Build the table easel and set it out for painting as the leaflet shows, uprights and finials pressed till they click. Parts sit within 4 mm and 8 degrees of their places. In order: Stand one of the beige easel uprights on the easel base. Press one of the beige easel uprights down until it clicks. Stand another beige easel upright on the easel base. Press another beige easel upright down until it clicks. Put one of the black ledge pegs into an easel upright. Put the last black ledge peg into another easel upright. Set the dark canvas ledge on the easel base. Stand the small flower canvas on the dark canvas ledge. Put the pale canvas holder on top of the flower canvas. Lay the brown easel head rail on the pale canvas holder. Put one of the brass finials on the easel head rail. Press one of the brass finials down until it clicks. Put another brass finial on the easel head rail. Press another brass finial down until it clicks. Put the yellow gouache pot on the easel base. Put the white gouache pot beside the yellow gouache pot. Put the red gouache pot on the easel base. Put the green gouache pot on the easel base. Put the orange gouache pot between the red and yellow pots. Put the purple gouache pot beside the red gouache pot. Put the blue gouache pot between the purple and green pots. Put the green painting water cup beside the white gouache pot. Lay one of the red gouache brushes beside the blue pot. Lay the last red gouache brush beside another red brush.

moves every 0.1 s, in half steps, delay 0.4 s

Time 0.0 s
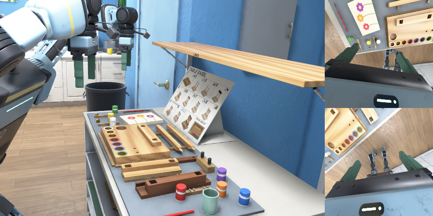C517 R448547458500600500496500400110e419519392 L464554571500600501496501400110e396515603

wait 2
L498500504
L495500510
L493498517502498499500
L490498522502496499500e484498506
L487498527e478498508
L486500533502496499500e476502512
L483500538e475504517
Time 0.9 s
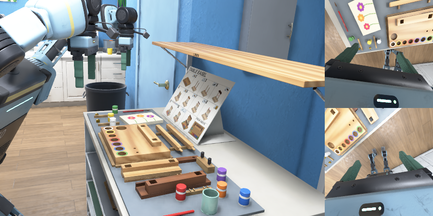C517 R448547458500600500496500400110e419519392 L464554572500600501496501400110e395516604

L479502542502496499500e470504518
L474504546502494499500e466506519
L471506549500494500500e465510520
L469508550500496500500e464514523
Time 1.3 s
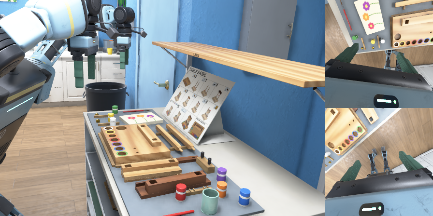C517 R448547458500600500496500400110e419519392 L461554579501600502500502400110e391516606

L467512550500496500500e461516523
L464516550498496501500e460520524
L464522550497498503500e461524526
L462526548497498503500e461528526
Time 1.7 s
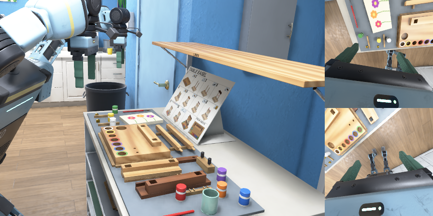C517 R448547458500600500496500400110e419519392 L455554590502600502503502400110e383517610

L461532544497498503500e461534526
L462536538494502502500e461538526
L464540531493504504500e466540524
L467546526493506504500e470544523
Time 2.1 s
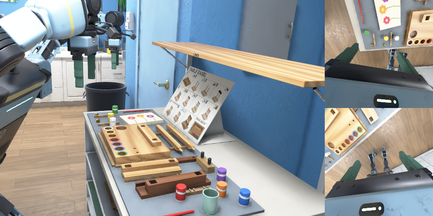C517 R448547458500600500496500400110e419519392 L447559601501600500505500400110e374522616

L469550519493508504500e476550524
L474552512490510504500e480552523
L481554506491510502500e487552519
L490558501493508501500e493552517
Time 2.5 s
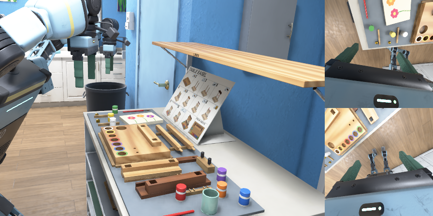C517 R448547458500600500496500400110e419519392 L439567609499600495504496400110e366531622

L497560497493508501500e500554516
L506560495494508500500e505552515
L514560488497508497500e510552512
L520558483497508497500e516550510
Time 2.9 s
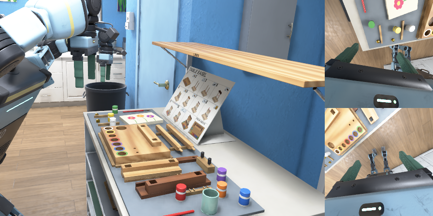C517 R448547458500600500496500400110e419519392 L433579611497599489497489401110e361542627

L523556478497508497500e522546507
L526550472499508496500e524542506
L528542465499506496500e532538504
L528532462e535530501
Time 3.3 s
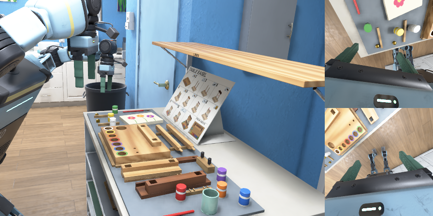C517 R448547458500600500496500400110e418519392 L435593609497599485491485402110e362554630

L530524461497500500500e538524499
L528518460497498503500
L528512460497496503500
Re499500498 L527506461498496501500e542508493
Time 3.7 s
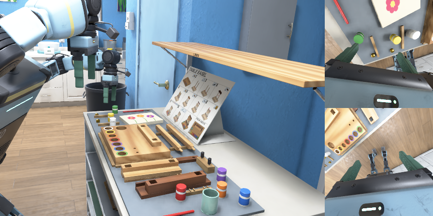C517 R448547458500600500496500400110e419519392 L441603602499599484485484402110e368564631

L525504462501496502500e542500493
L528500460504496502500e546496492
Re498498501 L525498462506498500500e542492490
L521496469506498500500e536488493
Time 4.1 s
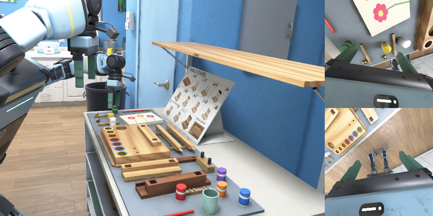C517 R448547458500600500496500400110e419519392 L447607594498598482487482403110e377569630

L519494473506496500500e535488491
L517492477507496499500e532486491
L517492480507498499500e528484492
Re499498498 L514492483507498499500e525480489
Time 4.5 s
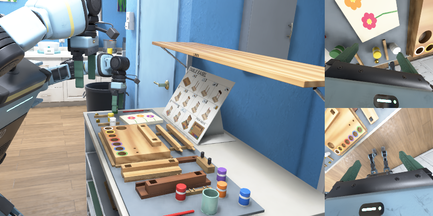C517 R448547458500600500496500400110e418519392 L453607585498599485490485402110e386568628

L514492485508496501500e522482489
L511490488507496499500e522484489
L509490489507496499500e516484491
L509492492507498499500e512480492
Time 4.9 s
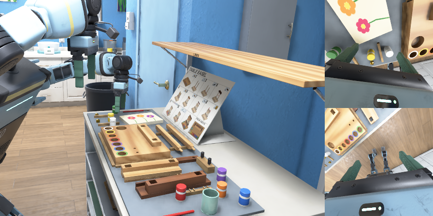C517 R448547458501600500496500400110e418518392 L457605580498600490492490401110e393565626

L506494495506498498500
L506492495506498498500
L505494496504498499500
L503496497
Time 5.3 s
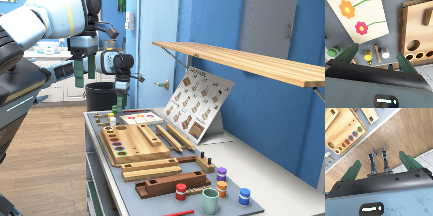C517 R448547458500600500496500400110e418518392 L459603578498600496495496400110e398561624

Le500488497
L500500500502500499500
hold
hold
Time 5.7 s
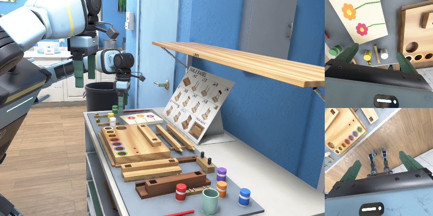C517 R448547458500600500496500400110e418518392 L460602577500600500496500400110e400559623

hold
R500500500e507504499 L501498502e503504500
R498490501e521514500 L500488500e506508500
R497474500e529514506 L500476500e507506499
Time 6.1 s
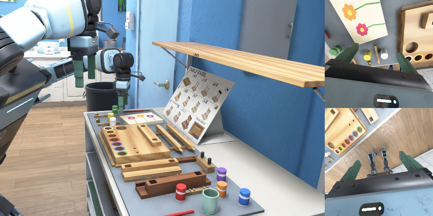C517 R448547458500600500496500400110e418519392 L461602577500600501496501400110e399558623

R500462500499500498500e528506510 L500462500e506496498
R500450500e516486513 L500448500e507488496
R497448500e502466509 L500446500500500497500e506482495
R497452500e493458504 L500452500e503476495
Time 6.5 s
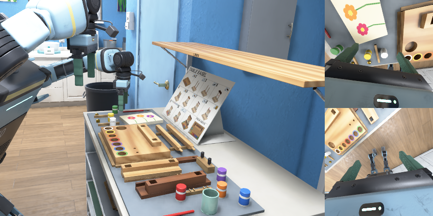C517 R448545458501600500496500400110e420520392 L461599577500600501496501400110e400559623

R498456501e491458502 L500458500e503474495
R500458500502500499500e491460502 L500458500e503472495
R500462500e493464501 L500462500e500474494
R500466500500500500500e494464502 L500464500e502476493
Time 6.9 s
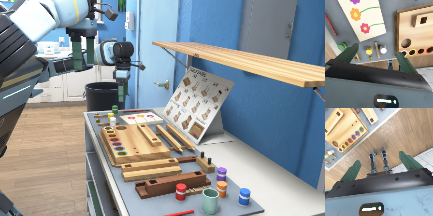C517 R448534458501600500496500400110e424517395 L461588577502600500496500400110e401556622

R500462500e491458505 L500462500e501474492
R503464500e490460504 L500464500e501476492
R503476500e493468501 L502476499e501482489
R506494500500500503500e497482500 L502494499500500503500e499496490
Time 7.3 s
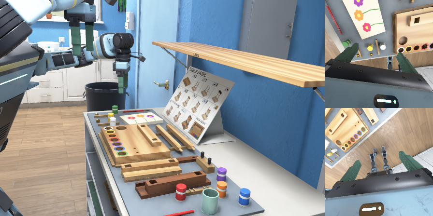C517 R447525458502600500496500400110e422508395 L461579577501600500496500400110e402550621

L500506500e502506493
R504506499
hold
L500492500
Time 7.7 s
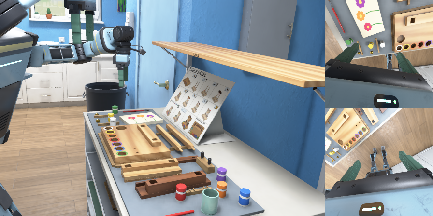C517 R448518458502600500496500400110e420500396 L461572577501600500496500400110e402545619

hold
B502501505
B508503517
B516505533
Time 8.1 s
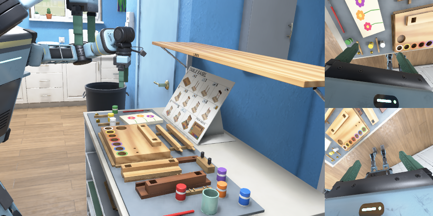C517 R448519458500600500496500400110e420499396 L461574577500600500497500400110e402546618

B522508548
B527510558
B530512564
B531512567
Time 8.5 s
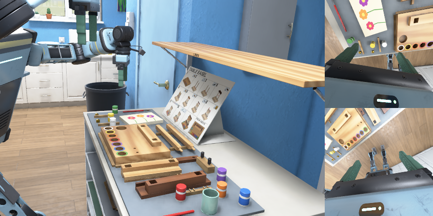C517 R451519462501600500499500400110e423499398 L459573581500600501500501400110e400546620

B529511564
B526510557
B521508546
B514505531
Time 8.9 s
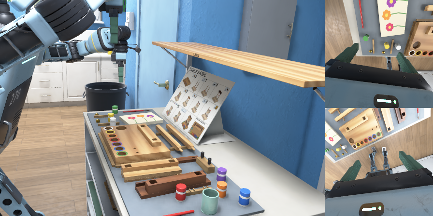C517 R466519487501600500518500402110e448499417 L453573606500600500518500402110e388546632

B506502515
hold
hold
hold
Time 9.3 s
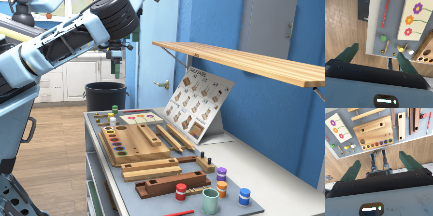C517 R476519511500600500533499406110e471499441 L443574626500600500534500406110e373546642

hold
hold
hold
hold
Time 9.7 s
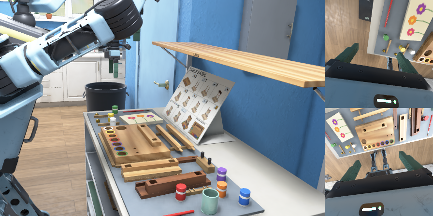C517 R475519513501600500535500406110e473499445 L441573627500600500535500406110e371546643

R502516511503526500492e491484492 L519522489495498497472e504498499
R507536526506552500481e483470486 L543546479488494495460e513504497
R510544533510566502500e489482491 L557562472482492492460
R510546536511574504490e499498498 L565570468481490490460
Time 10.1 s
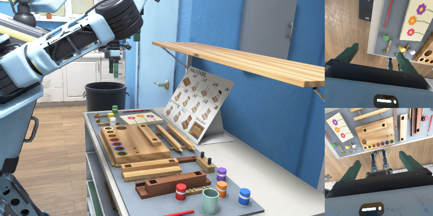C517 R476519513501600500535500406110e473499445 L441573627500600500535500406110e371546643

R509548535510576505500e504506505 L568574465480490489460
R507548536510574505490e504506507 L569572464480490489460
R507550536509574508500e505508509 L568572465481490490460
R510548536509574508490 L563566469481490490465
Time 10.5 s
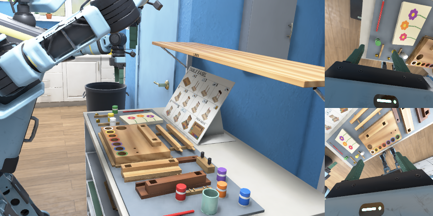C517 R477527519501600505495505400084e471495443 L451584622505599490539489409072e374548642

R510546536509574508500 L548548477485494492500
R507550536509574511489 L529534485490496495500
R507548536510574512500 L515514493
R510548536510574512490e502506514
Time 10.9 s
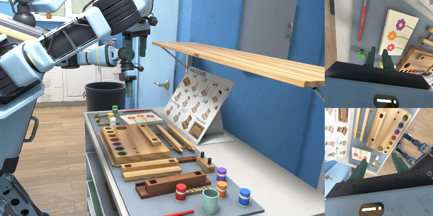C517 R479538527500599511441509420064e472497445 L466600615513596476545473415014e382557639

R510548536510574515500e500504513 L500500500
R509546535509574516490
R507546536509574516500
R509548537510574518489
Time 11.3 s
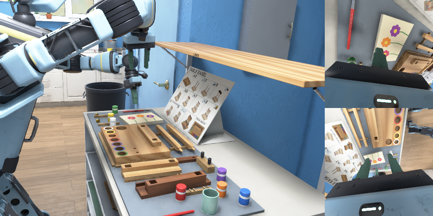C517 R481549535501598518407507465043e473499448 L471606612517594471546466418000e386561636

R510548536510572521500
R509548535510572521491
R509548535510572521500
R510548536510572523491
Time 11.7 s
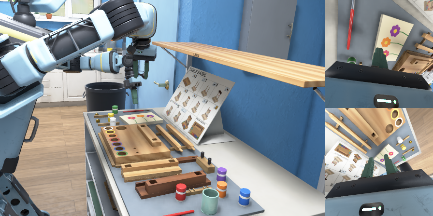C517 R483559543501597525402495521023e474501452 L471606612517594471546466418000e386561636

R510548536510572523500e498510528
R510546536510570523500e496508530
R509546535509570526500e498512531
R510546536509570529500
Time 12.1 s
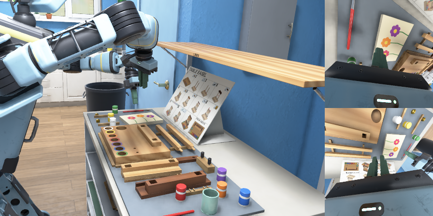C517 R484570551500595532430478568002e474504457 L471606612517594471546467418000e386561636

R510548536509568529500
R510548536511568531500
R507548536511568531500
R507548536509568532500
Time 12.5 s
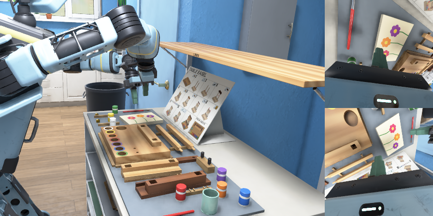C517 R487581559501593538480463591000e474507464 L471606612517594471546466418000e386562636

R510546536510568533500
R510546536510566533500
R510544533509562535500
R508538530508554530500
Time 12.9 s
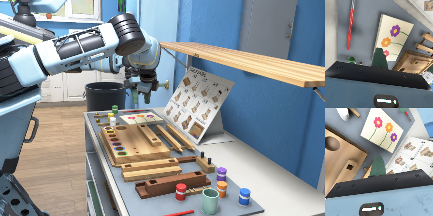C517 R488592567500590544537459583000e474513472 L471606612517594471546467418000e386562636

R506528522506540522500
R503518513505524515500
R501508504502510506500
R501502502501504502500
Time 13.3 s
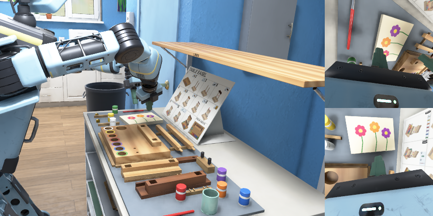C517 R490602575500587550581470551000e473519479 L471606612517594471546467418000e386562636

hold
hold
hold
R494524502 L499524498498500501500
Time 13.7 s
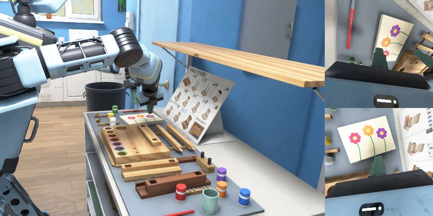C517 R491605577501585552590477537000e472523483 L471606612517594471546466418000e386562636

R491548505498498501500 L497548500
R494560505 L497562500
R500554503 L500556500
R500544500 L500544500
R500528500 L500528500
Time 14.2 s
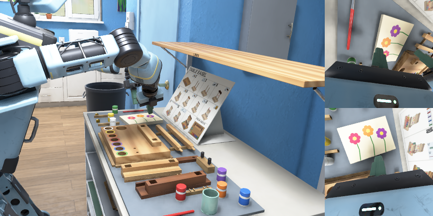C517 R490607578501585552590477536000e472524483 L471608612517594471546466418000e386562636

R498514501 L500514497
R498504504 L502506496
R497502505 L503500495
R497500505 L503500495
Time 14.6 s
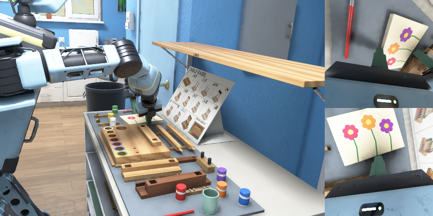C517 R490619578500586552590478537000e472533486 L471620612516594470546466418000e385567634

hold
hold
R495500504
hold
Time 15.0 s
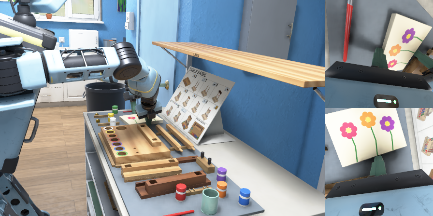C517 R489621579500586552590478537000e471534487 L471622611516594471546466418000e385568634

hold
R494500505 L503496495
L503492495
L503484495
R495498507 L502478493
R494498508 L503468492e501484504
L505460490e504480505
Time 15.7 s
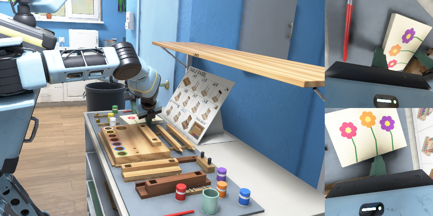C517 R489621579500586551590478537000e471534487 L471622611516594471547467418000e386568634

L507456486
R492500509 L508456482
Re502510496 L511452480505500503500
R492498507 L513452475515500508500
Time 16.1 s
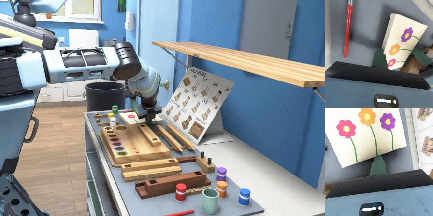C517 R489621579500586551590478537000e471534487 L471618611516594471547467418000e386566635

R497498500 L517456467519502510500
R499498498 L520462462520502511500
R498498501 L523466459519500513500
R497498503 L521472458518500511500
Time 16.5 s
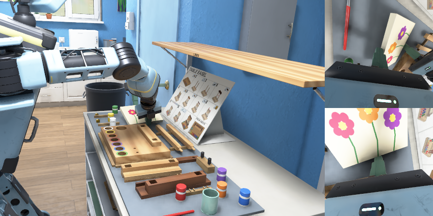C517 R489621580501586551590477537000e471535487 L472608609515595473547469417000e388562635

L521480458516500510500
R497500503 L520488462515500508500
R497498503 L518492466512502508500
L516498470511502506500
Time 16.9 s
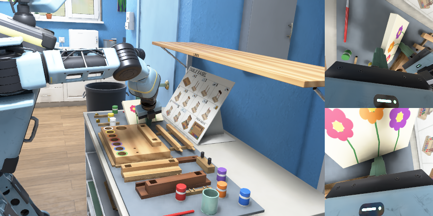C517 R490621578500586551590478537000e471535486 L476598603506599489549487414000e400556630

L513502473510500505500e530484477
R500496500 L510506475508500506500e523482480
R505492490 L509510479505502506500e521486482
R516486476 L508506485505500503500e517486486
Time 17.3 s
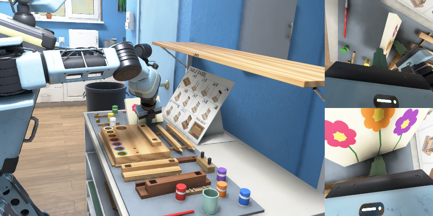C517 R490621578501586551590477537000e471535486 L480592596500600500550501413000e410552623

R521474466 L508508485507500505500e514486485
R523464462 L508508485507500505500e518486481
R526456456 L508508485507500505500e518486481
R526454454 L509508487507500505500e518488481
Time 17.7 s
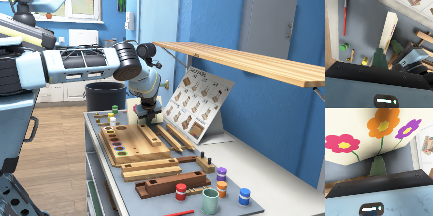C517 R490621577500586552590477537000e472534485 L482591591496600507549508413000e416548619

R521462463 L509508487507500505500e519492479
R514476477 L508508488507500505500
R508490491 L506508489507500505500
L505508493505500503500e509490487
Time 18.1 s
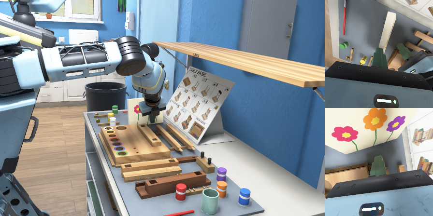C517 R495613569500585552590477537000e476528476 L484590587493599512549514414000e420544615

L503508497e505486493
Le503490497
hold
R501500502
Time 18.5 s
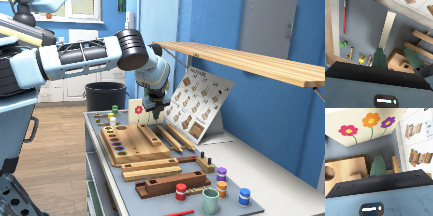C517 R498607563500585552590477537000e478523470 L486590584490598516549519415000e423542610

hold
hold
hold
R515502474498502507519 L497494503
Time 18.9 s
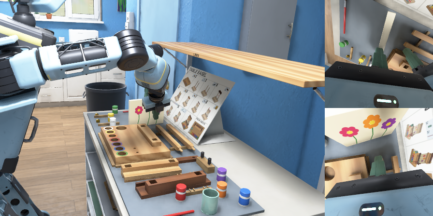C517 R498607563500586552590478537000e478523470 L487590583490598517548520415000e424539609

R528502444496502517540 L490478506
R538502422494504524500 L468466515497496497500e470468536
R540502418493504525500 L443466526496492495500e450464559
R530500434494502521500 L425468536493492495500e435480569
R520502456496500514500 L418472539490490495500e424492571
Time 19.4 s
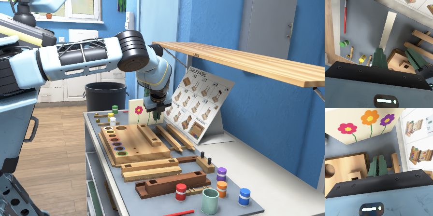C517 R500608559497586551591481537012e478524468 L486589584489598517548520415000e424539610

R511498480 L416476541490490495500
R502504493 L415488539490490495500
R499504498498502501500 L414502538490490495500
L415510539492490497500
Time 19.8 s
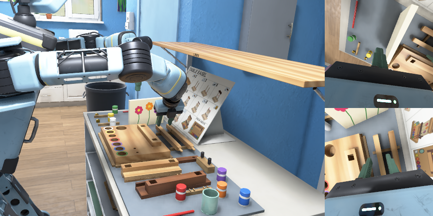C517 R508608543484587547594498535040e482530455 L473582590493599514553515417000e414534621

R501500502500500500500 L418518539492490497500
L424520534492490497500
R500500500 L443518526493494498500
L463512516496496498500
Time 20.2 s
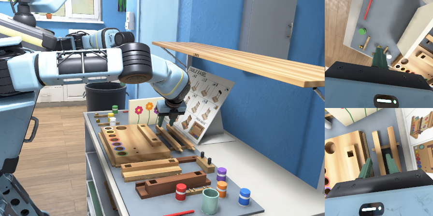C517 R508608542483587546594500535040e482531454 L455580598497600506560507420000e395535635

L482506507
hold
hold
R500522503500498500500
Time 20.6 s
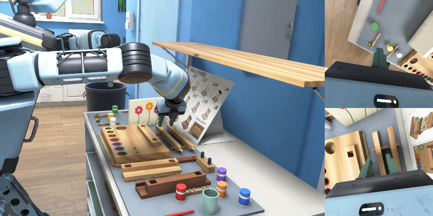C517 R508608542483587547594500535040e482531454 L440584605500600501565501424000e375538642

R498544507
R497554508
R496548511
R495538510
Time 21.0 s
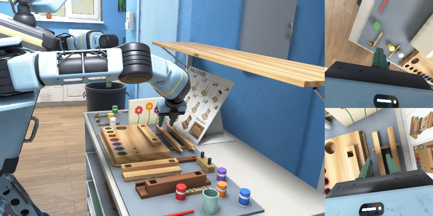C517 R509608542483587547594500535040e482531454 L439584606500600501565501424000e372538643

R500524506
R500512503
hold
hold
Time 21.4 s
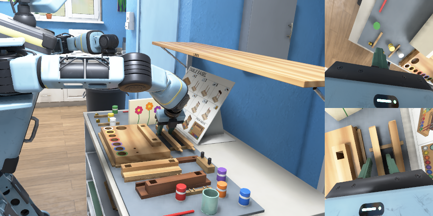C517 R508619544482587546593500536040e482538457 L439584606499600501565501424000e372538643

R500502500500500500460
hold
hold
hold
hold
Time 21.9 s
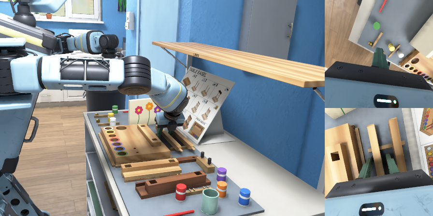C517 R508621544482587546593500536040e482540459 L439584606499600501565501424000e373538643

hold
hold
hold
R500476500
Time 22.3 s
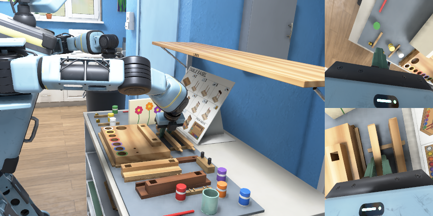C517 R508621544482587546593500536017e482540459 L439584606499600501565501424000e373538643

R497454500500498500500
R494448500503488495500
R490456501508476491500
R489464502516460481500
R484474500522448473500
R482478500525442468500
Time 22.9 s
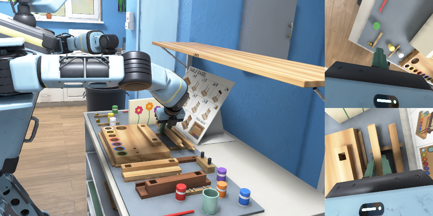C517 R507615544482587546593499537017e482537458 L439584606499600501565501424000e373538643

R482476500525442468500
R480478501527442466500
R480478501527444464500
R482478500527446464500
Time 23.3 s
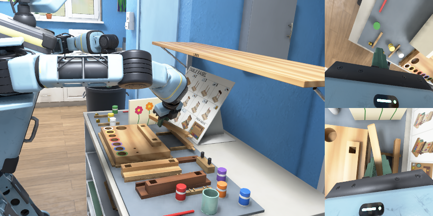C517 R504608545480583551574478564017e483535452 L439584606499600501565501424000e372538643

R483476502527446464500
R482478500528446462500
R480478501528448460500
R480478501528448460500
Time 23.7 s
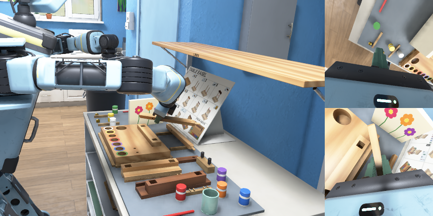C517 R500603545478578558531449580017e484538445 L439584606499600501565501424000e372538643

R482476500530450458500
R482478500530452458500
R482476500530452455500
R480476501530452455500
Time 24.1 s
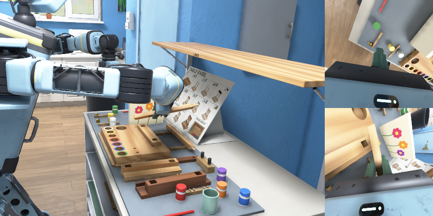C517 R496598545475572565481431570017e484542439 L439584606499600501565501424000e372538643

R480478501532454454500e496516483
R482478500532456454500
R482476500530458453500
R482476500532458451500
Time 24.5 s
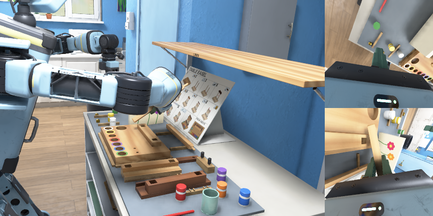C517 R492592545472565570436433538017e483547434 L439584606499600501565501424000e372538643

R482476500533460450500
R482480500533462450500
R484486500532464454500
R490504501519476470500
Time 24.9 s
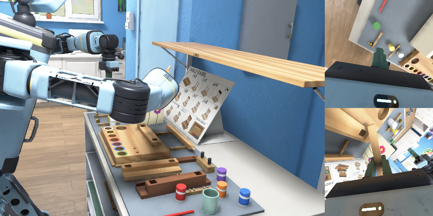C517 R488587545470559575410457498017e482551431 L439584606499600501565501424000e372538643

R493520501509490487500
R496518501
hold
hold
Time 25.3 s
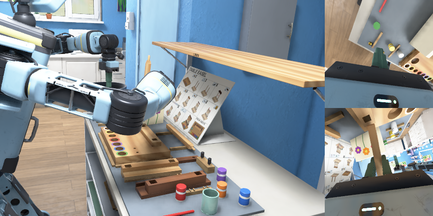C517 R485584545468551580406495466017e480557428 L439584606499600501565501424000e372538643

hold
hold
hold
hold
R503508500500502497500
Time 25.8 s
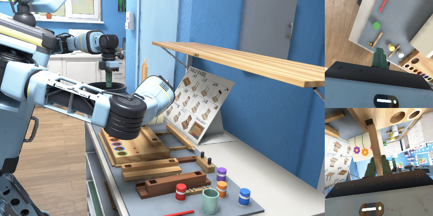C517 R484586545468550580407499464017e479560427 L439584606499600501565501424000e372538643

R506518500
R504522502
R501520502
R500522500
R502528499
R502532499
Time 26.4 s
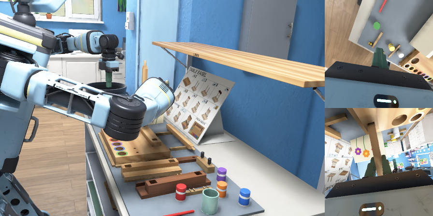C517 R485589545469551581407500464017e479561427 L439584606499600501565501424000e372538643

R503534500499502498500
R503526500
R503518500
Re500498500
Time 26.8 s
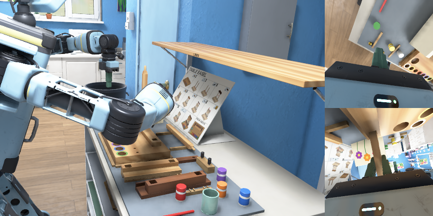C517 R485595545469551581407500464017e478564428 L439584606499600501565501424000e372538643

R502508499
hold
hold
hold
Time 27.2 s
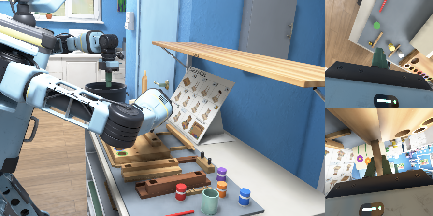C517 R484599545470551581406500465017e478567428 L439584606500600501565501424000e372538643

R502504499499500498513
R500496500500500500500
R500476503505500503500
R497448505514500504500
R495422507522500507500
R495402510528500510500
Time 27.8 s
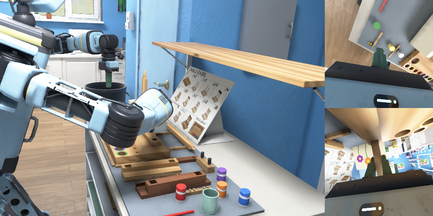C517 R484599545470551581406501465018e478566428 L439584606499600501565501424000e372538643

R496394511529500512500
R495392510530498511500e501500502
R495392510530498511500
R495394510529500512500
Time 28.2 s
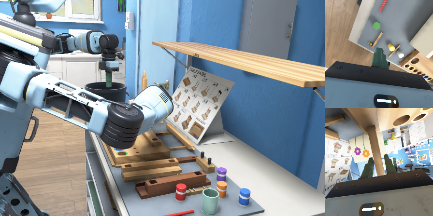C517 R484588546468541585406501465030e477566427 L439584606499600501565501424000e372538643

R495406510526500512500
R498422507523500509470
R502446506514500504500
R507472505
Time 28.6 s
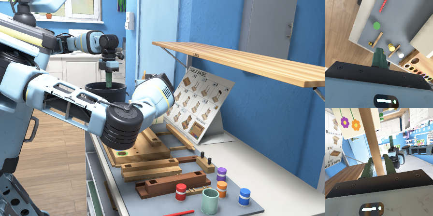C517 R483565549465519592406501465030e477567427 L439584606499600501565501424000e372538643

R507494502
R503508500501500502500
R501508502
R501504502
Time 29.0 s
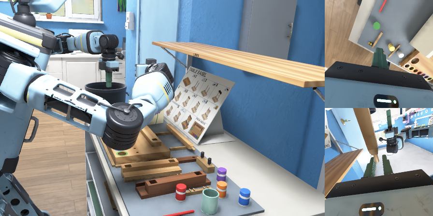C517 R483548550465502594406501465013e478568429 L439584606499600501565501424000e372538643

hold
hold
hold
R500504500
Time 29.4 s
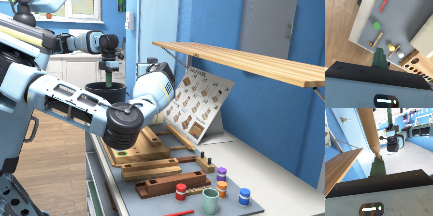C517 R484547551465501594406500465000e478568430 L439584606499600501565501424000e372538643

R500510500
R500512500
R500512500
R500518500
R500522500
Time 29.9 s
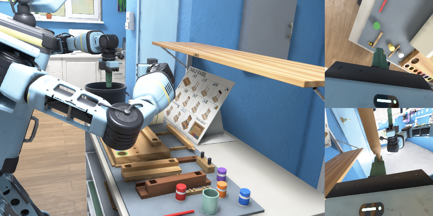C517 R484548551465501594406500465000e477568430 L439584606499600501565501424000e372538643

R503526500
R503530500
R500502500500500500500
R502502499497500500500
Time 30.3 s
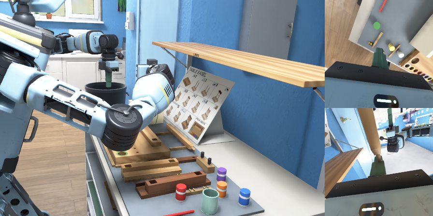C517 R484549551465500594406501465000e477569430 L439584606500600501565501424000e372538643

hold
R500502500
hold
hold
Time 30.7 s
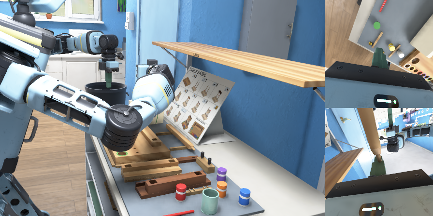C517 R484549551465500594406501465000e477570430 L439584606499600501565501424000e372538643

R500488500
R499476498 L500502500
R499470498
R498472501
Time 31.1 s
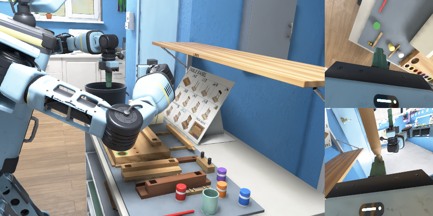C517 R484549551465501594406501465000e477569430 L439584606499600501565501424000e372538643

hold
R500494500
hold
hold
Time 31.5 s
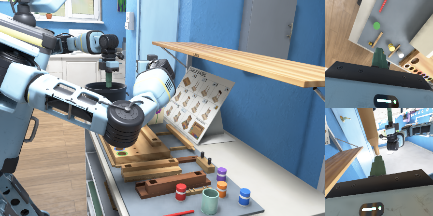C517 R484544550465501594406501465000e478567430 L439584606499600501565501424000e372538643

R472502490
R441504477
R422510465
R418518460495500504510
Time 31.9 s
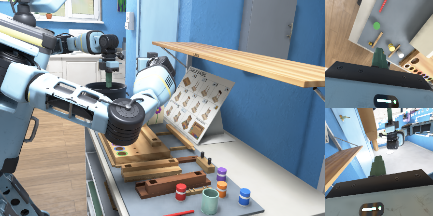C517 R484542551465501594406501465000e479565430 L439584606499600501565501424000e372538643

R444524469480500523507
R474522483463502543505
R492520491455506552500
R496522493454508553503
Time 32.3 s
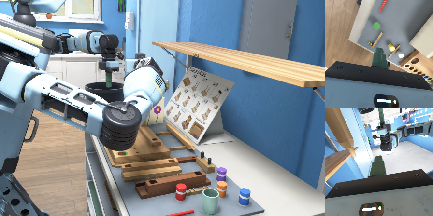C517 R471544545466501594406500466000e477565423 L439584606499600501565501424000e372538643

R496524490452512552500e506418489
R498524489452516552504e503416495
R502524487454520551500
R504526489454522551503
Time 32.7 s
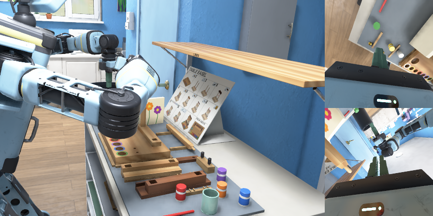C517 R465548541466515593411462474009e477554415 L439584606499600501565501424000e372538643

R505526490454524551500
R505526490454528548503
R505528488456532546500
R504528489456534546504
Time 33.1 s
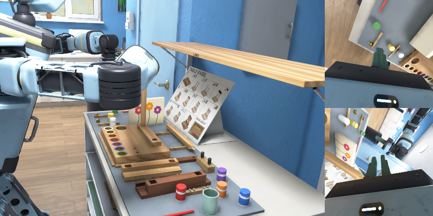C517 R464554539468534588433426504016e478537413 L439584606499600501565501424000e372538643

R505526488456536544500
R506526489456538541503
R506526489457542539500
R506526489459546538500
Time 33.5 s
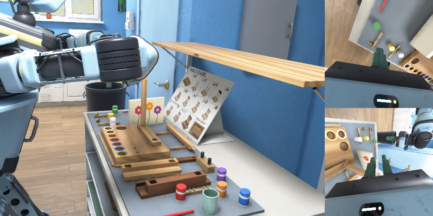C517 R465560536470552580469415543023e477523415 L439584606499600501565501424000e372538643

R508524488459548535500
R509524489461548534500
R511522491461550531500
R509522492461554528500e483458544
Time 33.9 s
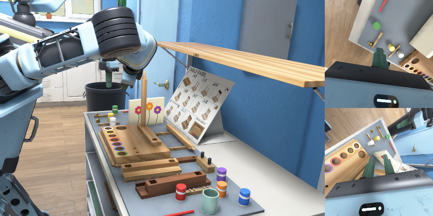C517 R466566534474568569512431572026e475509421 L439584606499600501565501424000e372538643

R509522492464556526500e490476538
R511522491466556524500e496488535
R512520492466558522500e497492537
R516524494466558519500e497492539
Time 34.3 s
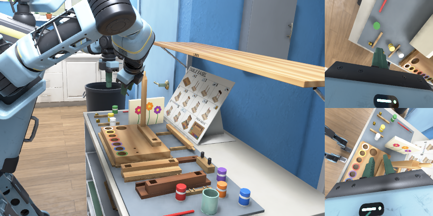C517 R468571532479581555555463575026e470496430 L439584606499600501565501424000e372538643

R534540500476540512500
R556554507488520505500
R574560518497508503500
R586554529
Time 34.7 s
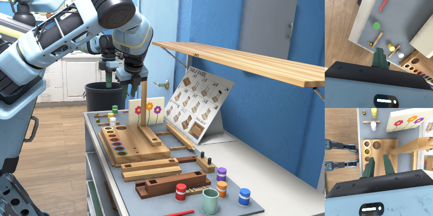C517 R471576530485591540587493549026e469492438 L439584606499600501565501424000e372538643

R590552533
R590548533
R590548536500500497500
R591548535
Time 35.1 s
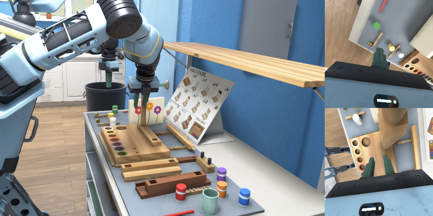C517 R484587532486593534594501535026e473499446 L439584606499600501565501424000e372538643

R584546533
R577542531
R562532526
R544522517
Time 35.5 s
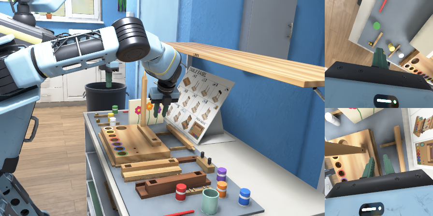C517 R504598540487593534594501535026e479515456 L439584606499600501565501424000e372538643

R523510512
R510504505502500499500
hold
R500500500
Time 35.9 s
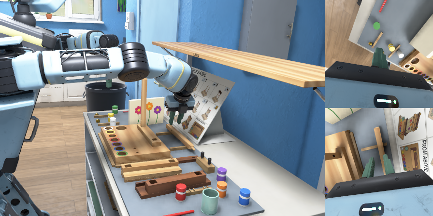C517 R519607545486593534594501535026e479532469 L439584606499600501565501424000e372538643

hold
hold
R495520504500498500500
R491542508
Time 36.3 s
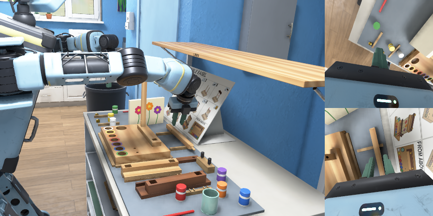C517 R521608546487593534594500535026e478536473 L439584606499600501565501424000e372538643

R491554511
R495550510
R495540507
R498526504
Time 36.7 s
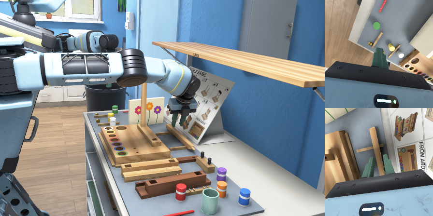C517 R521611547487593534593500536026e478537473 L439584606499600501565501424000e372538643

R501512502
hold
hold
R500500500500500500474
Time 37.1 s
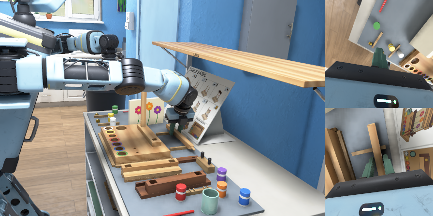C517 R519621549486593534593500536026e476545477 L439584606499600501565501424000e372538643

hold
hold
hold
hold
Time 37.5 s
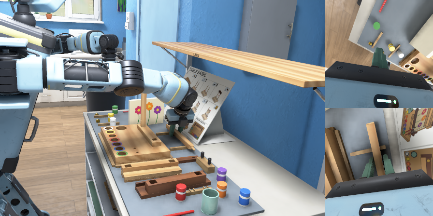C517 R519622549487593534593500536025e476546477 L439584606499600501565501424000e372538643

hold
R500476500
R499452498
R494436487
R486434475
R479428455
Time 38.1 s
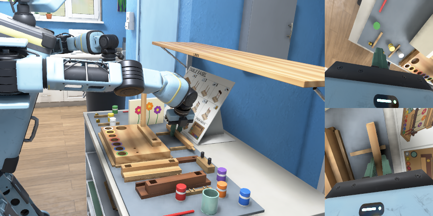C517 R519622549486593534593500536017e476546477 L439584606499600501565501424000e372538643

R472424440
R468422432e503414418
R465428432501496502500
R469444442504484499500
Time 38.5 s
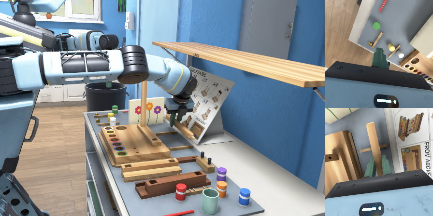C517 R518607545487593534593500536017e479534470 L439584606499600501565501424000e372538643

R475464453510470494500
R484480469519454486500
R490490482526442481500
R491494489527438476500
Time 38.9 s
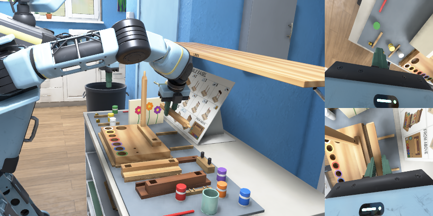C517 R511591531487593536592498538017e480516451 L439584606499600501565501424000e372538643

R492492491527440474500
R491492489529440472500
R491494489530442471500
R490496488532444470500
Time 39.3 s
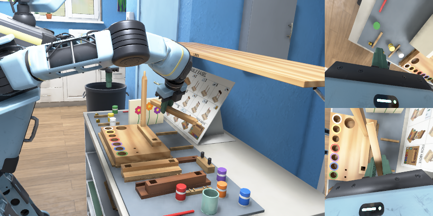C517 R507587525483588544571480568017e480516437 L439584606499600501565501424000e372538643

R491496487532444467500
R491496487534446466500
R492494488534448463500e494532466
R490496488535448461500
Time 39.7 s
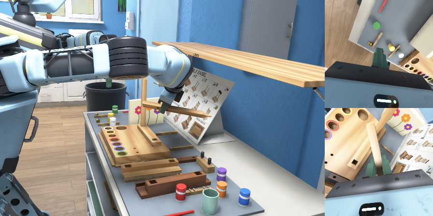C517 R505585522479581555528451583017e481524427 L439584606499600501565501424000e372538643

R490496488534450460500
R491498487536452459500
R491496487537454457500
R491496487537456454500
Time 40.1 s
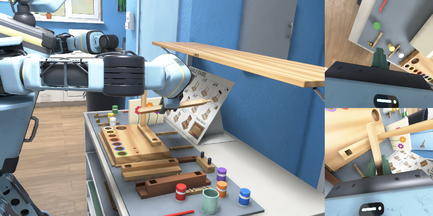C517 R503584520475572565479431569017e480533418 L439584606499600501565501424000e372538643

R491494487537458454500
R491496487539460453500
R491496487539462450500
R491496487539466450500e485530476
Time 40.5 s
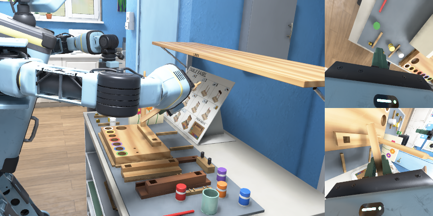C517 R501584516472562573436431534017e477542411 L439584606499600501565501424000e372538643

R491496487539468450500e484528479
R491498487539468448500
R495502488536472450500
R495516491523482469500
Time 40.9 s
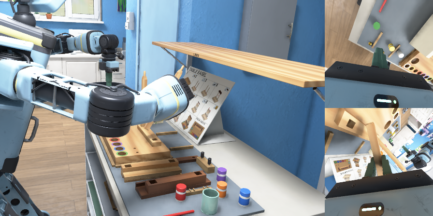C517 R499582513469550581410456493017e474550406 L439584606499600501565501424000e372538643

R496526495511494488500
R499520498503498497500
hold
hold
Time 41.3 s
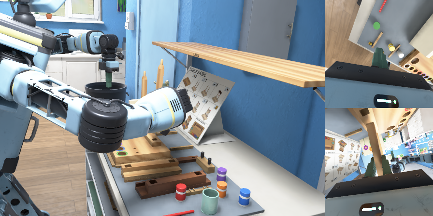C517 R498583511467539586406496466017e470557402 L439584606499600501565501424000e372538643

hold
hold
hold
hold
R500510500500502497500
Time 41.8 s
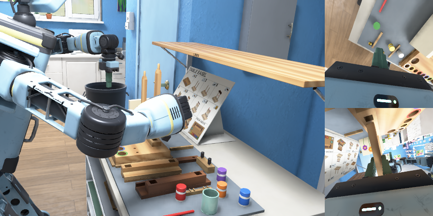C517 R497586510466538586407499464017e470560402 L439584606499600501565501424000e372538643

R500518500
R500520500
R501518502
R500524500
R500530500
R502532499
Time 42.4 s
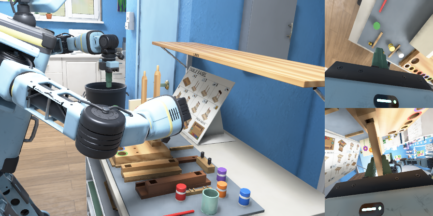C517 R497588510467538586406500465017e469561401 L439584606499600501565501424000e372538643

R502532499
R500526500
R500518500
hold
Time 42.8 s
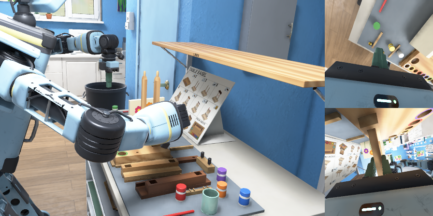C517 R497594510467538586407500464017e469564402 L439584606499600501565501424000e372538643

R502504499
hold
hold
R500502500499500498513
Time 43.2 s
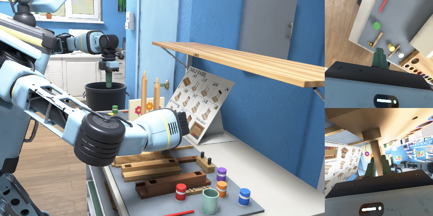C517 R497599510467538587407500465017e468566403 L439584606499600501565501424000e372538643

R500496500500500500500
R500474503506500500500
R497446505511500504500e502484493
R495420507515500505500
R495404510519500507500
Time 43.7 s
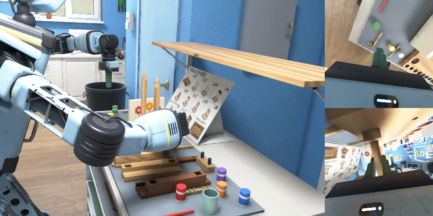C517 R497599510467538587407500465021e468566403 L439584606499600501565501424000e372538643

R495396510521500509500
R495394510521500509500
R497392508522500507500
R495396510522498507500e505486503
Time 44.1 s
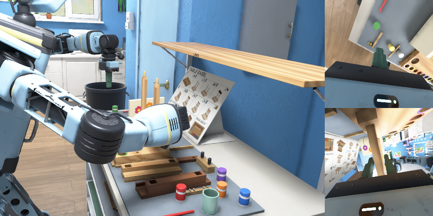C517 R497588511467531589406501465030e469564402 L439584606499600501565501424000e372538643

R497406508521498509500e507486505
R498420507517500507470
R502446506510500505500
R505470503504500502500
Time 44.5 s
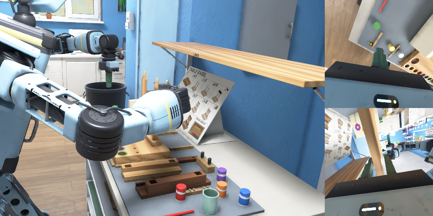C517 R496565513466514593406501465030e469561401 L439584606499600501565501424000e372538643

R507494502
R504508502
R503510500
hold
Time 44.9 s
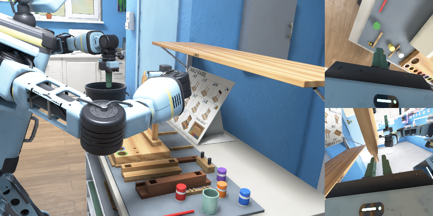C517 R496547515465502593406501465010e470559402 L439584606499600501565501424000e372538643

R500500500
hold
hold
R500506500
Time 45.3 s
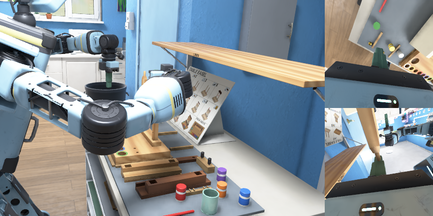C517 R497548515465501594406501465000e471559403 L439584606499600501565501424000e372538643

R500510500
R500510500
R500514500
R501518502
R503522500
R503526500
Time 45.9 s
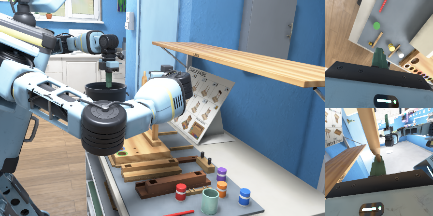C517 R497548515465501594406501465000e471560403 L439584606499600501565501424000e372538643

R503530500
R503502500498500501500
hold
L503498500
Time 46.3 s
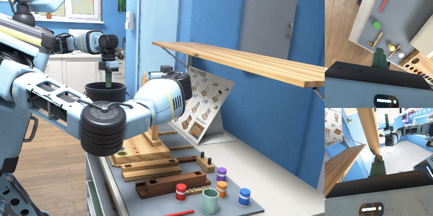C517 R497549515465500594406501465000e471560403 L439584606499600501565501424000e372538643

hold
R500502500
hold
R500498500
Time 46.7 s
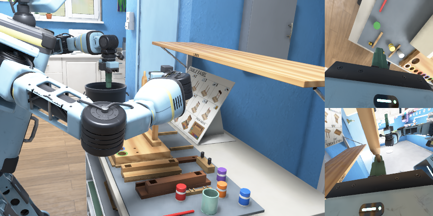C517 R497549515465500594406500465000e471560403 L439585606499600501565501424000e373538643

R498486501
R498474501
R500470500
R500476500
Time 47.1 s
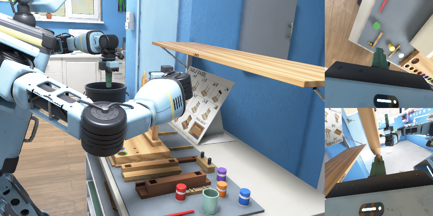C517 R497549515465500594406501465000e471560403 L439584606499600501565501424000e372538643

R500486500
hold
hold
R515504490489504491510
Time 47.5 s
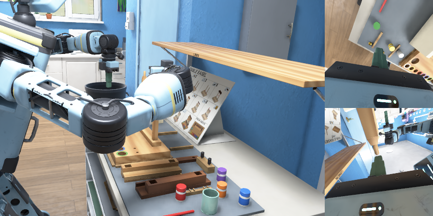C517 R497543515465500594406501465000e471558403 L439584606499600501565501424000e372538643

R531508478479508479509
R545506469472510471500
R552510465468510467500
R555512463466510466500
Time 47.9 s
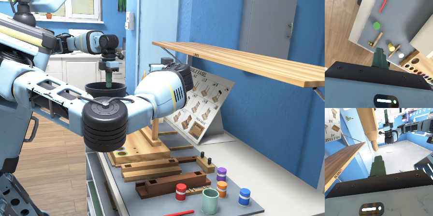C517 R497543515465502594406501465000e471557403 L439584606499600501565501424000e372538643

R552518463463508466500
R549522465463506466500e503454500
R546528468463506466507
R542538469461504467500
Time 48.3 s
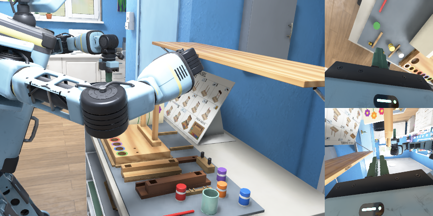C517 R507544508476529593406516470008e472549401 L439584606499600501565501424000e372538643

R536544471461502467507
R535552473460502469500
R530558474458500470505
R529562475457498471500
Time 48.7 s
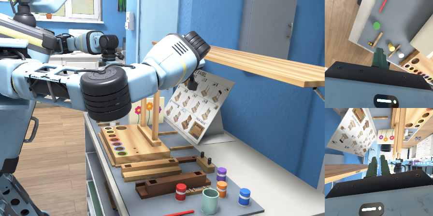C517 R518550500491558581410531468015e473539401 L439584606499600501565501424000e373538643

R527562476458498473504
R527562474456498474500
R526560472455498475504
R527558474455498478500e512488529
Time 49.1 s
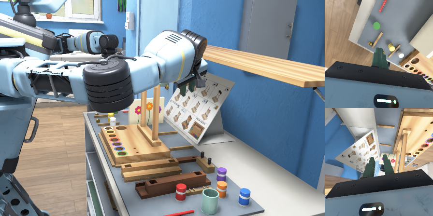C517 R526562494508581559419539457024e474535403 L439584606499600501565501424000e373538643

R527558474453496480500e513490534
R527558474453496480500e514496538
R526558472453496482500
R526554472453496485500
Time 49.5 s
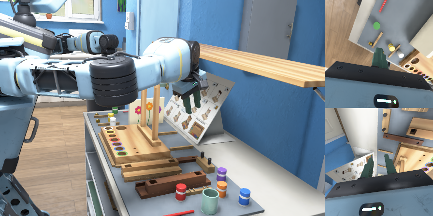C517 R532575488524593530427537442032e476534408 L439584606499600501565501424000e373538643

R526554472451496487503
R523550475453498488500
R520546477457498490500
R516534481468498493500
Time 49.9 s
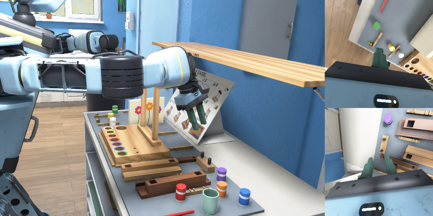C517 R538588482536593497434523429032e479533416 L439584606499600501565501424000e372538643

R509520489480500496500
R503508495
hold
hold
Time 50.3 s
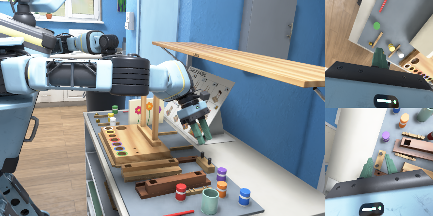C517 R543598477544584468437503423035e482535428 L439584606499600501565501424000e372538643

hold
hold
R505522496
R508544491501498502500
R509552489
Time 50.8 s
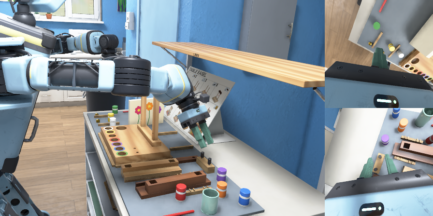C517 R543600476545581463436500423035e483536431 L439584606499600501565501424000e372538643

R512548490
R510538494
R506524495
R502512499
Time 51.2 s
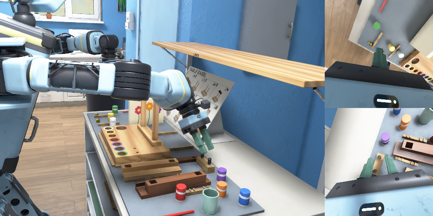C517 R544606475545582464437500422035e483539431 L439584606499600501565501424000e372538643

hold
R500500500
R500500500500500500465
hold
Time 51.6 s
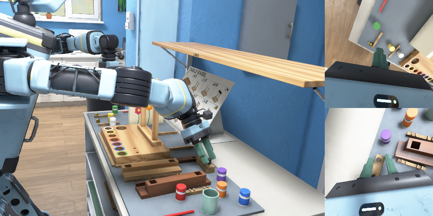C517 R546613473545582463437500422035e483543432 L439584606499600501565501424000e372538643

hold
hold
hold
hold
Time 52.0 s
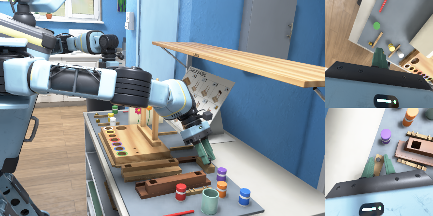C517 R546614473545582464437500422021e483543432 L439584606499600501565501424000e372538643

R500476500
R497452500500502500500
R486440496506506498500
R470440489512510492500
R452434481518516487500
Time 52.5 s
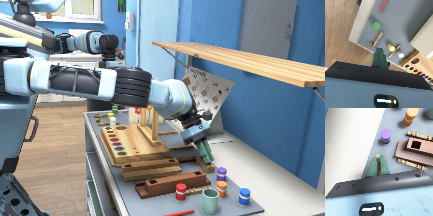C517 R546614473545582464437500422011e483543432 L439584606499600501565501424000e372538643

R437432476522522483500
R431432475527526482500e474470427
R429432476528526484500
R428430475528526484500
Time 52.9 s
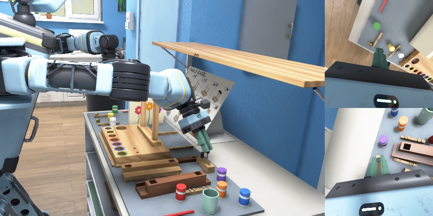C517 R543602472546582465434505425011e482537426 L439584606499600501565501424000e372538643

R430430474528526484500
R430430474529526485500
R429432476531526487500
R426434485534526487500
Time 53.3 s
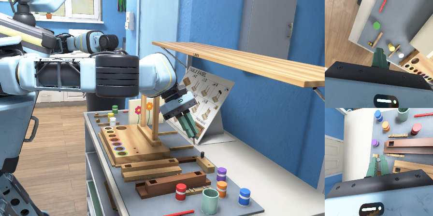C517 R528586467552581473425529441011e476531409 L439584606499600501565501424000e372538643

R424438497538528486500
R424456526542532485500e493482495
R429478556544534486500e519480531
R443500581541530489500e541486562
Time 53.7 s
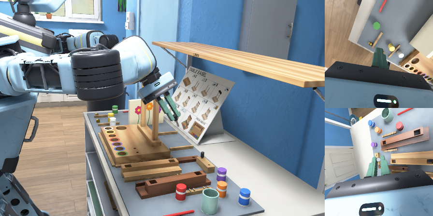C517 R513570462558579481420550465011e468528396 L439584606499600501565501424000e372538643

R456518593537526491500e551494583
R462526597536524493500e548490596
R463526595536522493500e537470598
R462526594536522493500e530466601
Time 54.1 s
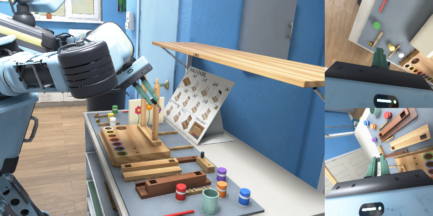C517 R496560467564576492424565502011e467525395 L439584605499600501565501424000e372538643

R462526594536522495500e520468612
R463526595537520497500e512470611
R465526594537520497500e506482611
R465526594537520497500e499492615
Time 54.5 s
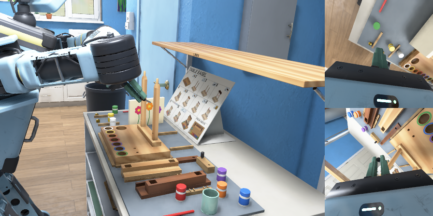C517 R487565488569573501431564534011e477521415 L439584606499600501565501424000e372538643

R465528594537520497500e496500609
R466532593540520500500e491518603
R467540587543520500500e486520597
R475562566543518500500e490536574
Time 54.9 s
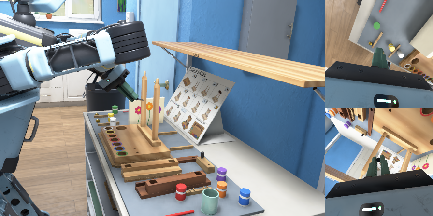C517 R479571509572569510441553561011e480515440 L439584606499600501565501424000e372538643

R486584542544518502500e495554555
R496592520542518503500e499556535
R502590506535514504500e503564519
R510566505523508502500e504552505
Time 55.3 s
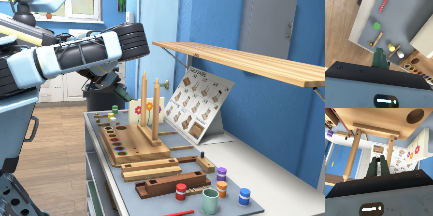C517 R471578530575564519452531582011e478517464 L439584606499600501565501424000e372538643

R514544504
R511522504
hold
hold
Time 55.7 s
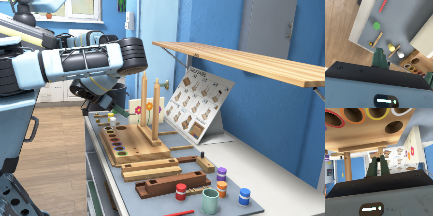C517 R470597536576558528464503593011e477530473 L439584606499600501565501424000e372538643

hold
hold
hold
hold
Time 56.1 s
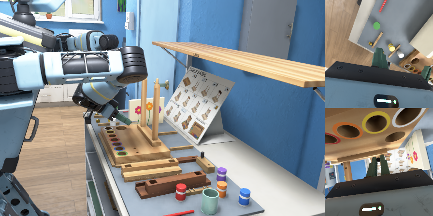C517 R472604537577557529465500594011e478535473 L439584606499600501565501424000e372538643

R504498505
R510496512
R516496513
R519498510
R523498509
R529500512
R533498514
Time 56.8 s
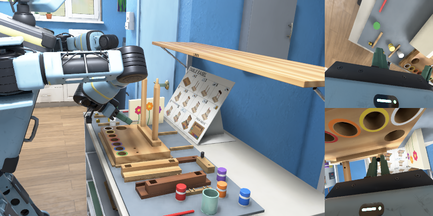C517 R473603538577557529465500594011e478534473 L439584606499600501565501424000e372538643

R526498509500500500500
R515498505
R507500502
R501500502502500499500
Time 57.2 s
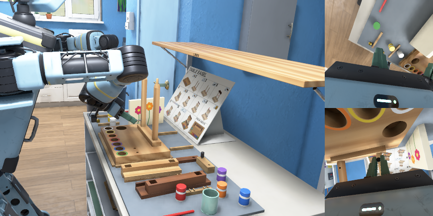C517 R478603540576558529465500594011e478534472 L439584606499600501565501424000e372538643

hold
hold
R501500502500500500511
hold
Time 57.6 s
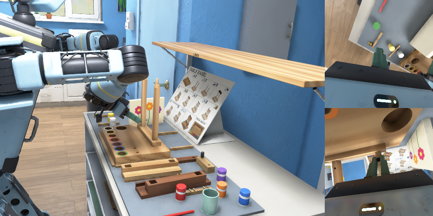C517 R481603541576558529465500594011e479534470 L439584606499600501565501424000e372538643

hold
hold
hold
hold
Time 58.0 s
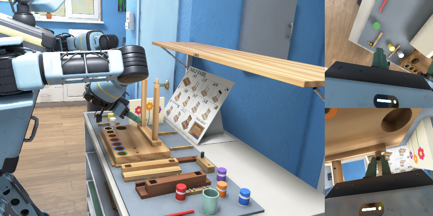C517 R482603542576558529465500594021e479534470 L439584606499600501565501424000e372538643

hold
R479486491
R460474479497498500500
R459476462480488496500
R472484443462478493503e496452493
R500494421450470491500e501440467
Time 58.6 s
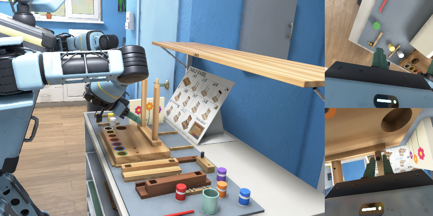C517 R481603541576558529465500594022e479534470 L439584606499600501565501424000e372538643

R525500404442466492505e504436441
R536502398438462493500e501432431
R537504396439462494500e495432430
R537502399441462496500e496452419
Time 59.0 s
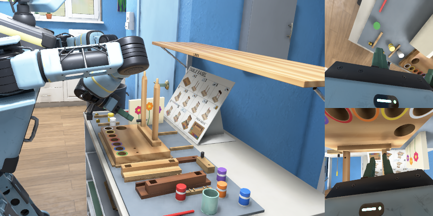C517 R473598531575560527454519587025e478527469 L439584606499600501565501424000e372538643

R536500400442460497503e501478394
R536502398443458499500e497496378
R537502399443456499500e489504372
R540502412445454500500e483514377
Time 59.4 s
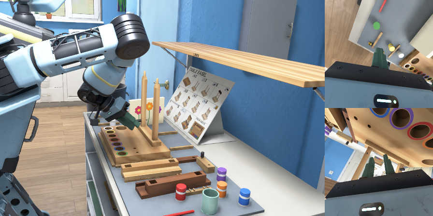C517 R481599509572566519435556552027e478513455 L439584606499600501565501424000e372538643

R545502427445454500500e478520392
R556502449446454502500e479516423
R563500469447454503503e485516449
R576500493447452503500e499522477
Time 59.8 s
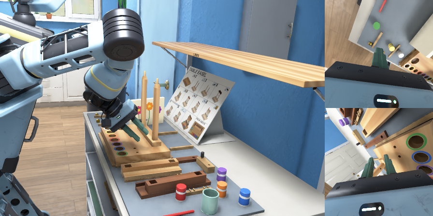C517 R490599487569572512428569501030e477511429 L439584605500600501565501424000e372538643

R587500512447450506500e510528502 Le500502500
R593498525448450508500e517526522
R595498534448450508500e523526539
R595502537450450509500e526532552
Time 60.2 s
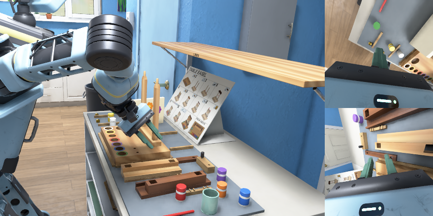C517 R503600477565576504436558450033e473514411 L439584606499600501565501424000e372538643

R591500535453450509500e522518555
R570498526464460507500e515500554
R545498519477474504500
R523498512489486502500
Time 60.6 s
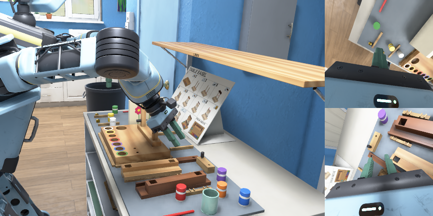C517 R524600482560580496460526412033e476520415 L439584606499600501565501424000e372538643

hold
R502500499
hold
hold
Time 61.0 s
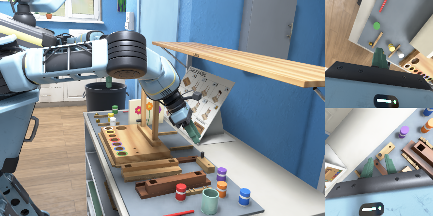C517 R537600487557582492483502402033e480522426 L439584606499600501565501424000e373538643

hold
R507520496497498500500
R515542493e507532505
R518554493497500500500e507548499
R516550494
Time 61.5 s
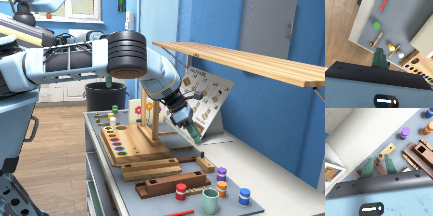C517 R538600487557582492484501401033e480522427 L439584606499600501565501424000e372538643

R512540495
R508522501
R503512500
hold
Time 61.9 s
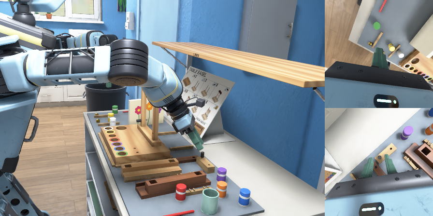C517 R540607486557582491484500401033e481528428 L439584606499600501565501424000e372538643

hold
R500498500500500500467
hold
hold
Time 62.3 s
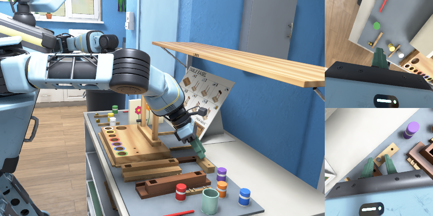C517 R542613486557582490484499401033e482533429 L439584606499600501565501424000e372538643

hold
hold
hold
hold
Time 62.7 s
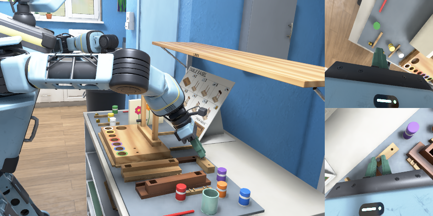C517 R542613486557582490484499401012e482532429 L439584606499600501565501424000e372538643

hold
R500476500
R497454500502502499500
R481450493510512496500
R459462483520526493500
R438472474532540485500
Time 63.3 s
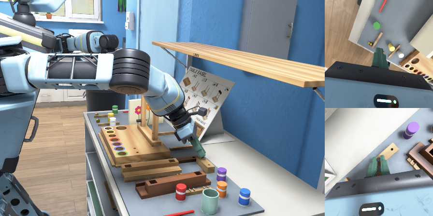C517 R542613486557582490484499401011e482532429 L439584606499600501565501424000e372538643

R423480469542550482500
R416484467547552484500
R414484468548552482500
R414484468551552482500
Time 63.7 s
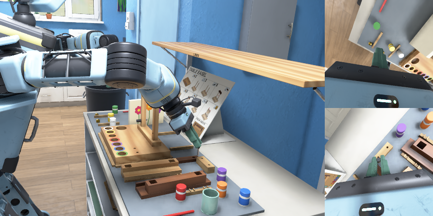C517 R536603483560580491471512405011e480528423 L439584606499600501565501424000e372538643

R417486471552552484500e480522456
R421486482552550484500
R427490495552548484500
R435494514555546484500
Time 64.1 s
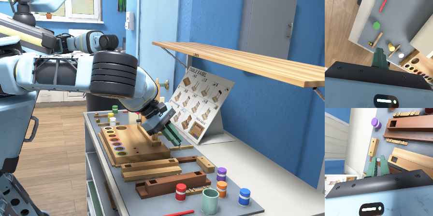C517 R517598476568573495443549434011e476531408 L439584606499600501565501424000e372538643

R441498530558546484500
R448500550559544486500e532538570
R454504566559542486500e541518602
R459506578559540486500e540502629
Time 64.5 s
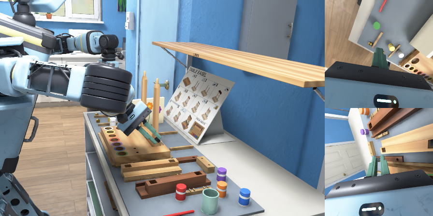C517 R500595473575566497435574484011e473537402 L439584606499600501565501424000e372538643

R464508581560540487500e530500635
R471516570560536487500e517500620
R477526557556530488500e506488608
R496532535537520494500e500480577
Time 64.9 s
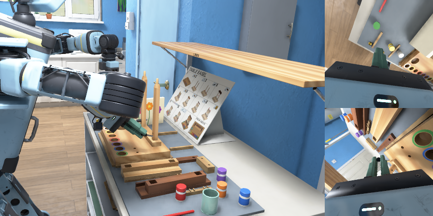C517 R489595485582558500447575539011e479544417 L439584606499600501565501424000e372538643

R512534516517510498500e499482538
R511524504e499490514
hold
hold
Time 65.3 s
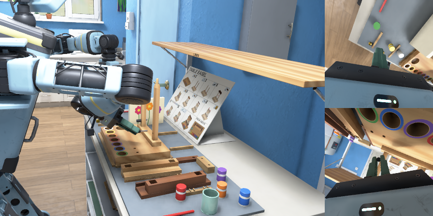C517 R483600500587549503467553578011e483544444 L439584606499600501565501424000e373539643

hold
hold
hold
hold
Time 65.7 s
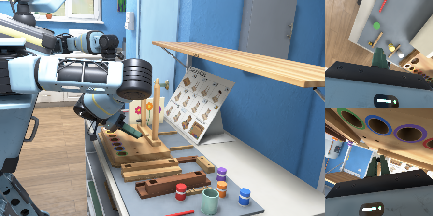C517 R485604501587549503469550581011e483541449 L439584606499600501565501424000e372538643

R504498502
R511496509
R517496514
R519498513502500499500
R522498510
R528498510
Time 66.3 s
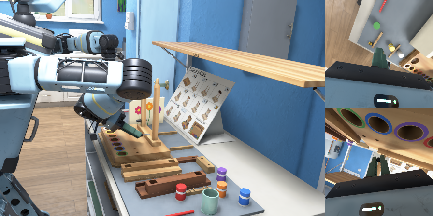C517 R485603502587549503469550581011e483541449 L439584606499600501565501424000e372538643

R530500511
R525500510500500500500
R517500507
hold
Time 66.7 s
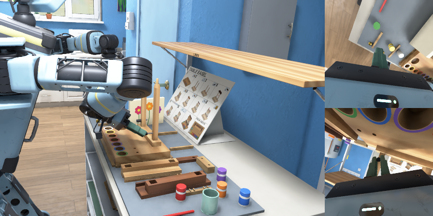C517 R490603504587549503470550581011e483540449 L439584606499600501565501424000e372538643

hold
hold
R501500502500500500500
hold
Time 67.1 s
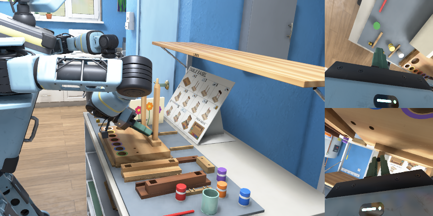C517 R494603506587549502470550581011e483539448 L439584606499600501565501424000e372538643

hold
hold
R500500500
hold
hold
hold
hold
R500500500500500500511
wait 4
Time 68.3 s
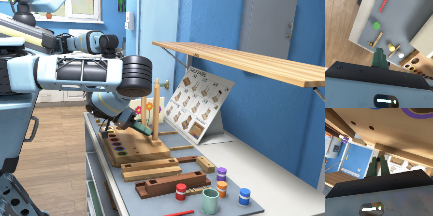C517 R494603506587549502470550581011e483539448 L439584606499600501565501424000e372538643

hold
R479486500e497478521
R461476497496498501505e495454536
R471482482478488508500e495444510
R493494464460478518506e495442476
R509502455451470526500
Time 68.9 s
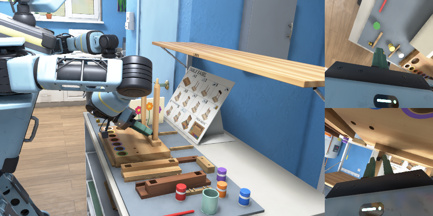C517 R494603506587549502470550581022e483539448 L439584606499600501565501424000e372538643

R515506453448466529506
R516506454450462528500e489460430
R515508456453458528506e490490416
R515508456454456529500e491508404
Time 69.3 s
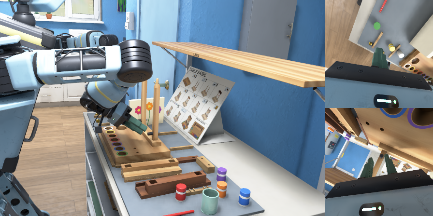C517 R489599502584555502459560569033e482527449 L439584606499600501565501424000e372538643

R516506454457454529505e485510410
R516502454460452530500e481512414
R515504456462448530506e477512422
R515510456465446530500
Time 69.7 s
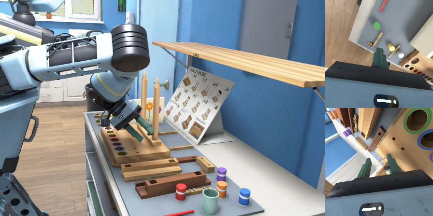C517 R492601492570571500431568527045e480519433 L439584606500600501565501424000e372538643

R516504457470444529506e476494444
R515504456471444531500e478502450
R516502454474442531505e479502457
R516502454478442530500e480514459
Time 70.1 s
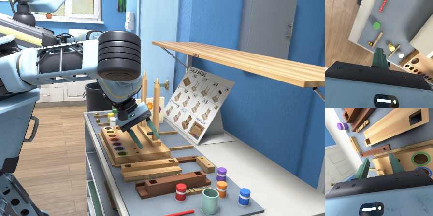C517 R496602481553585497417551479056e477522414 L439584606499600501565501424000e372538643

R515504456481440530500e483522462
R515504456482438531500e488518474
R516502454486438530500e489504481
R515504456491438532500
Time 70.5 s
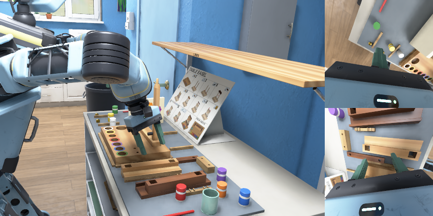C517 R499603471534594495427523436067e472522404 L439584606499600501565501424000e372538643

R515500456493438532500
R515500456498438531500
R516502454501438531500
R516502457503440531500
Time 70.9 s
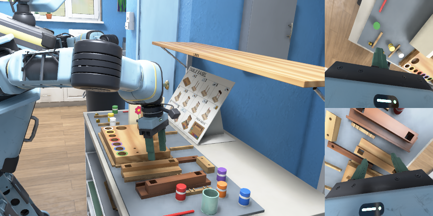C517 R502604461513599493461499408067e468525397 L439584606499600501565501424000e372538643

R513500463505446527500
R508500472504460520500
R506500482503476513500
R503500492502488506500
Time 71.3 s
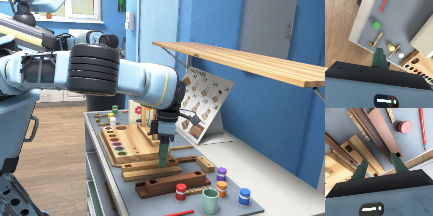C517 R506604451492599492509492401067e468527395 L439584606499600501565501424000e372538643

hold
hold
hold
hold
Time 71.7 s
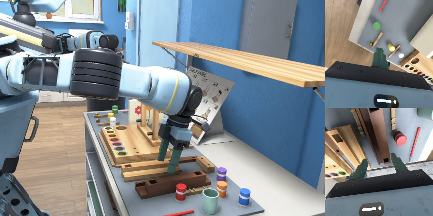C517 R508605444478597490539500408067e469529396 L439584606499600501565501424000e372538643

R496520493497500500500e503502503
R494542487496500501500e503508503
R492552488e503524500
R493554495e503536497
R495544497e503526500
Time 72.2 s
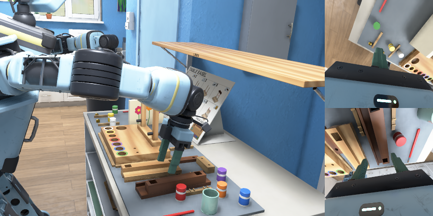C517 R508605444477597490541500409067e469529396 L439584606499600501565501424000e372538643

R496528498
R500510500
hold
hold
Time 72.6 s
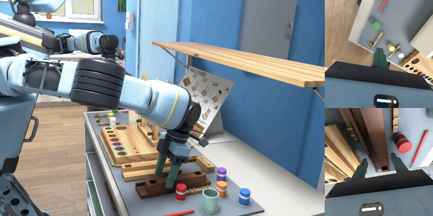C517 R506617442476596488541499409067e469534397 L439585606499600501565501424000e372539643

R500498500500500500460
R500500500500500500460
R500500500500500500460
R500500500500500500490
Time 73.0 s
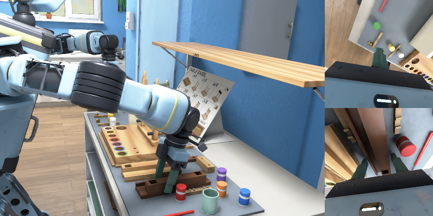C517 R506619442477597489541499409067e470535397 L439584606499600501565501424000e372538643

R500500500500500500490
R500500500500500500490
hold
hold
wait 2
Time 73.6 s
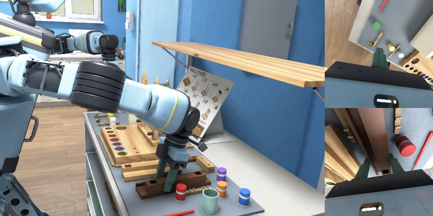C517 R506619442477597489541499409053e469535397 L439584606499600501565501424000e372538643

R500478500
R498454504499504498500
R498442513492526494500
R496444520485552492500
R497444527482564489500
R495444528483568486500e501470507
R495444528484570485500e502464511
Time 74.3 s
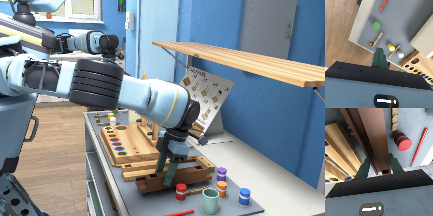C517 R506612442477597489537498407053e469534396 L439584606499600501565501424000e372538643

R494444529485570486500
R495442528485570486500
R494444526485570486500
R495444528484572485500
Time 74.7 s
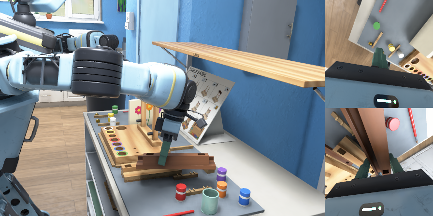C517 R505600448481597486487484402053e469528397 L439584606499600501565501424000e372538643

R495444528486572483500
R495444528487570485500e502464517
R495444528488570484500e498460523
R495444528488570484500e500462524
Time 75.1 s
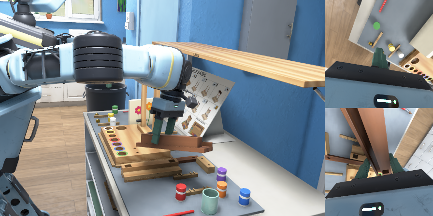C517 R504588454484598485437479425053e469522399 L439584606499600501565501424000e372538643

R494446526488570484500e498466523
R495440528490570482500e495458525
R495444528491570484500e495458528
R495444528491572484500
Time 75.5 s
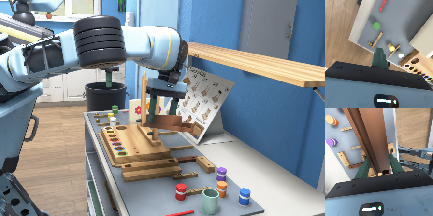C517 R503575461489598483405484472053e469514403 L439584606499600501565501424000e372538643

R495444528491572481500
R494446529491570481500
R495446531493570482500
R495452534494570481500e486456536
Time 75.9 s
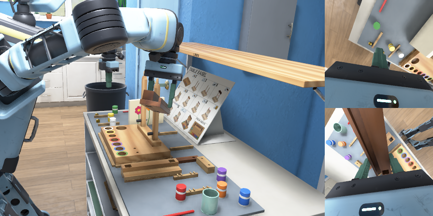C517 R501563467492598482403497526053e468505409 L439584606499600501565501424000e372538643

R493456535496570480500e490466535
R492462539496570480500e498480534
R491468542497570481500
R491474545497570481500
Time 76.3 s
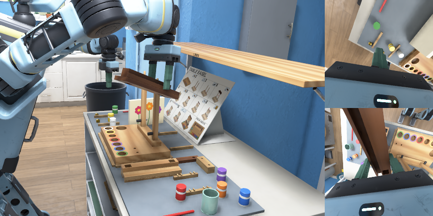C517 R500551474496598480432512572053e467497415 L439584606499600501565501424000e372538643

R489480549497570479500
R488486553499570480500e499486548
R490490556499570480500e501490550
R490496556500570479500e493484556
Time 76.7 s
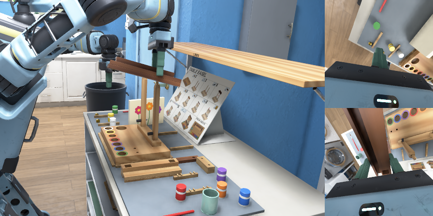C517 R499543482500598479481521596053e465491423 L439584606499600501565501424000e372539643

R489498560502570477500e489482557
R487500561503570479500e497496555
R487498561503570479500e495496555
R489504557503568479500
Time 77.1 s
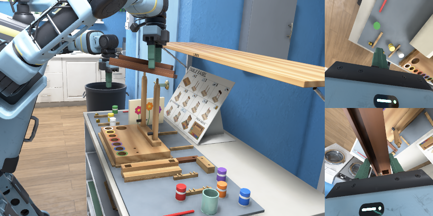C517 R496540494504597476537521591053e464486435 L439584606499600501565501424000e372538643

R489504552504562480500
R492516533504540486500
R496528514502516493500
R500520503
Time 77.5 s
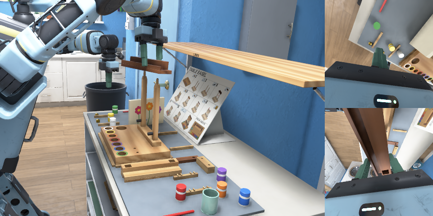C517 R494541508508596475581509558053e463484448 L439584606499600501565501424000e372538643

R502506499501500502500
hold
hold
R498498501
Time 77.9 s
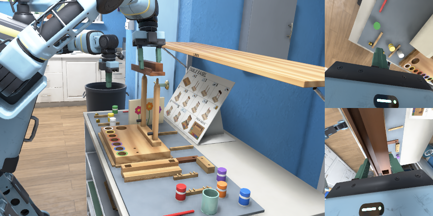C517 R492545514510596474593500537053e461483456 L439584606499600501565501424000e372538643

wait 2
R500500500
R503506500507502502500
R504514499513504502500
R504518499510504502500
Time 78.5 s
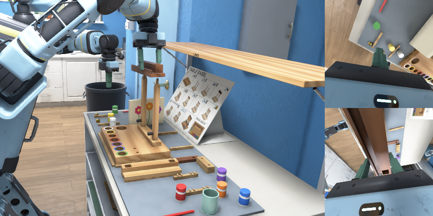C517 R492545514509596475593501537053e461484456 L439584606499600501565501424000e372538643

R502520499505502503500
R500530500
R500542500
R502556499
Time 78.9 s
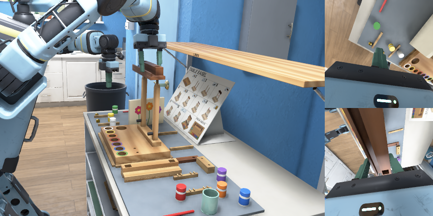C517 R493547514508598480594499535053e462485453 L439584606499600501565501424000e372538643

R502568499
R500572500
R500572500
R500572500
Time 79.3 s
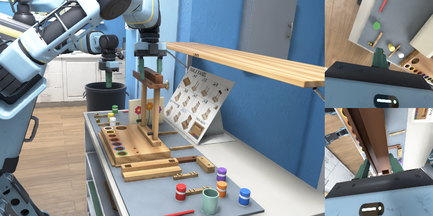C517 R493555514507598481594500535053e465487452 L439584606499600501565501424000e372538643

R500572500
R502572499
R502572499
R502572499
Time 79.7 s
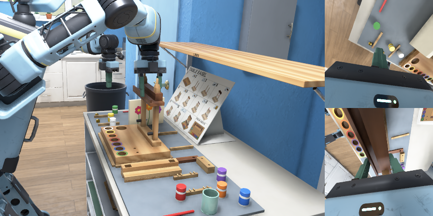C517 R493572514507598481594500535053e469493453 L439584606499600501565501424000e372538643

R502568499
R502550499
R502530499
R500512500
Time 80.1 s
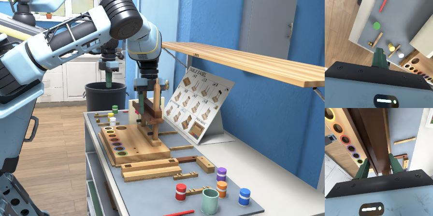C517 R493588514507598481594500535053e472500456 L439584606499600501565501424000e372538643

hold
hold
hold
R500500500499500498511
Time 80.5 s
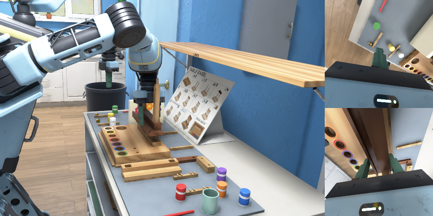C517 R493598514507598481594500535053e475505458 L439584606499600501565501424000e372538643

hold
hold
hold
hold
hold
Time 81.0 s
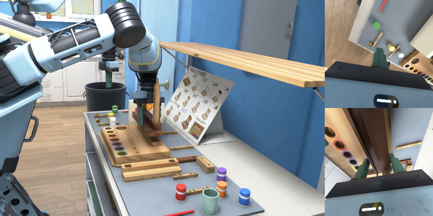C517 R493598514507598481594500535064e475506459 L439584606499600501565501424000e372538643

R500474500 L526500488500502500510
R499448498 L554500474500506500520
R490432495503500500500 L574500463500510500500
R477428491504500502500 L584502456500510500517
R458424486504500502500 L588500455500510500500
R444426475505500503500 L590500457500510500507
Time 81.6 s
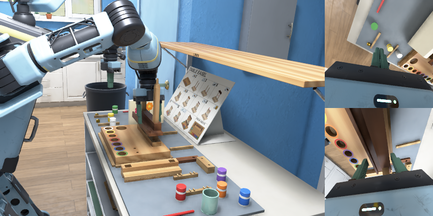C517 R493594514508598481594499535064e474504459 L443584604499600501564501423008e375538642

R445430461507500505500 L590500457499510498500e582492451
R457442442507500505500 L588500455500510497500
R486470422508500503500e492500399 L585500458502510499500
R514496409508500503500e506534384 L579500460502510499500
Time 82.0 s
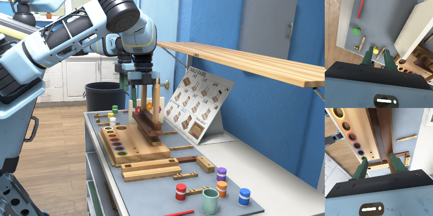C517 R486578512507598484594499535064e470495452 L461585594499600501558501419038e394539635

R528512404507500505500e511560382 L562500470500508497500
R534518407507500505500e502564390 L540500482499504498500
R533520410505500503500e493566397 L516502494
R532522412505500503500e485564407 L503500500
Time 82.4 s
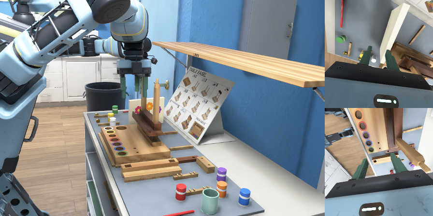C517 R480568497505599490594499535064e466489433 L480585585499600501552501414039e412538623

R531532420507500502500
R526546435507500502500
R514548464504500502500
R505538490
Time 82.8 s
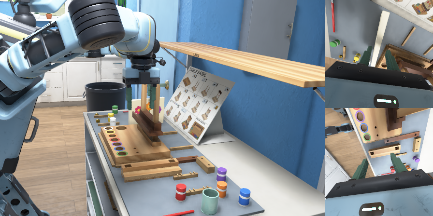C517 R488572477502600496594500535064e467503408 L488585582499600500549501413039e419538616

R501522502500500500500
hold
hold
R499500498
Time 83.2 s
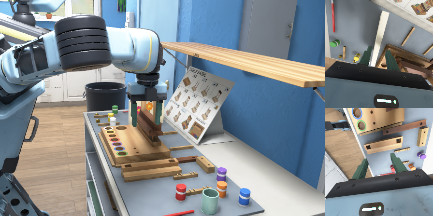C517 R492581465500600500594500535064e463514394 L488585581499600500549500413039e419537616

L500504500
L500522503
L498540507500502500500
L498550507
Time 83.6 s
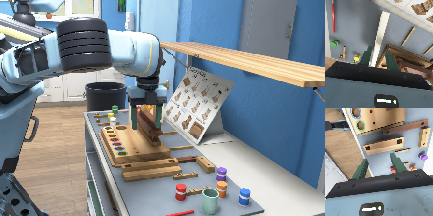C517 R492583465500600500594500535064e464515394 L488585581499600500549500413039e419537616

L500548503
L500538500
L500524500
L500512500
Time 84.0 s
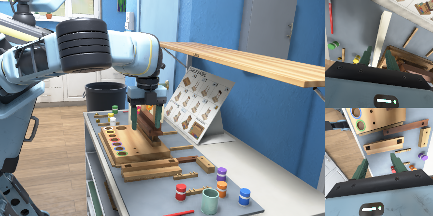C517 R492583465500600500594500535064e463515394 L487591582499600500548500413039e419540616

hold
hold
L500500500500500500461
hold
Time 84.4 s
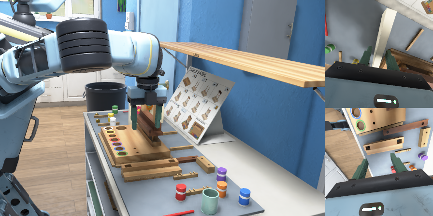C517 R492583465500600500594500535064e463515394 L487598582499600500548501413039e418544616

hold
hold
hold
hold
L496476498
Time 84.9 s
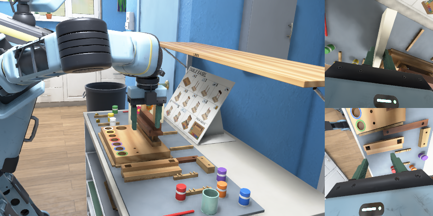C517 R492583465500600500594500535064e463515394 L487598582499600500548501413018e418544616

L488452495500502500500
L461440486500516500500e481468521
R500500500 L434442475500530500500e469470532
L419442470500534500500e465474533
L413442467500536500500e467474529
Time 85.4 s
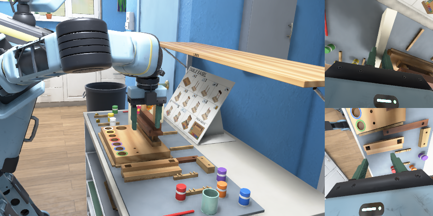C517 R492583465500600500594500535064e463515394 L487597582499600500548501413017e418544617

L410444467500538503500e470476526
L410444467500538503500e473476521
L413442464498538501500e478474514
L416442461500538500500e481458509
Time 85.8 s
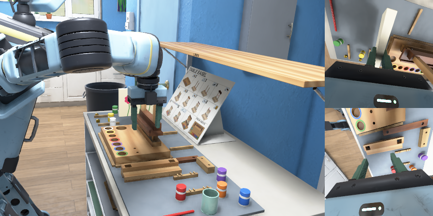C517 R492583465500600500594499535064e463515394 L475583578500600500532500405017e412537622

L429450445500542503500e498448494
L446454425500548503500e523452472
L478466408501548502500
L509482397500544500500
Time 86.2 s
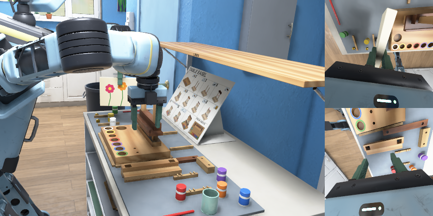C517 R492582465501600500594499535064e463515394 L455570570501600500504500400017e406532627

L527492394498540501500
L537498396498538501500
L539500398500538500500
L544500401499538498500e552492407
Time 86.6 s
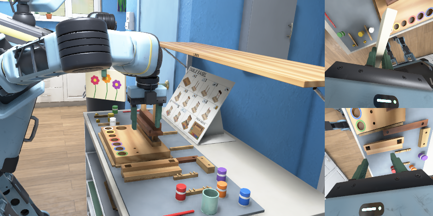C517 R492583465501600500594499535064e463515394 L444561555500600501470501405017e411522622

L560500414499542498500e542494411
L577500433499544498500
L593498470499544498500
L603500506499542498500
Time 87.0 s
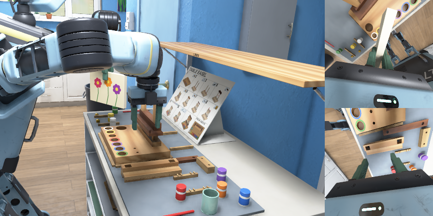C517 R492583465500600500594500535064e464515394 L451560531499600501443500418017e426521602

L604500529499540498500
L597502535499534498500
L565516526500522497500e504504486
L530530514500510497500
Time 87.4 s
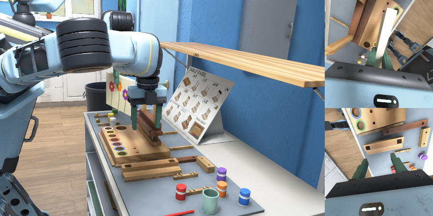C517 R492583465500600500594500535064e464515394 L467560517499600500419499441017e434521584

L509520508
L501506504
hold
hold
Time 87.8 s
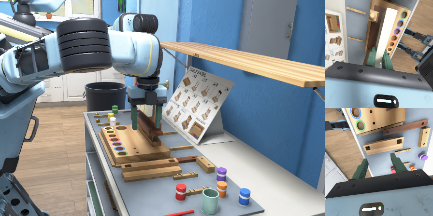C517 R492583465500600500594500535064e464515394 L486562523499600500407499463017e436523578

hold
hold
hold
L500502500
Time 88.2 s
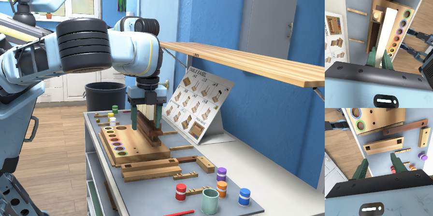C517 R492583465500600500594499535064e463515394 L487564523500600500407500464017e436524579

L497510500499500498500
L497516500
L498518501
L501516502
L506516500
L506516500
L504518502
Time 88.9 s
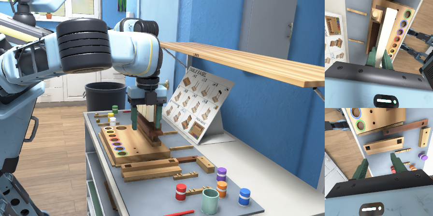C517 R492583465500600500594500535064e464515394 L487567523501600499407500464017e436526580

L501516502
L501516502502500499500
L500514500
L500510500500500500500
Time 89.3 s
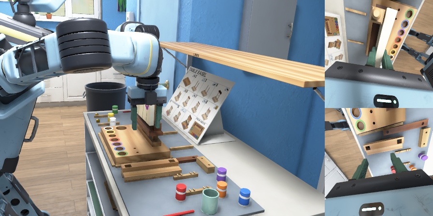C517 R492583465500600500594500535064e464515394 L488570523500600499407500464017e436528580

L500504500
hold
hold
hold
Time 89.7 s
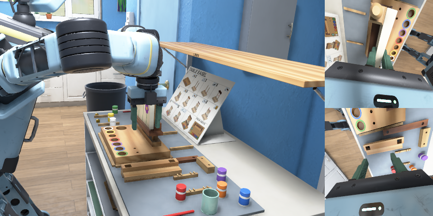C517 R492583465500600500594500535064e464515394 L488574524500600499406500465017e437530581

L500502500499500498513
hold
hold
L499500498
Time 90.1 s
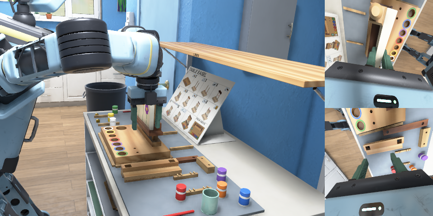C517 R492583465500600500594500535064e464515394 L488574524500600500406500465017e437530581

hold
L500500500
hold
hold
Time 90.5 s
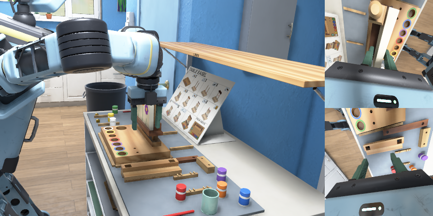C517 R492583465500600500594500535064e464515394 L488575524500600499406500465030e437530581

R501510502500480500497 L501474502
R504520502500460500500 L498446501
R507526502500444500497e507508505 L483428493
R507530505500436500493e508506509 L467424486e492456499
R507530505502432499500e509510508 L447422485e484438509
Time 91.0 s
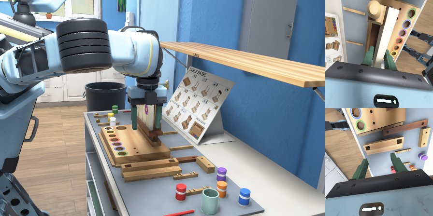C517 R492583465500600500593499537064e464515394 L487574524500600499406500465030e437530581

R507532505502432499497 L434428494e476430521
R507532505500432500500 L433450526501500502500e469454550
R507532505499432498500 L437476562e462474578
R510532505500432497500 L448500587e459494591
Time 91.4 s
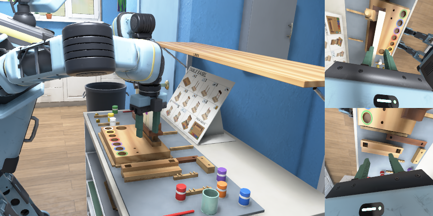C517 R493589466500600500568500573054e465517396 L483558522501600499406500465030e436523581

R507530505500432500500 L458514598e456510593
R505530503500434500500 L462524599e452520592
R508524503502440499500 L462522599500500503500e447520586
R504522502500456500500 L462524599e442524582
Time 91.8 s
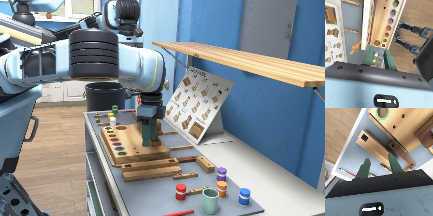C517 R495596467500600500522500598051e467520398 L469549530501600500406501465030e429512591

R503514503500472500500 L463522598
R501504502 L463520598
R500502500500496500500 L463522598
R500500500500500500500 L463520598
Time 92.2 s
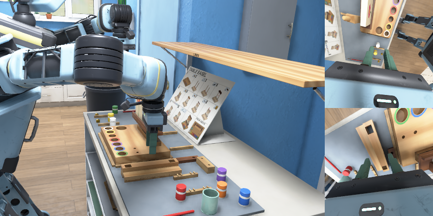C517 R496603467500600500475500597051e469523399 L460553552500600499406500465030e418515611

R500500500 L463520598e420520554
L462520597
L463522595
L465530591
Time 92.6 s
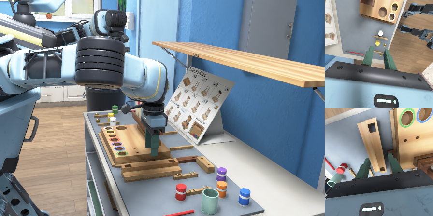C517 R497604468500600500466500594051e470524400 L452558574500600499406500465030e403521627

L470544584
L479568555
L490586525e467528510
L498574507
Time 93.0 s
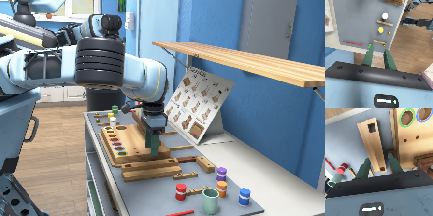C517 R497604468500600500467500594051e470524400 L443563595500600499406500465030e385527638

L501548502
L500524500
hold
L500500500
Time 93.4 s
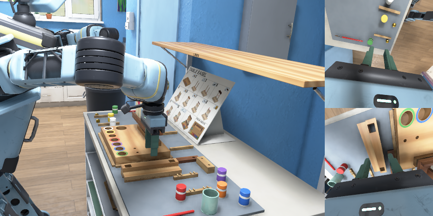C517 R497604468500600500467500594051e470524400 L439578606499600500406499465030e373534643

hold
R500504500
R499520498
R497540500
R500552500499500498500
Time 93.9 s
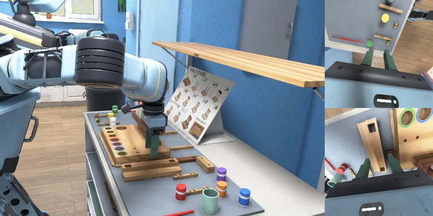C517 R497604468500600500467500594051e470524400 L439583606499600500406499465030e372536643

R500552500e508536503
R500540500
R502526499
R502510499
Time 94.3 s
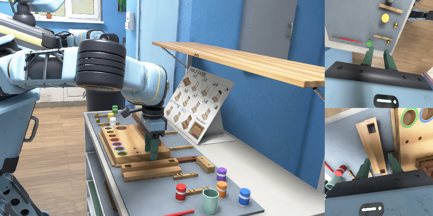C517 R496608468500600500467500594051e471526400 L439583606499600500406499465030e372536643

hold
hold
R498500501500500500460
R500500500500500500460
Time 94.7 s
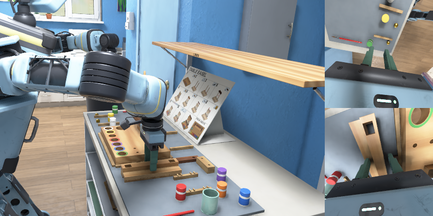C517 R497617468501600499467501594051e472531401 L439583606499600500406500465030e372536643

R500500500500500500460
R500500500500500500470
hold
hold
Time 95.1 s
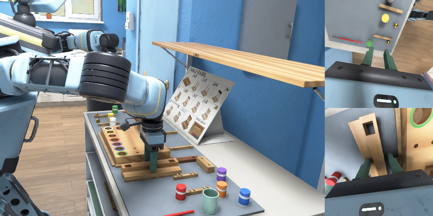C517 R496618468501600499467501594044e472531401 L439583606499600500406499465030e372536643

R498478501
R498452504500502500500
R500428516500516500500
R498414528500532500500
R496406535500540500500e501452520 L500500500
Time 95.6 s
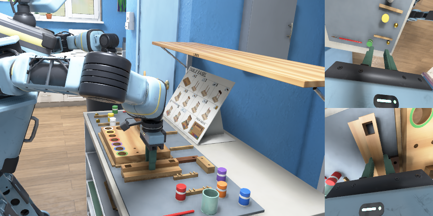C517 R496618468501600499467501594027e472531401 L439583606499600500406499465030e372536643

R496404538500542500500
R497402539500542500500
R497404539500542503500
R499402538500542500500
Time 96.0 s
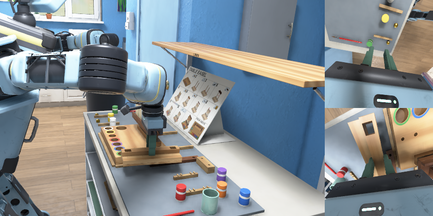C517 R496603471501600500479501598027e471526401 L439583606499600500406499465030e372536643

R496402538500542500500e496446535
R496402538500544500500
R497402539500544500500
R497406539500542500500
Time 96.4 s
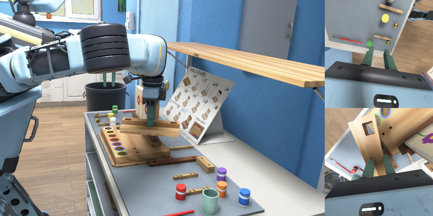C517 R495582479500600500512500599027e472516407 L439583606499600500406499465030e372536643

R497406545500544500500
R497416558500548500500
R495430573500548500500e489452576
R494456587500548500500e489458589
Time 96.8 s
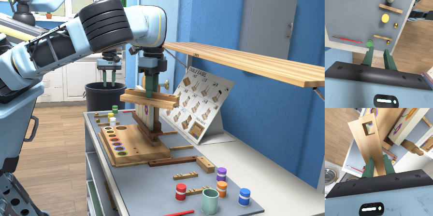C517 R495560488500600500544500590027e471504415 L439583606499600500406499465030e372536643

R493478599500546500500
R494492600502544499500
R493504590500540500500
R497518558500524500500
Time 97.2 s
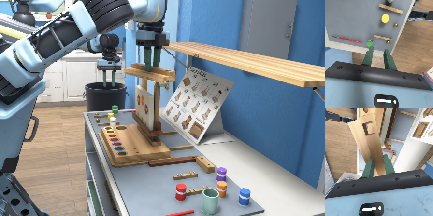C517 R494542501500600500573500568027e469494428 L439583605499600500406499465030e372536643

R500528524502510499500
R500520503
R499506498
R500500500
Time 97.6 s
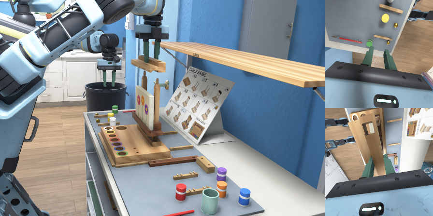C517 R492539522500600499592500540027e467490450 L439583606499600500406499465030e372536643

hold
hold
hold
hold
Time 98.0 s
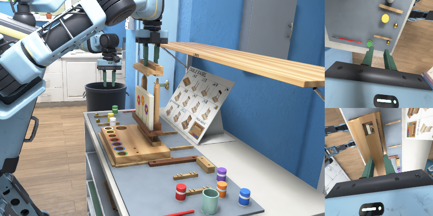C517 R492543525500600500593500536027e468491452 L439583605499600500406499465030e372536643

R502504499
R503512497497500500500
R503518497
R502518499
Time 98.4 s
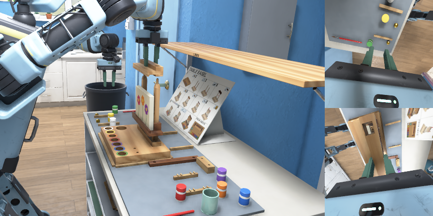C517 R492543525500600500593500536027e468491452 L439583606499600500406499465030e372536643

R500520500
R500528500
R500536500
R500542500
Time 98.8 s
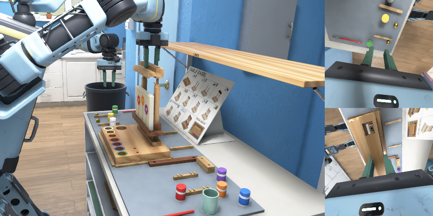C517 R493546525501600499593500536027e468492452 L439583606499600500406499465030e372536643

R500544500
R499544498
R500536500
R500524500
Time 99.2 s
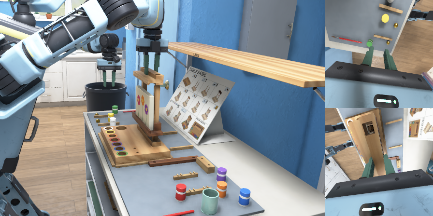C517 R493552525501600499593500536027e470494452 L439583606499600500406499465030e372536643

R499514498
hold
R500502500
R500502500
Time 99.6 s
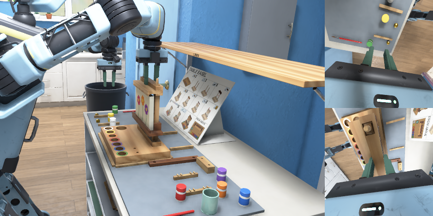C517 R493561525501600499593500536027e472498451 L439583606499600500406499465030e372536643

hold
hold
R500500500
hold
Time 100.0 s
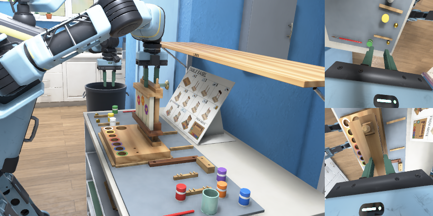C517 R493563525501600499593500536027e472498451 L439583606499600500406499465030e372536643

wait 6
R500500500500500500511
hold
hold
hold
hold
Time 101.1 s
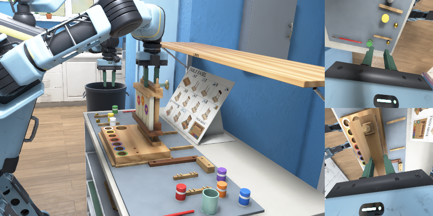C517 R493563525500600499593500536027e472498451 L439583606499600500406499465030e372536643

hold
R500476500
R500452497500498500500
R511438485500490500500
R526438469500480500500
R543446452500468500500
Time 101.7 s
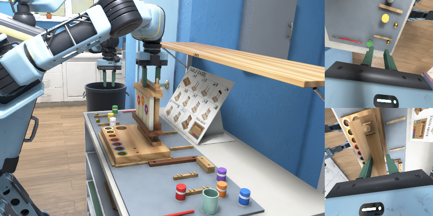C517 R493563525500600499593500536038e472498451 L439583606499600500406499465030e372536643

R556462436500458500503
R563480427500456500500
R565498425500454500500
R562522431500450500500
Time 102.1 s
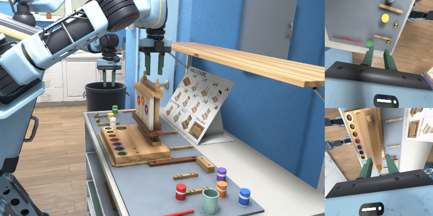C517 R497549520501600499589500546038e471495449 L439583606499600500406499465030e372536643

R554546440500448500500
R538572459499450498500e514538467
R523590475499452498503e514538477
R516596481500454500500
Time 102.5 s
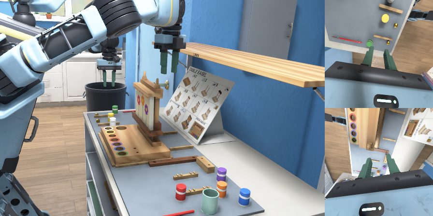C517 R511546504500600500568500574041e473498438 L439583606499600500406499465030e372536643

R514598485500456500504
R514602485500456500500
R514598485500458500500
R512596487500458500500
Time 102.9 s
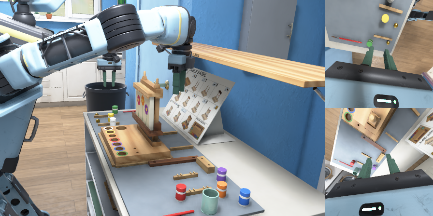C517 R518563496501600499535501594044e476507431 L439583606500600500406500465030e372536643

R512596487502456499500
R514594485502458499500e509542498
R512586487499462498500
R509564492499472498500
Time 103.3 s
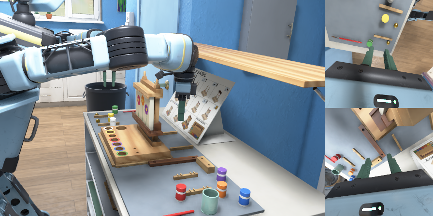C517 R521585492500600499502501600046e480518428 L439583606499600500406499465030e372536643

R506538495502482499500
R502518496
hold
hold
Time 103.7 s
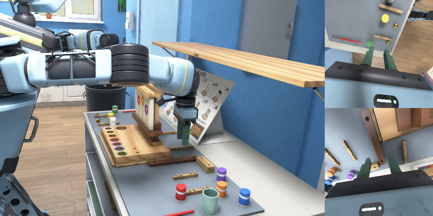C517 R523605489500600499472501596046e482528428 L439583606499600500406499465030e372536643

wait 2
R496520501
R494542502498500501500
R496554501
R500550500
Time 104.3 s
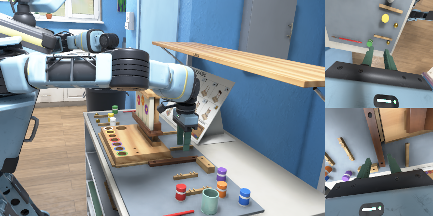C517 R524609489501600500467501594046e482531428 L439583606499600500406499465030e372536643

R502540499
R500526500
R499512498
hold
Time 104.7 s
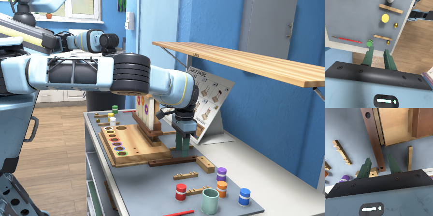C517 R523616489500600499467501594046e482535429 L439583606499600500406499465030e372536643

R500500500
R500500500500500500460
R500500500500500500460
R500500500500500500462
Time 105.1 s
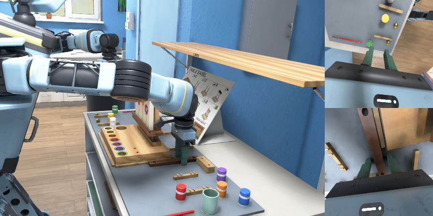C517 R523622489500600499467501594046e483538430 L439583606499600500406499465030e372536643

hold
hold
hold
R497478500
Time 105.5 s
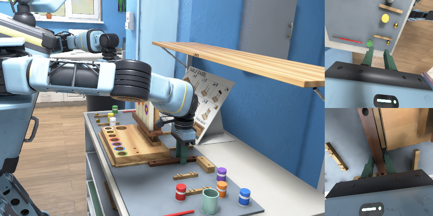C517 R523622489500600499467501594024e483538430 L439583606499600500406499465030e372536643

R493454498
R472438490
R449434481e485452452
R437430476
R430430474
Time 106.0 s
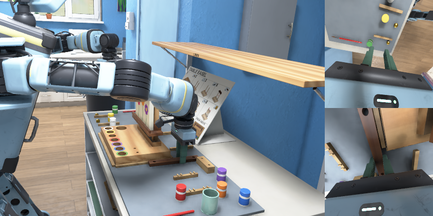C517 R523621489500600499467501594023e483538430 L439583606499600500406499465030e372536643

R428432472
R430428474500500503500
R428426478
R430426486500502503500
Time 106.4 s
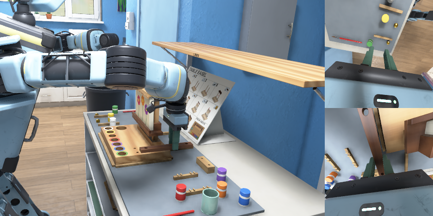C517 R514606485501600499467501594023e479528420 L439583606500600500406500465030e372536643

R439426500498514501500e481458484
R446428515498530501500
R455434528498550501500
R466440537498566501500
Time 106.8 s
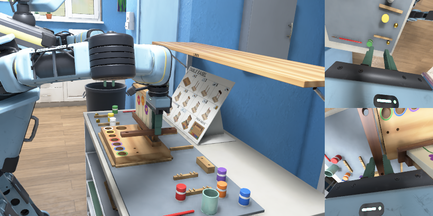C517 R498590480501600500467501594023e474521408 L439583606499600500406499465030e372536643

R472440548500572500500
R475440553500574500500e497448548
R477440557500574500500e492444552
R477440559500574500500e489446555
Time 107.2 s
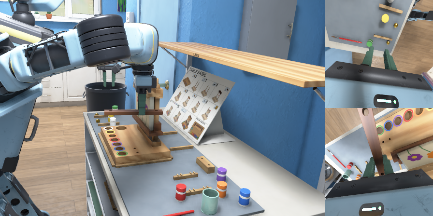C517 R486574482501600499489501599023e471512408 L439583606499600500406499465030e372536643

R479440558500572500500e485446556
R480444557500572500500
R492450555502574499500
R510458552502568499500
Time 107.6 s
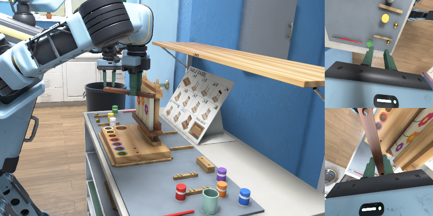C517 R481561494501600499544501590023e470501418 L439583606499600500406499465030e372536643

R542468551500542500500
R571478552500514500500
R586490547
R584500536
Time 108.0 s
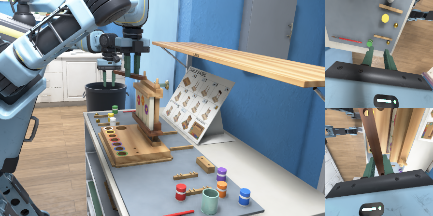C517 R477549507501600499585500553023e466490431 L439583606499600500406499465030e372536643

R557518520
R525530507
R506522500
R502508499502500499500
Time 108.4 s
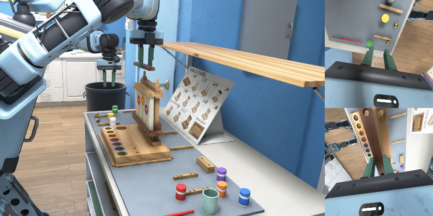C517 R490543518500600499594501535023e468490444 L439583606499600500406499465030e372536643

R500500500
hold
hold
hold
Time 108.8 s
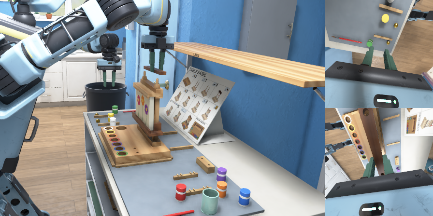C517 R498548520500600499593500536023e470494449 L439583606499600500406499465030e372536643

hold
R495502497501500502500
R486504493504500502500
R484506490507500502500
R488510492
R492518497501500502500
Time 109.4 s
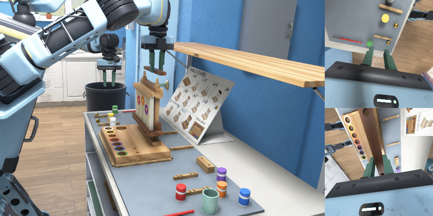C517 R498548520501600499593500536023e470494448 L439583606499600500406499465030e372536643

R497526500
R500528500
R499524498
R499516498
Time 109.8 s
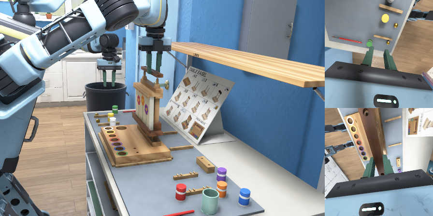C517 R495549519500600503593499536023e470494444 L439583605499600500406499465030e372536643

R500508500
hold
hold
R499504498500500500511
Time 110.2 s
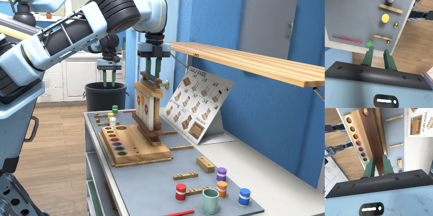C517 R494555519499600503593500536023e472496443 L439583606499600500406499465030e372536643

hold
hold
hold
R501498502
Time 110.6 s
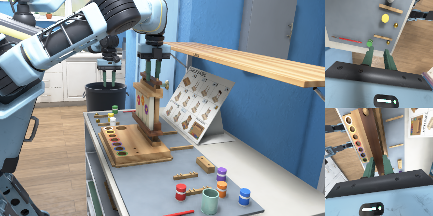C517 R494556519499600503593499536023e472497443 L439583606499600500406499465030e372536643

hold
hold
hold
R500472500 L486522499500500500503
R499448496 L473546499500500500509
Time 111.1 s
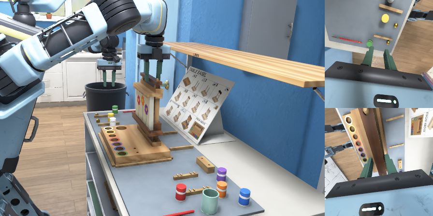C517 R494556519499600503593499536034e472497443 L439583606499600500406499465030e372536643

R496446471 L462564499
R497462442 L453576498
R496482413497500500500 L452578497500498500500
R495500399 L458570497
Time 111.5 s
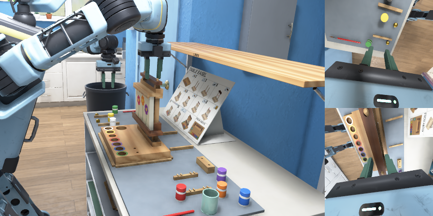C517 R495552519499600504593499535034e471496443 L437586605499600500406499465039e371537643

R496524398 L467554499
R496544403497500500500 L479534500
R496562416e489530423 L490516498
R498576428e492536436
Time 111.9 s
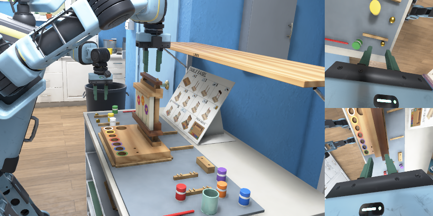C517 R494545504500600502593499536034e469493432 L427603605499600500407499464039e362542644

R499584435497500500500e494542441
R498586436e493544446
R497584439
R497580444497500500500
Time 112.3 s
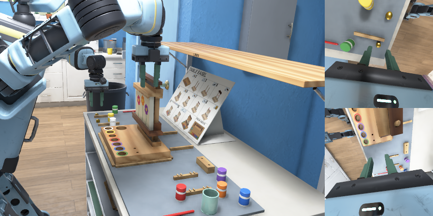C517 R493556484500600502593499536034e466499412 L423609605500600500407500464039e358545644

R497560457 L500500500
R499538472e497540476
R500518487
hold
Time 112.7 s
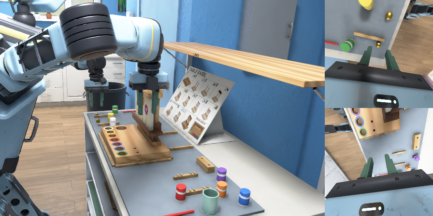C517 R492575470501600500593499536034e465509400 L423609605499600500407499464039e358545644

hold
hold
L500522503e500498500
L501542504500502497500
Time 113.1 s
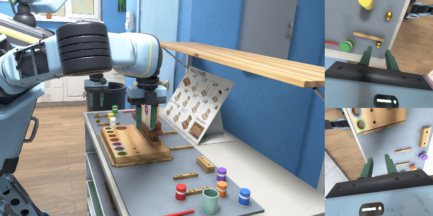C517 R492583465501600499593500535034e464516394 L423609605499600500407500464039e358545644

L501550504
L500550503
L500536500
L502524499
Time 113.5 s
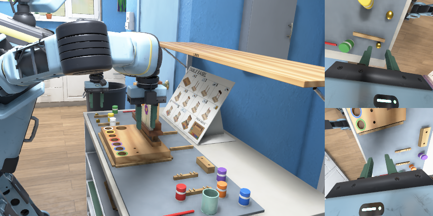C517 R492582465501600499593500535034e464516394 L423612605500600500407500464039e358545644

L500512500
L500504500
hold
L500500500500500500462
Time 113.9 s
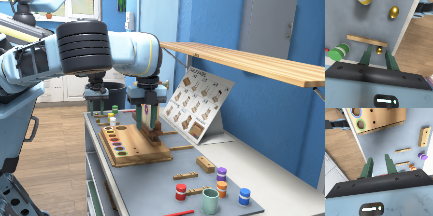C517 R492582465501600499593500536034e464516394 L424621606501600500406501465039e359548644

hold
hold
hold
hold
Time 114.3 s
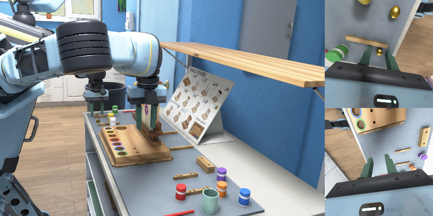C517 R492582465501600499593500535034e464516394 L424623606501600500406501465038e359548644

hold
L502476499
L503452495
L514434485
L526422472
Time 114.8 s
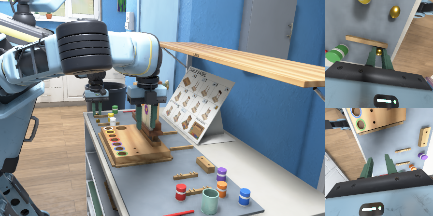C517 R492582465501600499593500535034e464516394 L424623606501600500406501465017e359548644

L535414464e553472497
L537414463
L537412463501500502500
L535412461
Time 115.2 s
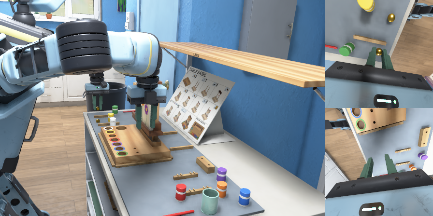C517 R492582465501600499593500535034e464516394 L426611603501600500406501465017e360546644

L538412462
L538412462
L538412462
L538412462e559454473
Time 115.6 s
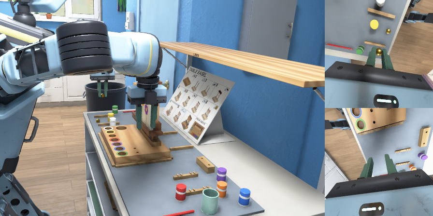C517 R492582465501600499594500535034e464516394 L434591595501600501406501465017e372540643

L538412462e556446467
L537412460e555448463
L540416458e548436458
L546426452e545424451
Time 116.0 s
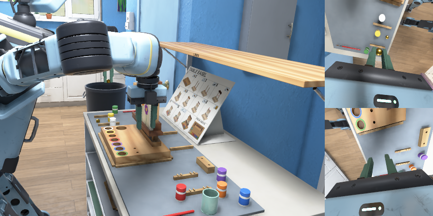C517 R492582465501600499593500535034e464516394 L443572586500600500406501465017e386532639

L555436444500500500500e550428441
L563452438e560452435
L570470431e566470430
L573488429e566484427
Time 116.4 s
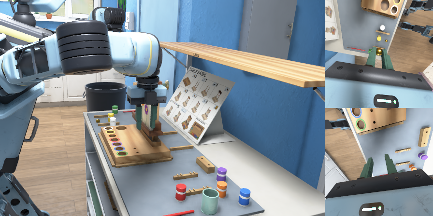C517 R492582465501600499593500535034e464516394 L452553577500600500406500465017e397520631

L573496426e565492422
L572500427e560494416
L570504429e553496414
L566504435e544500417
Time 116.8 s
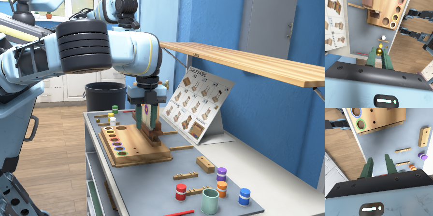C517 R492582465501600499593500536034e464515394 L466543563499600500406499465017e410508616

L544518459
L520530483
L504524499
L500508503
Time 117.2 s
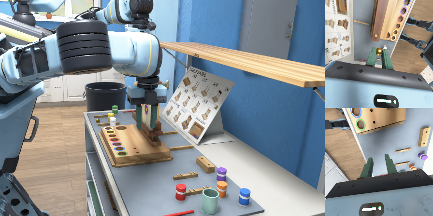C517 R492582465501600499593500535034e464516394 L481543547499600500406499465017e423506597

hold
hold
hold
hold
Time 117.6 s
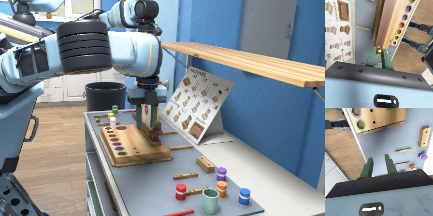C517 R492582465501600499593500536034e464516394 L486548543500600500406500465017e428509591

hold
L500504500
L502512499
L502518499497500500500
L500518500
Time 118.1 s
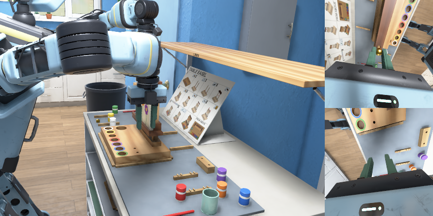C517 R492582465501600499593500535034e464516394 L486548543500600500406500465017e428509591

R500500500 L500514503500500500500
L500512500
L500510500
hold
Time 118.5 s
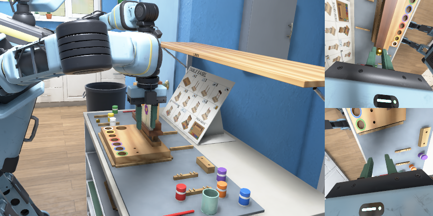C517 R492582465501600499593500535034e464516394 L486551543500600499406500465017e428510592

hold
hold
L500502500500500500510
L500498500500500500509
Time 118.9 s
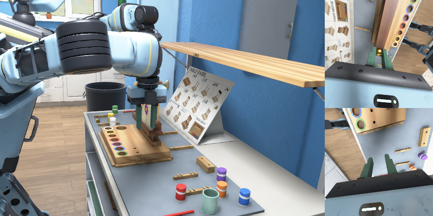C517 R492582465501600499593500535034e464516394 L486553543500600500406500465017e428511593

L500490500
L500480500
L499478498501500502500
L499482498
L500490500
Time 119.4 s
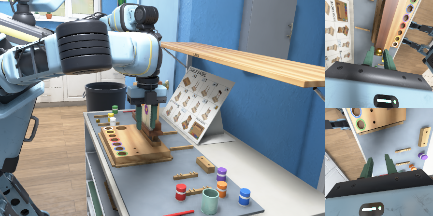C517 R492582465501600499593500535034e464516394 L486553543500600499406500465027e428512593

hold
L500500500
L500500500500500500474
hold
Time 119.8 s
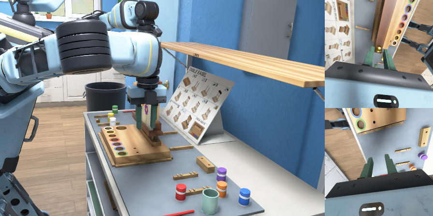C517 R492582465501600499593500535034e464516394 L486548543499600500406500465026e428510591

hold
hold
hold
hold
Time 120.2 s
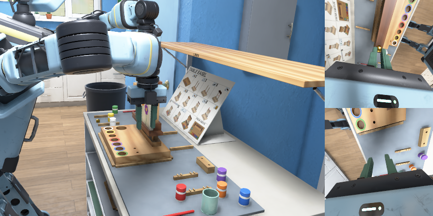C517 R492582465501600499593500535034e464516394 L486548543499600500406499465005e428510591

L500502500
L500506500
L500510500
L500510500
L500512500
L500516500
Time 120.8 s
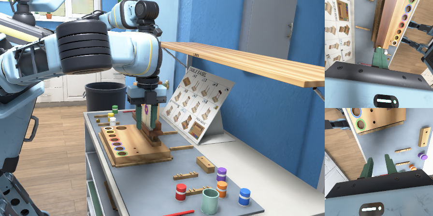C517 R492582465501600499593500535034e464516394 L486549543499600500406499465000e428510591

L500520500
L500524500
L502526499
L503500500500500500500
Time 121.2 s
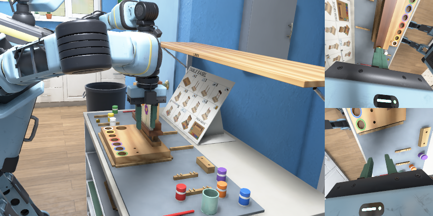C517 R492582465501600499593500535034e464516394 L486549543500600500406500465000e428510592

hold
L500502500500500500500
hold
hold
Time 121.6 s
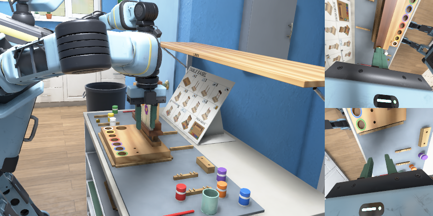C517 R492582465501600499593500535034e464516394 L486550543500600500407500464000e428510592

hold
L500488500
L500476500
L500470497
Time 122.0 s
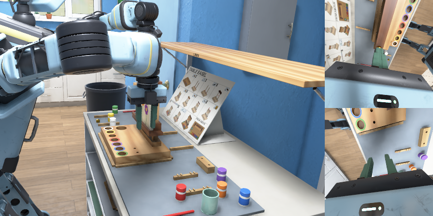C517 R492582465501600499593500535034e464516394 L486550543500600500407500464000e428511592

L499472498501500502500
L500484500
hold
hold
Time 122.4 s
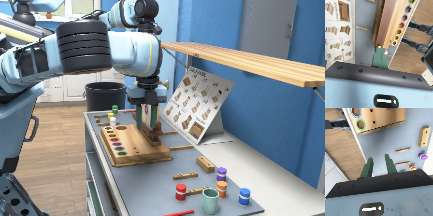C517 R492582465501600499593500535034e464516394 L486546543500600500407500465000e428509591

L500500500
R497500505500496500500 L497502505
R481500527503478500500 L483512526
R463500555507456502500 L468524552e474512565
R447498580507440502500 L455534573e461516584
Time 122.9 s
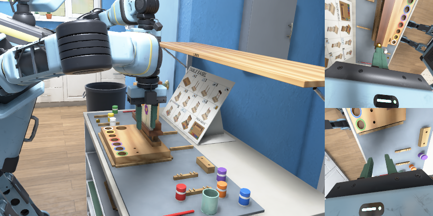C517 R492582465501600499593500535034e464516394 L486543543500600500407500465000e428508589

R440496589508430501503 L449540581e452520589
R437500592510426499500 L446542581e447528588
R438498591511426498500 L447540580e443528581
R438498591511428498500 L446542581e439532576
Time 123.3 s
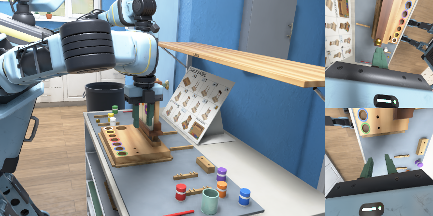C517 R488582471500600502586499551034e466515397 L482546548500600501406500465000e425509597

R438496593513428497500 L447536583e431524570
R437502592513428497500 L447542583
R441502594513426494500 L449538581
R445512592515426493500e516506589 L447542580498502501500
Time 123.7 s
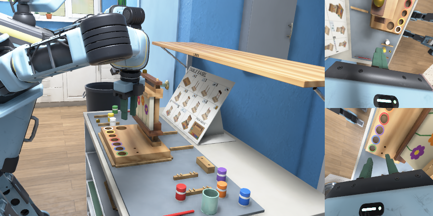C517 R474582491498600508546494589037e472512411 L470555566500600500406500465000e414515616

R449518594516428491500 L447540580
R452526594515428490500 L446540581500500500500
R455534595516428488503 L446542581
R459540596518428487500 L449540581
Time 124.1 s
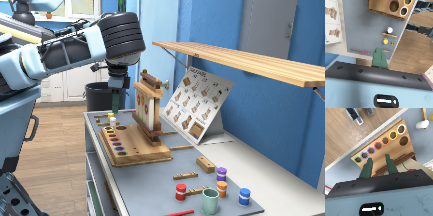C517 R461582512495599515491485598037e478512430 L459564585500600500406500465000e398521631

R462544594517428486500e495536589 L450538580e416520522
R464544592517430483500 L450538577500500500500e421516516
R465544594518432481500 L454534572
R465544594518432481500 L465526551
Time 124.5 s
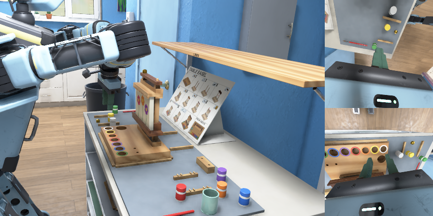C517 R449587533492597522439477576040e480517450 L446573603500600500406500465000e380529640

R465544594518432481500 L479516531
R467544590520434480500 L492506515
R470542584520438480500e465536567 L498502504
R478530564515454484500
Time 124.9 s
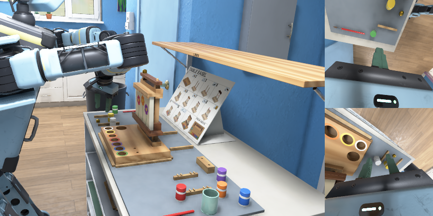C517 R440597554489595529406481529040e478525470 L435581620500600500406500465000e362533644

R487518540509472489500
R497510518505486493500
hold
R503500500
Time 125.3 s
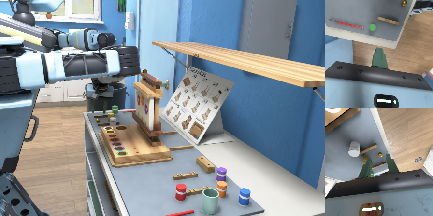C517 R432606574486592535403494478040e471535487 L433583624500600500406500465000e358534644

hold
hold
R504514510
R503530519501502502500
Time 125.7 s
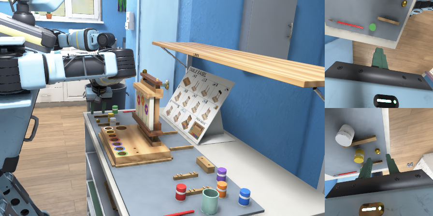C517 R430609580486592537407501464040e468537491 L433583624500600500406500465000e358534644

R500544518
R498548513502500499500
R498538507
R498524504
R500512503
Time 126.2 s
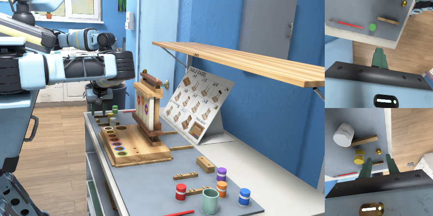C517 R430612582486591538406500465040e467540493 L433583624500600500406500465000e358534644

hold
hold
R500500500500500500460
hold
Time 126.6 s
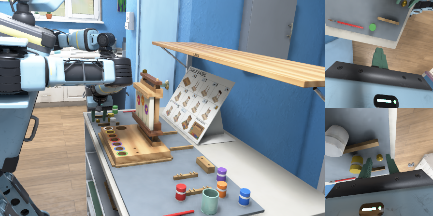C517 R430620584486591538406501465040e465545495 L433583624500600500406500465000e358534644

hold
hold
hold
hold
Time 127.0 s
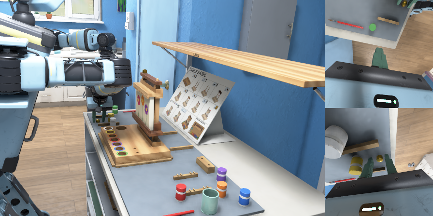C517 R430621584486591538406501465026e465546495 L433583624500600500406500465000e358534644

R502478499
R503454495
R516434481
R528424468
R537418460498500501500
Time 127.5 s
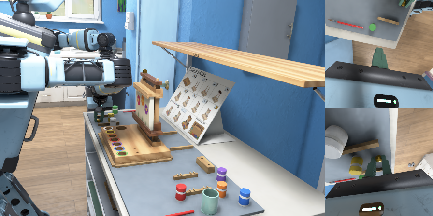C517 R430620584486591538406501465017e465546495 L433583624500600500406500465000e358534644

R538416459
R539416456e527448445
R539416456e523448443
R539414456
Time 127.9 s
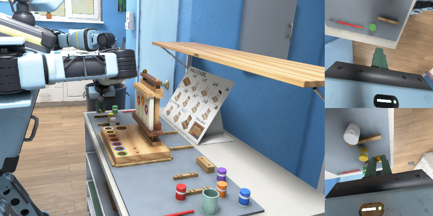C517 R434605579487591539406501465017e469538490 L433583624500600500406500465000e358534644

R540414458 L500498500
R540416458
R540416458
R540414458
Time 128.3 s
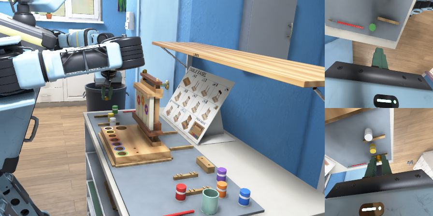C517 R443586569486591538406501465017e475526477 L433583624500600500406500465000e358535644

R540414458
R540418455e499466450
R543422452501498502500e498468449
R549430447e501482449
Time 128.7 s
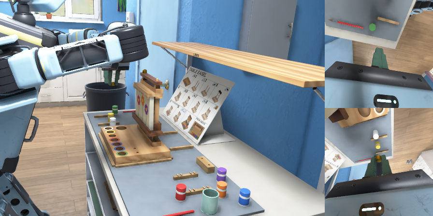C517 R452567559486591538406501465017e478518465 L433583624500600500406500465000e358535644

R557444440e503494445
R563460432e501496441
R568474428
R569490424
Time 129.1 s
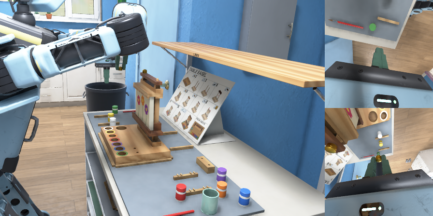C517 R462549549486591539407501464017e478511453 L433583624500600500406500465000e358535644

R571496426
R571500426
R571500426
R568500425
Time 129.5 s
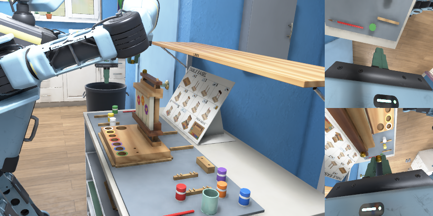C517 R476541533486591539407500464017e478511440 L433583624500600500406500465000e358534644

R563504432
R540518458e495512470
R517530483e498512483
R504520499e499506493
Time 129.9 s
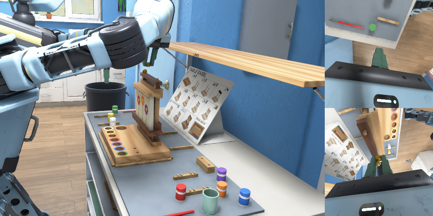C517 R492541516485591538407500464017e478515427 L433583624500600500406500465000e358534644

R501508502
hold
hold
hold
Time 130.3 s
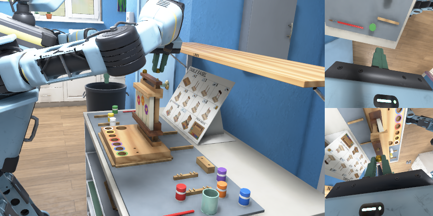C517 R499546508485591538407500464017e478518420 L433583624500600500406500465000e358534644

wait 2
R500504497
R499512493499500498500
R498518491
R499518496
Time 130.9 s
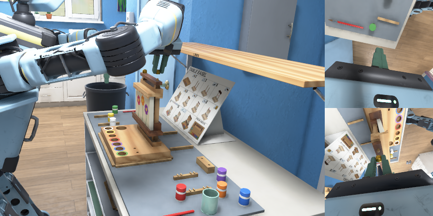C517 R499546508486591538407500464017e478519420 L433583624500600500406500465000e358534644

R500518500
R500516500
R500512500
hold
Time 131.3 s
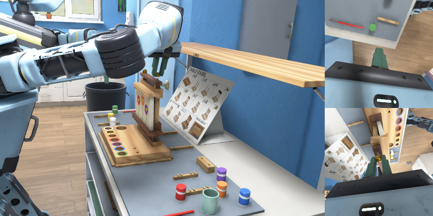C517 R499549507486592537407501464017e477520419 L433583624500600500406500465000e358534644

hold
hold
R500500500500500500510
R500498500499500498509
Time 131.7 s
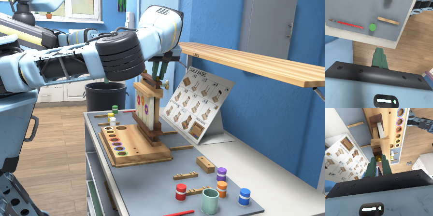C517 R499552507486592537407501464017e478521418 L433583624500600500406500465000e358534644

R500496500492500497500
R500494500483500493500
R500494500472500490500
R500490500465500488500
R500488500464500486500
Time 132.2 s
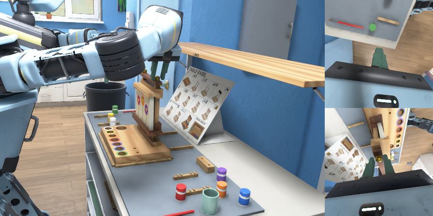C517 R499551507487592536407501464026e478521418 L433583624500600500406500465000e358534644

R500490500468500488500
R502492499477500491500
R502494499486500493500
R499498498493500495500
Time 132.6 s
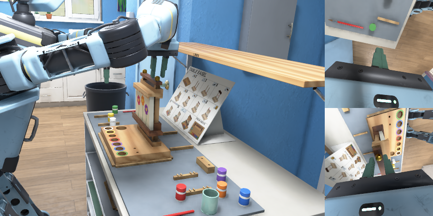C517 R499549507495599516407501464026e478515426 L433583624500600500406500465000e358534644

R499500498497500500474
hold
R501500502500500500500
hold
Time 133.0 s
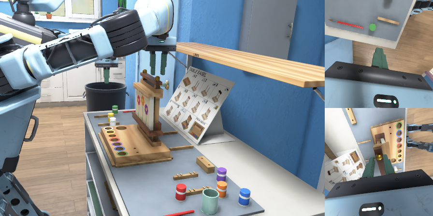C517 R499548507501600500407501464026e478510434 L433583624500600500406500465000e358534644

R500500500
hold
hold
R500502500
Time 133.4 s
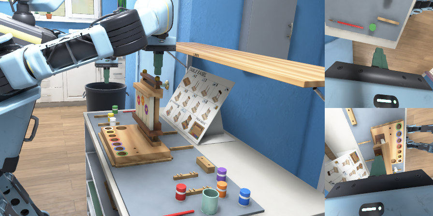C517 R499548507501600500407501464000e478509435 L433583624500600500406500465000e358534644

R500506500
R500510500
R500512500
R500510500
R500514500
R502520499
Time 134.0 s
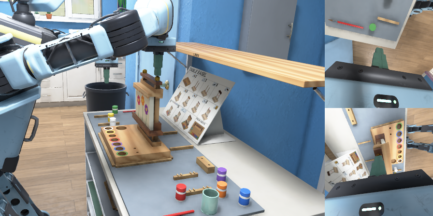C517 R499549507501600500407501464000e478510435 L433583624500600500406500465000e358534644

R502524499
R500526500
R500530500
R502502499498500501500
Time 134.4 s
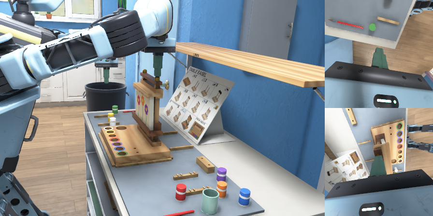C517 R499549507502600500407502464000e478510435 L432583624500600500406500465000e358534644

hold
hold
R500502500
hold
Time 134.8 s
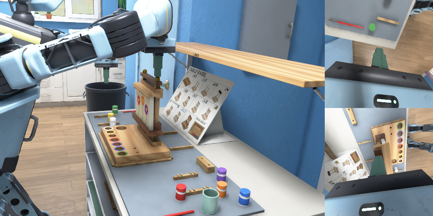C517 R499549507502600500407502464000e478510434 L432583624500600500406500465000e358534644

hold
R498488501
R497476500
R500470500
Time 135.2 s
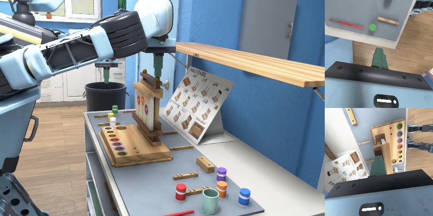C517 R499549507502600500407501464000e478510435 L433583624500600500406500465000e358534644

R500474500
R500482500
hold
hold
hold
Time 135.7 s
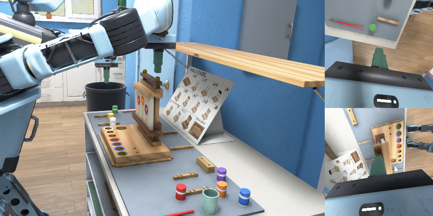C517 R499545507501600500407501464000e477509435 L433583624500600500406500465000e358534644

L507514475500500500513
L518528447500500500532
L525538428
L526542417500500500531
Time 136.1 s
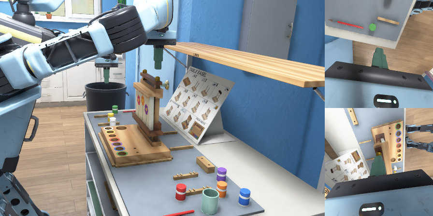C517 R499543507501600500407501464000e477508436 L433583624500600500406500465000e358534644

L528546413e567506489
L528546413500498500500
L527542415
L525540422
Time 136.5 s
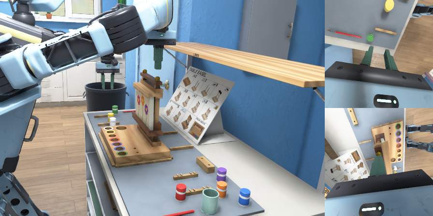C517 R499543507501600500407501464000e477508436 L437590612500600500406500465039e365535644

L518532442
L511520461
L506508482
hold
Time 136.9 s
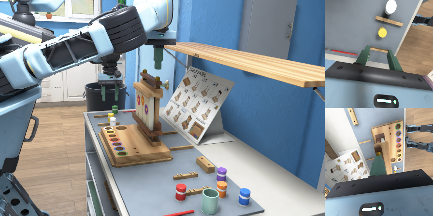C517 R499543507501600500407501464000e477508436 L443599593500600500407500465050e380538641

hold
hold
hold
L498522501
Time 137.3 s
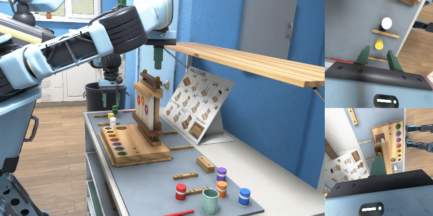C517 R499543507501600500407501464000e477508436 L445603585500600500407500465050e389540638

L497544500
L498552501e503516497
L500548500
L500538500
L500526500
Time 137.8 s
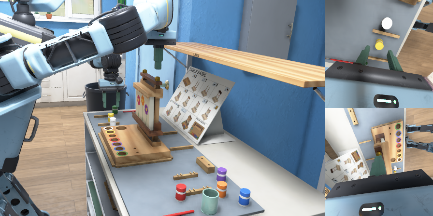C517 R499543507501600500407501464000e477508436 L445605585500600500406500465050e389541638

L500512500
L500504500
hold
L500500500500500500460
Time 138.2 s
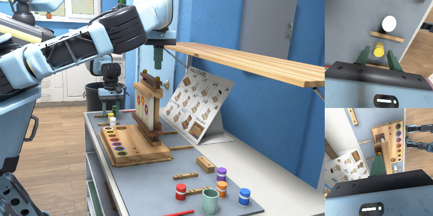C517 R499543507501600500407501464000e477508436 L445615586500600500406500465050e389545637

L500500500500500500460
L500500500500500500460
L500500500500500500465
hold
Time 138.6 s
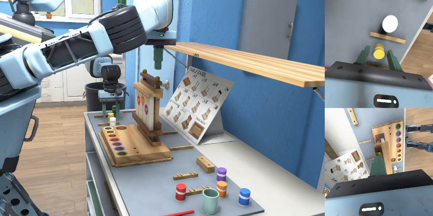C517 R499543507501600500407501464000e477508436 L445617586500600500406500465050e389546637

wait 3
L500478500
L500456500
L500436497
L501430486
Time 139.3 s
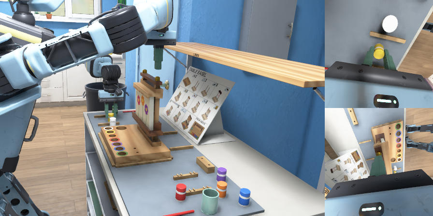C517 R499543507501600500407501464000e477508436 L445617586500600500406500465027e389546637

L506448455e534474484
L510476423e562484468
L514492406503500500500e577494457
L515498405e579502450
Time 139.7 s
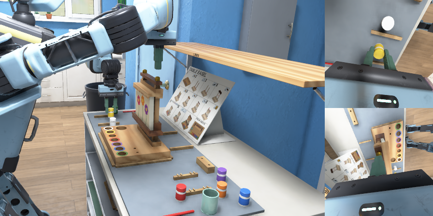C517 R499543507501600500407501464000e477508436 L445608585500600500406500465027e389542638

L515500405e575502446
L515502405e572502440
L515502405e568504435
L514502406e563504432
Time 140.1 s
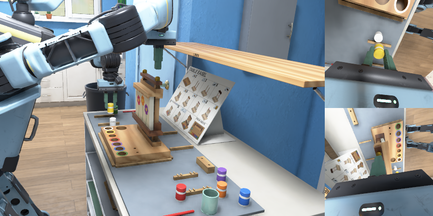C517 R499543507501600500407501464000e477507436 L447601571500600501407500465027e400539631

L514500409
L513504420
L508518454
L503530485
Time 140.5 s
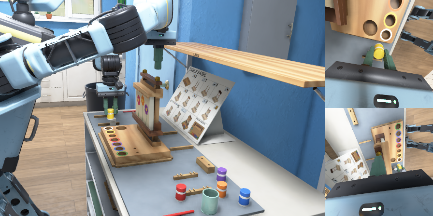C517 R499543507501600500407501464000e477508436 L450601549500600501407500464027e417539618

L500522500
hold
hold
hold
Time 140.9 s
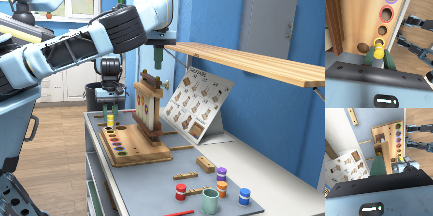C517 R499543507501600500407501464000e477508436 L453603533500600501407501465027e427541605

hold
hold
hold
L500504500
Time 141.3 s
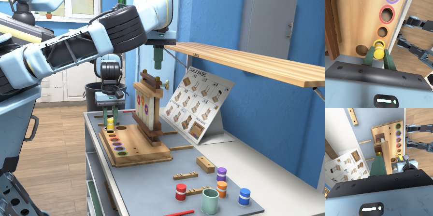C517 R499543507501600500407501464000e477508436 L453606533500600500407501464027e427543605

L500514497500500503500
L500518497
L500516500
L500518500
L500522500
L500522500
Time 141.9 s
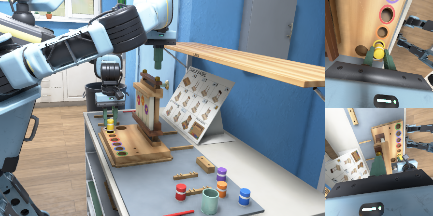C517 R499543507501600500407501464000e477508436 L453607533500600500407500464027e427544605

L500518500
L500512500
hold
hold
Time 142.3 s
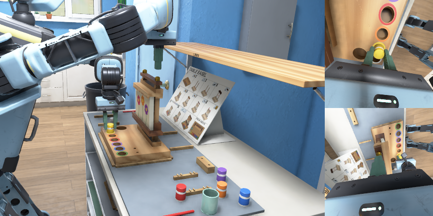C517 R499543507501600500407501464000e477508436 L453611532499600500407499464027e427546604

hold
L500500500
hold
hold
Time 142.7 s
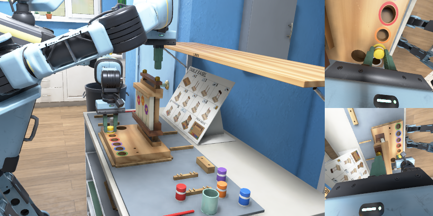C517 R499543507501600500407501464000e477508436 L453614532499600500407499464027e427548604

hold
L500500500500500500510
hold
hold
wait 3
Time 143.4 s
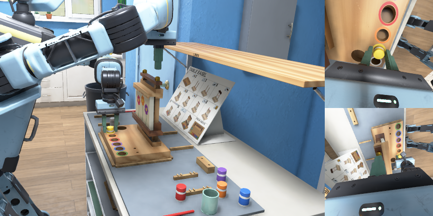C517 R499543507501600500407501464000e477508436 L453614532499600500407499464037e427548604

L500474500
L500450506500500500505
L496450532
L494466563500502500506
L494482587
L491494600499500498500e435488575
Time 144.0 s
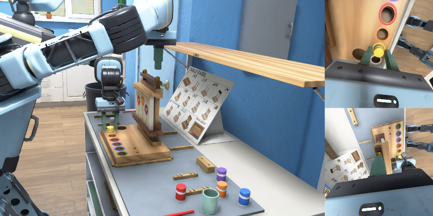C517 R499543507501600500407501464000e477508436 L453610533499600500407500464038e427547604

L491498603
L493498599
L493500575498500501500
L497500548498500501503
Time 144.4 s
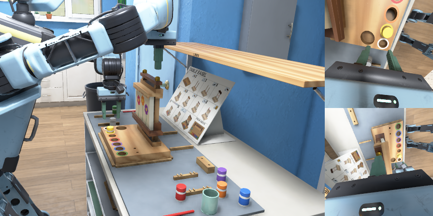C517 R499543507501600500407501464000e477508436 L451604548500600500406500465048e420542615

L498500523
hold
hold
hold
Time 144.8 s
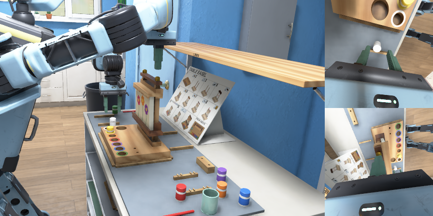C517 R499543507501600500407501464000e477507436 L450603567500600499406500465048e405541628

L501500502
hold
hold
hold
L500520500502500499500
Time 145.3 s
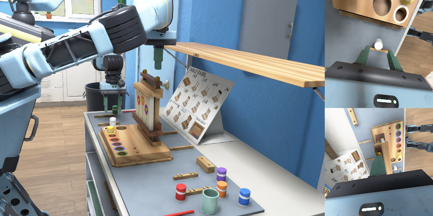C517 R499543507501600500407501464000e477507436 L450603568500600499406500465051e403541630

L501540502
L501550502
L501550502e505518496
L500538500
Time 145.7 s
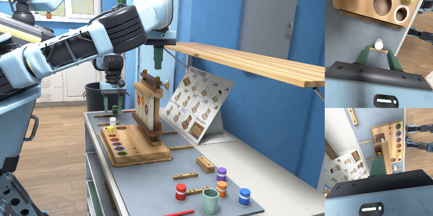C517 R499543507501600500407501464000e477507436 L450604569500600499406500465051e403541630

L500524500
hold
L500504500
hold
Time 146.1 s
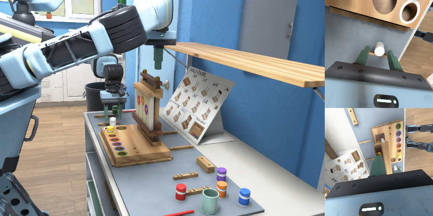C517 R499543507501600500407501464000e477508436 L450615569500600500406500465051e403546629

L500500500501500502460
L498500501501500502460
L500500500500498500460
L500500500499498498465
hold
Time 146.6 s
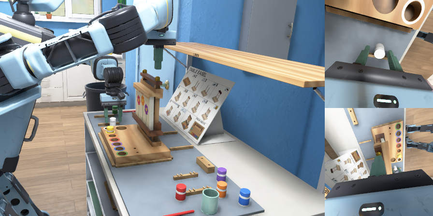C517 R499543507501600500407501464000e477508436 L450617569500600500406500465051e403547629

hold
hold
hold
L499480498
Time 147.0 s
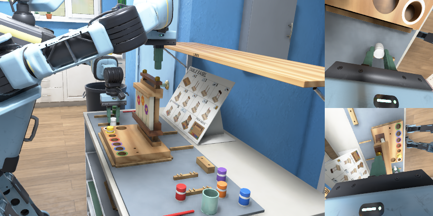C517 R499543507501600500407501464000e477508436 L450617569500600500407500464027e403547629

L499462493
L499458469
L498462443501502502500
L498466425
L497468418
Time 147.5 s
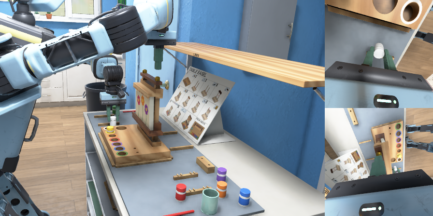C517 R499543507501600500407501464000e477508436 L450614569501600500407500464027e403546629

L496472419e553484449
L498480428
L500502455
L500522484
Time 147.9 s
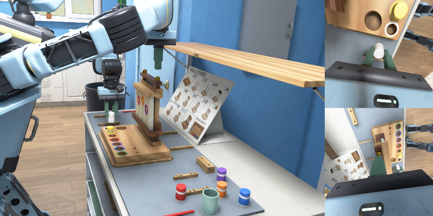C517 R499543507501600500407501464000e477508436 L450605555500600500406500465027e411543624

L499518498
hold
L500500500
hold
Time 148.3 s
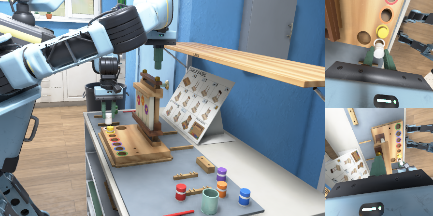C517 R499543507501600500407501464000e477508436 L449604542500600500406500465027e420541614

hold
hold
hold
L500506500501500502500
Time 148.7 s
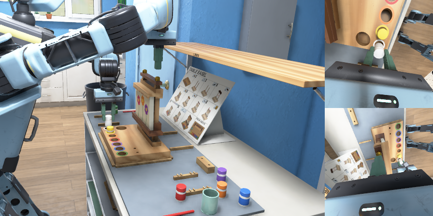C517 R499543507501600500407501464000e477508436 L449605542500600500406500465027e420543614

L499514498504500502500
L499518498
L500518500
L501518502
L501522502
L500522500
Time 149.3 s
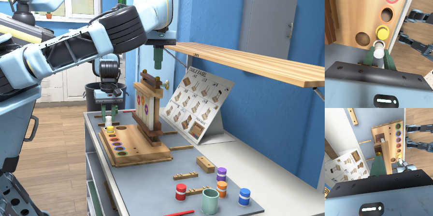C517 R499543507501600500407501464000e477508436 L449607542499600502406500465027e421544613

L499518498
L500512500
hold
hold
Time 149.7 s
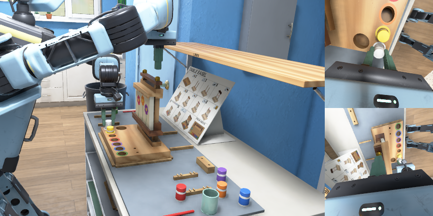C517 R499543507501600500407501464000e477508436 L449611543499600502406500465027e421546613

hold
L500500500
hold
hold
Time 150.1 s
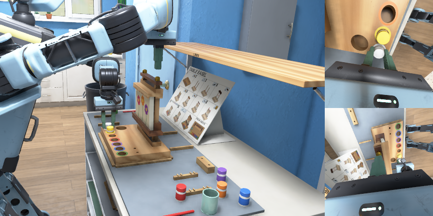C517 R499543507501600500407501464000e477508436 L449613542499600502406500465027e421548612

hold
L500500500500500500510
hold
hold
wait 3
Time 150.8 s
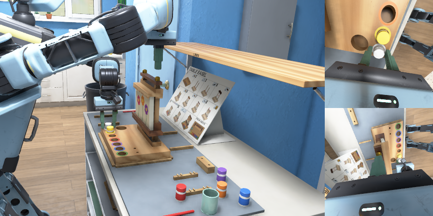C517 R499543507501600500407501464000e477508436 L449613542499600502406500465037e421548612

R496516474500500500510 L500476500
R493534446500500500514 L501452504
R491544423 L497444524
R489550414500500503508 L492448549
R488552413 L488458574498500501500
R488552413 L486466591
R489552411 L486468597e425478563
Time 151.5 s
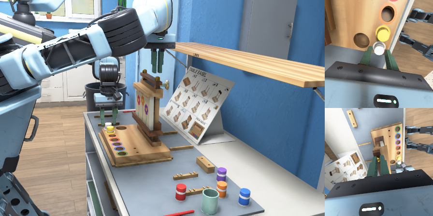C517 R498547501502600500407501464014e477510429 L449608543499600502406500465037e421545613

R494554410500500500505 L485468595500500500500e422478557
R502558414e461532425 L486470594500500500500e420484551
R513562417498500501508 L485472595498500501500e420488542
R528560425 L486468597
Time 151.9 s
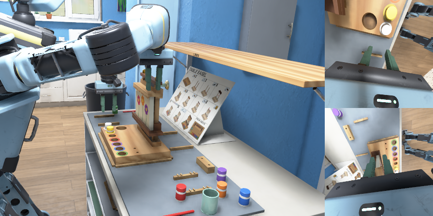C517 R496558482501600500407501464022e474518410 L447598558499600501406500465037e410540625

R536566429500500500509 L487470596
R546564434 L488470593500500500500
R553564436500502500506 L488474584
R554564437 L491480563500500500500
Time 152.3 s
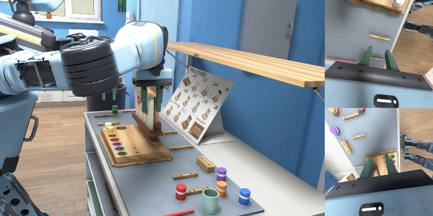C517 R496570463501600500407501464035e465526393 L444591580499600500406499465037e392536636

R553564439 L494488539
R551562440 L497494518
R548558445
R536544459
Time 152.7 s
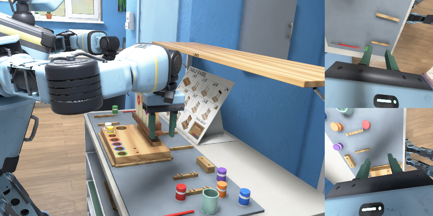C517 R506585447500600500406500465050e460533385 L441585600499600500406499465037e376535642

R523528475e500500500
R511512488
R503502497
L500500500
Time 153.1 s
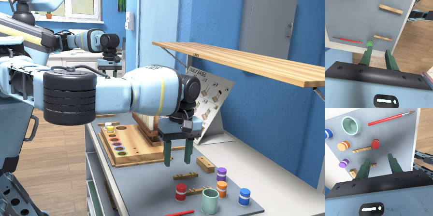C517 R517599434500600500406500465050e459538384 L440583605499600500406499465037e373535643

hold
hold
R499522498
R496542498
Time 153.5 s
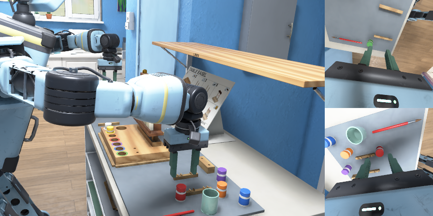C517 R520603430500600499406500465050e459538384 L440583605499600500406499465037e373535643

R499552498
R500550500
R500540500
R500526500
hold
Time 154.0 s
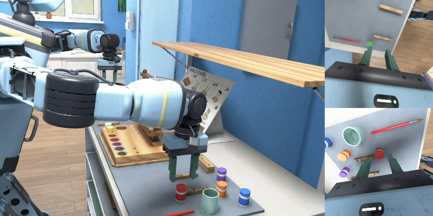C517 R519607430500600499406500465050e459539384 L440583605499600500406499465037e373535643

hold
R500500500500500497460
R500500500499500498460
R499500498500500500460
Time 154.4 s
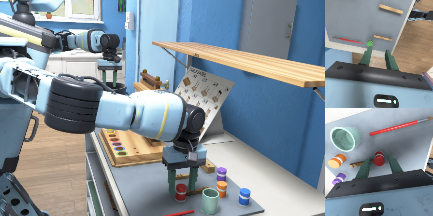C517 R519616430500600499406500465050e460542385 L440583605499600500406499465037e373535643

R500500500500500500467
hold
hold
hold
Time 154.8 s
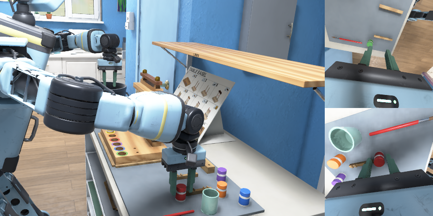C517 R519616430501600499406501465033e460542385 L440583605499600500406499465037e373535643

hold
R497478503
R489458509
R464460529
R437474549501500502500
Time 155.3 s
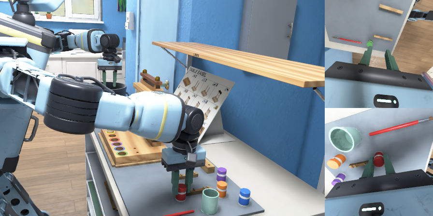C517 R519616430501600499406501465027e460542385 L440583605499600500406499465037e373535643

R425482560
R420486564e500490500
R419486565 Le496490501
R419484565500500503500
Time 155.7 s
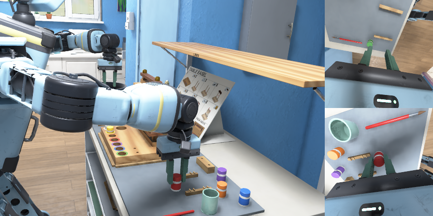C517 R514609435501600499406501465029e458540383 L440583605499600500406499465037e373535643

R419484565
R420488567
R428488573
R435490578498500501500
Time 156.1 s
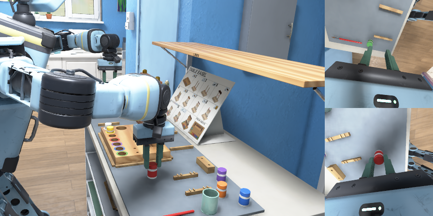C517 R496606449502600500406501465027e458538383 L440583605499600500406499465037e373534643

R441492585
R449494591e555490585
R458496595e553490595
R465496597e547496600
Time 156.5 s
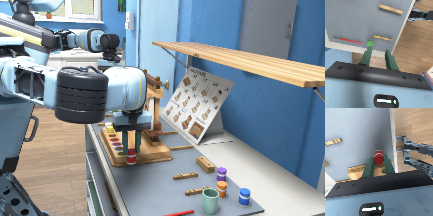C517 R480603465501600500406501465027e463538388 L440583605499600500406499465037e373533643

R467498597e539500606
R467498597500500500500e532498610
R469500596e523500609
R472502587
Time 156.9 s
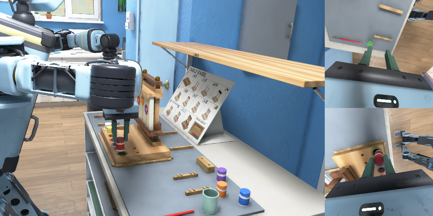C517 R469602485500600499406500465027e475536407 L440583605499600500406499465037e373533643

R480516557
R491528523
R498522504
hold
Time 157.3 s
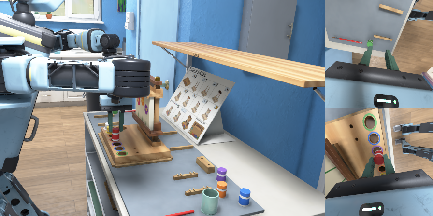C517 R462601507500600499406500465027e482536431 L440583605499600500406499465037e373533642

hold
hold
hold
hold
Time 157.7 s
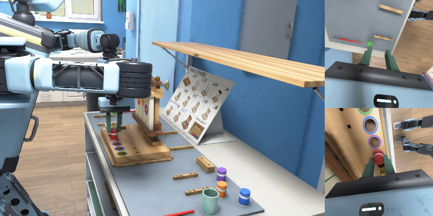C517 R460605512500600500406500465027e483539440 L440583605499600500406499465037e373533643

hold
R502504499504500502500
R503506500512500505500
R501506502522500507500
R501508502528500508500
R498508501530500511500
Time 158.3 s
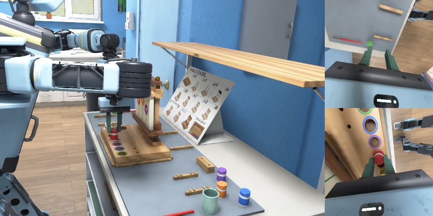C517 R460605512500600500406500465027e483539440 L440583605499600500406499465037e373533643

R498506504533498511500
R500506506533498511500
R500504506532500512500
R500508506525500510500
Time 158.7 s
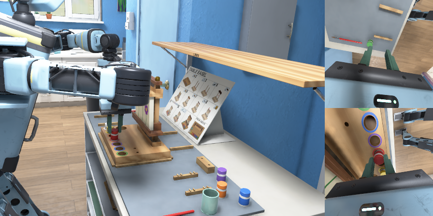C517 R461606512496599513406501465027e482542431 L440583605499600500406499465037e373533643

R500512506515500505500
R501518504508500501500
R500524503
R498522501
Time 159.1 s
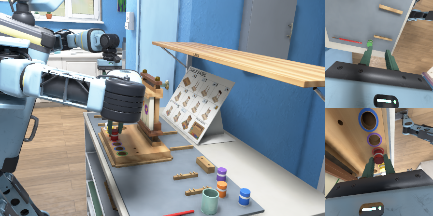C517 R461606512488593535406501465027e479548417 L440583605499600500406499465037e373533643

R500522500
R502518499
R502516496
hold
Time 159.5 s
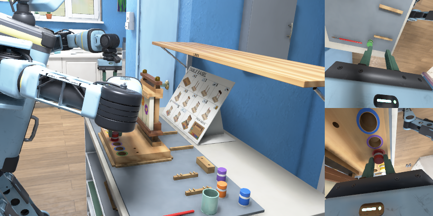C517 R461610512486590541406502465027e477551414 L440583605499600500406499465037e373533643

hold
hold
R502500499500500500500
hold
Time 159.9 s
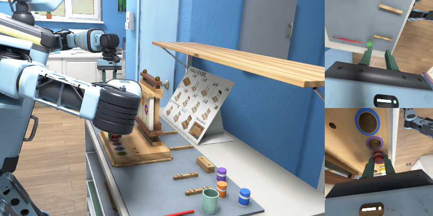C517 R461611513486589543406502465027e477552413 L439583605499600500406499465037e373533643

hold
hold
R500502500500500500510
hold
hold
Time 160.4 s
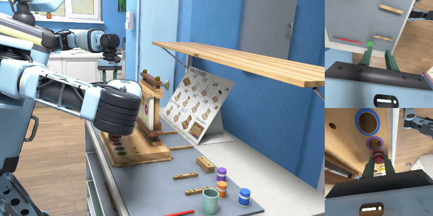C517 R461611513485589543406502465027e477553413 L440583605499600500406499465037e373534643

hold
R500498500
hold
hold
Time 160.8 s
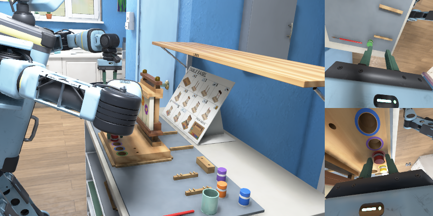C517 R461611513485589543406502465037e477553413 L440583605499600500406499465037e373533643

hold
R500484497497500500500 L505516512492500497504
R502464493496500498500 L510534523483500493511
R512454477493500498500 L512548535477498491500
R526452456492500497500 L514556541471498488500
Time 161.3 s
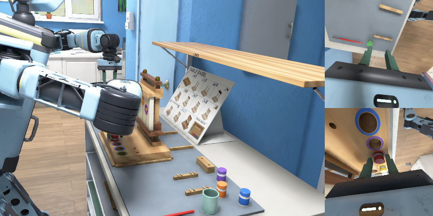C517 R461611513485589543406502465037e477553413 L440583605499600500406499465037e373533643

R539462435488498495500 L516556539471500488500
R547472420485498495500 L513550536474500488500
R550476414483500496500e473468447 L511538528481500490500
R552476413482500494500 L507524518489500494503
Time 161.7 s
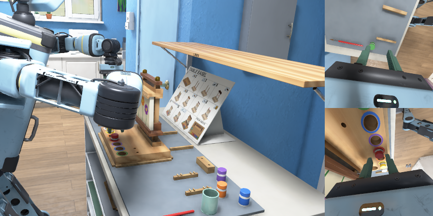C517 R463603509487591540406502465037e477549411 L442591611504599486407499464048e368537644

R552476413483498493500 L504510507
R552476413483498493500
R552474413482500494500
R553476414482500494500
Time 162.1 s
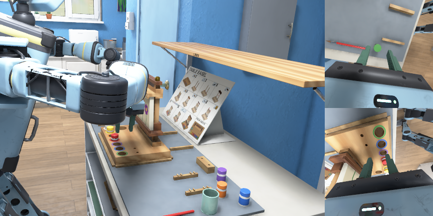C517 R473596491491595529407502464037e471542400 L444601618511594469406500465048e362542644

R553476414482498492500
R552476413482498492500e476484476
R551476416482500494500
R546478425485500495500
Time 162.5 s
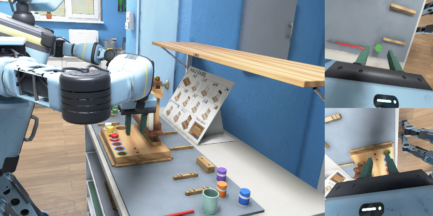C517 R484590472495599516407501463037e465538390 L444602619512594468406500465051e361543644

R534484444488500495500
R521488466492500497500
R511494485
R505500496
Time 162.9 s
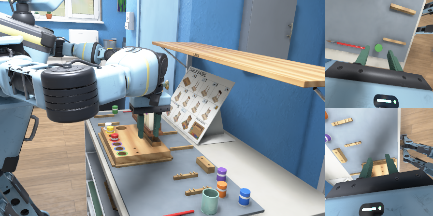C517 R496585453499600504407501463037e459535384 L444602619512594468406500465051e361542644

hold
hold
hold
hold
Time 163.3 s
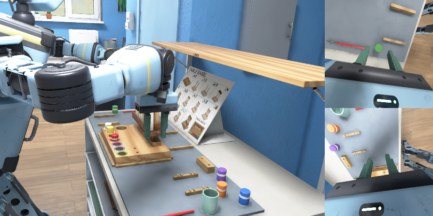C517 R500583446501600499407501462037e457535382 L444602619512594468406500465051e361543644

L499522498
L499544496
R500500500 L500554494
L502552493
L502540493
L502526496
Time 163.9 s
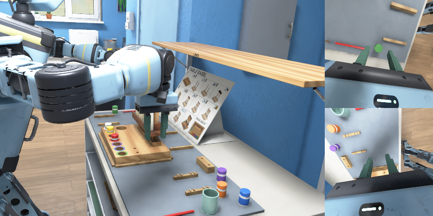C517 R500583446501600499407501462037e457535382 L444605619512594468406500465051e361543644

L502512499
L500504500
hold
L500500500500500500460
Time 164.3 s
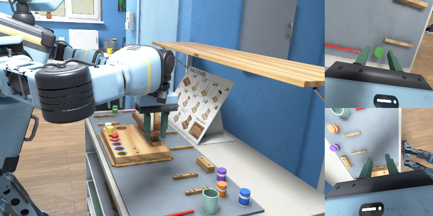C517 R500583446501600499407501462037e457535382 L445615617512594468406500465051e363547644

L500500500500500500460
L500500500500500500460
L499500498500500500467
hold
L500500500
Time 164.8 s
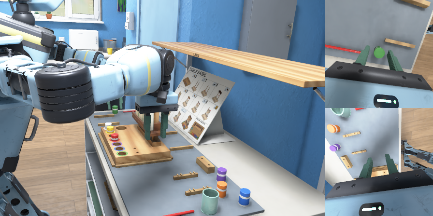C517 R500583446501600499407501462037e457535382 L445616617512594468406500465047e363547644

hold
hold
L500476497e501486502
L500456487
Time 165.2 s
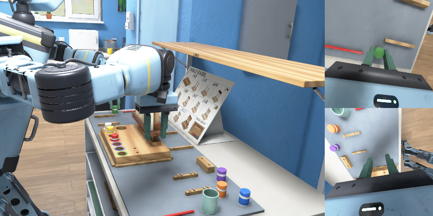C517 R500583446501600499407501462037e457535382 L445616617512594468406500465027e363547644

L499456456
L500464423
L503470405
L503472400498500501500
L502472398e544488493
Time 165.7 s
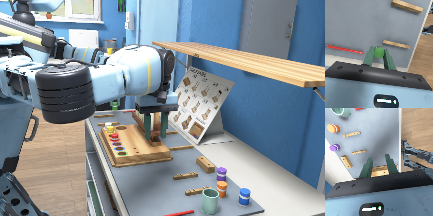C517 R500583446501600499407501462037e457535382 L445610615512594468406500465027e363545644

L500472399e550488491
L500472399500500500500e553494488
L502474398e562494483
R500500500 L502472398e571490478
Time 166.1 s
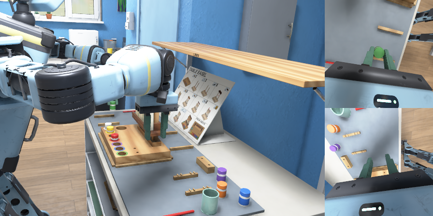C517 R500583446501600499407501462037e457535382 L445604594512594468407500465027e368544643

L502474398e576490471
L504476398e581490465
L510480399500500500500
L516492399
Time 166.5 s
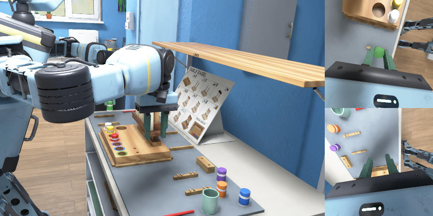C517 R500583446501600499407501462037e457535382 L446597571512594468407500464027e380542641

L524494400
L530502400
L534510402e581500422
L538514403e574500417
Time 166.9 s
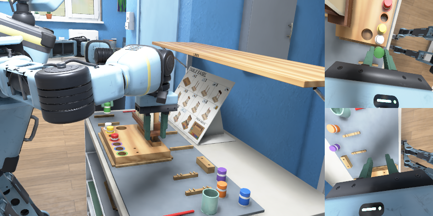C517 R500583446501600499407501462037e457535382 L447593548512594468407500464027e398540633

L541514404
L539516405
L539518405
L542516405
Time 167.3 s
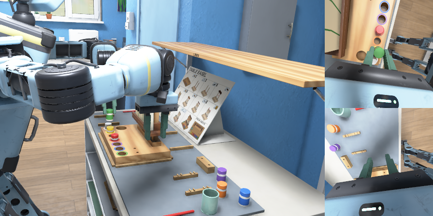C517 R500583446501600499407501462037e457535382 L454594526512594468407499464027e418540617

L542516405e538504403
L539516408
L536518416
L525526447
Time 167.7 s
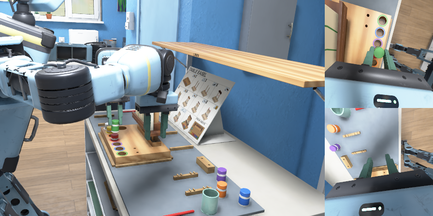C517 R500583446501600499407501462037e457535382 L463597504511594468407499464027e431542597

L513532478
L504522499
L500508503
hold
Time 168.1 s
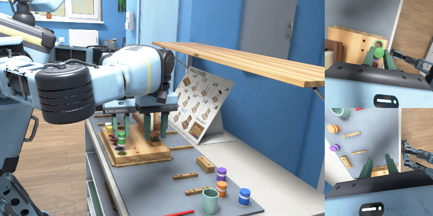C517 R500583446501600499407501462037e457535382 L471601484511594468406499465027e438544576

hold
hold
hold
hold
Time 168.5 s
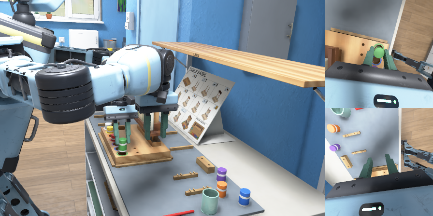C517 R500583446501600499407501462037e457535382 L472605483512594468407500464027e438547573

L500504497502500499500
L500512494
L498518494
L500518497
L500518500
L500520500
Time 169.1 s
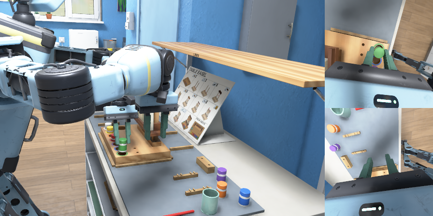C517 R500583446501600499407501462037e457535382 L472606483512594468407500464027e438547573

L500520500
L500518500
L500512500
hold
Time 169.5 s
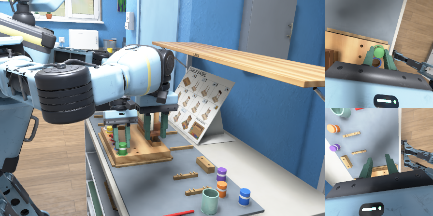C517 R500583446501600499407501462037e457535382 L472609482512594468407500464027e438549572

hold
hold
L500504500501500502510
hold
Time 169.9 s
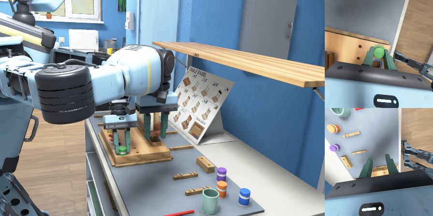C517 R500583446501600499407501462037e457535382 L472613482513594468407501464027e438552572

L500502500
hold
hold
hold
R527510495500500500503 L500474500
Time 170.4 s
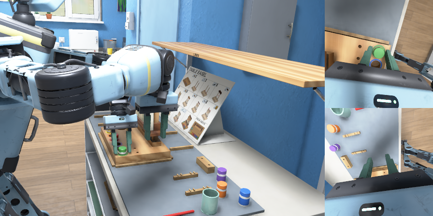C517 R500583446501600499407501462037e457535382 L472613482512594469407500464037e438552571

R556520491500500500507 L497448505
R576528487e522500523 L488444526503500500500
R588532485502502499504e528500529 L478454551504500502500
R592532484 L469468574505500503500e486470570
R593532485 L462480591507500502500
R593532485500502497500 L460482598508500503500
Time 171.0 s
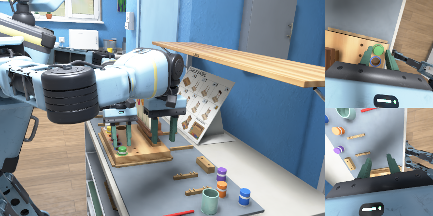C517 R508586445501600499407500462044e459536384 L471606484512594469407500464037e438549572

R592538484 L458488598507500505500
R590532485 L458484598508500503500
R583528486502502499503 L458484598508500503500e456476578
R563520490 L460484598508500503500e450476577
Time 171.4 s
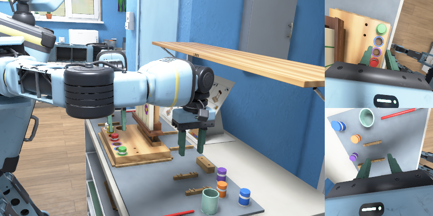C517 R528593441501600499407500463048e466536392 L464599501511596473407501464037e435542587

R540512494500500497500 L462486599510500505500e445480577
R519508497 L463486601508500506500e441484569
L467484600507500505500
L474484602508500503500
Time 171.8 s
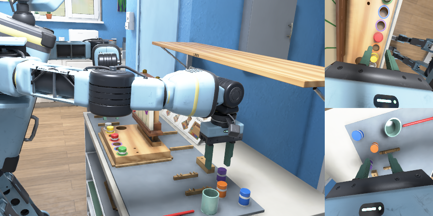C517 R546600438500600500406500465051e475540406 L455596523510597479407501464037e427539605

L478484603508500503500
L481484604508500503500
L484486604508500503500e426488546
L487486604508500503500e426488540
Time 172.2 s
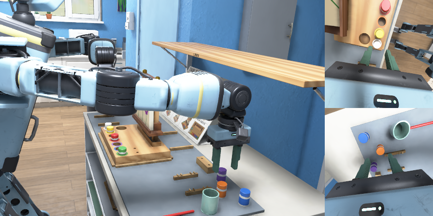C517 R549602437501600500407501464051e477541411 L447592545507599484407501464037e413535622

L487484604508500503500e428492533
L487484604508500503500e430498529
R500500500 L488484603508500503500e433498524
L489484600508500503500e439496518
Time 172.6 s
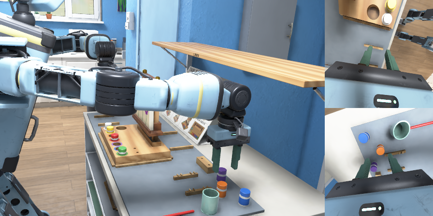C517 R550602437501600500407501464051e477541411 L443589568505599490407501464037e396533634

L488484593507500502500
L489492570505500503500
L495492544
L499496520
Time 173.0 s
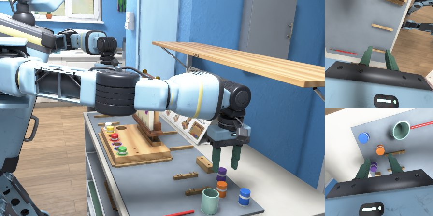C517 R550601437501600500407501464051e477541411 L440585591502600496407501464037e380532641

hold
hold
R498522494498500501500
R494544490
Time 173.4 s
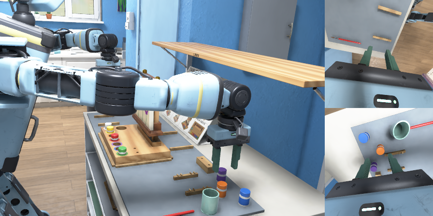C517 R550602437501600500407501464051e477541411 L438583605501600499407500464037e371532643

R495556491
R499556496
R500546500
R501530502
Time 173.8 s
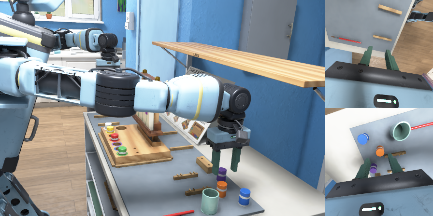C517 R549605436500600499407500464051e477541411 L438583605501600499407500464037e371532643

R500514500
hold
hold
R500500500500500500460
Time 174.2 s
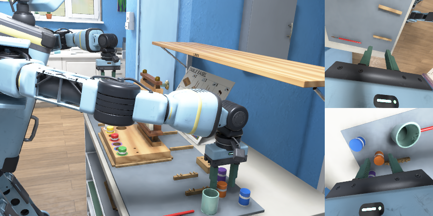C517 R549616436500600499407500464051e477547411 L438583605501600499407500464037e371532643

R500500500500500500460
R500500500500500500460
R500500500500500500468
hold
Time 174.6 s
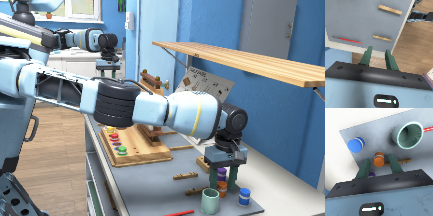C517 R549617436500600499407500464051e477547411 L438583605501600499407500464037e371532643

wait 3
R497476500
R490450498
R468436488 L500500500
R442434479500500503500
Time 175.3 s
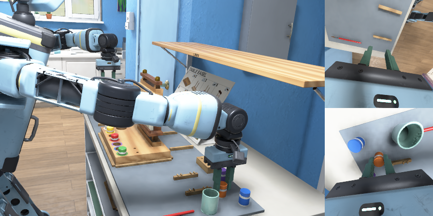C517 R549617436500600499407500464027e477547411 L438583605501600499407500464037e371532643

R428428472
R425426472
R423428472
R423428472
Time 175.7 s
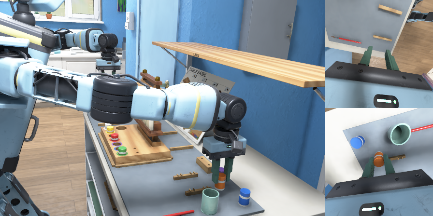C517 R546608435501600499407501464027e474543405 L439583605501600499407500464037e371532643

R422428475
R422430480
R418438500
R414450526
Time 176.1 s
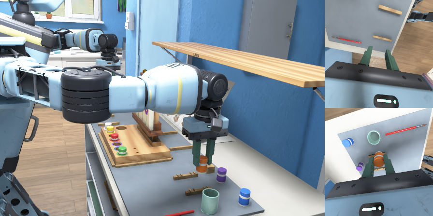C517 R530592429501600499406501465027e464537389 L438583605501600499407500464037e371532643

R422472557e492488494
R433494579500500503500
R442506592
R446512597
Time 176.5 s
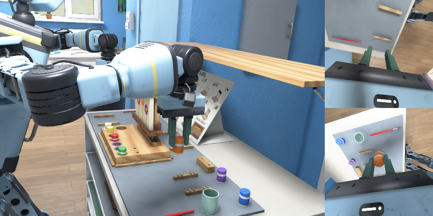C517 R512577425501600499406501465027e453535378 L438583605501600499407500464037e371532643

R448516595
R451516596501500502500
R451514596e547488554
R449514594e548488562
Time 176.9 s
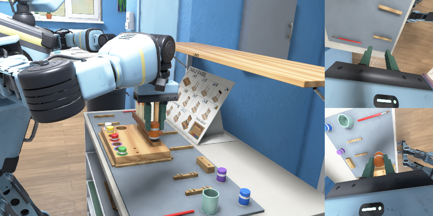C517 R497573441501600499406500465027e454533379 L438583605501600499407500464037e371532643

R449514594e549488572
R449516594500500503500e550492579
R451512593e546492587
R451516593500500500500e543498592
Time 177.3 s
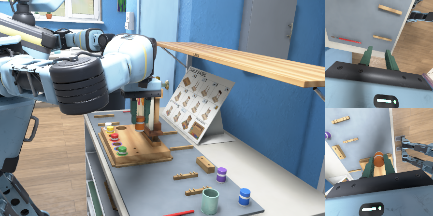C517 R486577462500600499406500465027e464532390 L438583605501600499407500464037e371532643

R452514594e537494598
R452512594
R451514593
R451518593
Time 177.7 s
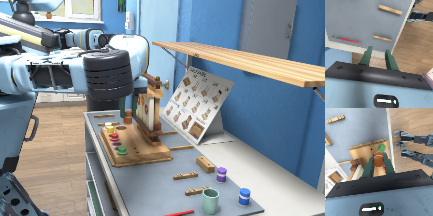C517 R475580483499600499406499465027e475530407 L438583605501600499407500464037e371532643

R454528590500500500500
R459544578
R475568548
R492584518e500540521
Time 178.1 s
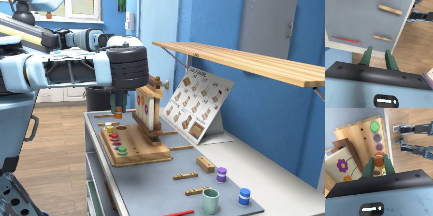C517 R464583505500600499406500465027e482529430 L438583605501600499407500464037e371532643

R498574501
R502550499
R502526499
hold
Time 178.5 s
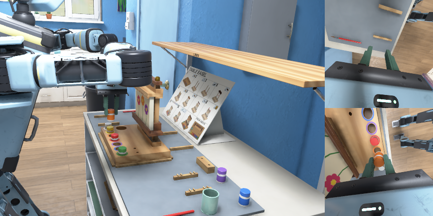C517 R456593521500600499406499465027e483534450 L438583605501600499407500464037e371532643

hold
R499500498
hold
hold
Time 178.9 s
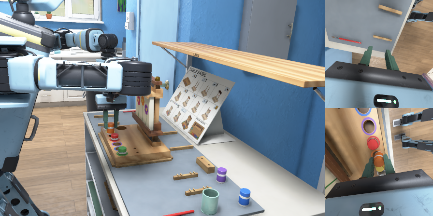C517 R455605521500600500406499465027e483540450 L438583605501600499407500464037e371532643

hold
R503504503502500499500
R507510508503500497500
R508516509
R505518506500500497500
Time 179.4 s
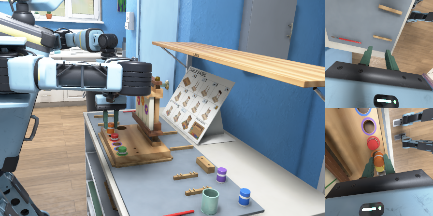C517 R455605521500600500406500465027e483540450 L438583605501600499407500464037e371532643

R501518502
R500520500
R500522500
R500518500
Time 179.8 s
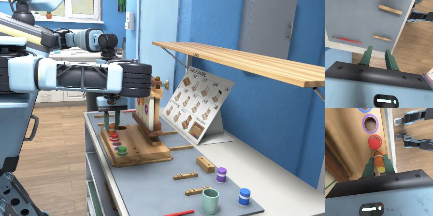C517 R457608523501600501406501465027e483541451 L438583605501600499407500464037e371532643

R500512500
hold
hold
hold
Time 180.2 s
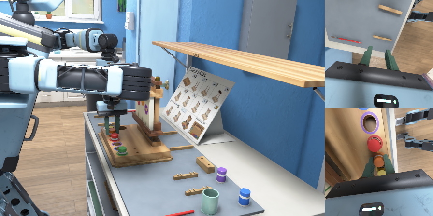C517 R457613523502600501406502465027e483544451 L438583605501600499407500464037e371532643

R500502500500500500510
hold
hold
hold
R500500500
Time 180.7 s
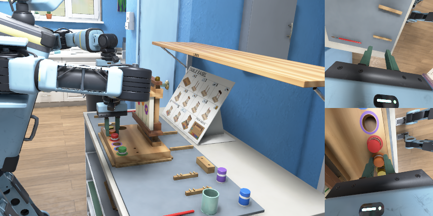C517 R457613523502600501406502465027e483545451 L438583605501600499407500464037e371532643

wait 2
R500474500
R502450496
R515448474499498498500
R528462447496496498503
R541478425496496498500
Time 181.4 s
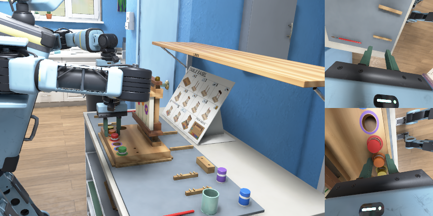C517 R457614523502600501406502465037e483545451 L438583605501600499407500464037e371532643

R549494413495496497500
R552500407495494497500
R552500407495494497503
R552500407492494497500e479488412
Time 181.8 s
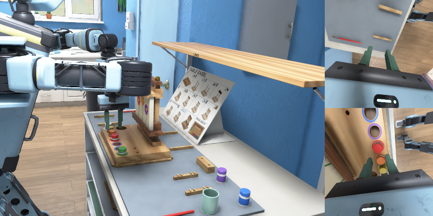C517 R460603517503600500407502463040e483539445 L438583605501600499407500464037e371532643

R553500409492494497500e475486416
R552498410493496495500e470492420
R551498409493496495500e466496421
R552498407493494495500e461498425
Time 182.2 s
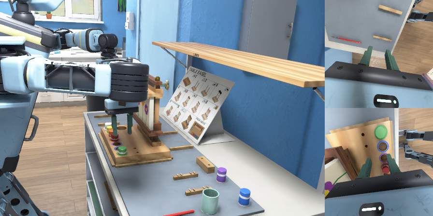C517 R471603497505600496409503459043e481538424 L438583605501600499407500464037e371532643

R555498408495494497503e458500430
R553500409493496498500e459500438
R556500412492496497500e461502446
R568498423492494494500e471502464
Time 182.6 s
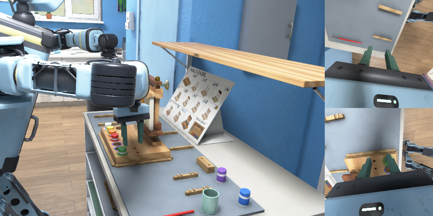C517 R483602476509599491411504456043e474536405 L438583605501600499407500464037e371532643

R581498438492494494500e487498485
R592500465492494497500
R603498493492494497503 L501500502
R604500519490494495500
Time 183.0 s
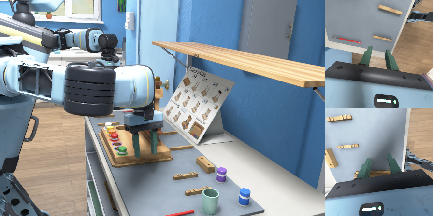C517 R495602456511598486412503452046e465536391 L438583605501600499407500464037e371532643

R601498534492494494500
R601496540493494495500
R601496540493494495500e544494591
R598498540493494495500
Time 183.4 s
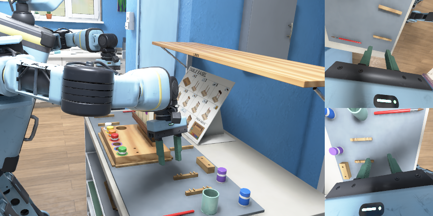C517 R515602447515597481415502448049e467536393 L438583605501600499407500464037e371532643

R591496538493496495500
R567498529496496495500
R542498521
R520500511499498498500
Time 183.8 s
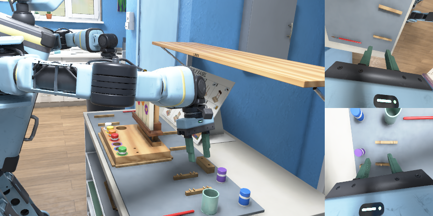C517 R537602454518595476417501444049e477535410 L438583605501600499407500464037e371532643

R505500506499500498500
hold
hold
hold
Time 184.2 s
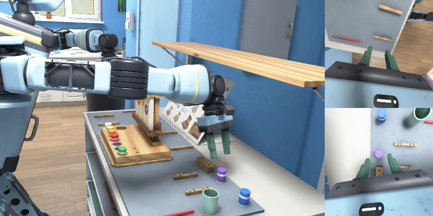C517 R552601459520594473419501441049e482537426 L439583605501600499407500464037e371532643

R500522494
R501544489
R502554487
R505550490499502498500
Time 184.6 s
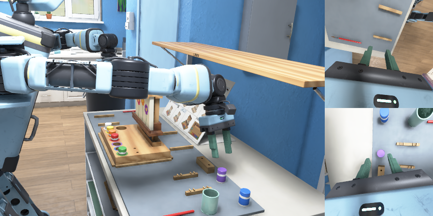C517 R553601460521594473419501441049e482537428 L438583605501600499407500464037e371532643

R505540493
R502526496500500500500
R502512499
hold
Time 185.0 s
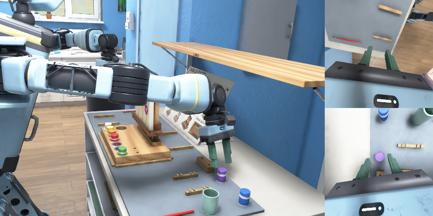C517 R553610458521594472419501442049e482540427 L439583605501600499407500464037e371532643

hold
R500500500500500500460
R500500500500500500460
R500500500500500500460
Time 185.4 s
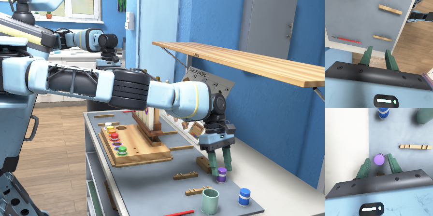C517 R553615457521594472419501442049e482544429 L438583605501600499407500464037e371532643

R500500500500500500471
hold
hold
hold
hold
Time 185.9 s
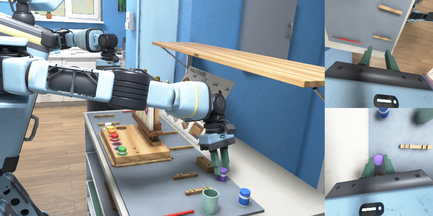C517 R553615457521594472419501442027e482544429 L438583605501600499407500464037e371532643

R497478500
R487458500
R456456504
R421468510
R406474510498500501500
R399476511
R397476512500500503500
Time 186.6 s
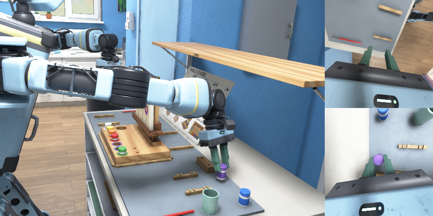C517 R552611457521594472419501442027e482541427 L439583605501600499407500464037e371532643

R397476512e484480463
R397476512
R398476514
R399478511
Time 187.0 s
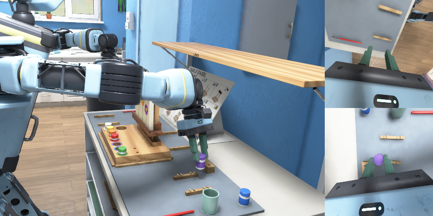C517 R533604460522593472419501442027e478536414 L438583605501600499407500464037e371532643

R399476511500502503500
R398476514
R399478518e504484510
R403484531498500501500
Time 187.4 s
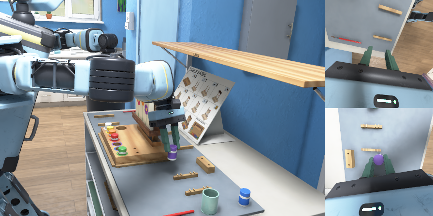C517 R511599463522594472419501441027e475533406 L438583605501600499407500464037e371532643

R410492546
R424502565498500501500
R439514579
R452522589e527506614
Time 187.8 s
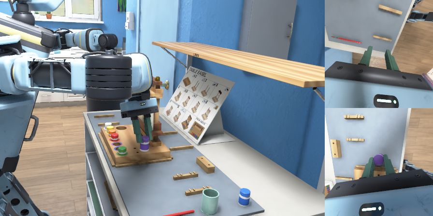C517 R489593466521594473419501442027e474530405 L439583605501600499407500464037e371532643

R464526592
R468528591
R471530583
R483532554
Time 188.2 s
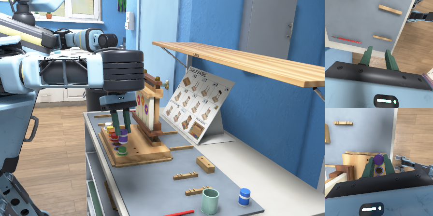C517 R472594479521594472419501442027e480530421 L438583605501600499407500464037e371532643

R494534521500500500500
R500522503
R500508500
hold
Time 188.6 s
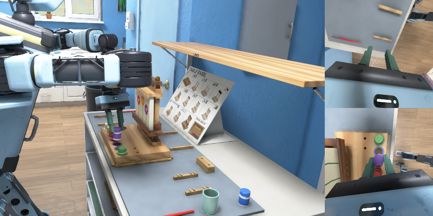C517 R464600499520594472419500442027e483534445 L438583605501600499407500464037e371532643

hold
hold
hold
hold
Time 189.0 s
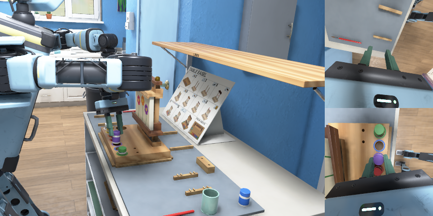C517 R464605502520594472419500442027e483537449 L439583605501600499407500464037e371532643

R501504502503500500500
R504512505504500502500
R504516505
R503516503503500500500
R501518502
R500520500
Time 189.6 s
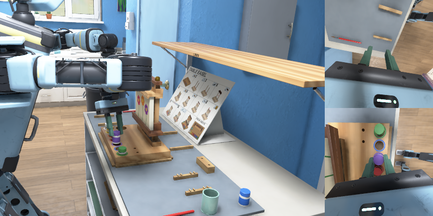C517 R464605502520594473419501442027e483537448 L438583605501600499407500464037e371532643

R500518500
R500516500
R500512500
hold
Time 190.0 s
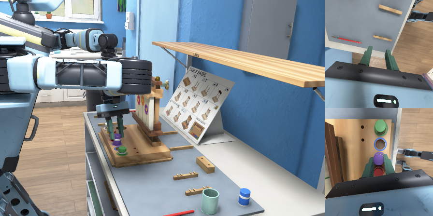C517 R464609503520595474419501442027e483539448 L438583605501600499407500464037e371532643

hold
hold
R500500500500500500500
hold
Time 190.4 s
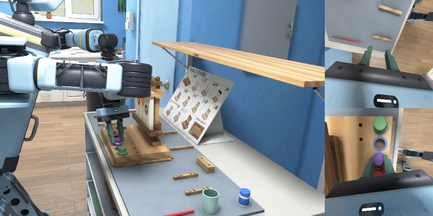C517 R464612503520594474419501442027e483541448 L438583605501600499407500464037e371532643

hold
hold
R500500500500500500510
hold
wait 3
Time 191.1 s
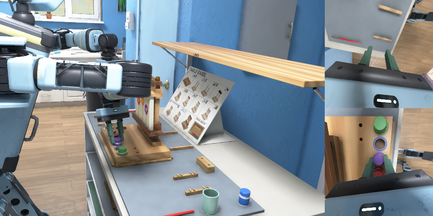C517 R464612503520594474419502442027e483541449 L438583605501600499407500464037e371532643

hold
R500476500
R502454496500500503500
R517452477
R533464453500500500500
R547482433
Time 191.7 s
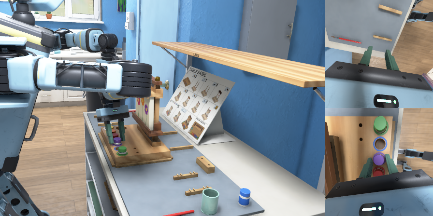C517 R464611503520594474419501442037e483541449 L439583605501600499407500464037e371532643

R557496422
R558500418
R560500416500500500500
R561502418e472492410
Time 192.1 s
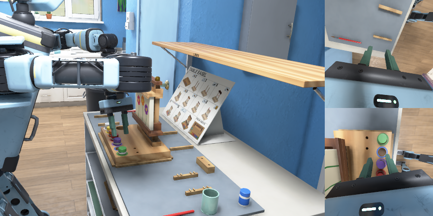C517 R469602496520595474419501442037e483536441 L438583605501600499407500464037e371532643

R563502419e469492418
R566500424e467498425
R573500429502498499503e468500435
R580502436502490499500
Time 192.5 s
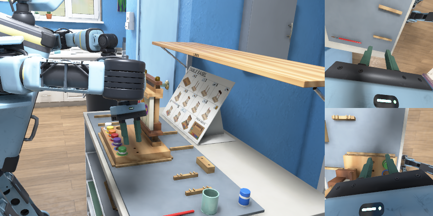C517 R483602477519595474419501442037e480535419 L438583605501600499407500464037e371532643

R585502442500482500506
R592498450500478500500
R595500457500478500503
R595500460502478499500
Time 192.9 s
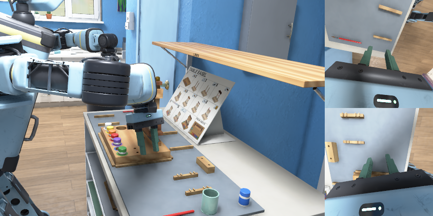C517 R498603460520595475420501440040e472534402 L438583605501600499407500464037e371532643

R595500460500478497503
R597500459500478497500e505496509
R598500460499478498500
R598498463499478498500
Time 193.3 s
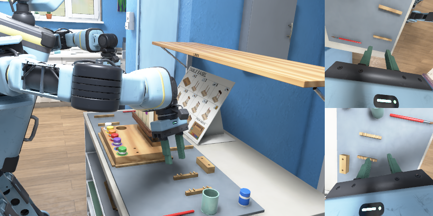C517 R519603449523595478430500428047e469535396 L438583605501600499407500464037e371532643

R595502463500478497500
R593498464500478497500
R586498465499480496500
R564500476499484496500
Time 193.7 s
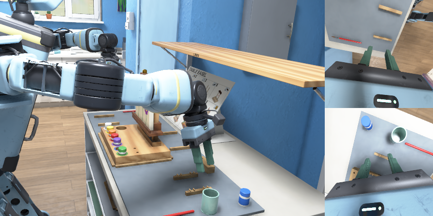C517 R540603440527595482443500418050e470535397 L438583605501600499407500464037e371532643

R539500487499490498500
R519500497
R506500500
hold
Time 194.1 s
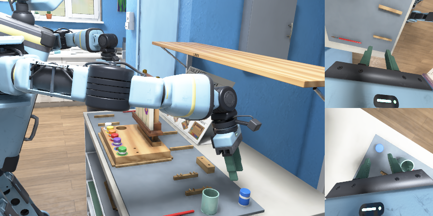C517 R559603431530594486456500410050e474537405 L439583605501600499407500464037e371532643

hold
hold
R499518493
R500536484499500498500
R504548486
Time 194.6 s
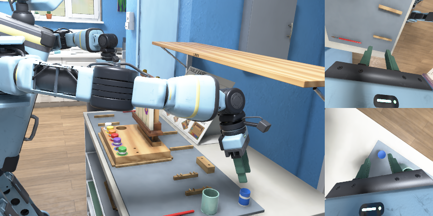C517 R562603430531594486459500409050e476538408 L438583605501600499407500464037e371532643

R508550493
R507542499
R504526499
R503512500
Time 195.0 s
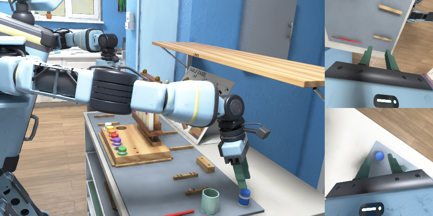C517 R562608428531594486459500409050e475540408 L438583605501600499407500464037e371532643

hold
hold
R500500500500500500460
R499500498500500500460
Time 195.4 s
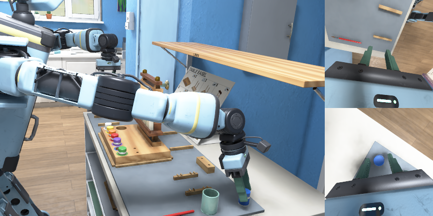C517 R564616427531594486459500409050e476544410 L439583605501600499407500464037e371532643

R499500498500500500460
R500500500500500500469
hold
hold
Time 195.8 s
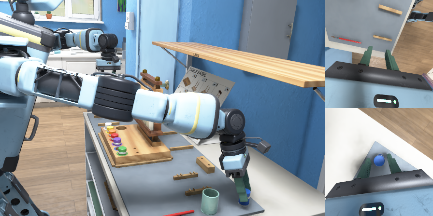C517 R564616427531594486459500409039e476544411 L439583605501600499407500464037e371532643

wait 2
R497476500
R489452496
R464438486500504500500
R435438474500508500500
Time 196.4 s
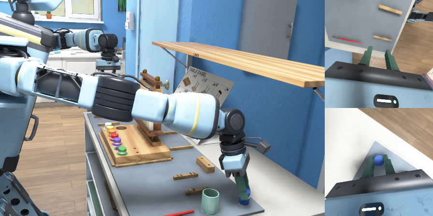C517 R564616427531594486459500409027e476544410 L438583605501600499407500464037e371532643

R420438469501510502500
R416438467501510502500e443466422
R417436469500508503500e443474431
R416436470500508503500
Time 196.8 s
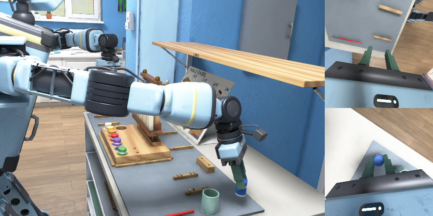C517 R558605425532594485457500410027e474540404 L439583605501600499407500464037e371532643

R417436469500510503500
R417436469500510503500
R412438478500510503500
R408444492500512503500
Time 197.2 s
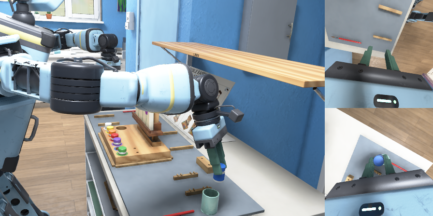C517 R540591419531594483452500413027e461533387 L438583605501600499407500464037e371532643

R412460521500512503500
R417478551500512503500
R427498574500512503500
R438512588500510503500e535482525
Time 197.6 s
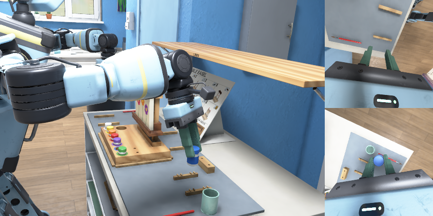C517 R521577413529594481445500417027e448533375 L438583605501600499407500464037e371532643

R445518592500510503500e544476533
R445518595501510502500
R444518594500510500500
R445516592500510500500
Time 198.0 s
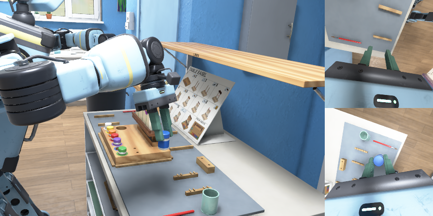C517 R504574425527594479438500422027e446533373 L438583605501600499407500464037e371532643

R448518593498508501500
R448518593498508501500e562478581
R448518593500510500500e558478595
R448518593500510500500e554482602
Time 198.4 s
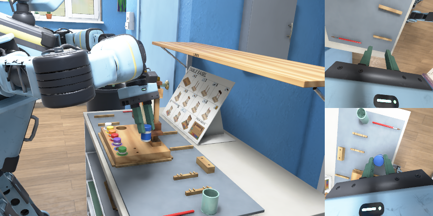C517 R492577446525594477432500427027e457528383 L438583605501600499407500464037e371532643

R448518593501510502500
R448520593500510500500
R450532586500510500500
R458544576500510500500
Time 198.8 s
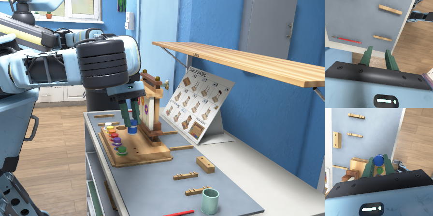C517 R481581467524594474427500432027e471524402 L439583605501600499407500464037e371532643

R474568546500510500500e515532569
R490586516502508499500e509542535
R498576501
R500552500
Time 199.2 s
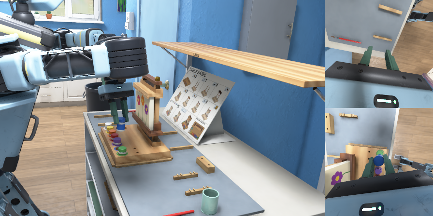C517 R469587487522594473422500437027e480524427 L438583605501600499407500464037e371532643

R500524500500500500500
hold
hold
hold
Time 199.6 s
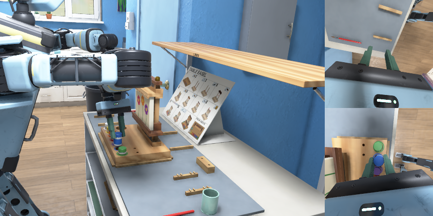C517 R467603491521594472419500441027e483532437 L439583605501600499407500464037e371532643

hold
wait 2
R503504503
R507510508503500500500
R507516508
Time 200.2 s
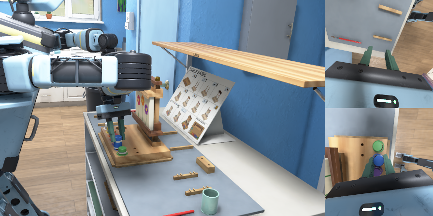C517 R467605491521594472419500441027e483534438 L439583605501600499407500464037e371532643

R505516506503500500500
R501516502
R501518502
R501518502
R500516500
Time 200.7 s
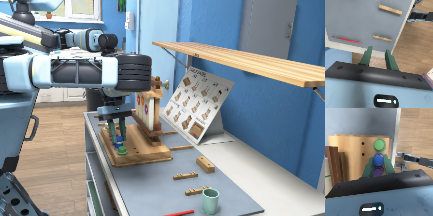C517 R468607493521594473419501441027e483535438 L438583605501600499407500464037e371532643

R500510500
R500504500
hold
hold
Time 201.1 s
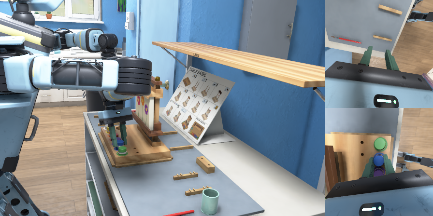C517 R468611493520594474419501441027e483538438 L438583605501600499407500464037e371532643

R500502500500500500510
hold
hold
hold
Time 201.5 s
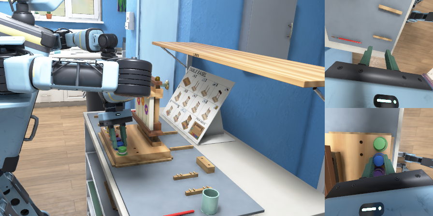C517 R468612493521594474419501441027e483538438 L438583605501600499407500464037e371532643

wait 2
R500474500
R503448495500500500504
R520448477500498500500
R540462458500496500505
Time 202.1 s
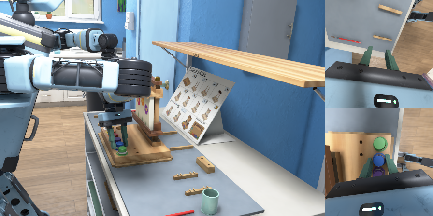C517 R468613493521594474419501441037e483538438 L438583605501600499407500464037e371532643

R558480439500494500500
R569494427500492500505
R574500423500492500500e473494407
R575500425500492500505e469494416
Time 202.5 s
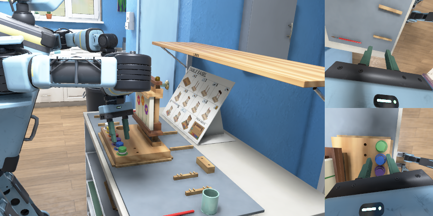C517 R470604491521594474419501441041e483534434 L438583605501600499407500464037e371532643

R573498426500492500500e466498421
R572498424500492500505e464502428
R574500423500492500500e465502438
R574502423500492500505
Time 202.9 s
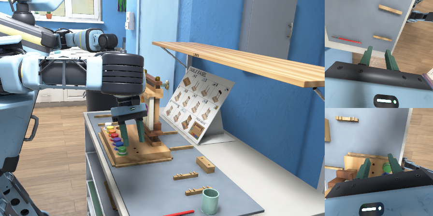C517 R485602476522594475423501436051e478531415 L439583605501600499407500464037e371532643

R575498425500492497500
R575498425500492497500
R575498425500492500500
R575498425500492500500
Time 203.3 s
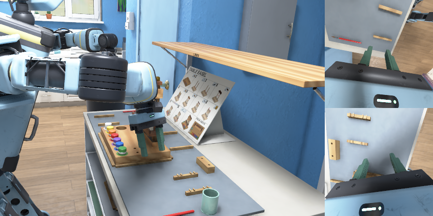C517 R501602458523594476427500432061e470532399 L438583605501600499407500464037e371532643

R575498425500492497500
R572500427500492497500e491498489
R564500434499492498500
R554496446499494498500
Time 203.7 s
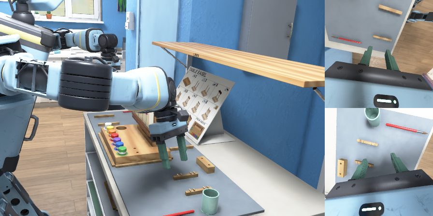C517 R518601441524594477431501427066e464533390 L438583605501600499407500464037e371532643

R531498468
hold
hold
hold
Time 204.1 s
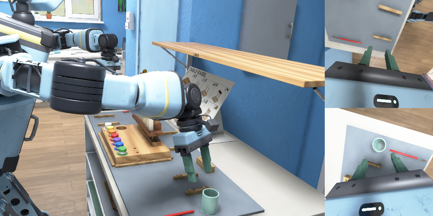C517 R533601425526594479436501423066e462534387 L438583605501600499407500464037e371532643

hold
hold
R502522496
R502542490497500500500
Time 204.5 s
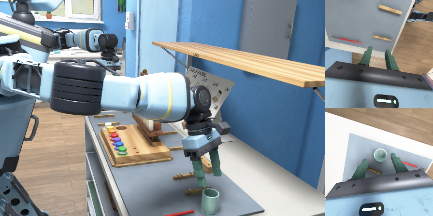C517 R537601421527594479437501423066e462534387 L438583605501600499407500464037e371532643

R505552490
R508550493500500500500
R505540496
R502526496
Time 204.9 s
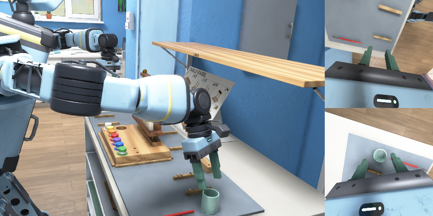C517 R537604420527594478437500423066e462534387 L438583605501600499407500464037e371532643

R502512499
hold
hold
R500500500500500500460
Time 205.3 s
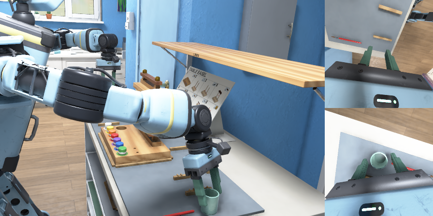C517 R538614419527594478437500423066e464538389 L439583605501600499407500464037e371532643

R500500500500500500460
R500500500500500500460
R500500500500500500460
R500500500500500500490
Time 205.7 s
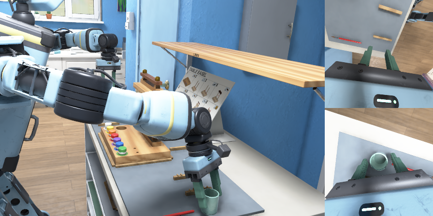C517 R538615419527594478437500423066e464538389 L439583605501600499407500464037e371532643

R500500500500500500490
R500500500500500500490
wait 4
R497476503
R489456509500498500500
R462456530501490502500
R434468552501484504500e479484479
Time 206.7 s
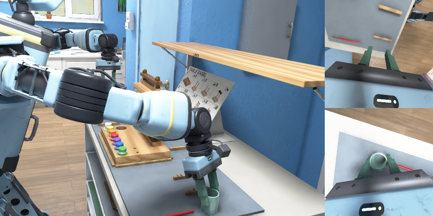C517 R538615418527594478437500423043e464538389 L438583605501600499407500464037e371532643

R423474564500480503500e483486483
R420476567500480503500e488492486
R417478566501480504500e491494489
R417474566501480504500e495490497
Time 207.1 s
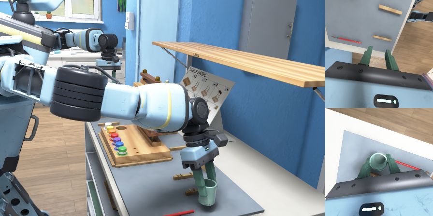C517 R535608422527594479439500421043e461536387 L439583605501600499407500464037e371532643

R419472568500480503500
R417480569500478503500
R419480568501478504500
R419474568501480502500
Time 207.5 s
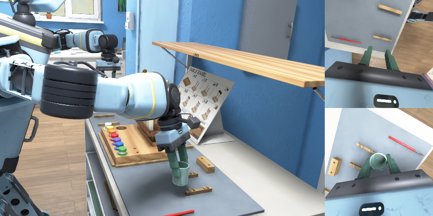C517 R517603436528595484452499412043e458534383 L438584605500600499407500464037e371533643

R419474568501480502500
R420476569501480502500e532476543
R427482574500478503500e541472557
R434486583498478501500e551478577
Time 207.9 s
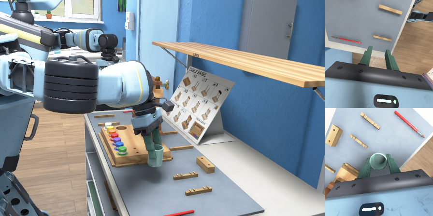C517 R499597451529595489467499406043e460532385 L439583605501600499407500464037e371532643

R445492592500478500500e553476592
R458502598500478500500
R470508603500478500500
R477514605503480500500
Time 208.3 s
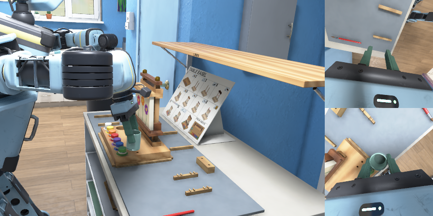C517 R482592467530595494482499402043e467528394 L438583605500600499407500464037e371532643

R481514606502480499500e528500608
R483514605502480499500e518500609
R484514607502478499500e508504607
R484514607503478497500
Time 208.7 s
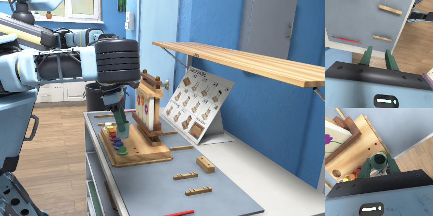C517 R472592489531595499499499400043e478524417 L438583605501600499407500464037e371532643

R484514607502480496500
R484514607500480497500
R484514604500480497500
R485516595503480497500
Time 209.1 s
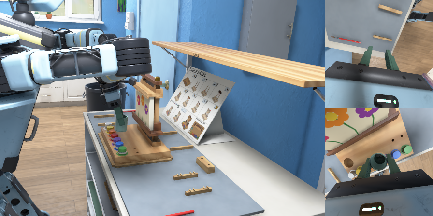C517 R468595512531595504515500401043e482525442 L438583605501600499407500464037e371532643

R491526563503486497500
R498532525
R503522503
R502508499
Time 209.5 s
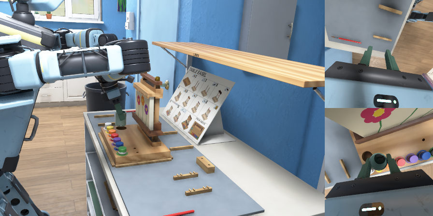C517 R464598536532594509529499404043e480528464 L439583605501600499407500464037e371532643

hold
hold
hold
hold
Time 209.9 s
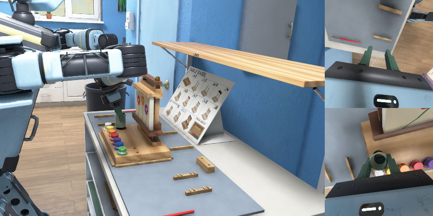C517 R463604545532594512535500406043e478532471 L439583605501600499407500464037e371532643

hold
R503502503
R504510507
R502516509503500500500
R502518506
R501518502
R500520500
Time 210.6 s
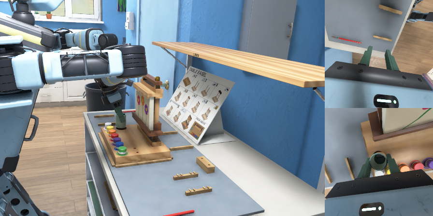C517 R463604545532594512535500406043e478532471 L438583605501600499407500464037e371532643

R500520500
R500518500
R500512500
hold
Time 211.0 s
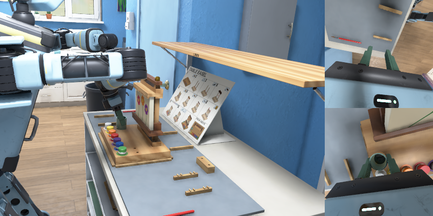C517 R463609546532594513535501406043e478535472 L439583605501600499407500464037e371532643

hold
hold
R500502500500500500510
hold
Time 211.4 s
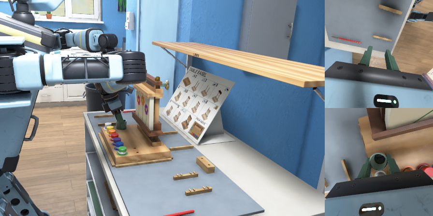C517 R463612546532594513535501406043e478537472 L438583605501600499407500464037e371532643

hold
hold
hold
hold
R500472500 L516512513500520503500
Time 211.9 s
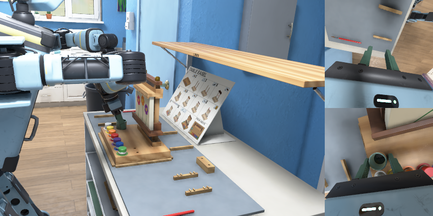C517 R463612546532594513535501406053e478537472 L438583605501600499407500464037e371532643

R502444496 L532524525498542507497
R509432477498500504500 L543532534494558511500
R517430456497500505500 L550536539492566509500
R524432437497500508500 L554538541492568509500
R527436424496500511500 L552538542489568509497e555510481
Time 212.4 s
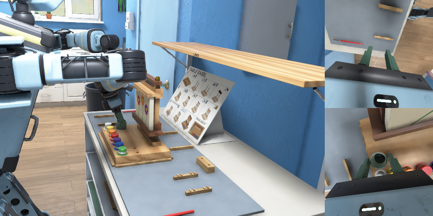C517 R463608546532594513535501406053e478536472 L441585607499600499403499474037e372532643

R528436420496500511500 L552538542487568509500e560510477
R528436420494500511500 L554538541485568507500e561516473
R530440419494500511500 L554538541484568506500e565520468
R531442417496500511500 L552536542483566504500e568520462
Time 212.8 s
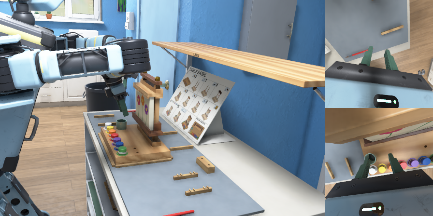C517 R467592535528595512535501406053e480527461 L452593616488599495403490524031e382536640

R532456414496500511500 L548534538484562503500e568520457
R530472413494500511500 L543532534484556503500
R532488412494500511500 L535522528487544503500
R535506406496500511500 L524518519491530502500
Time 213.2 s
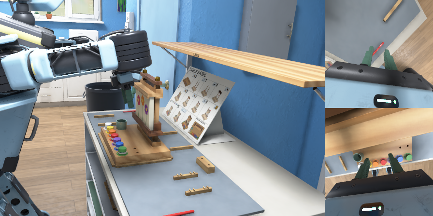C517 R474578517520598509535501406053e481520440 L463602625479597491429491570031e396539634

R536518400496500511500e470520407 L513508509497516500500
R534526402496500511500 L505502503500506500500
R532528406495500510500
R532530409495500510500 L498502501
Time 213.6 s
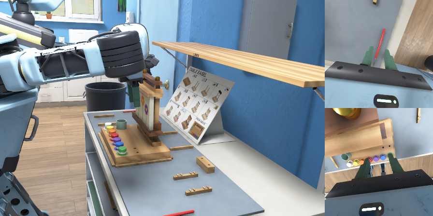C517 R481574497512599505536501407053e478520420 L471608631471595489460499592031e411544623

R528524425495500507500
R519516449497500505500 L500500500
R510508475
R503504492
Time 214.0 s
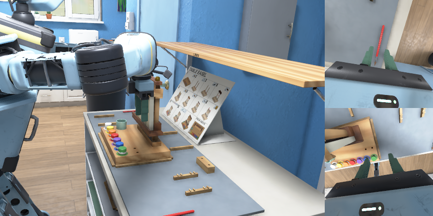C517 R489579475504600502536501407053e471526401 L472608632471595489465500594031e414545620

hold
hold
L498522501500502500500
L495544504
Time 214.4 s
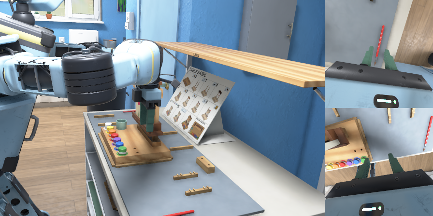C517 R492582465500600501536501407053e466530393 L472609632471595489464499593031e414545620

L494554502
L493550501
L494538500
L496524498
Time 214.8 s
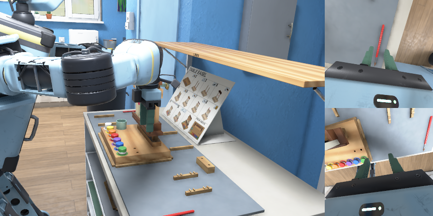C517 R492583465500600500536500407053e466530393 L472612632471595490465500594031e414546620

L500512497
hold
L500500500
L500500500500500500469
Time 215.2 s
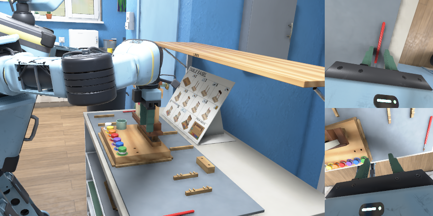C517 R492583465500600500536500407053e466530393 L471621633470595490465499594031e414551619

hold
hold
hold
hold
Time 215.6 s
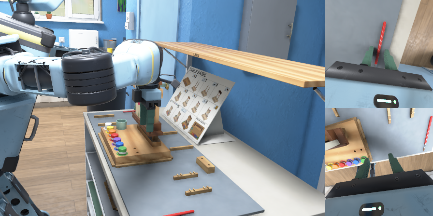C517 R492583465500600500536500407053e466530393 L471622632471595490465499594031e414552619

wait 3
L497478497
L495456491499502498500
L489456469492506491500e460468540
L483466446487510485500
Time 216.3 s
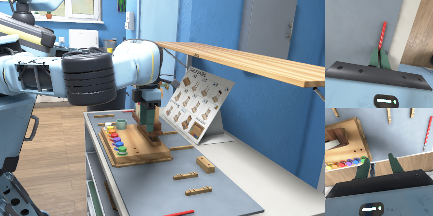C517 R492583465500600500536500407053e466530393 L471623632471595490465499594007e414552619

L476468433484512482500
L472466419482514479500
L470462407481514474500
L469462403479516473500
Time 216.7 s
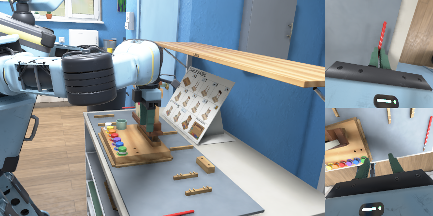C517 R492583465500600500536500407053e466530393 L470616629473596488468503595007e409548624

L469462403481518472500e443494528
L467462404482516470500e449492523
L467460404482516470500
L470460404485516471500
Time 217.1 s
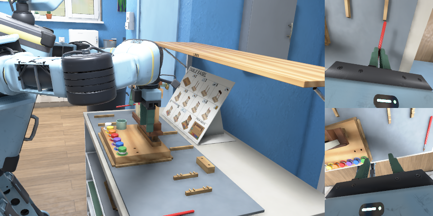C517 R492583465500600500536500407053e466530393 L464608612488597479479518596007e395545634

L470460404487516469500
R500500500 L470460404487516469500
L470460404488516468500
L473462404490514467500e490496504
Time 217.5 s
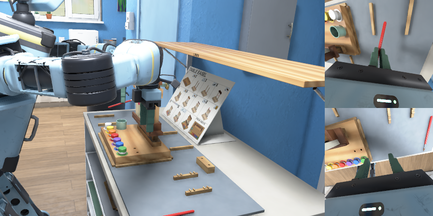C517 R492582465500600501536500407053e466530393 L457599591506594467498533594007e383544640

L482466402490514464500e506498498
L497474399491514463500
L513484396491514463500
L531494399493514461500
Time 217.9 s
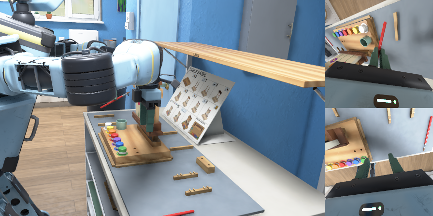C517 R492582465500600500536500407053e466530393 L451590569524587457518540590007e377545641

L545504403496512461500
L554510406497508463500
L557512411497508463500
L560514414497506463500
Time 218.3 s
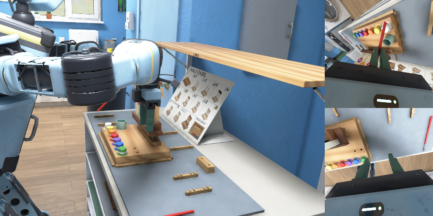C517 R492582465500600500536500407053e466530393 L450584547542575448538537585007e384547639

L562514412500504463500
L560514411500504463500
L560516414501504462500
L558518418501502462500
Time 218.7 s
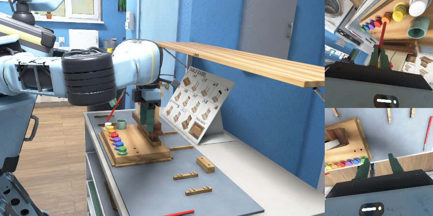C517 R492582465500600500536500407053e466530393 L461585526556559442554526580007e400558629

L549520431502500469500
L528530462501500483500
L511534488
L504522499502498499500
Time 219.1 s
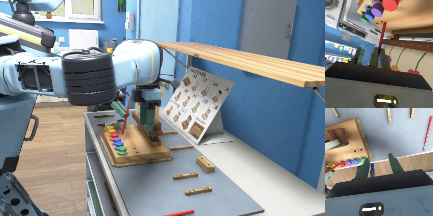C517 R492582465500600500536500407053e466530393 L473588506568541439563510577007e412572612

hold
L501502502
L501502502500500500500
hold
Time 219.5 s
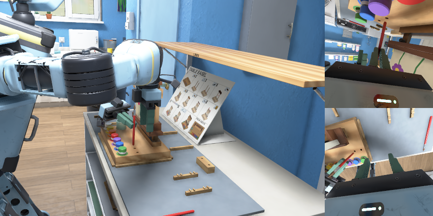C517 R492582465500600500536500407053e466530393 L480594496573531439564500577007e414582602

hold
hold
L500502500
L501506502499500498500
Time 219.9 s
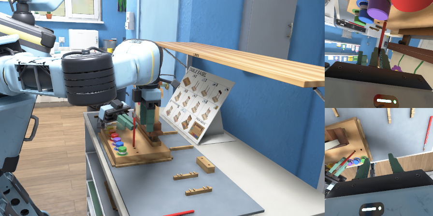C517 R492582465500600500536500407053e466530393 L480594496573531440564500577007e414582602

L503510500496500498500
L503510500495500497500
L503510500
L500500500
hold
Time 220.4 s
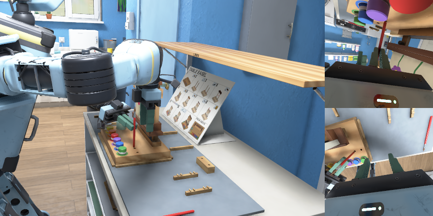C517 R492582465500600500536500407053e466530393 L480595496573531440564500577007e414583602

hold
hold
hold
L500492500
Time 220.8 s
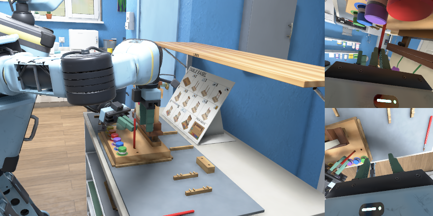C517 R492582465500600500536500407053e466530393 L480595496574528439564501577007e412585601

L500486500
hold
hold
hold
L502498499497500497500
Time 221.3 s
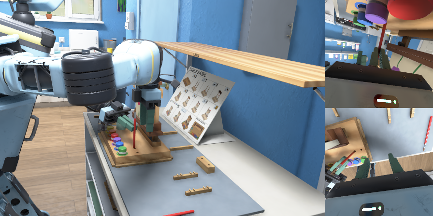C517 R492582465500600500536500407053e466530393 L481595496574528439564501577007e412584602

L502498499496500495500
hold
hold
hold
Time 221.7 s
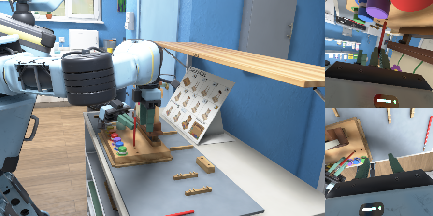C517 R492582465500600500536500407053e466530393 L481594496574528439564501577007e413584602

L502504499
L502508499499500498500
L500510500
L501510502
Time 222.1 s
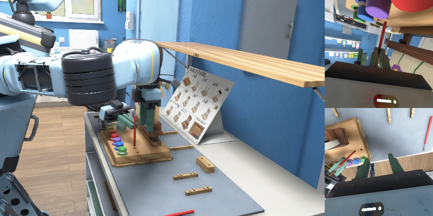C517 R492582465500600500536500407053e466530393 L481593496574526438564501577007e412585601

L501510502
L500512500
L500512500
L500512500
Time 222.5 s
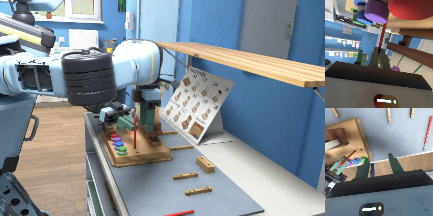C517 R492582465500600500536500407053e466530393 L481595496575525438564501577007e411586601

L500510500
L500510500
L500512500
L500512500
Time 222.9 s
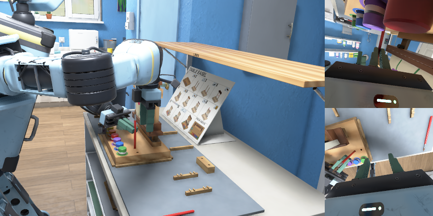C517 R492582465500600500536500407053e466530393 L481598496575525438564501577007e410588601

L500510500
L500510500
L500508500
L500508500500500500500
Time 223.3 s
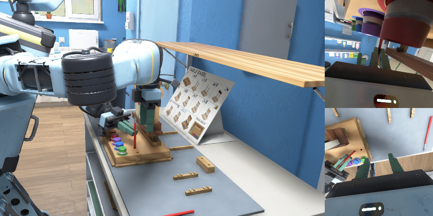C517 R492582465500600500536500407053e466530393 L481600496575525438564501577007e409589601

L500500500
hold
hold
hold
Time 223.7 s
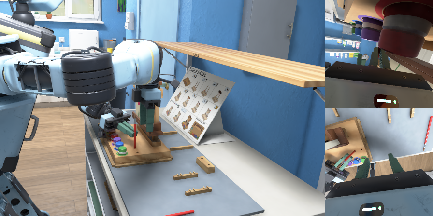C517 R492582465500600500536500407053e466530393 L481601496575524438564500577007e408590600

hold
L500500500500500500515
hold
hold
hold
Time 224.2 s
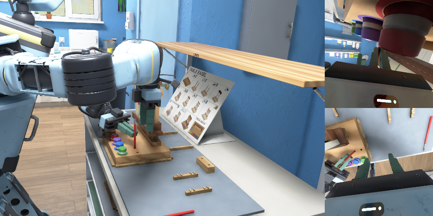C517 R492582465500600500536500407053e466530393 L481601496575524438564500577007e408590600

hold
hold
R507512475502500496496 L483494514
R515524450503500492490 L468488527
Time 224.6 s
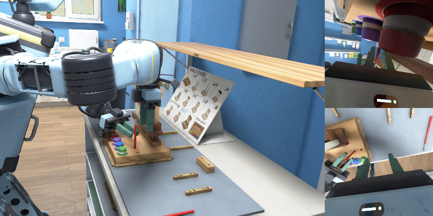C517 R492582465500600500536500407053e466530393 L481601496575524438564500577022e408590600

R520532432505500490500 L465490527
R525538422505500488494 L471492522
R527542418504500486500 L484496512
R527540415504500486494
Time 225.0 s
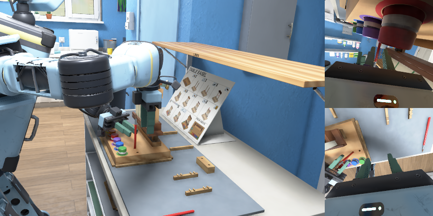C517 R494584462502600501536500407043e465531391 L478600498575524438564500577022e407590602

R527540415507500486500
R526540417507500486500
R526538417505500488500
R527538418504502486500
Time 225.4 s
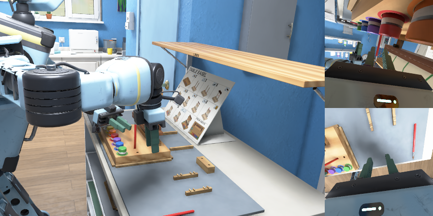C517 R499593444511599505536500407031e453536378 L473599502575524438564500577022e403589607

R527538421504502486500
R522534428505500488500
R517524446503500492500
R511514467500500494500
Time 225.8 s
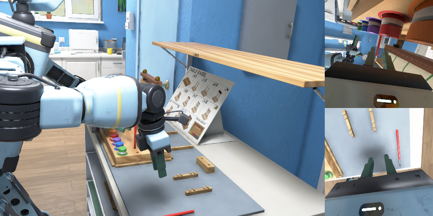C517 R505601425521597509536501407031e439539369 L473599502575524438564500577022e403589607

R505506485500500497500
hold
hold
hold
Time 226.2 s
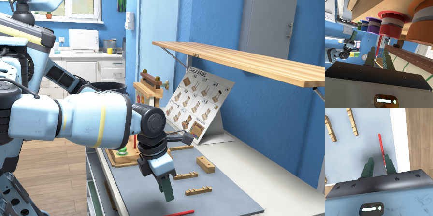C517 R509608411528595511536500407031e430540365 L473599502575524438564500577022e403589607

hold
R500520497500502500500
R502540493497502500500
R506550495
R507552499
R506542500
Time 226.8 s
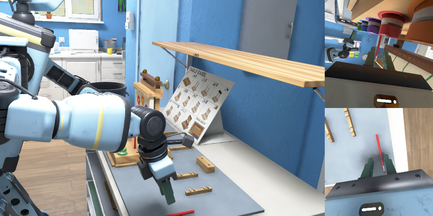C517 R509608410529595511536500407031e429540365 L473599502575524438564500577022e403589607

R504526502
R501512502
hold
hold
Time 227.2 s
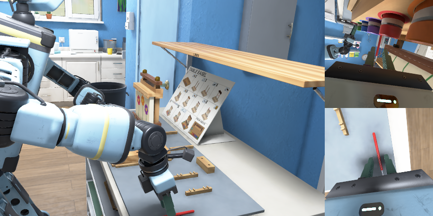C517 R510619409529595510535499406031e432541366 L473599502575524438564500577022e403589607

R500504500500500500469
hold
hold
R498504501501500502500
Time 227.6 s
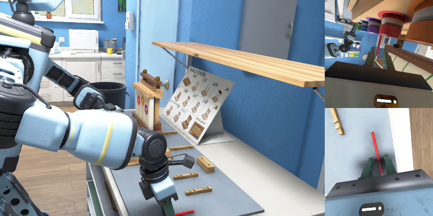C517 R511622410529595510535499406031e434541367 L473599502575524438564500577022e403589607

hold
hold
hold
hold
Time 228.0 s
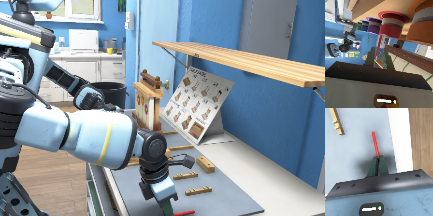C517 R511622410530595510535499406007e434541366 L473599502575524438564500577022e403589607

R498482504
R496462511501502504500
R491456532512510516500
R481464554522518529500
R477468568527522537500
R475470575528524542500
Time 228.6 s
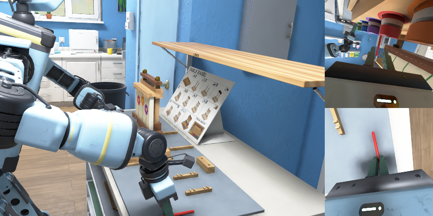C517 R511620410529595510535499406007e433541366 L473599502575524438564500577022e403589607

R472472577525524544500
R472470577522524544500
R472470577519524547500
R473470576518522548500
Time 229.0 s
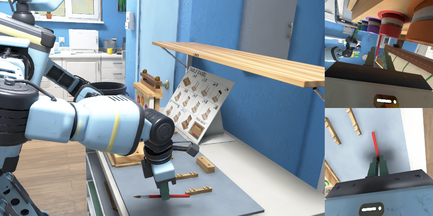C517 R507612420513597521522518404007e437541368 L473599502575524438564500577022e403589607

R473472576515522548500e544500533
R473474576512520550500e544500536
R473474576510518552500e544504539
R473478576508518552500
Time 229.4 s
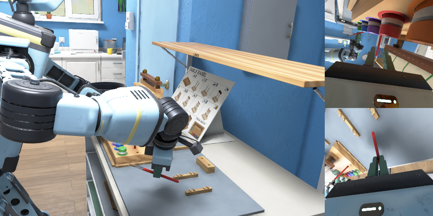C517 R501605438486591538494537407007e446541373 L473599502575524438564500577022e403589607

R475476578505516551500
R475476578505514554500
R476478576505512554500
R478478575502508554500e540516553
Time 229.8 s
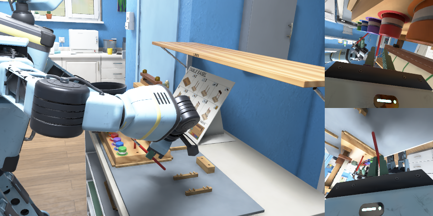C517 R495600455460577551464538415007e456542382 L473599502575524438564500577022e403589607

R478480572499506554500
R480484565497504548500
R487504540499502530500
R496524517 L500500500
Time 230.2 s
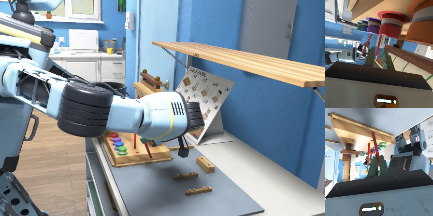C517 R489594472439554558442521421007e465546392 L473599502575524438564500577022e403589607

R498520504500502503500
hold
hold
hold
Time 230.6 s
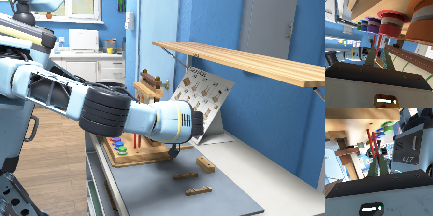C517 R485592485427532560437499423007e472550402 L473598502575524438564500577022e403589607

hold
hold
hold
R500504500
R497508500503500500500
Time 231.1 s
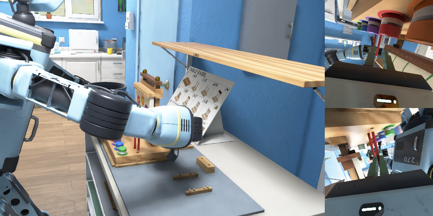C517 R485595486427531560436498423007e472552403 L473599502575524438564500577022e403589607

R496510501
R497510500503500500500
R498510501
R500510500501500502500
R500512500
R500512500
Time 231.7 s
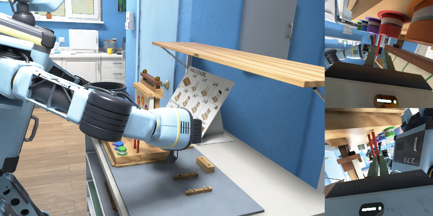C517 R484596486427530561436499423007e472553403 L473599502575524438564500577022e403589607

R500512500
R502512499
R502512499
R500510500
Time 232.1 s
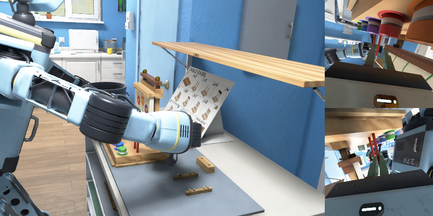C517 R484598486426529561436500423007e472554404 L473599502575524438564500577022e403589607

R500510500
R500510500
hold
hold
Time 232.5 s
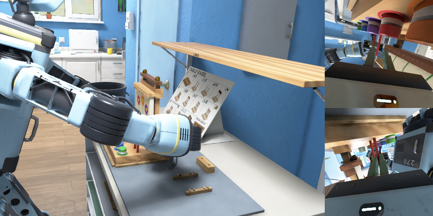C517 R484601486426529561436500423007e472555404 L473599502575524438564500577022e403589607

hold
R502502499499500498515
hold
hold
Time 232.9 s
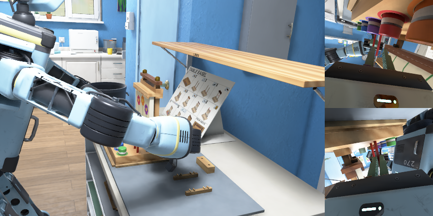C517 R484602486426529561436500423007e472556405 L473599502575524438564500577022e403589607

R500502500500500500500
hold
R500500500
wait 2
R520490483 L493498522490494519500
R536482469497500500500 L485494547480488541500
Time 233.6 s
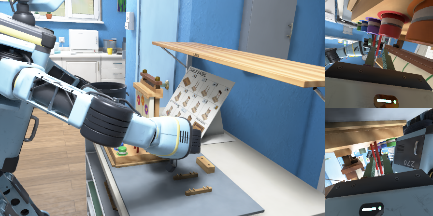C517 R484603486426529561436500423022e472556405 L474599502575524438564500577022e403589607

R533482471481506506500 L480492562475482551500
R520484477464512510500 L480492568473478555500
R508488482451518513500 L478492569475476556500
R502490487443524517500e498456486 L478492569475472556500
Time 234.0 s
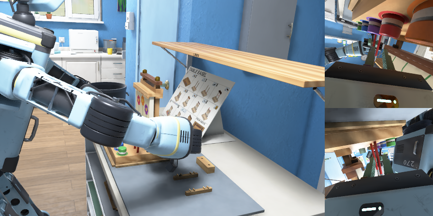C517 R486602484426529561436500423022e472556405 L473598504574527439562507578022e403589609

R499492490441528517500 L478492569476468555500
R499490490441530517500 L476490571476466555500
R499492490442532516500 L476492571478464554500
R499490490444536514500 L479490571481462551500
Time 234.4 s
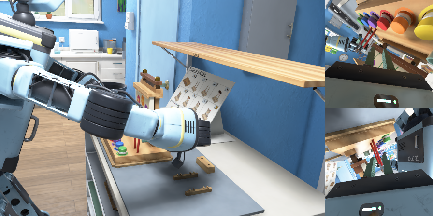C517 R491598479429539559430478432022e472550403 L468597519569545443538544581022e398581619

R499490490445540513500 L479490571482458550500
R499490490447540512500 L476492571484456548500
R499490490448542510500e493458492 L476490571484454546500
R499490490450546509503 L478490572487452546504
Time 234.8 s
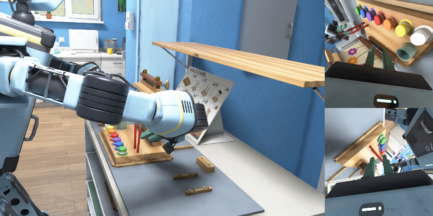C517 R491596477436556553424445467022e471541399 L463595534561562450494566575022e392573627

R500488487451548508500 L478490572488450545500
R500488487453550507503 L476488571490448543508
R499490490454552505500 L475490572493446541500
R499488490456552504504 L476488573494446539504
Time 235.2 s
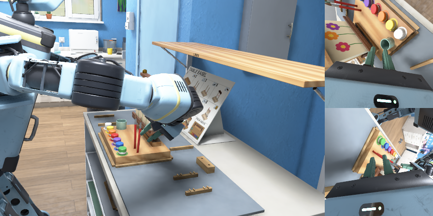C517 R491594475446572545426434517022e469533397 L458592550550576459447564555022e386567633

R501488489459554501500 L478488572497444537500
R501488489462556499503e491486492 L478488572499442535504
R500488487463558497500e493488495 L476488573500442534500
R500488487465560496504e495482497 L476488573505440533504
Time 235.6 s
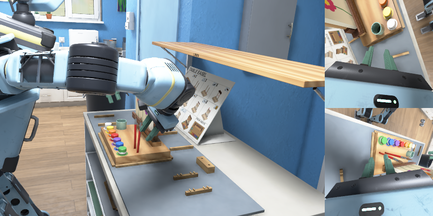C517 R491592472459584535445446564028e467525395 L453590566537588470413544521031e381561637

R499488490468560493500e495490497 L476488573508440530500
R501488489471562494504 L476488571508440528504
R501484489474562491500 L478486566510442523500
R501488489474562488503 L479490561513448521504
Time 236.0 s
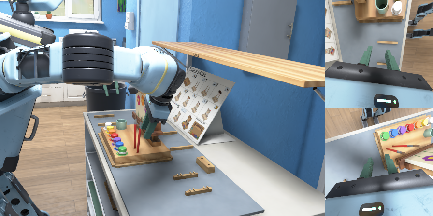C517 R491589470472593523480471593035e465521394 L447587582523596481404519479039e377555640

R501488489477560486500e497484503 L484492546510462515500
R501488489483554486504e498496501 L492494528505476509500e497484503
R501490492489540491500e501498502 L496498511504488505500e497486503
R502494496492524494500
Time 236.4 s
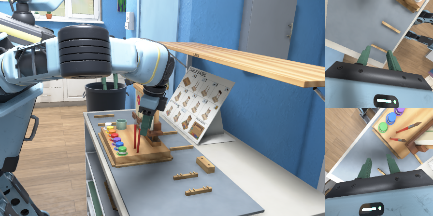C517 R491586467487598511525492597043e464517393 L442584598507600494421502438047e375551641

hold
R500500500499504498500
hold
hold
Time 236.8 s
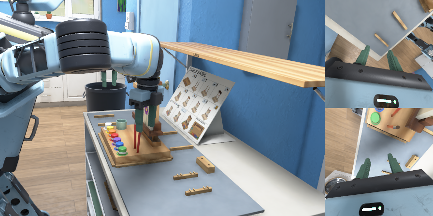C517 R491583465499600501560500580050e463515394 L440583605500600500436500423051e375548642

R498504507511502509497
R499510514524506519492
R500512518532510525500 L500500500
R498512523535512528495
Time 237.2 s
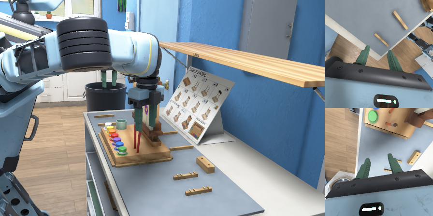C517 R492583465501600499564500577050e464515394 L439583605500600500436500423051e375548642

R500512524536512530500
R500510524535512531494
R500508524535510531500
R501508523536510532500
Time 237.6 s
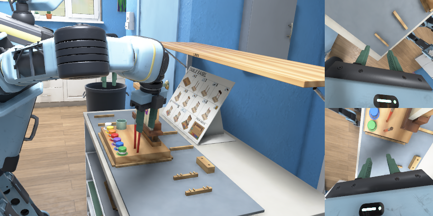C517 R491585467489598514568497574042e463519391 L439583605500600500436500423051e375548642

R501508520534510534500
R501508520532510533500
R501508520532508533500
R501506520529506530500e513526512
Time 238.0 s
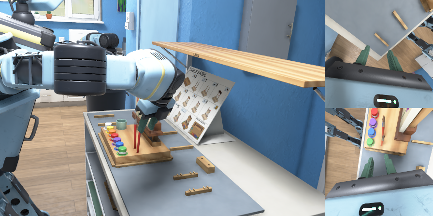C517 R491587473470586541575495566031e463527389 L439583605500600500436500423051e375548642

R502504514521504524500
R501500507513504515500
R500498503
R500502500501500502500
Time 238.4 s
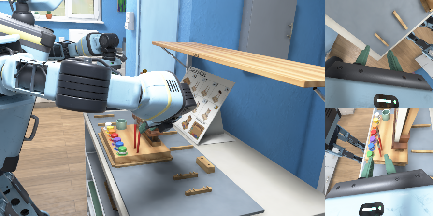C517 R491589477453563563580499560031e464535390 L439583605500600500436500423051e375548642

hold
hold
hold
hold
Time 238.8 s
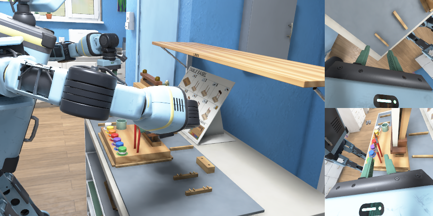C517 R491589479448549570581503558031e466538391 L439583605500600500436500423051e375549642

R486514512
R474528525498498501500
R469534532
R474532531
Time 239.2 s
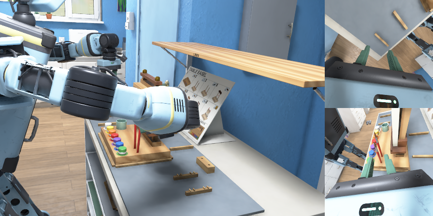C517 R491590479448549570581503558031e466538392 L439583605500600500436500423051e375549642

R481526524
R487518516
R494510508
hold
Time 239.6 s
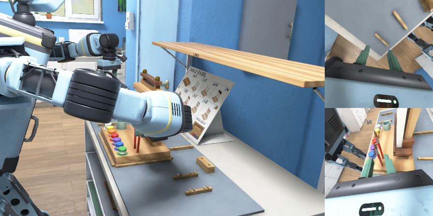C517 R486595485447549569581504559031e467539393 L439583605500600500436500423051e375549642

hold
R502498499500500500469
hold
R500500500
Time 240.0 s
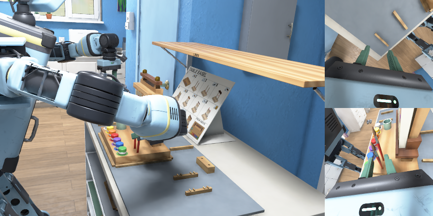C517 R484599488447549569581504559031e468541395 L439583605500600500436500423051e375549642

hold
hold
hold
hold
hold
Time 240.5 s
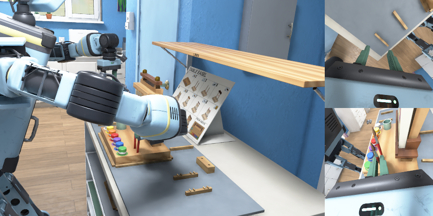C517 R484599488447549569581504559007e468541395 L439583605500600500436500423051e375549642

hold
R498500501499500498500
R496500501496500495500
hold
R497502500499500498500
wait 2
R500502500
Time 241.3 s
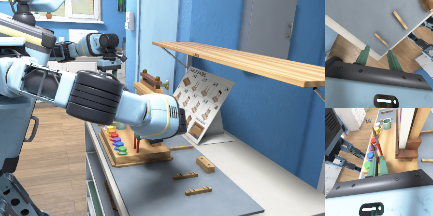C517 R483599488448551569581503559006e468540394 L439583605500600500436500423051e375549642

hold
hold
R500502500500500500516
hold
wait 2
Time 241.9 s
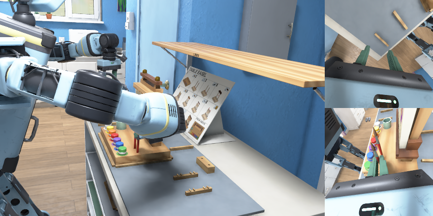C517 R483599488449551569581502559006e468540394 L439583605500600500436500423051e375549642

hold
hold
R500500500
R508492491
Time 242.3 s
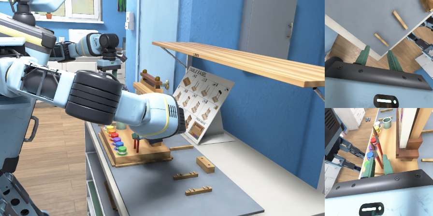C517 R483599488449551569581502559022e468540394 L439583605500600500436500423051e375549642

R520478472
R522458455
R508442442
R501448446492500494500
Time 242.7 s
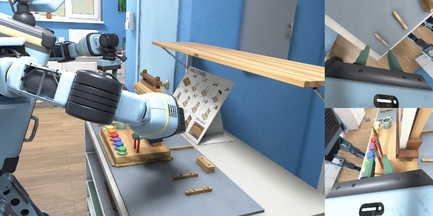C517 R483599488449551569581502559022e468540394 L439583605500600500436500423051e375549642

R500470463477498483500e479466479
R503488479465498475500e490458495
R505496485458498470500e496460501
R505498485457498469507
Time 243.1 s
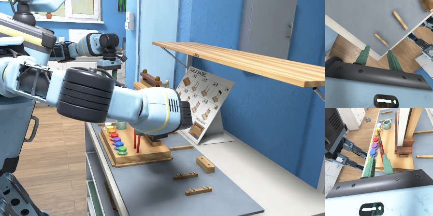C517 R487590479449551569581502559022e463538389 L440583605500600500436500423051e375549642

R507500483458500470500
R510494484460500469506
R510494481458500470500
R510492481458500470507
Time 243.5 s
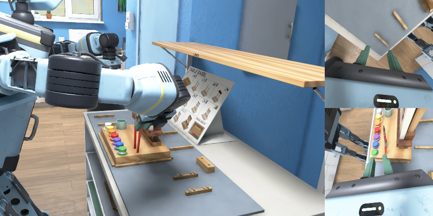C517 R487586472460574553581501559022e460530386 L440583605500600500436500423051e374548641

R510492484458498470500
R508492485465498475507e512464529
R505494488477500483500e506470522
R503496492487500491500
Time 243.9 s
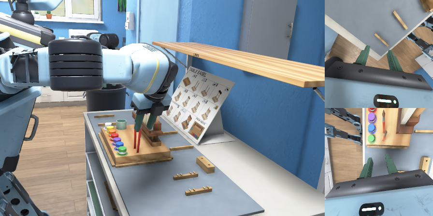C517 R490585469480594526581501558036e461522389 L439583605500600500436500423051e375548641

hold
hold
hold
hold
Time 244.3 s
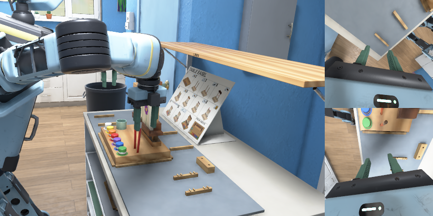C517 R491583465499600502581500558050e463515394 L439583605500600500436500423051e375548642

R497506508513508500497
R493510517527518501494
R490512519537522503500
R490512522541526504497
R490512525543528507500
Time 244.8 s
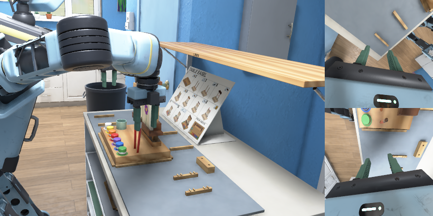C517 R492583465500600499581500559050e464514395 L439583605500600500436500423051e375549642

R490512525545526509496
R488510523545524512500
R490508522545524512500
R490508522544524515500
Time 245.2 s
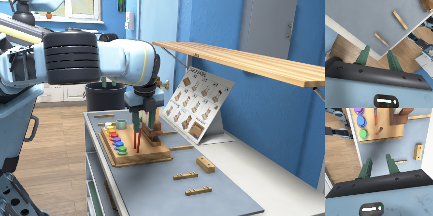C517 R490586469501597524590489543041e459521386 L439583605500600500436500423051e375549642

R490510522544522517500
R491508521541520517500
R492506518538518517500
R492504512530512514500
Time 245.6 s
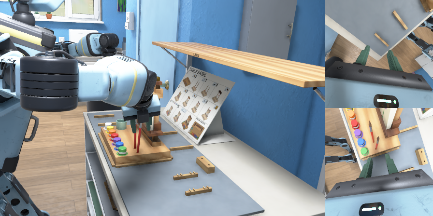C517 R487588474501584555597486520037e451531377 L439583605500600500436500423051e375549642

R497504505518506508500
R500502503508502503500
hold
hold
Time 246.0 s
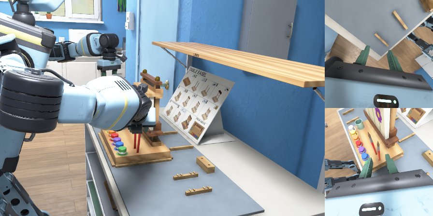C517 R485590479502562578600495502037e445538372 L439583605500600500436500423051e375549642

hold
hold
hold
hold
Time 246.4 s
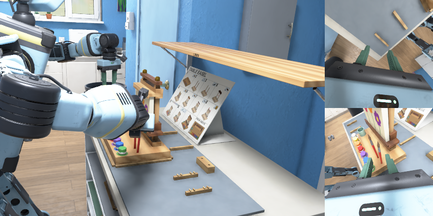C517 R484590480501555583600499499037e444539372 L439583605500600500436500423051e375549642

R498508513500502500500
R495516525500502500494
R496520530
R499520527
R500516524
R500514521
R500508513
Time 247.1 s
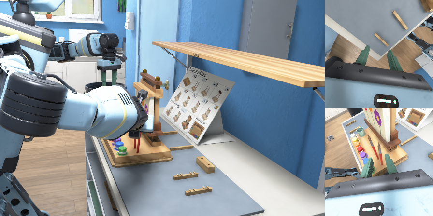C517 R484593483502555583600499498031e446539373 L439583605500600500436500423051e375549642

hold
hold
R500500500500500500493
R500500500
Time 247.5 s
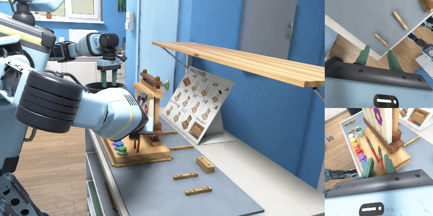C517 R484596489502555583600499498031e452538377 L439583605500600500436500423051e375549642

R500500500500500500496
hold
R500500500500500500497
hold
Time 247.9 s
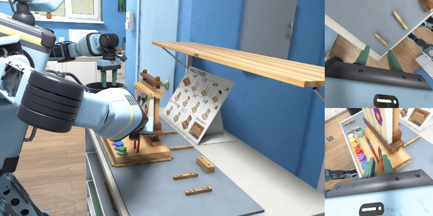C517 R484596489502555583600499498024e452538378 L439583605500600500436500423051e375549642

R500500500500500500496
hold
hold
hold
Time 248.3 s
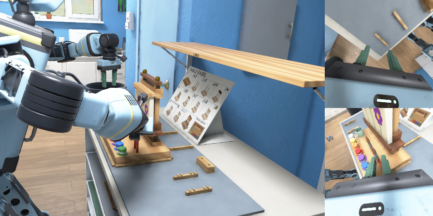C517 R484596489502555583600499498016e452538378 L439583605500600500436500423051e375549642

hold
hold
hold
hold
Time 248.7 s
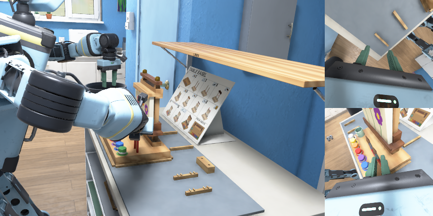C517 R484596489502555583600499498012e452538378 L439583605500600500436500423051e375549642

R500500500500500500510
hold
hold
hold
R500500500500500500506
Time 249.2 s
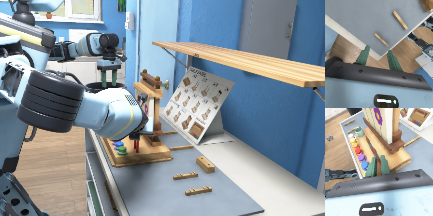C517 R484596489502555583600499498012e452538378 L439583605500600500436500423051e375549642

hold
hold
hold
R501494489500500500504
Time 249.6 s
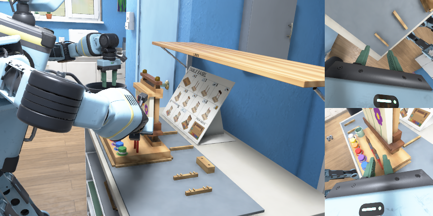C517 R484596489502555583600499498028e452538378 L439583605500600500436500423051e375549642

R499482472
R498468454500500500508
R497460442
R498456433501500502510
R499452429
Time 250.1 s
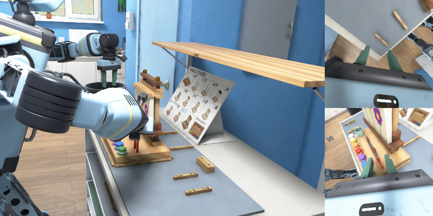C517 R484595487502555583600499498032e451538377 L440583605500600500436500423051e375549642

R499458438
R499470456500498500500
R500482476
hold
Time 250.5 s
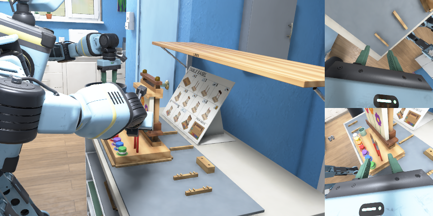C517 R484586473502555583600500497050e438540369 L439583605500600500436500423051e375549642

hold
R500500500
hold
hold
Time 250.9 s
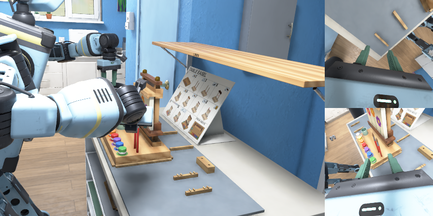C517 R483580465502555583600500498050e429542365 L439583605500600500436500423051e375549642

hold
hold
hold
hold
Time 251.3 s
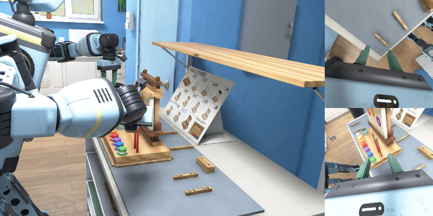C517 R483580465502555583600500498050e429542364 L439583605500600500436500423051e375549642

hold
hold
hold
hold
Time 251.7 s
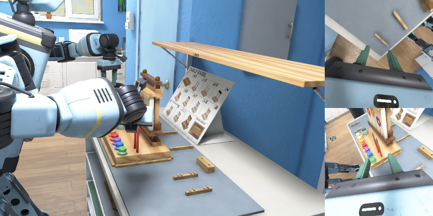C517 R483580465502555583600500498050e429542364 L439583605500600500436500423051e375549642

done
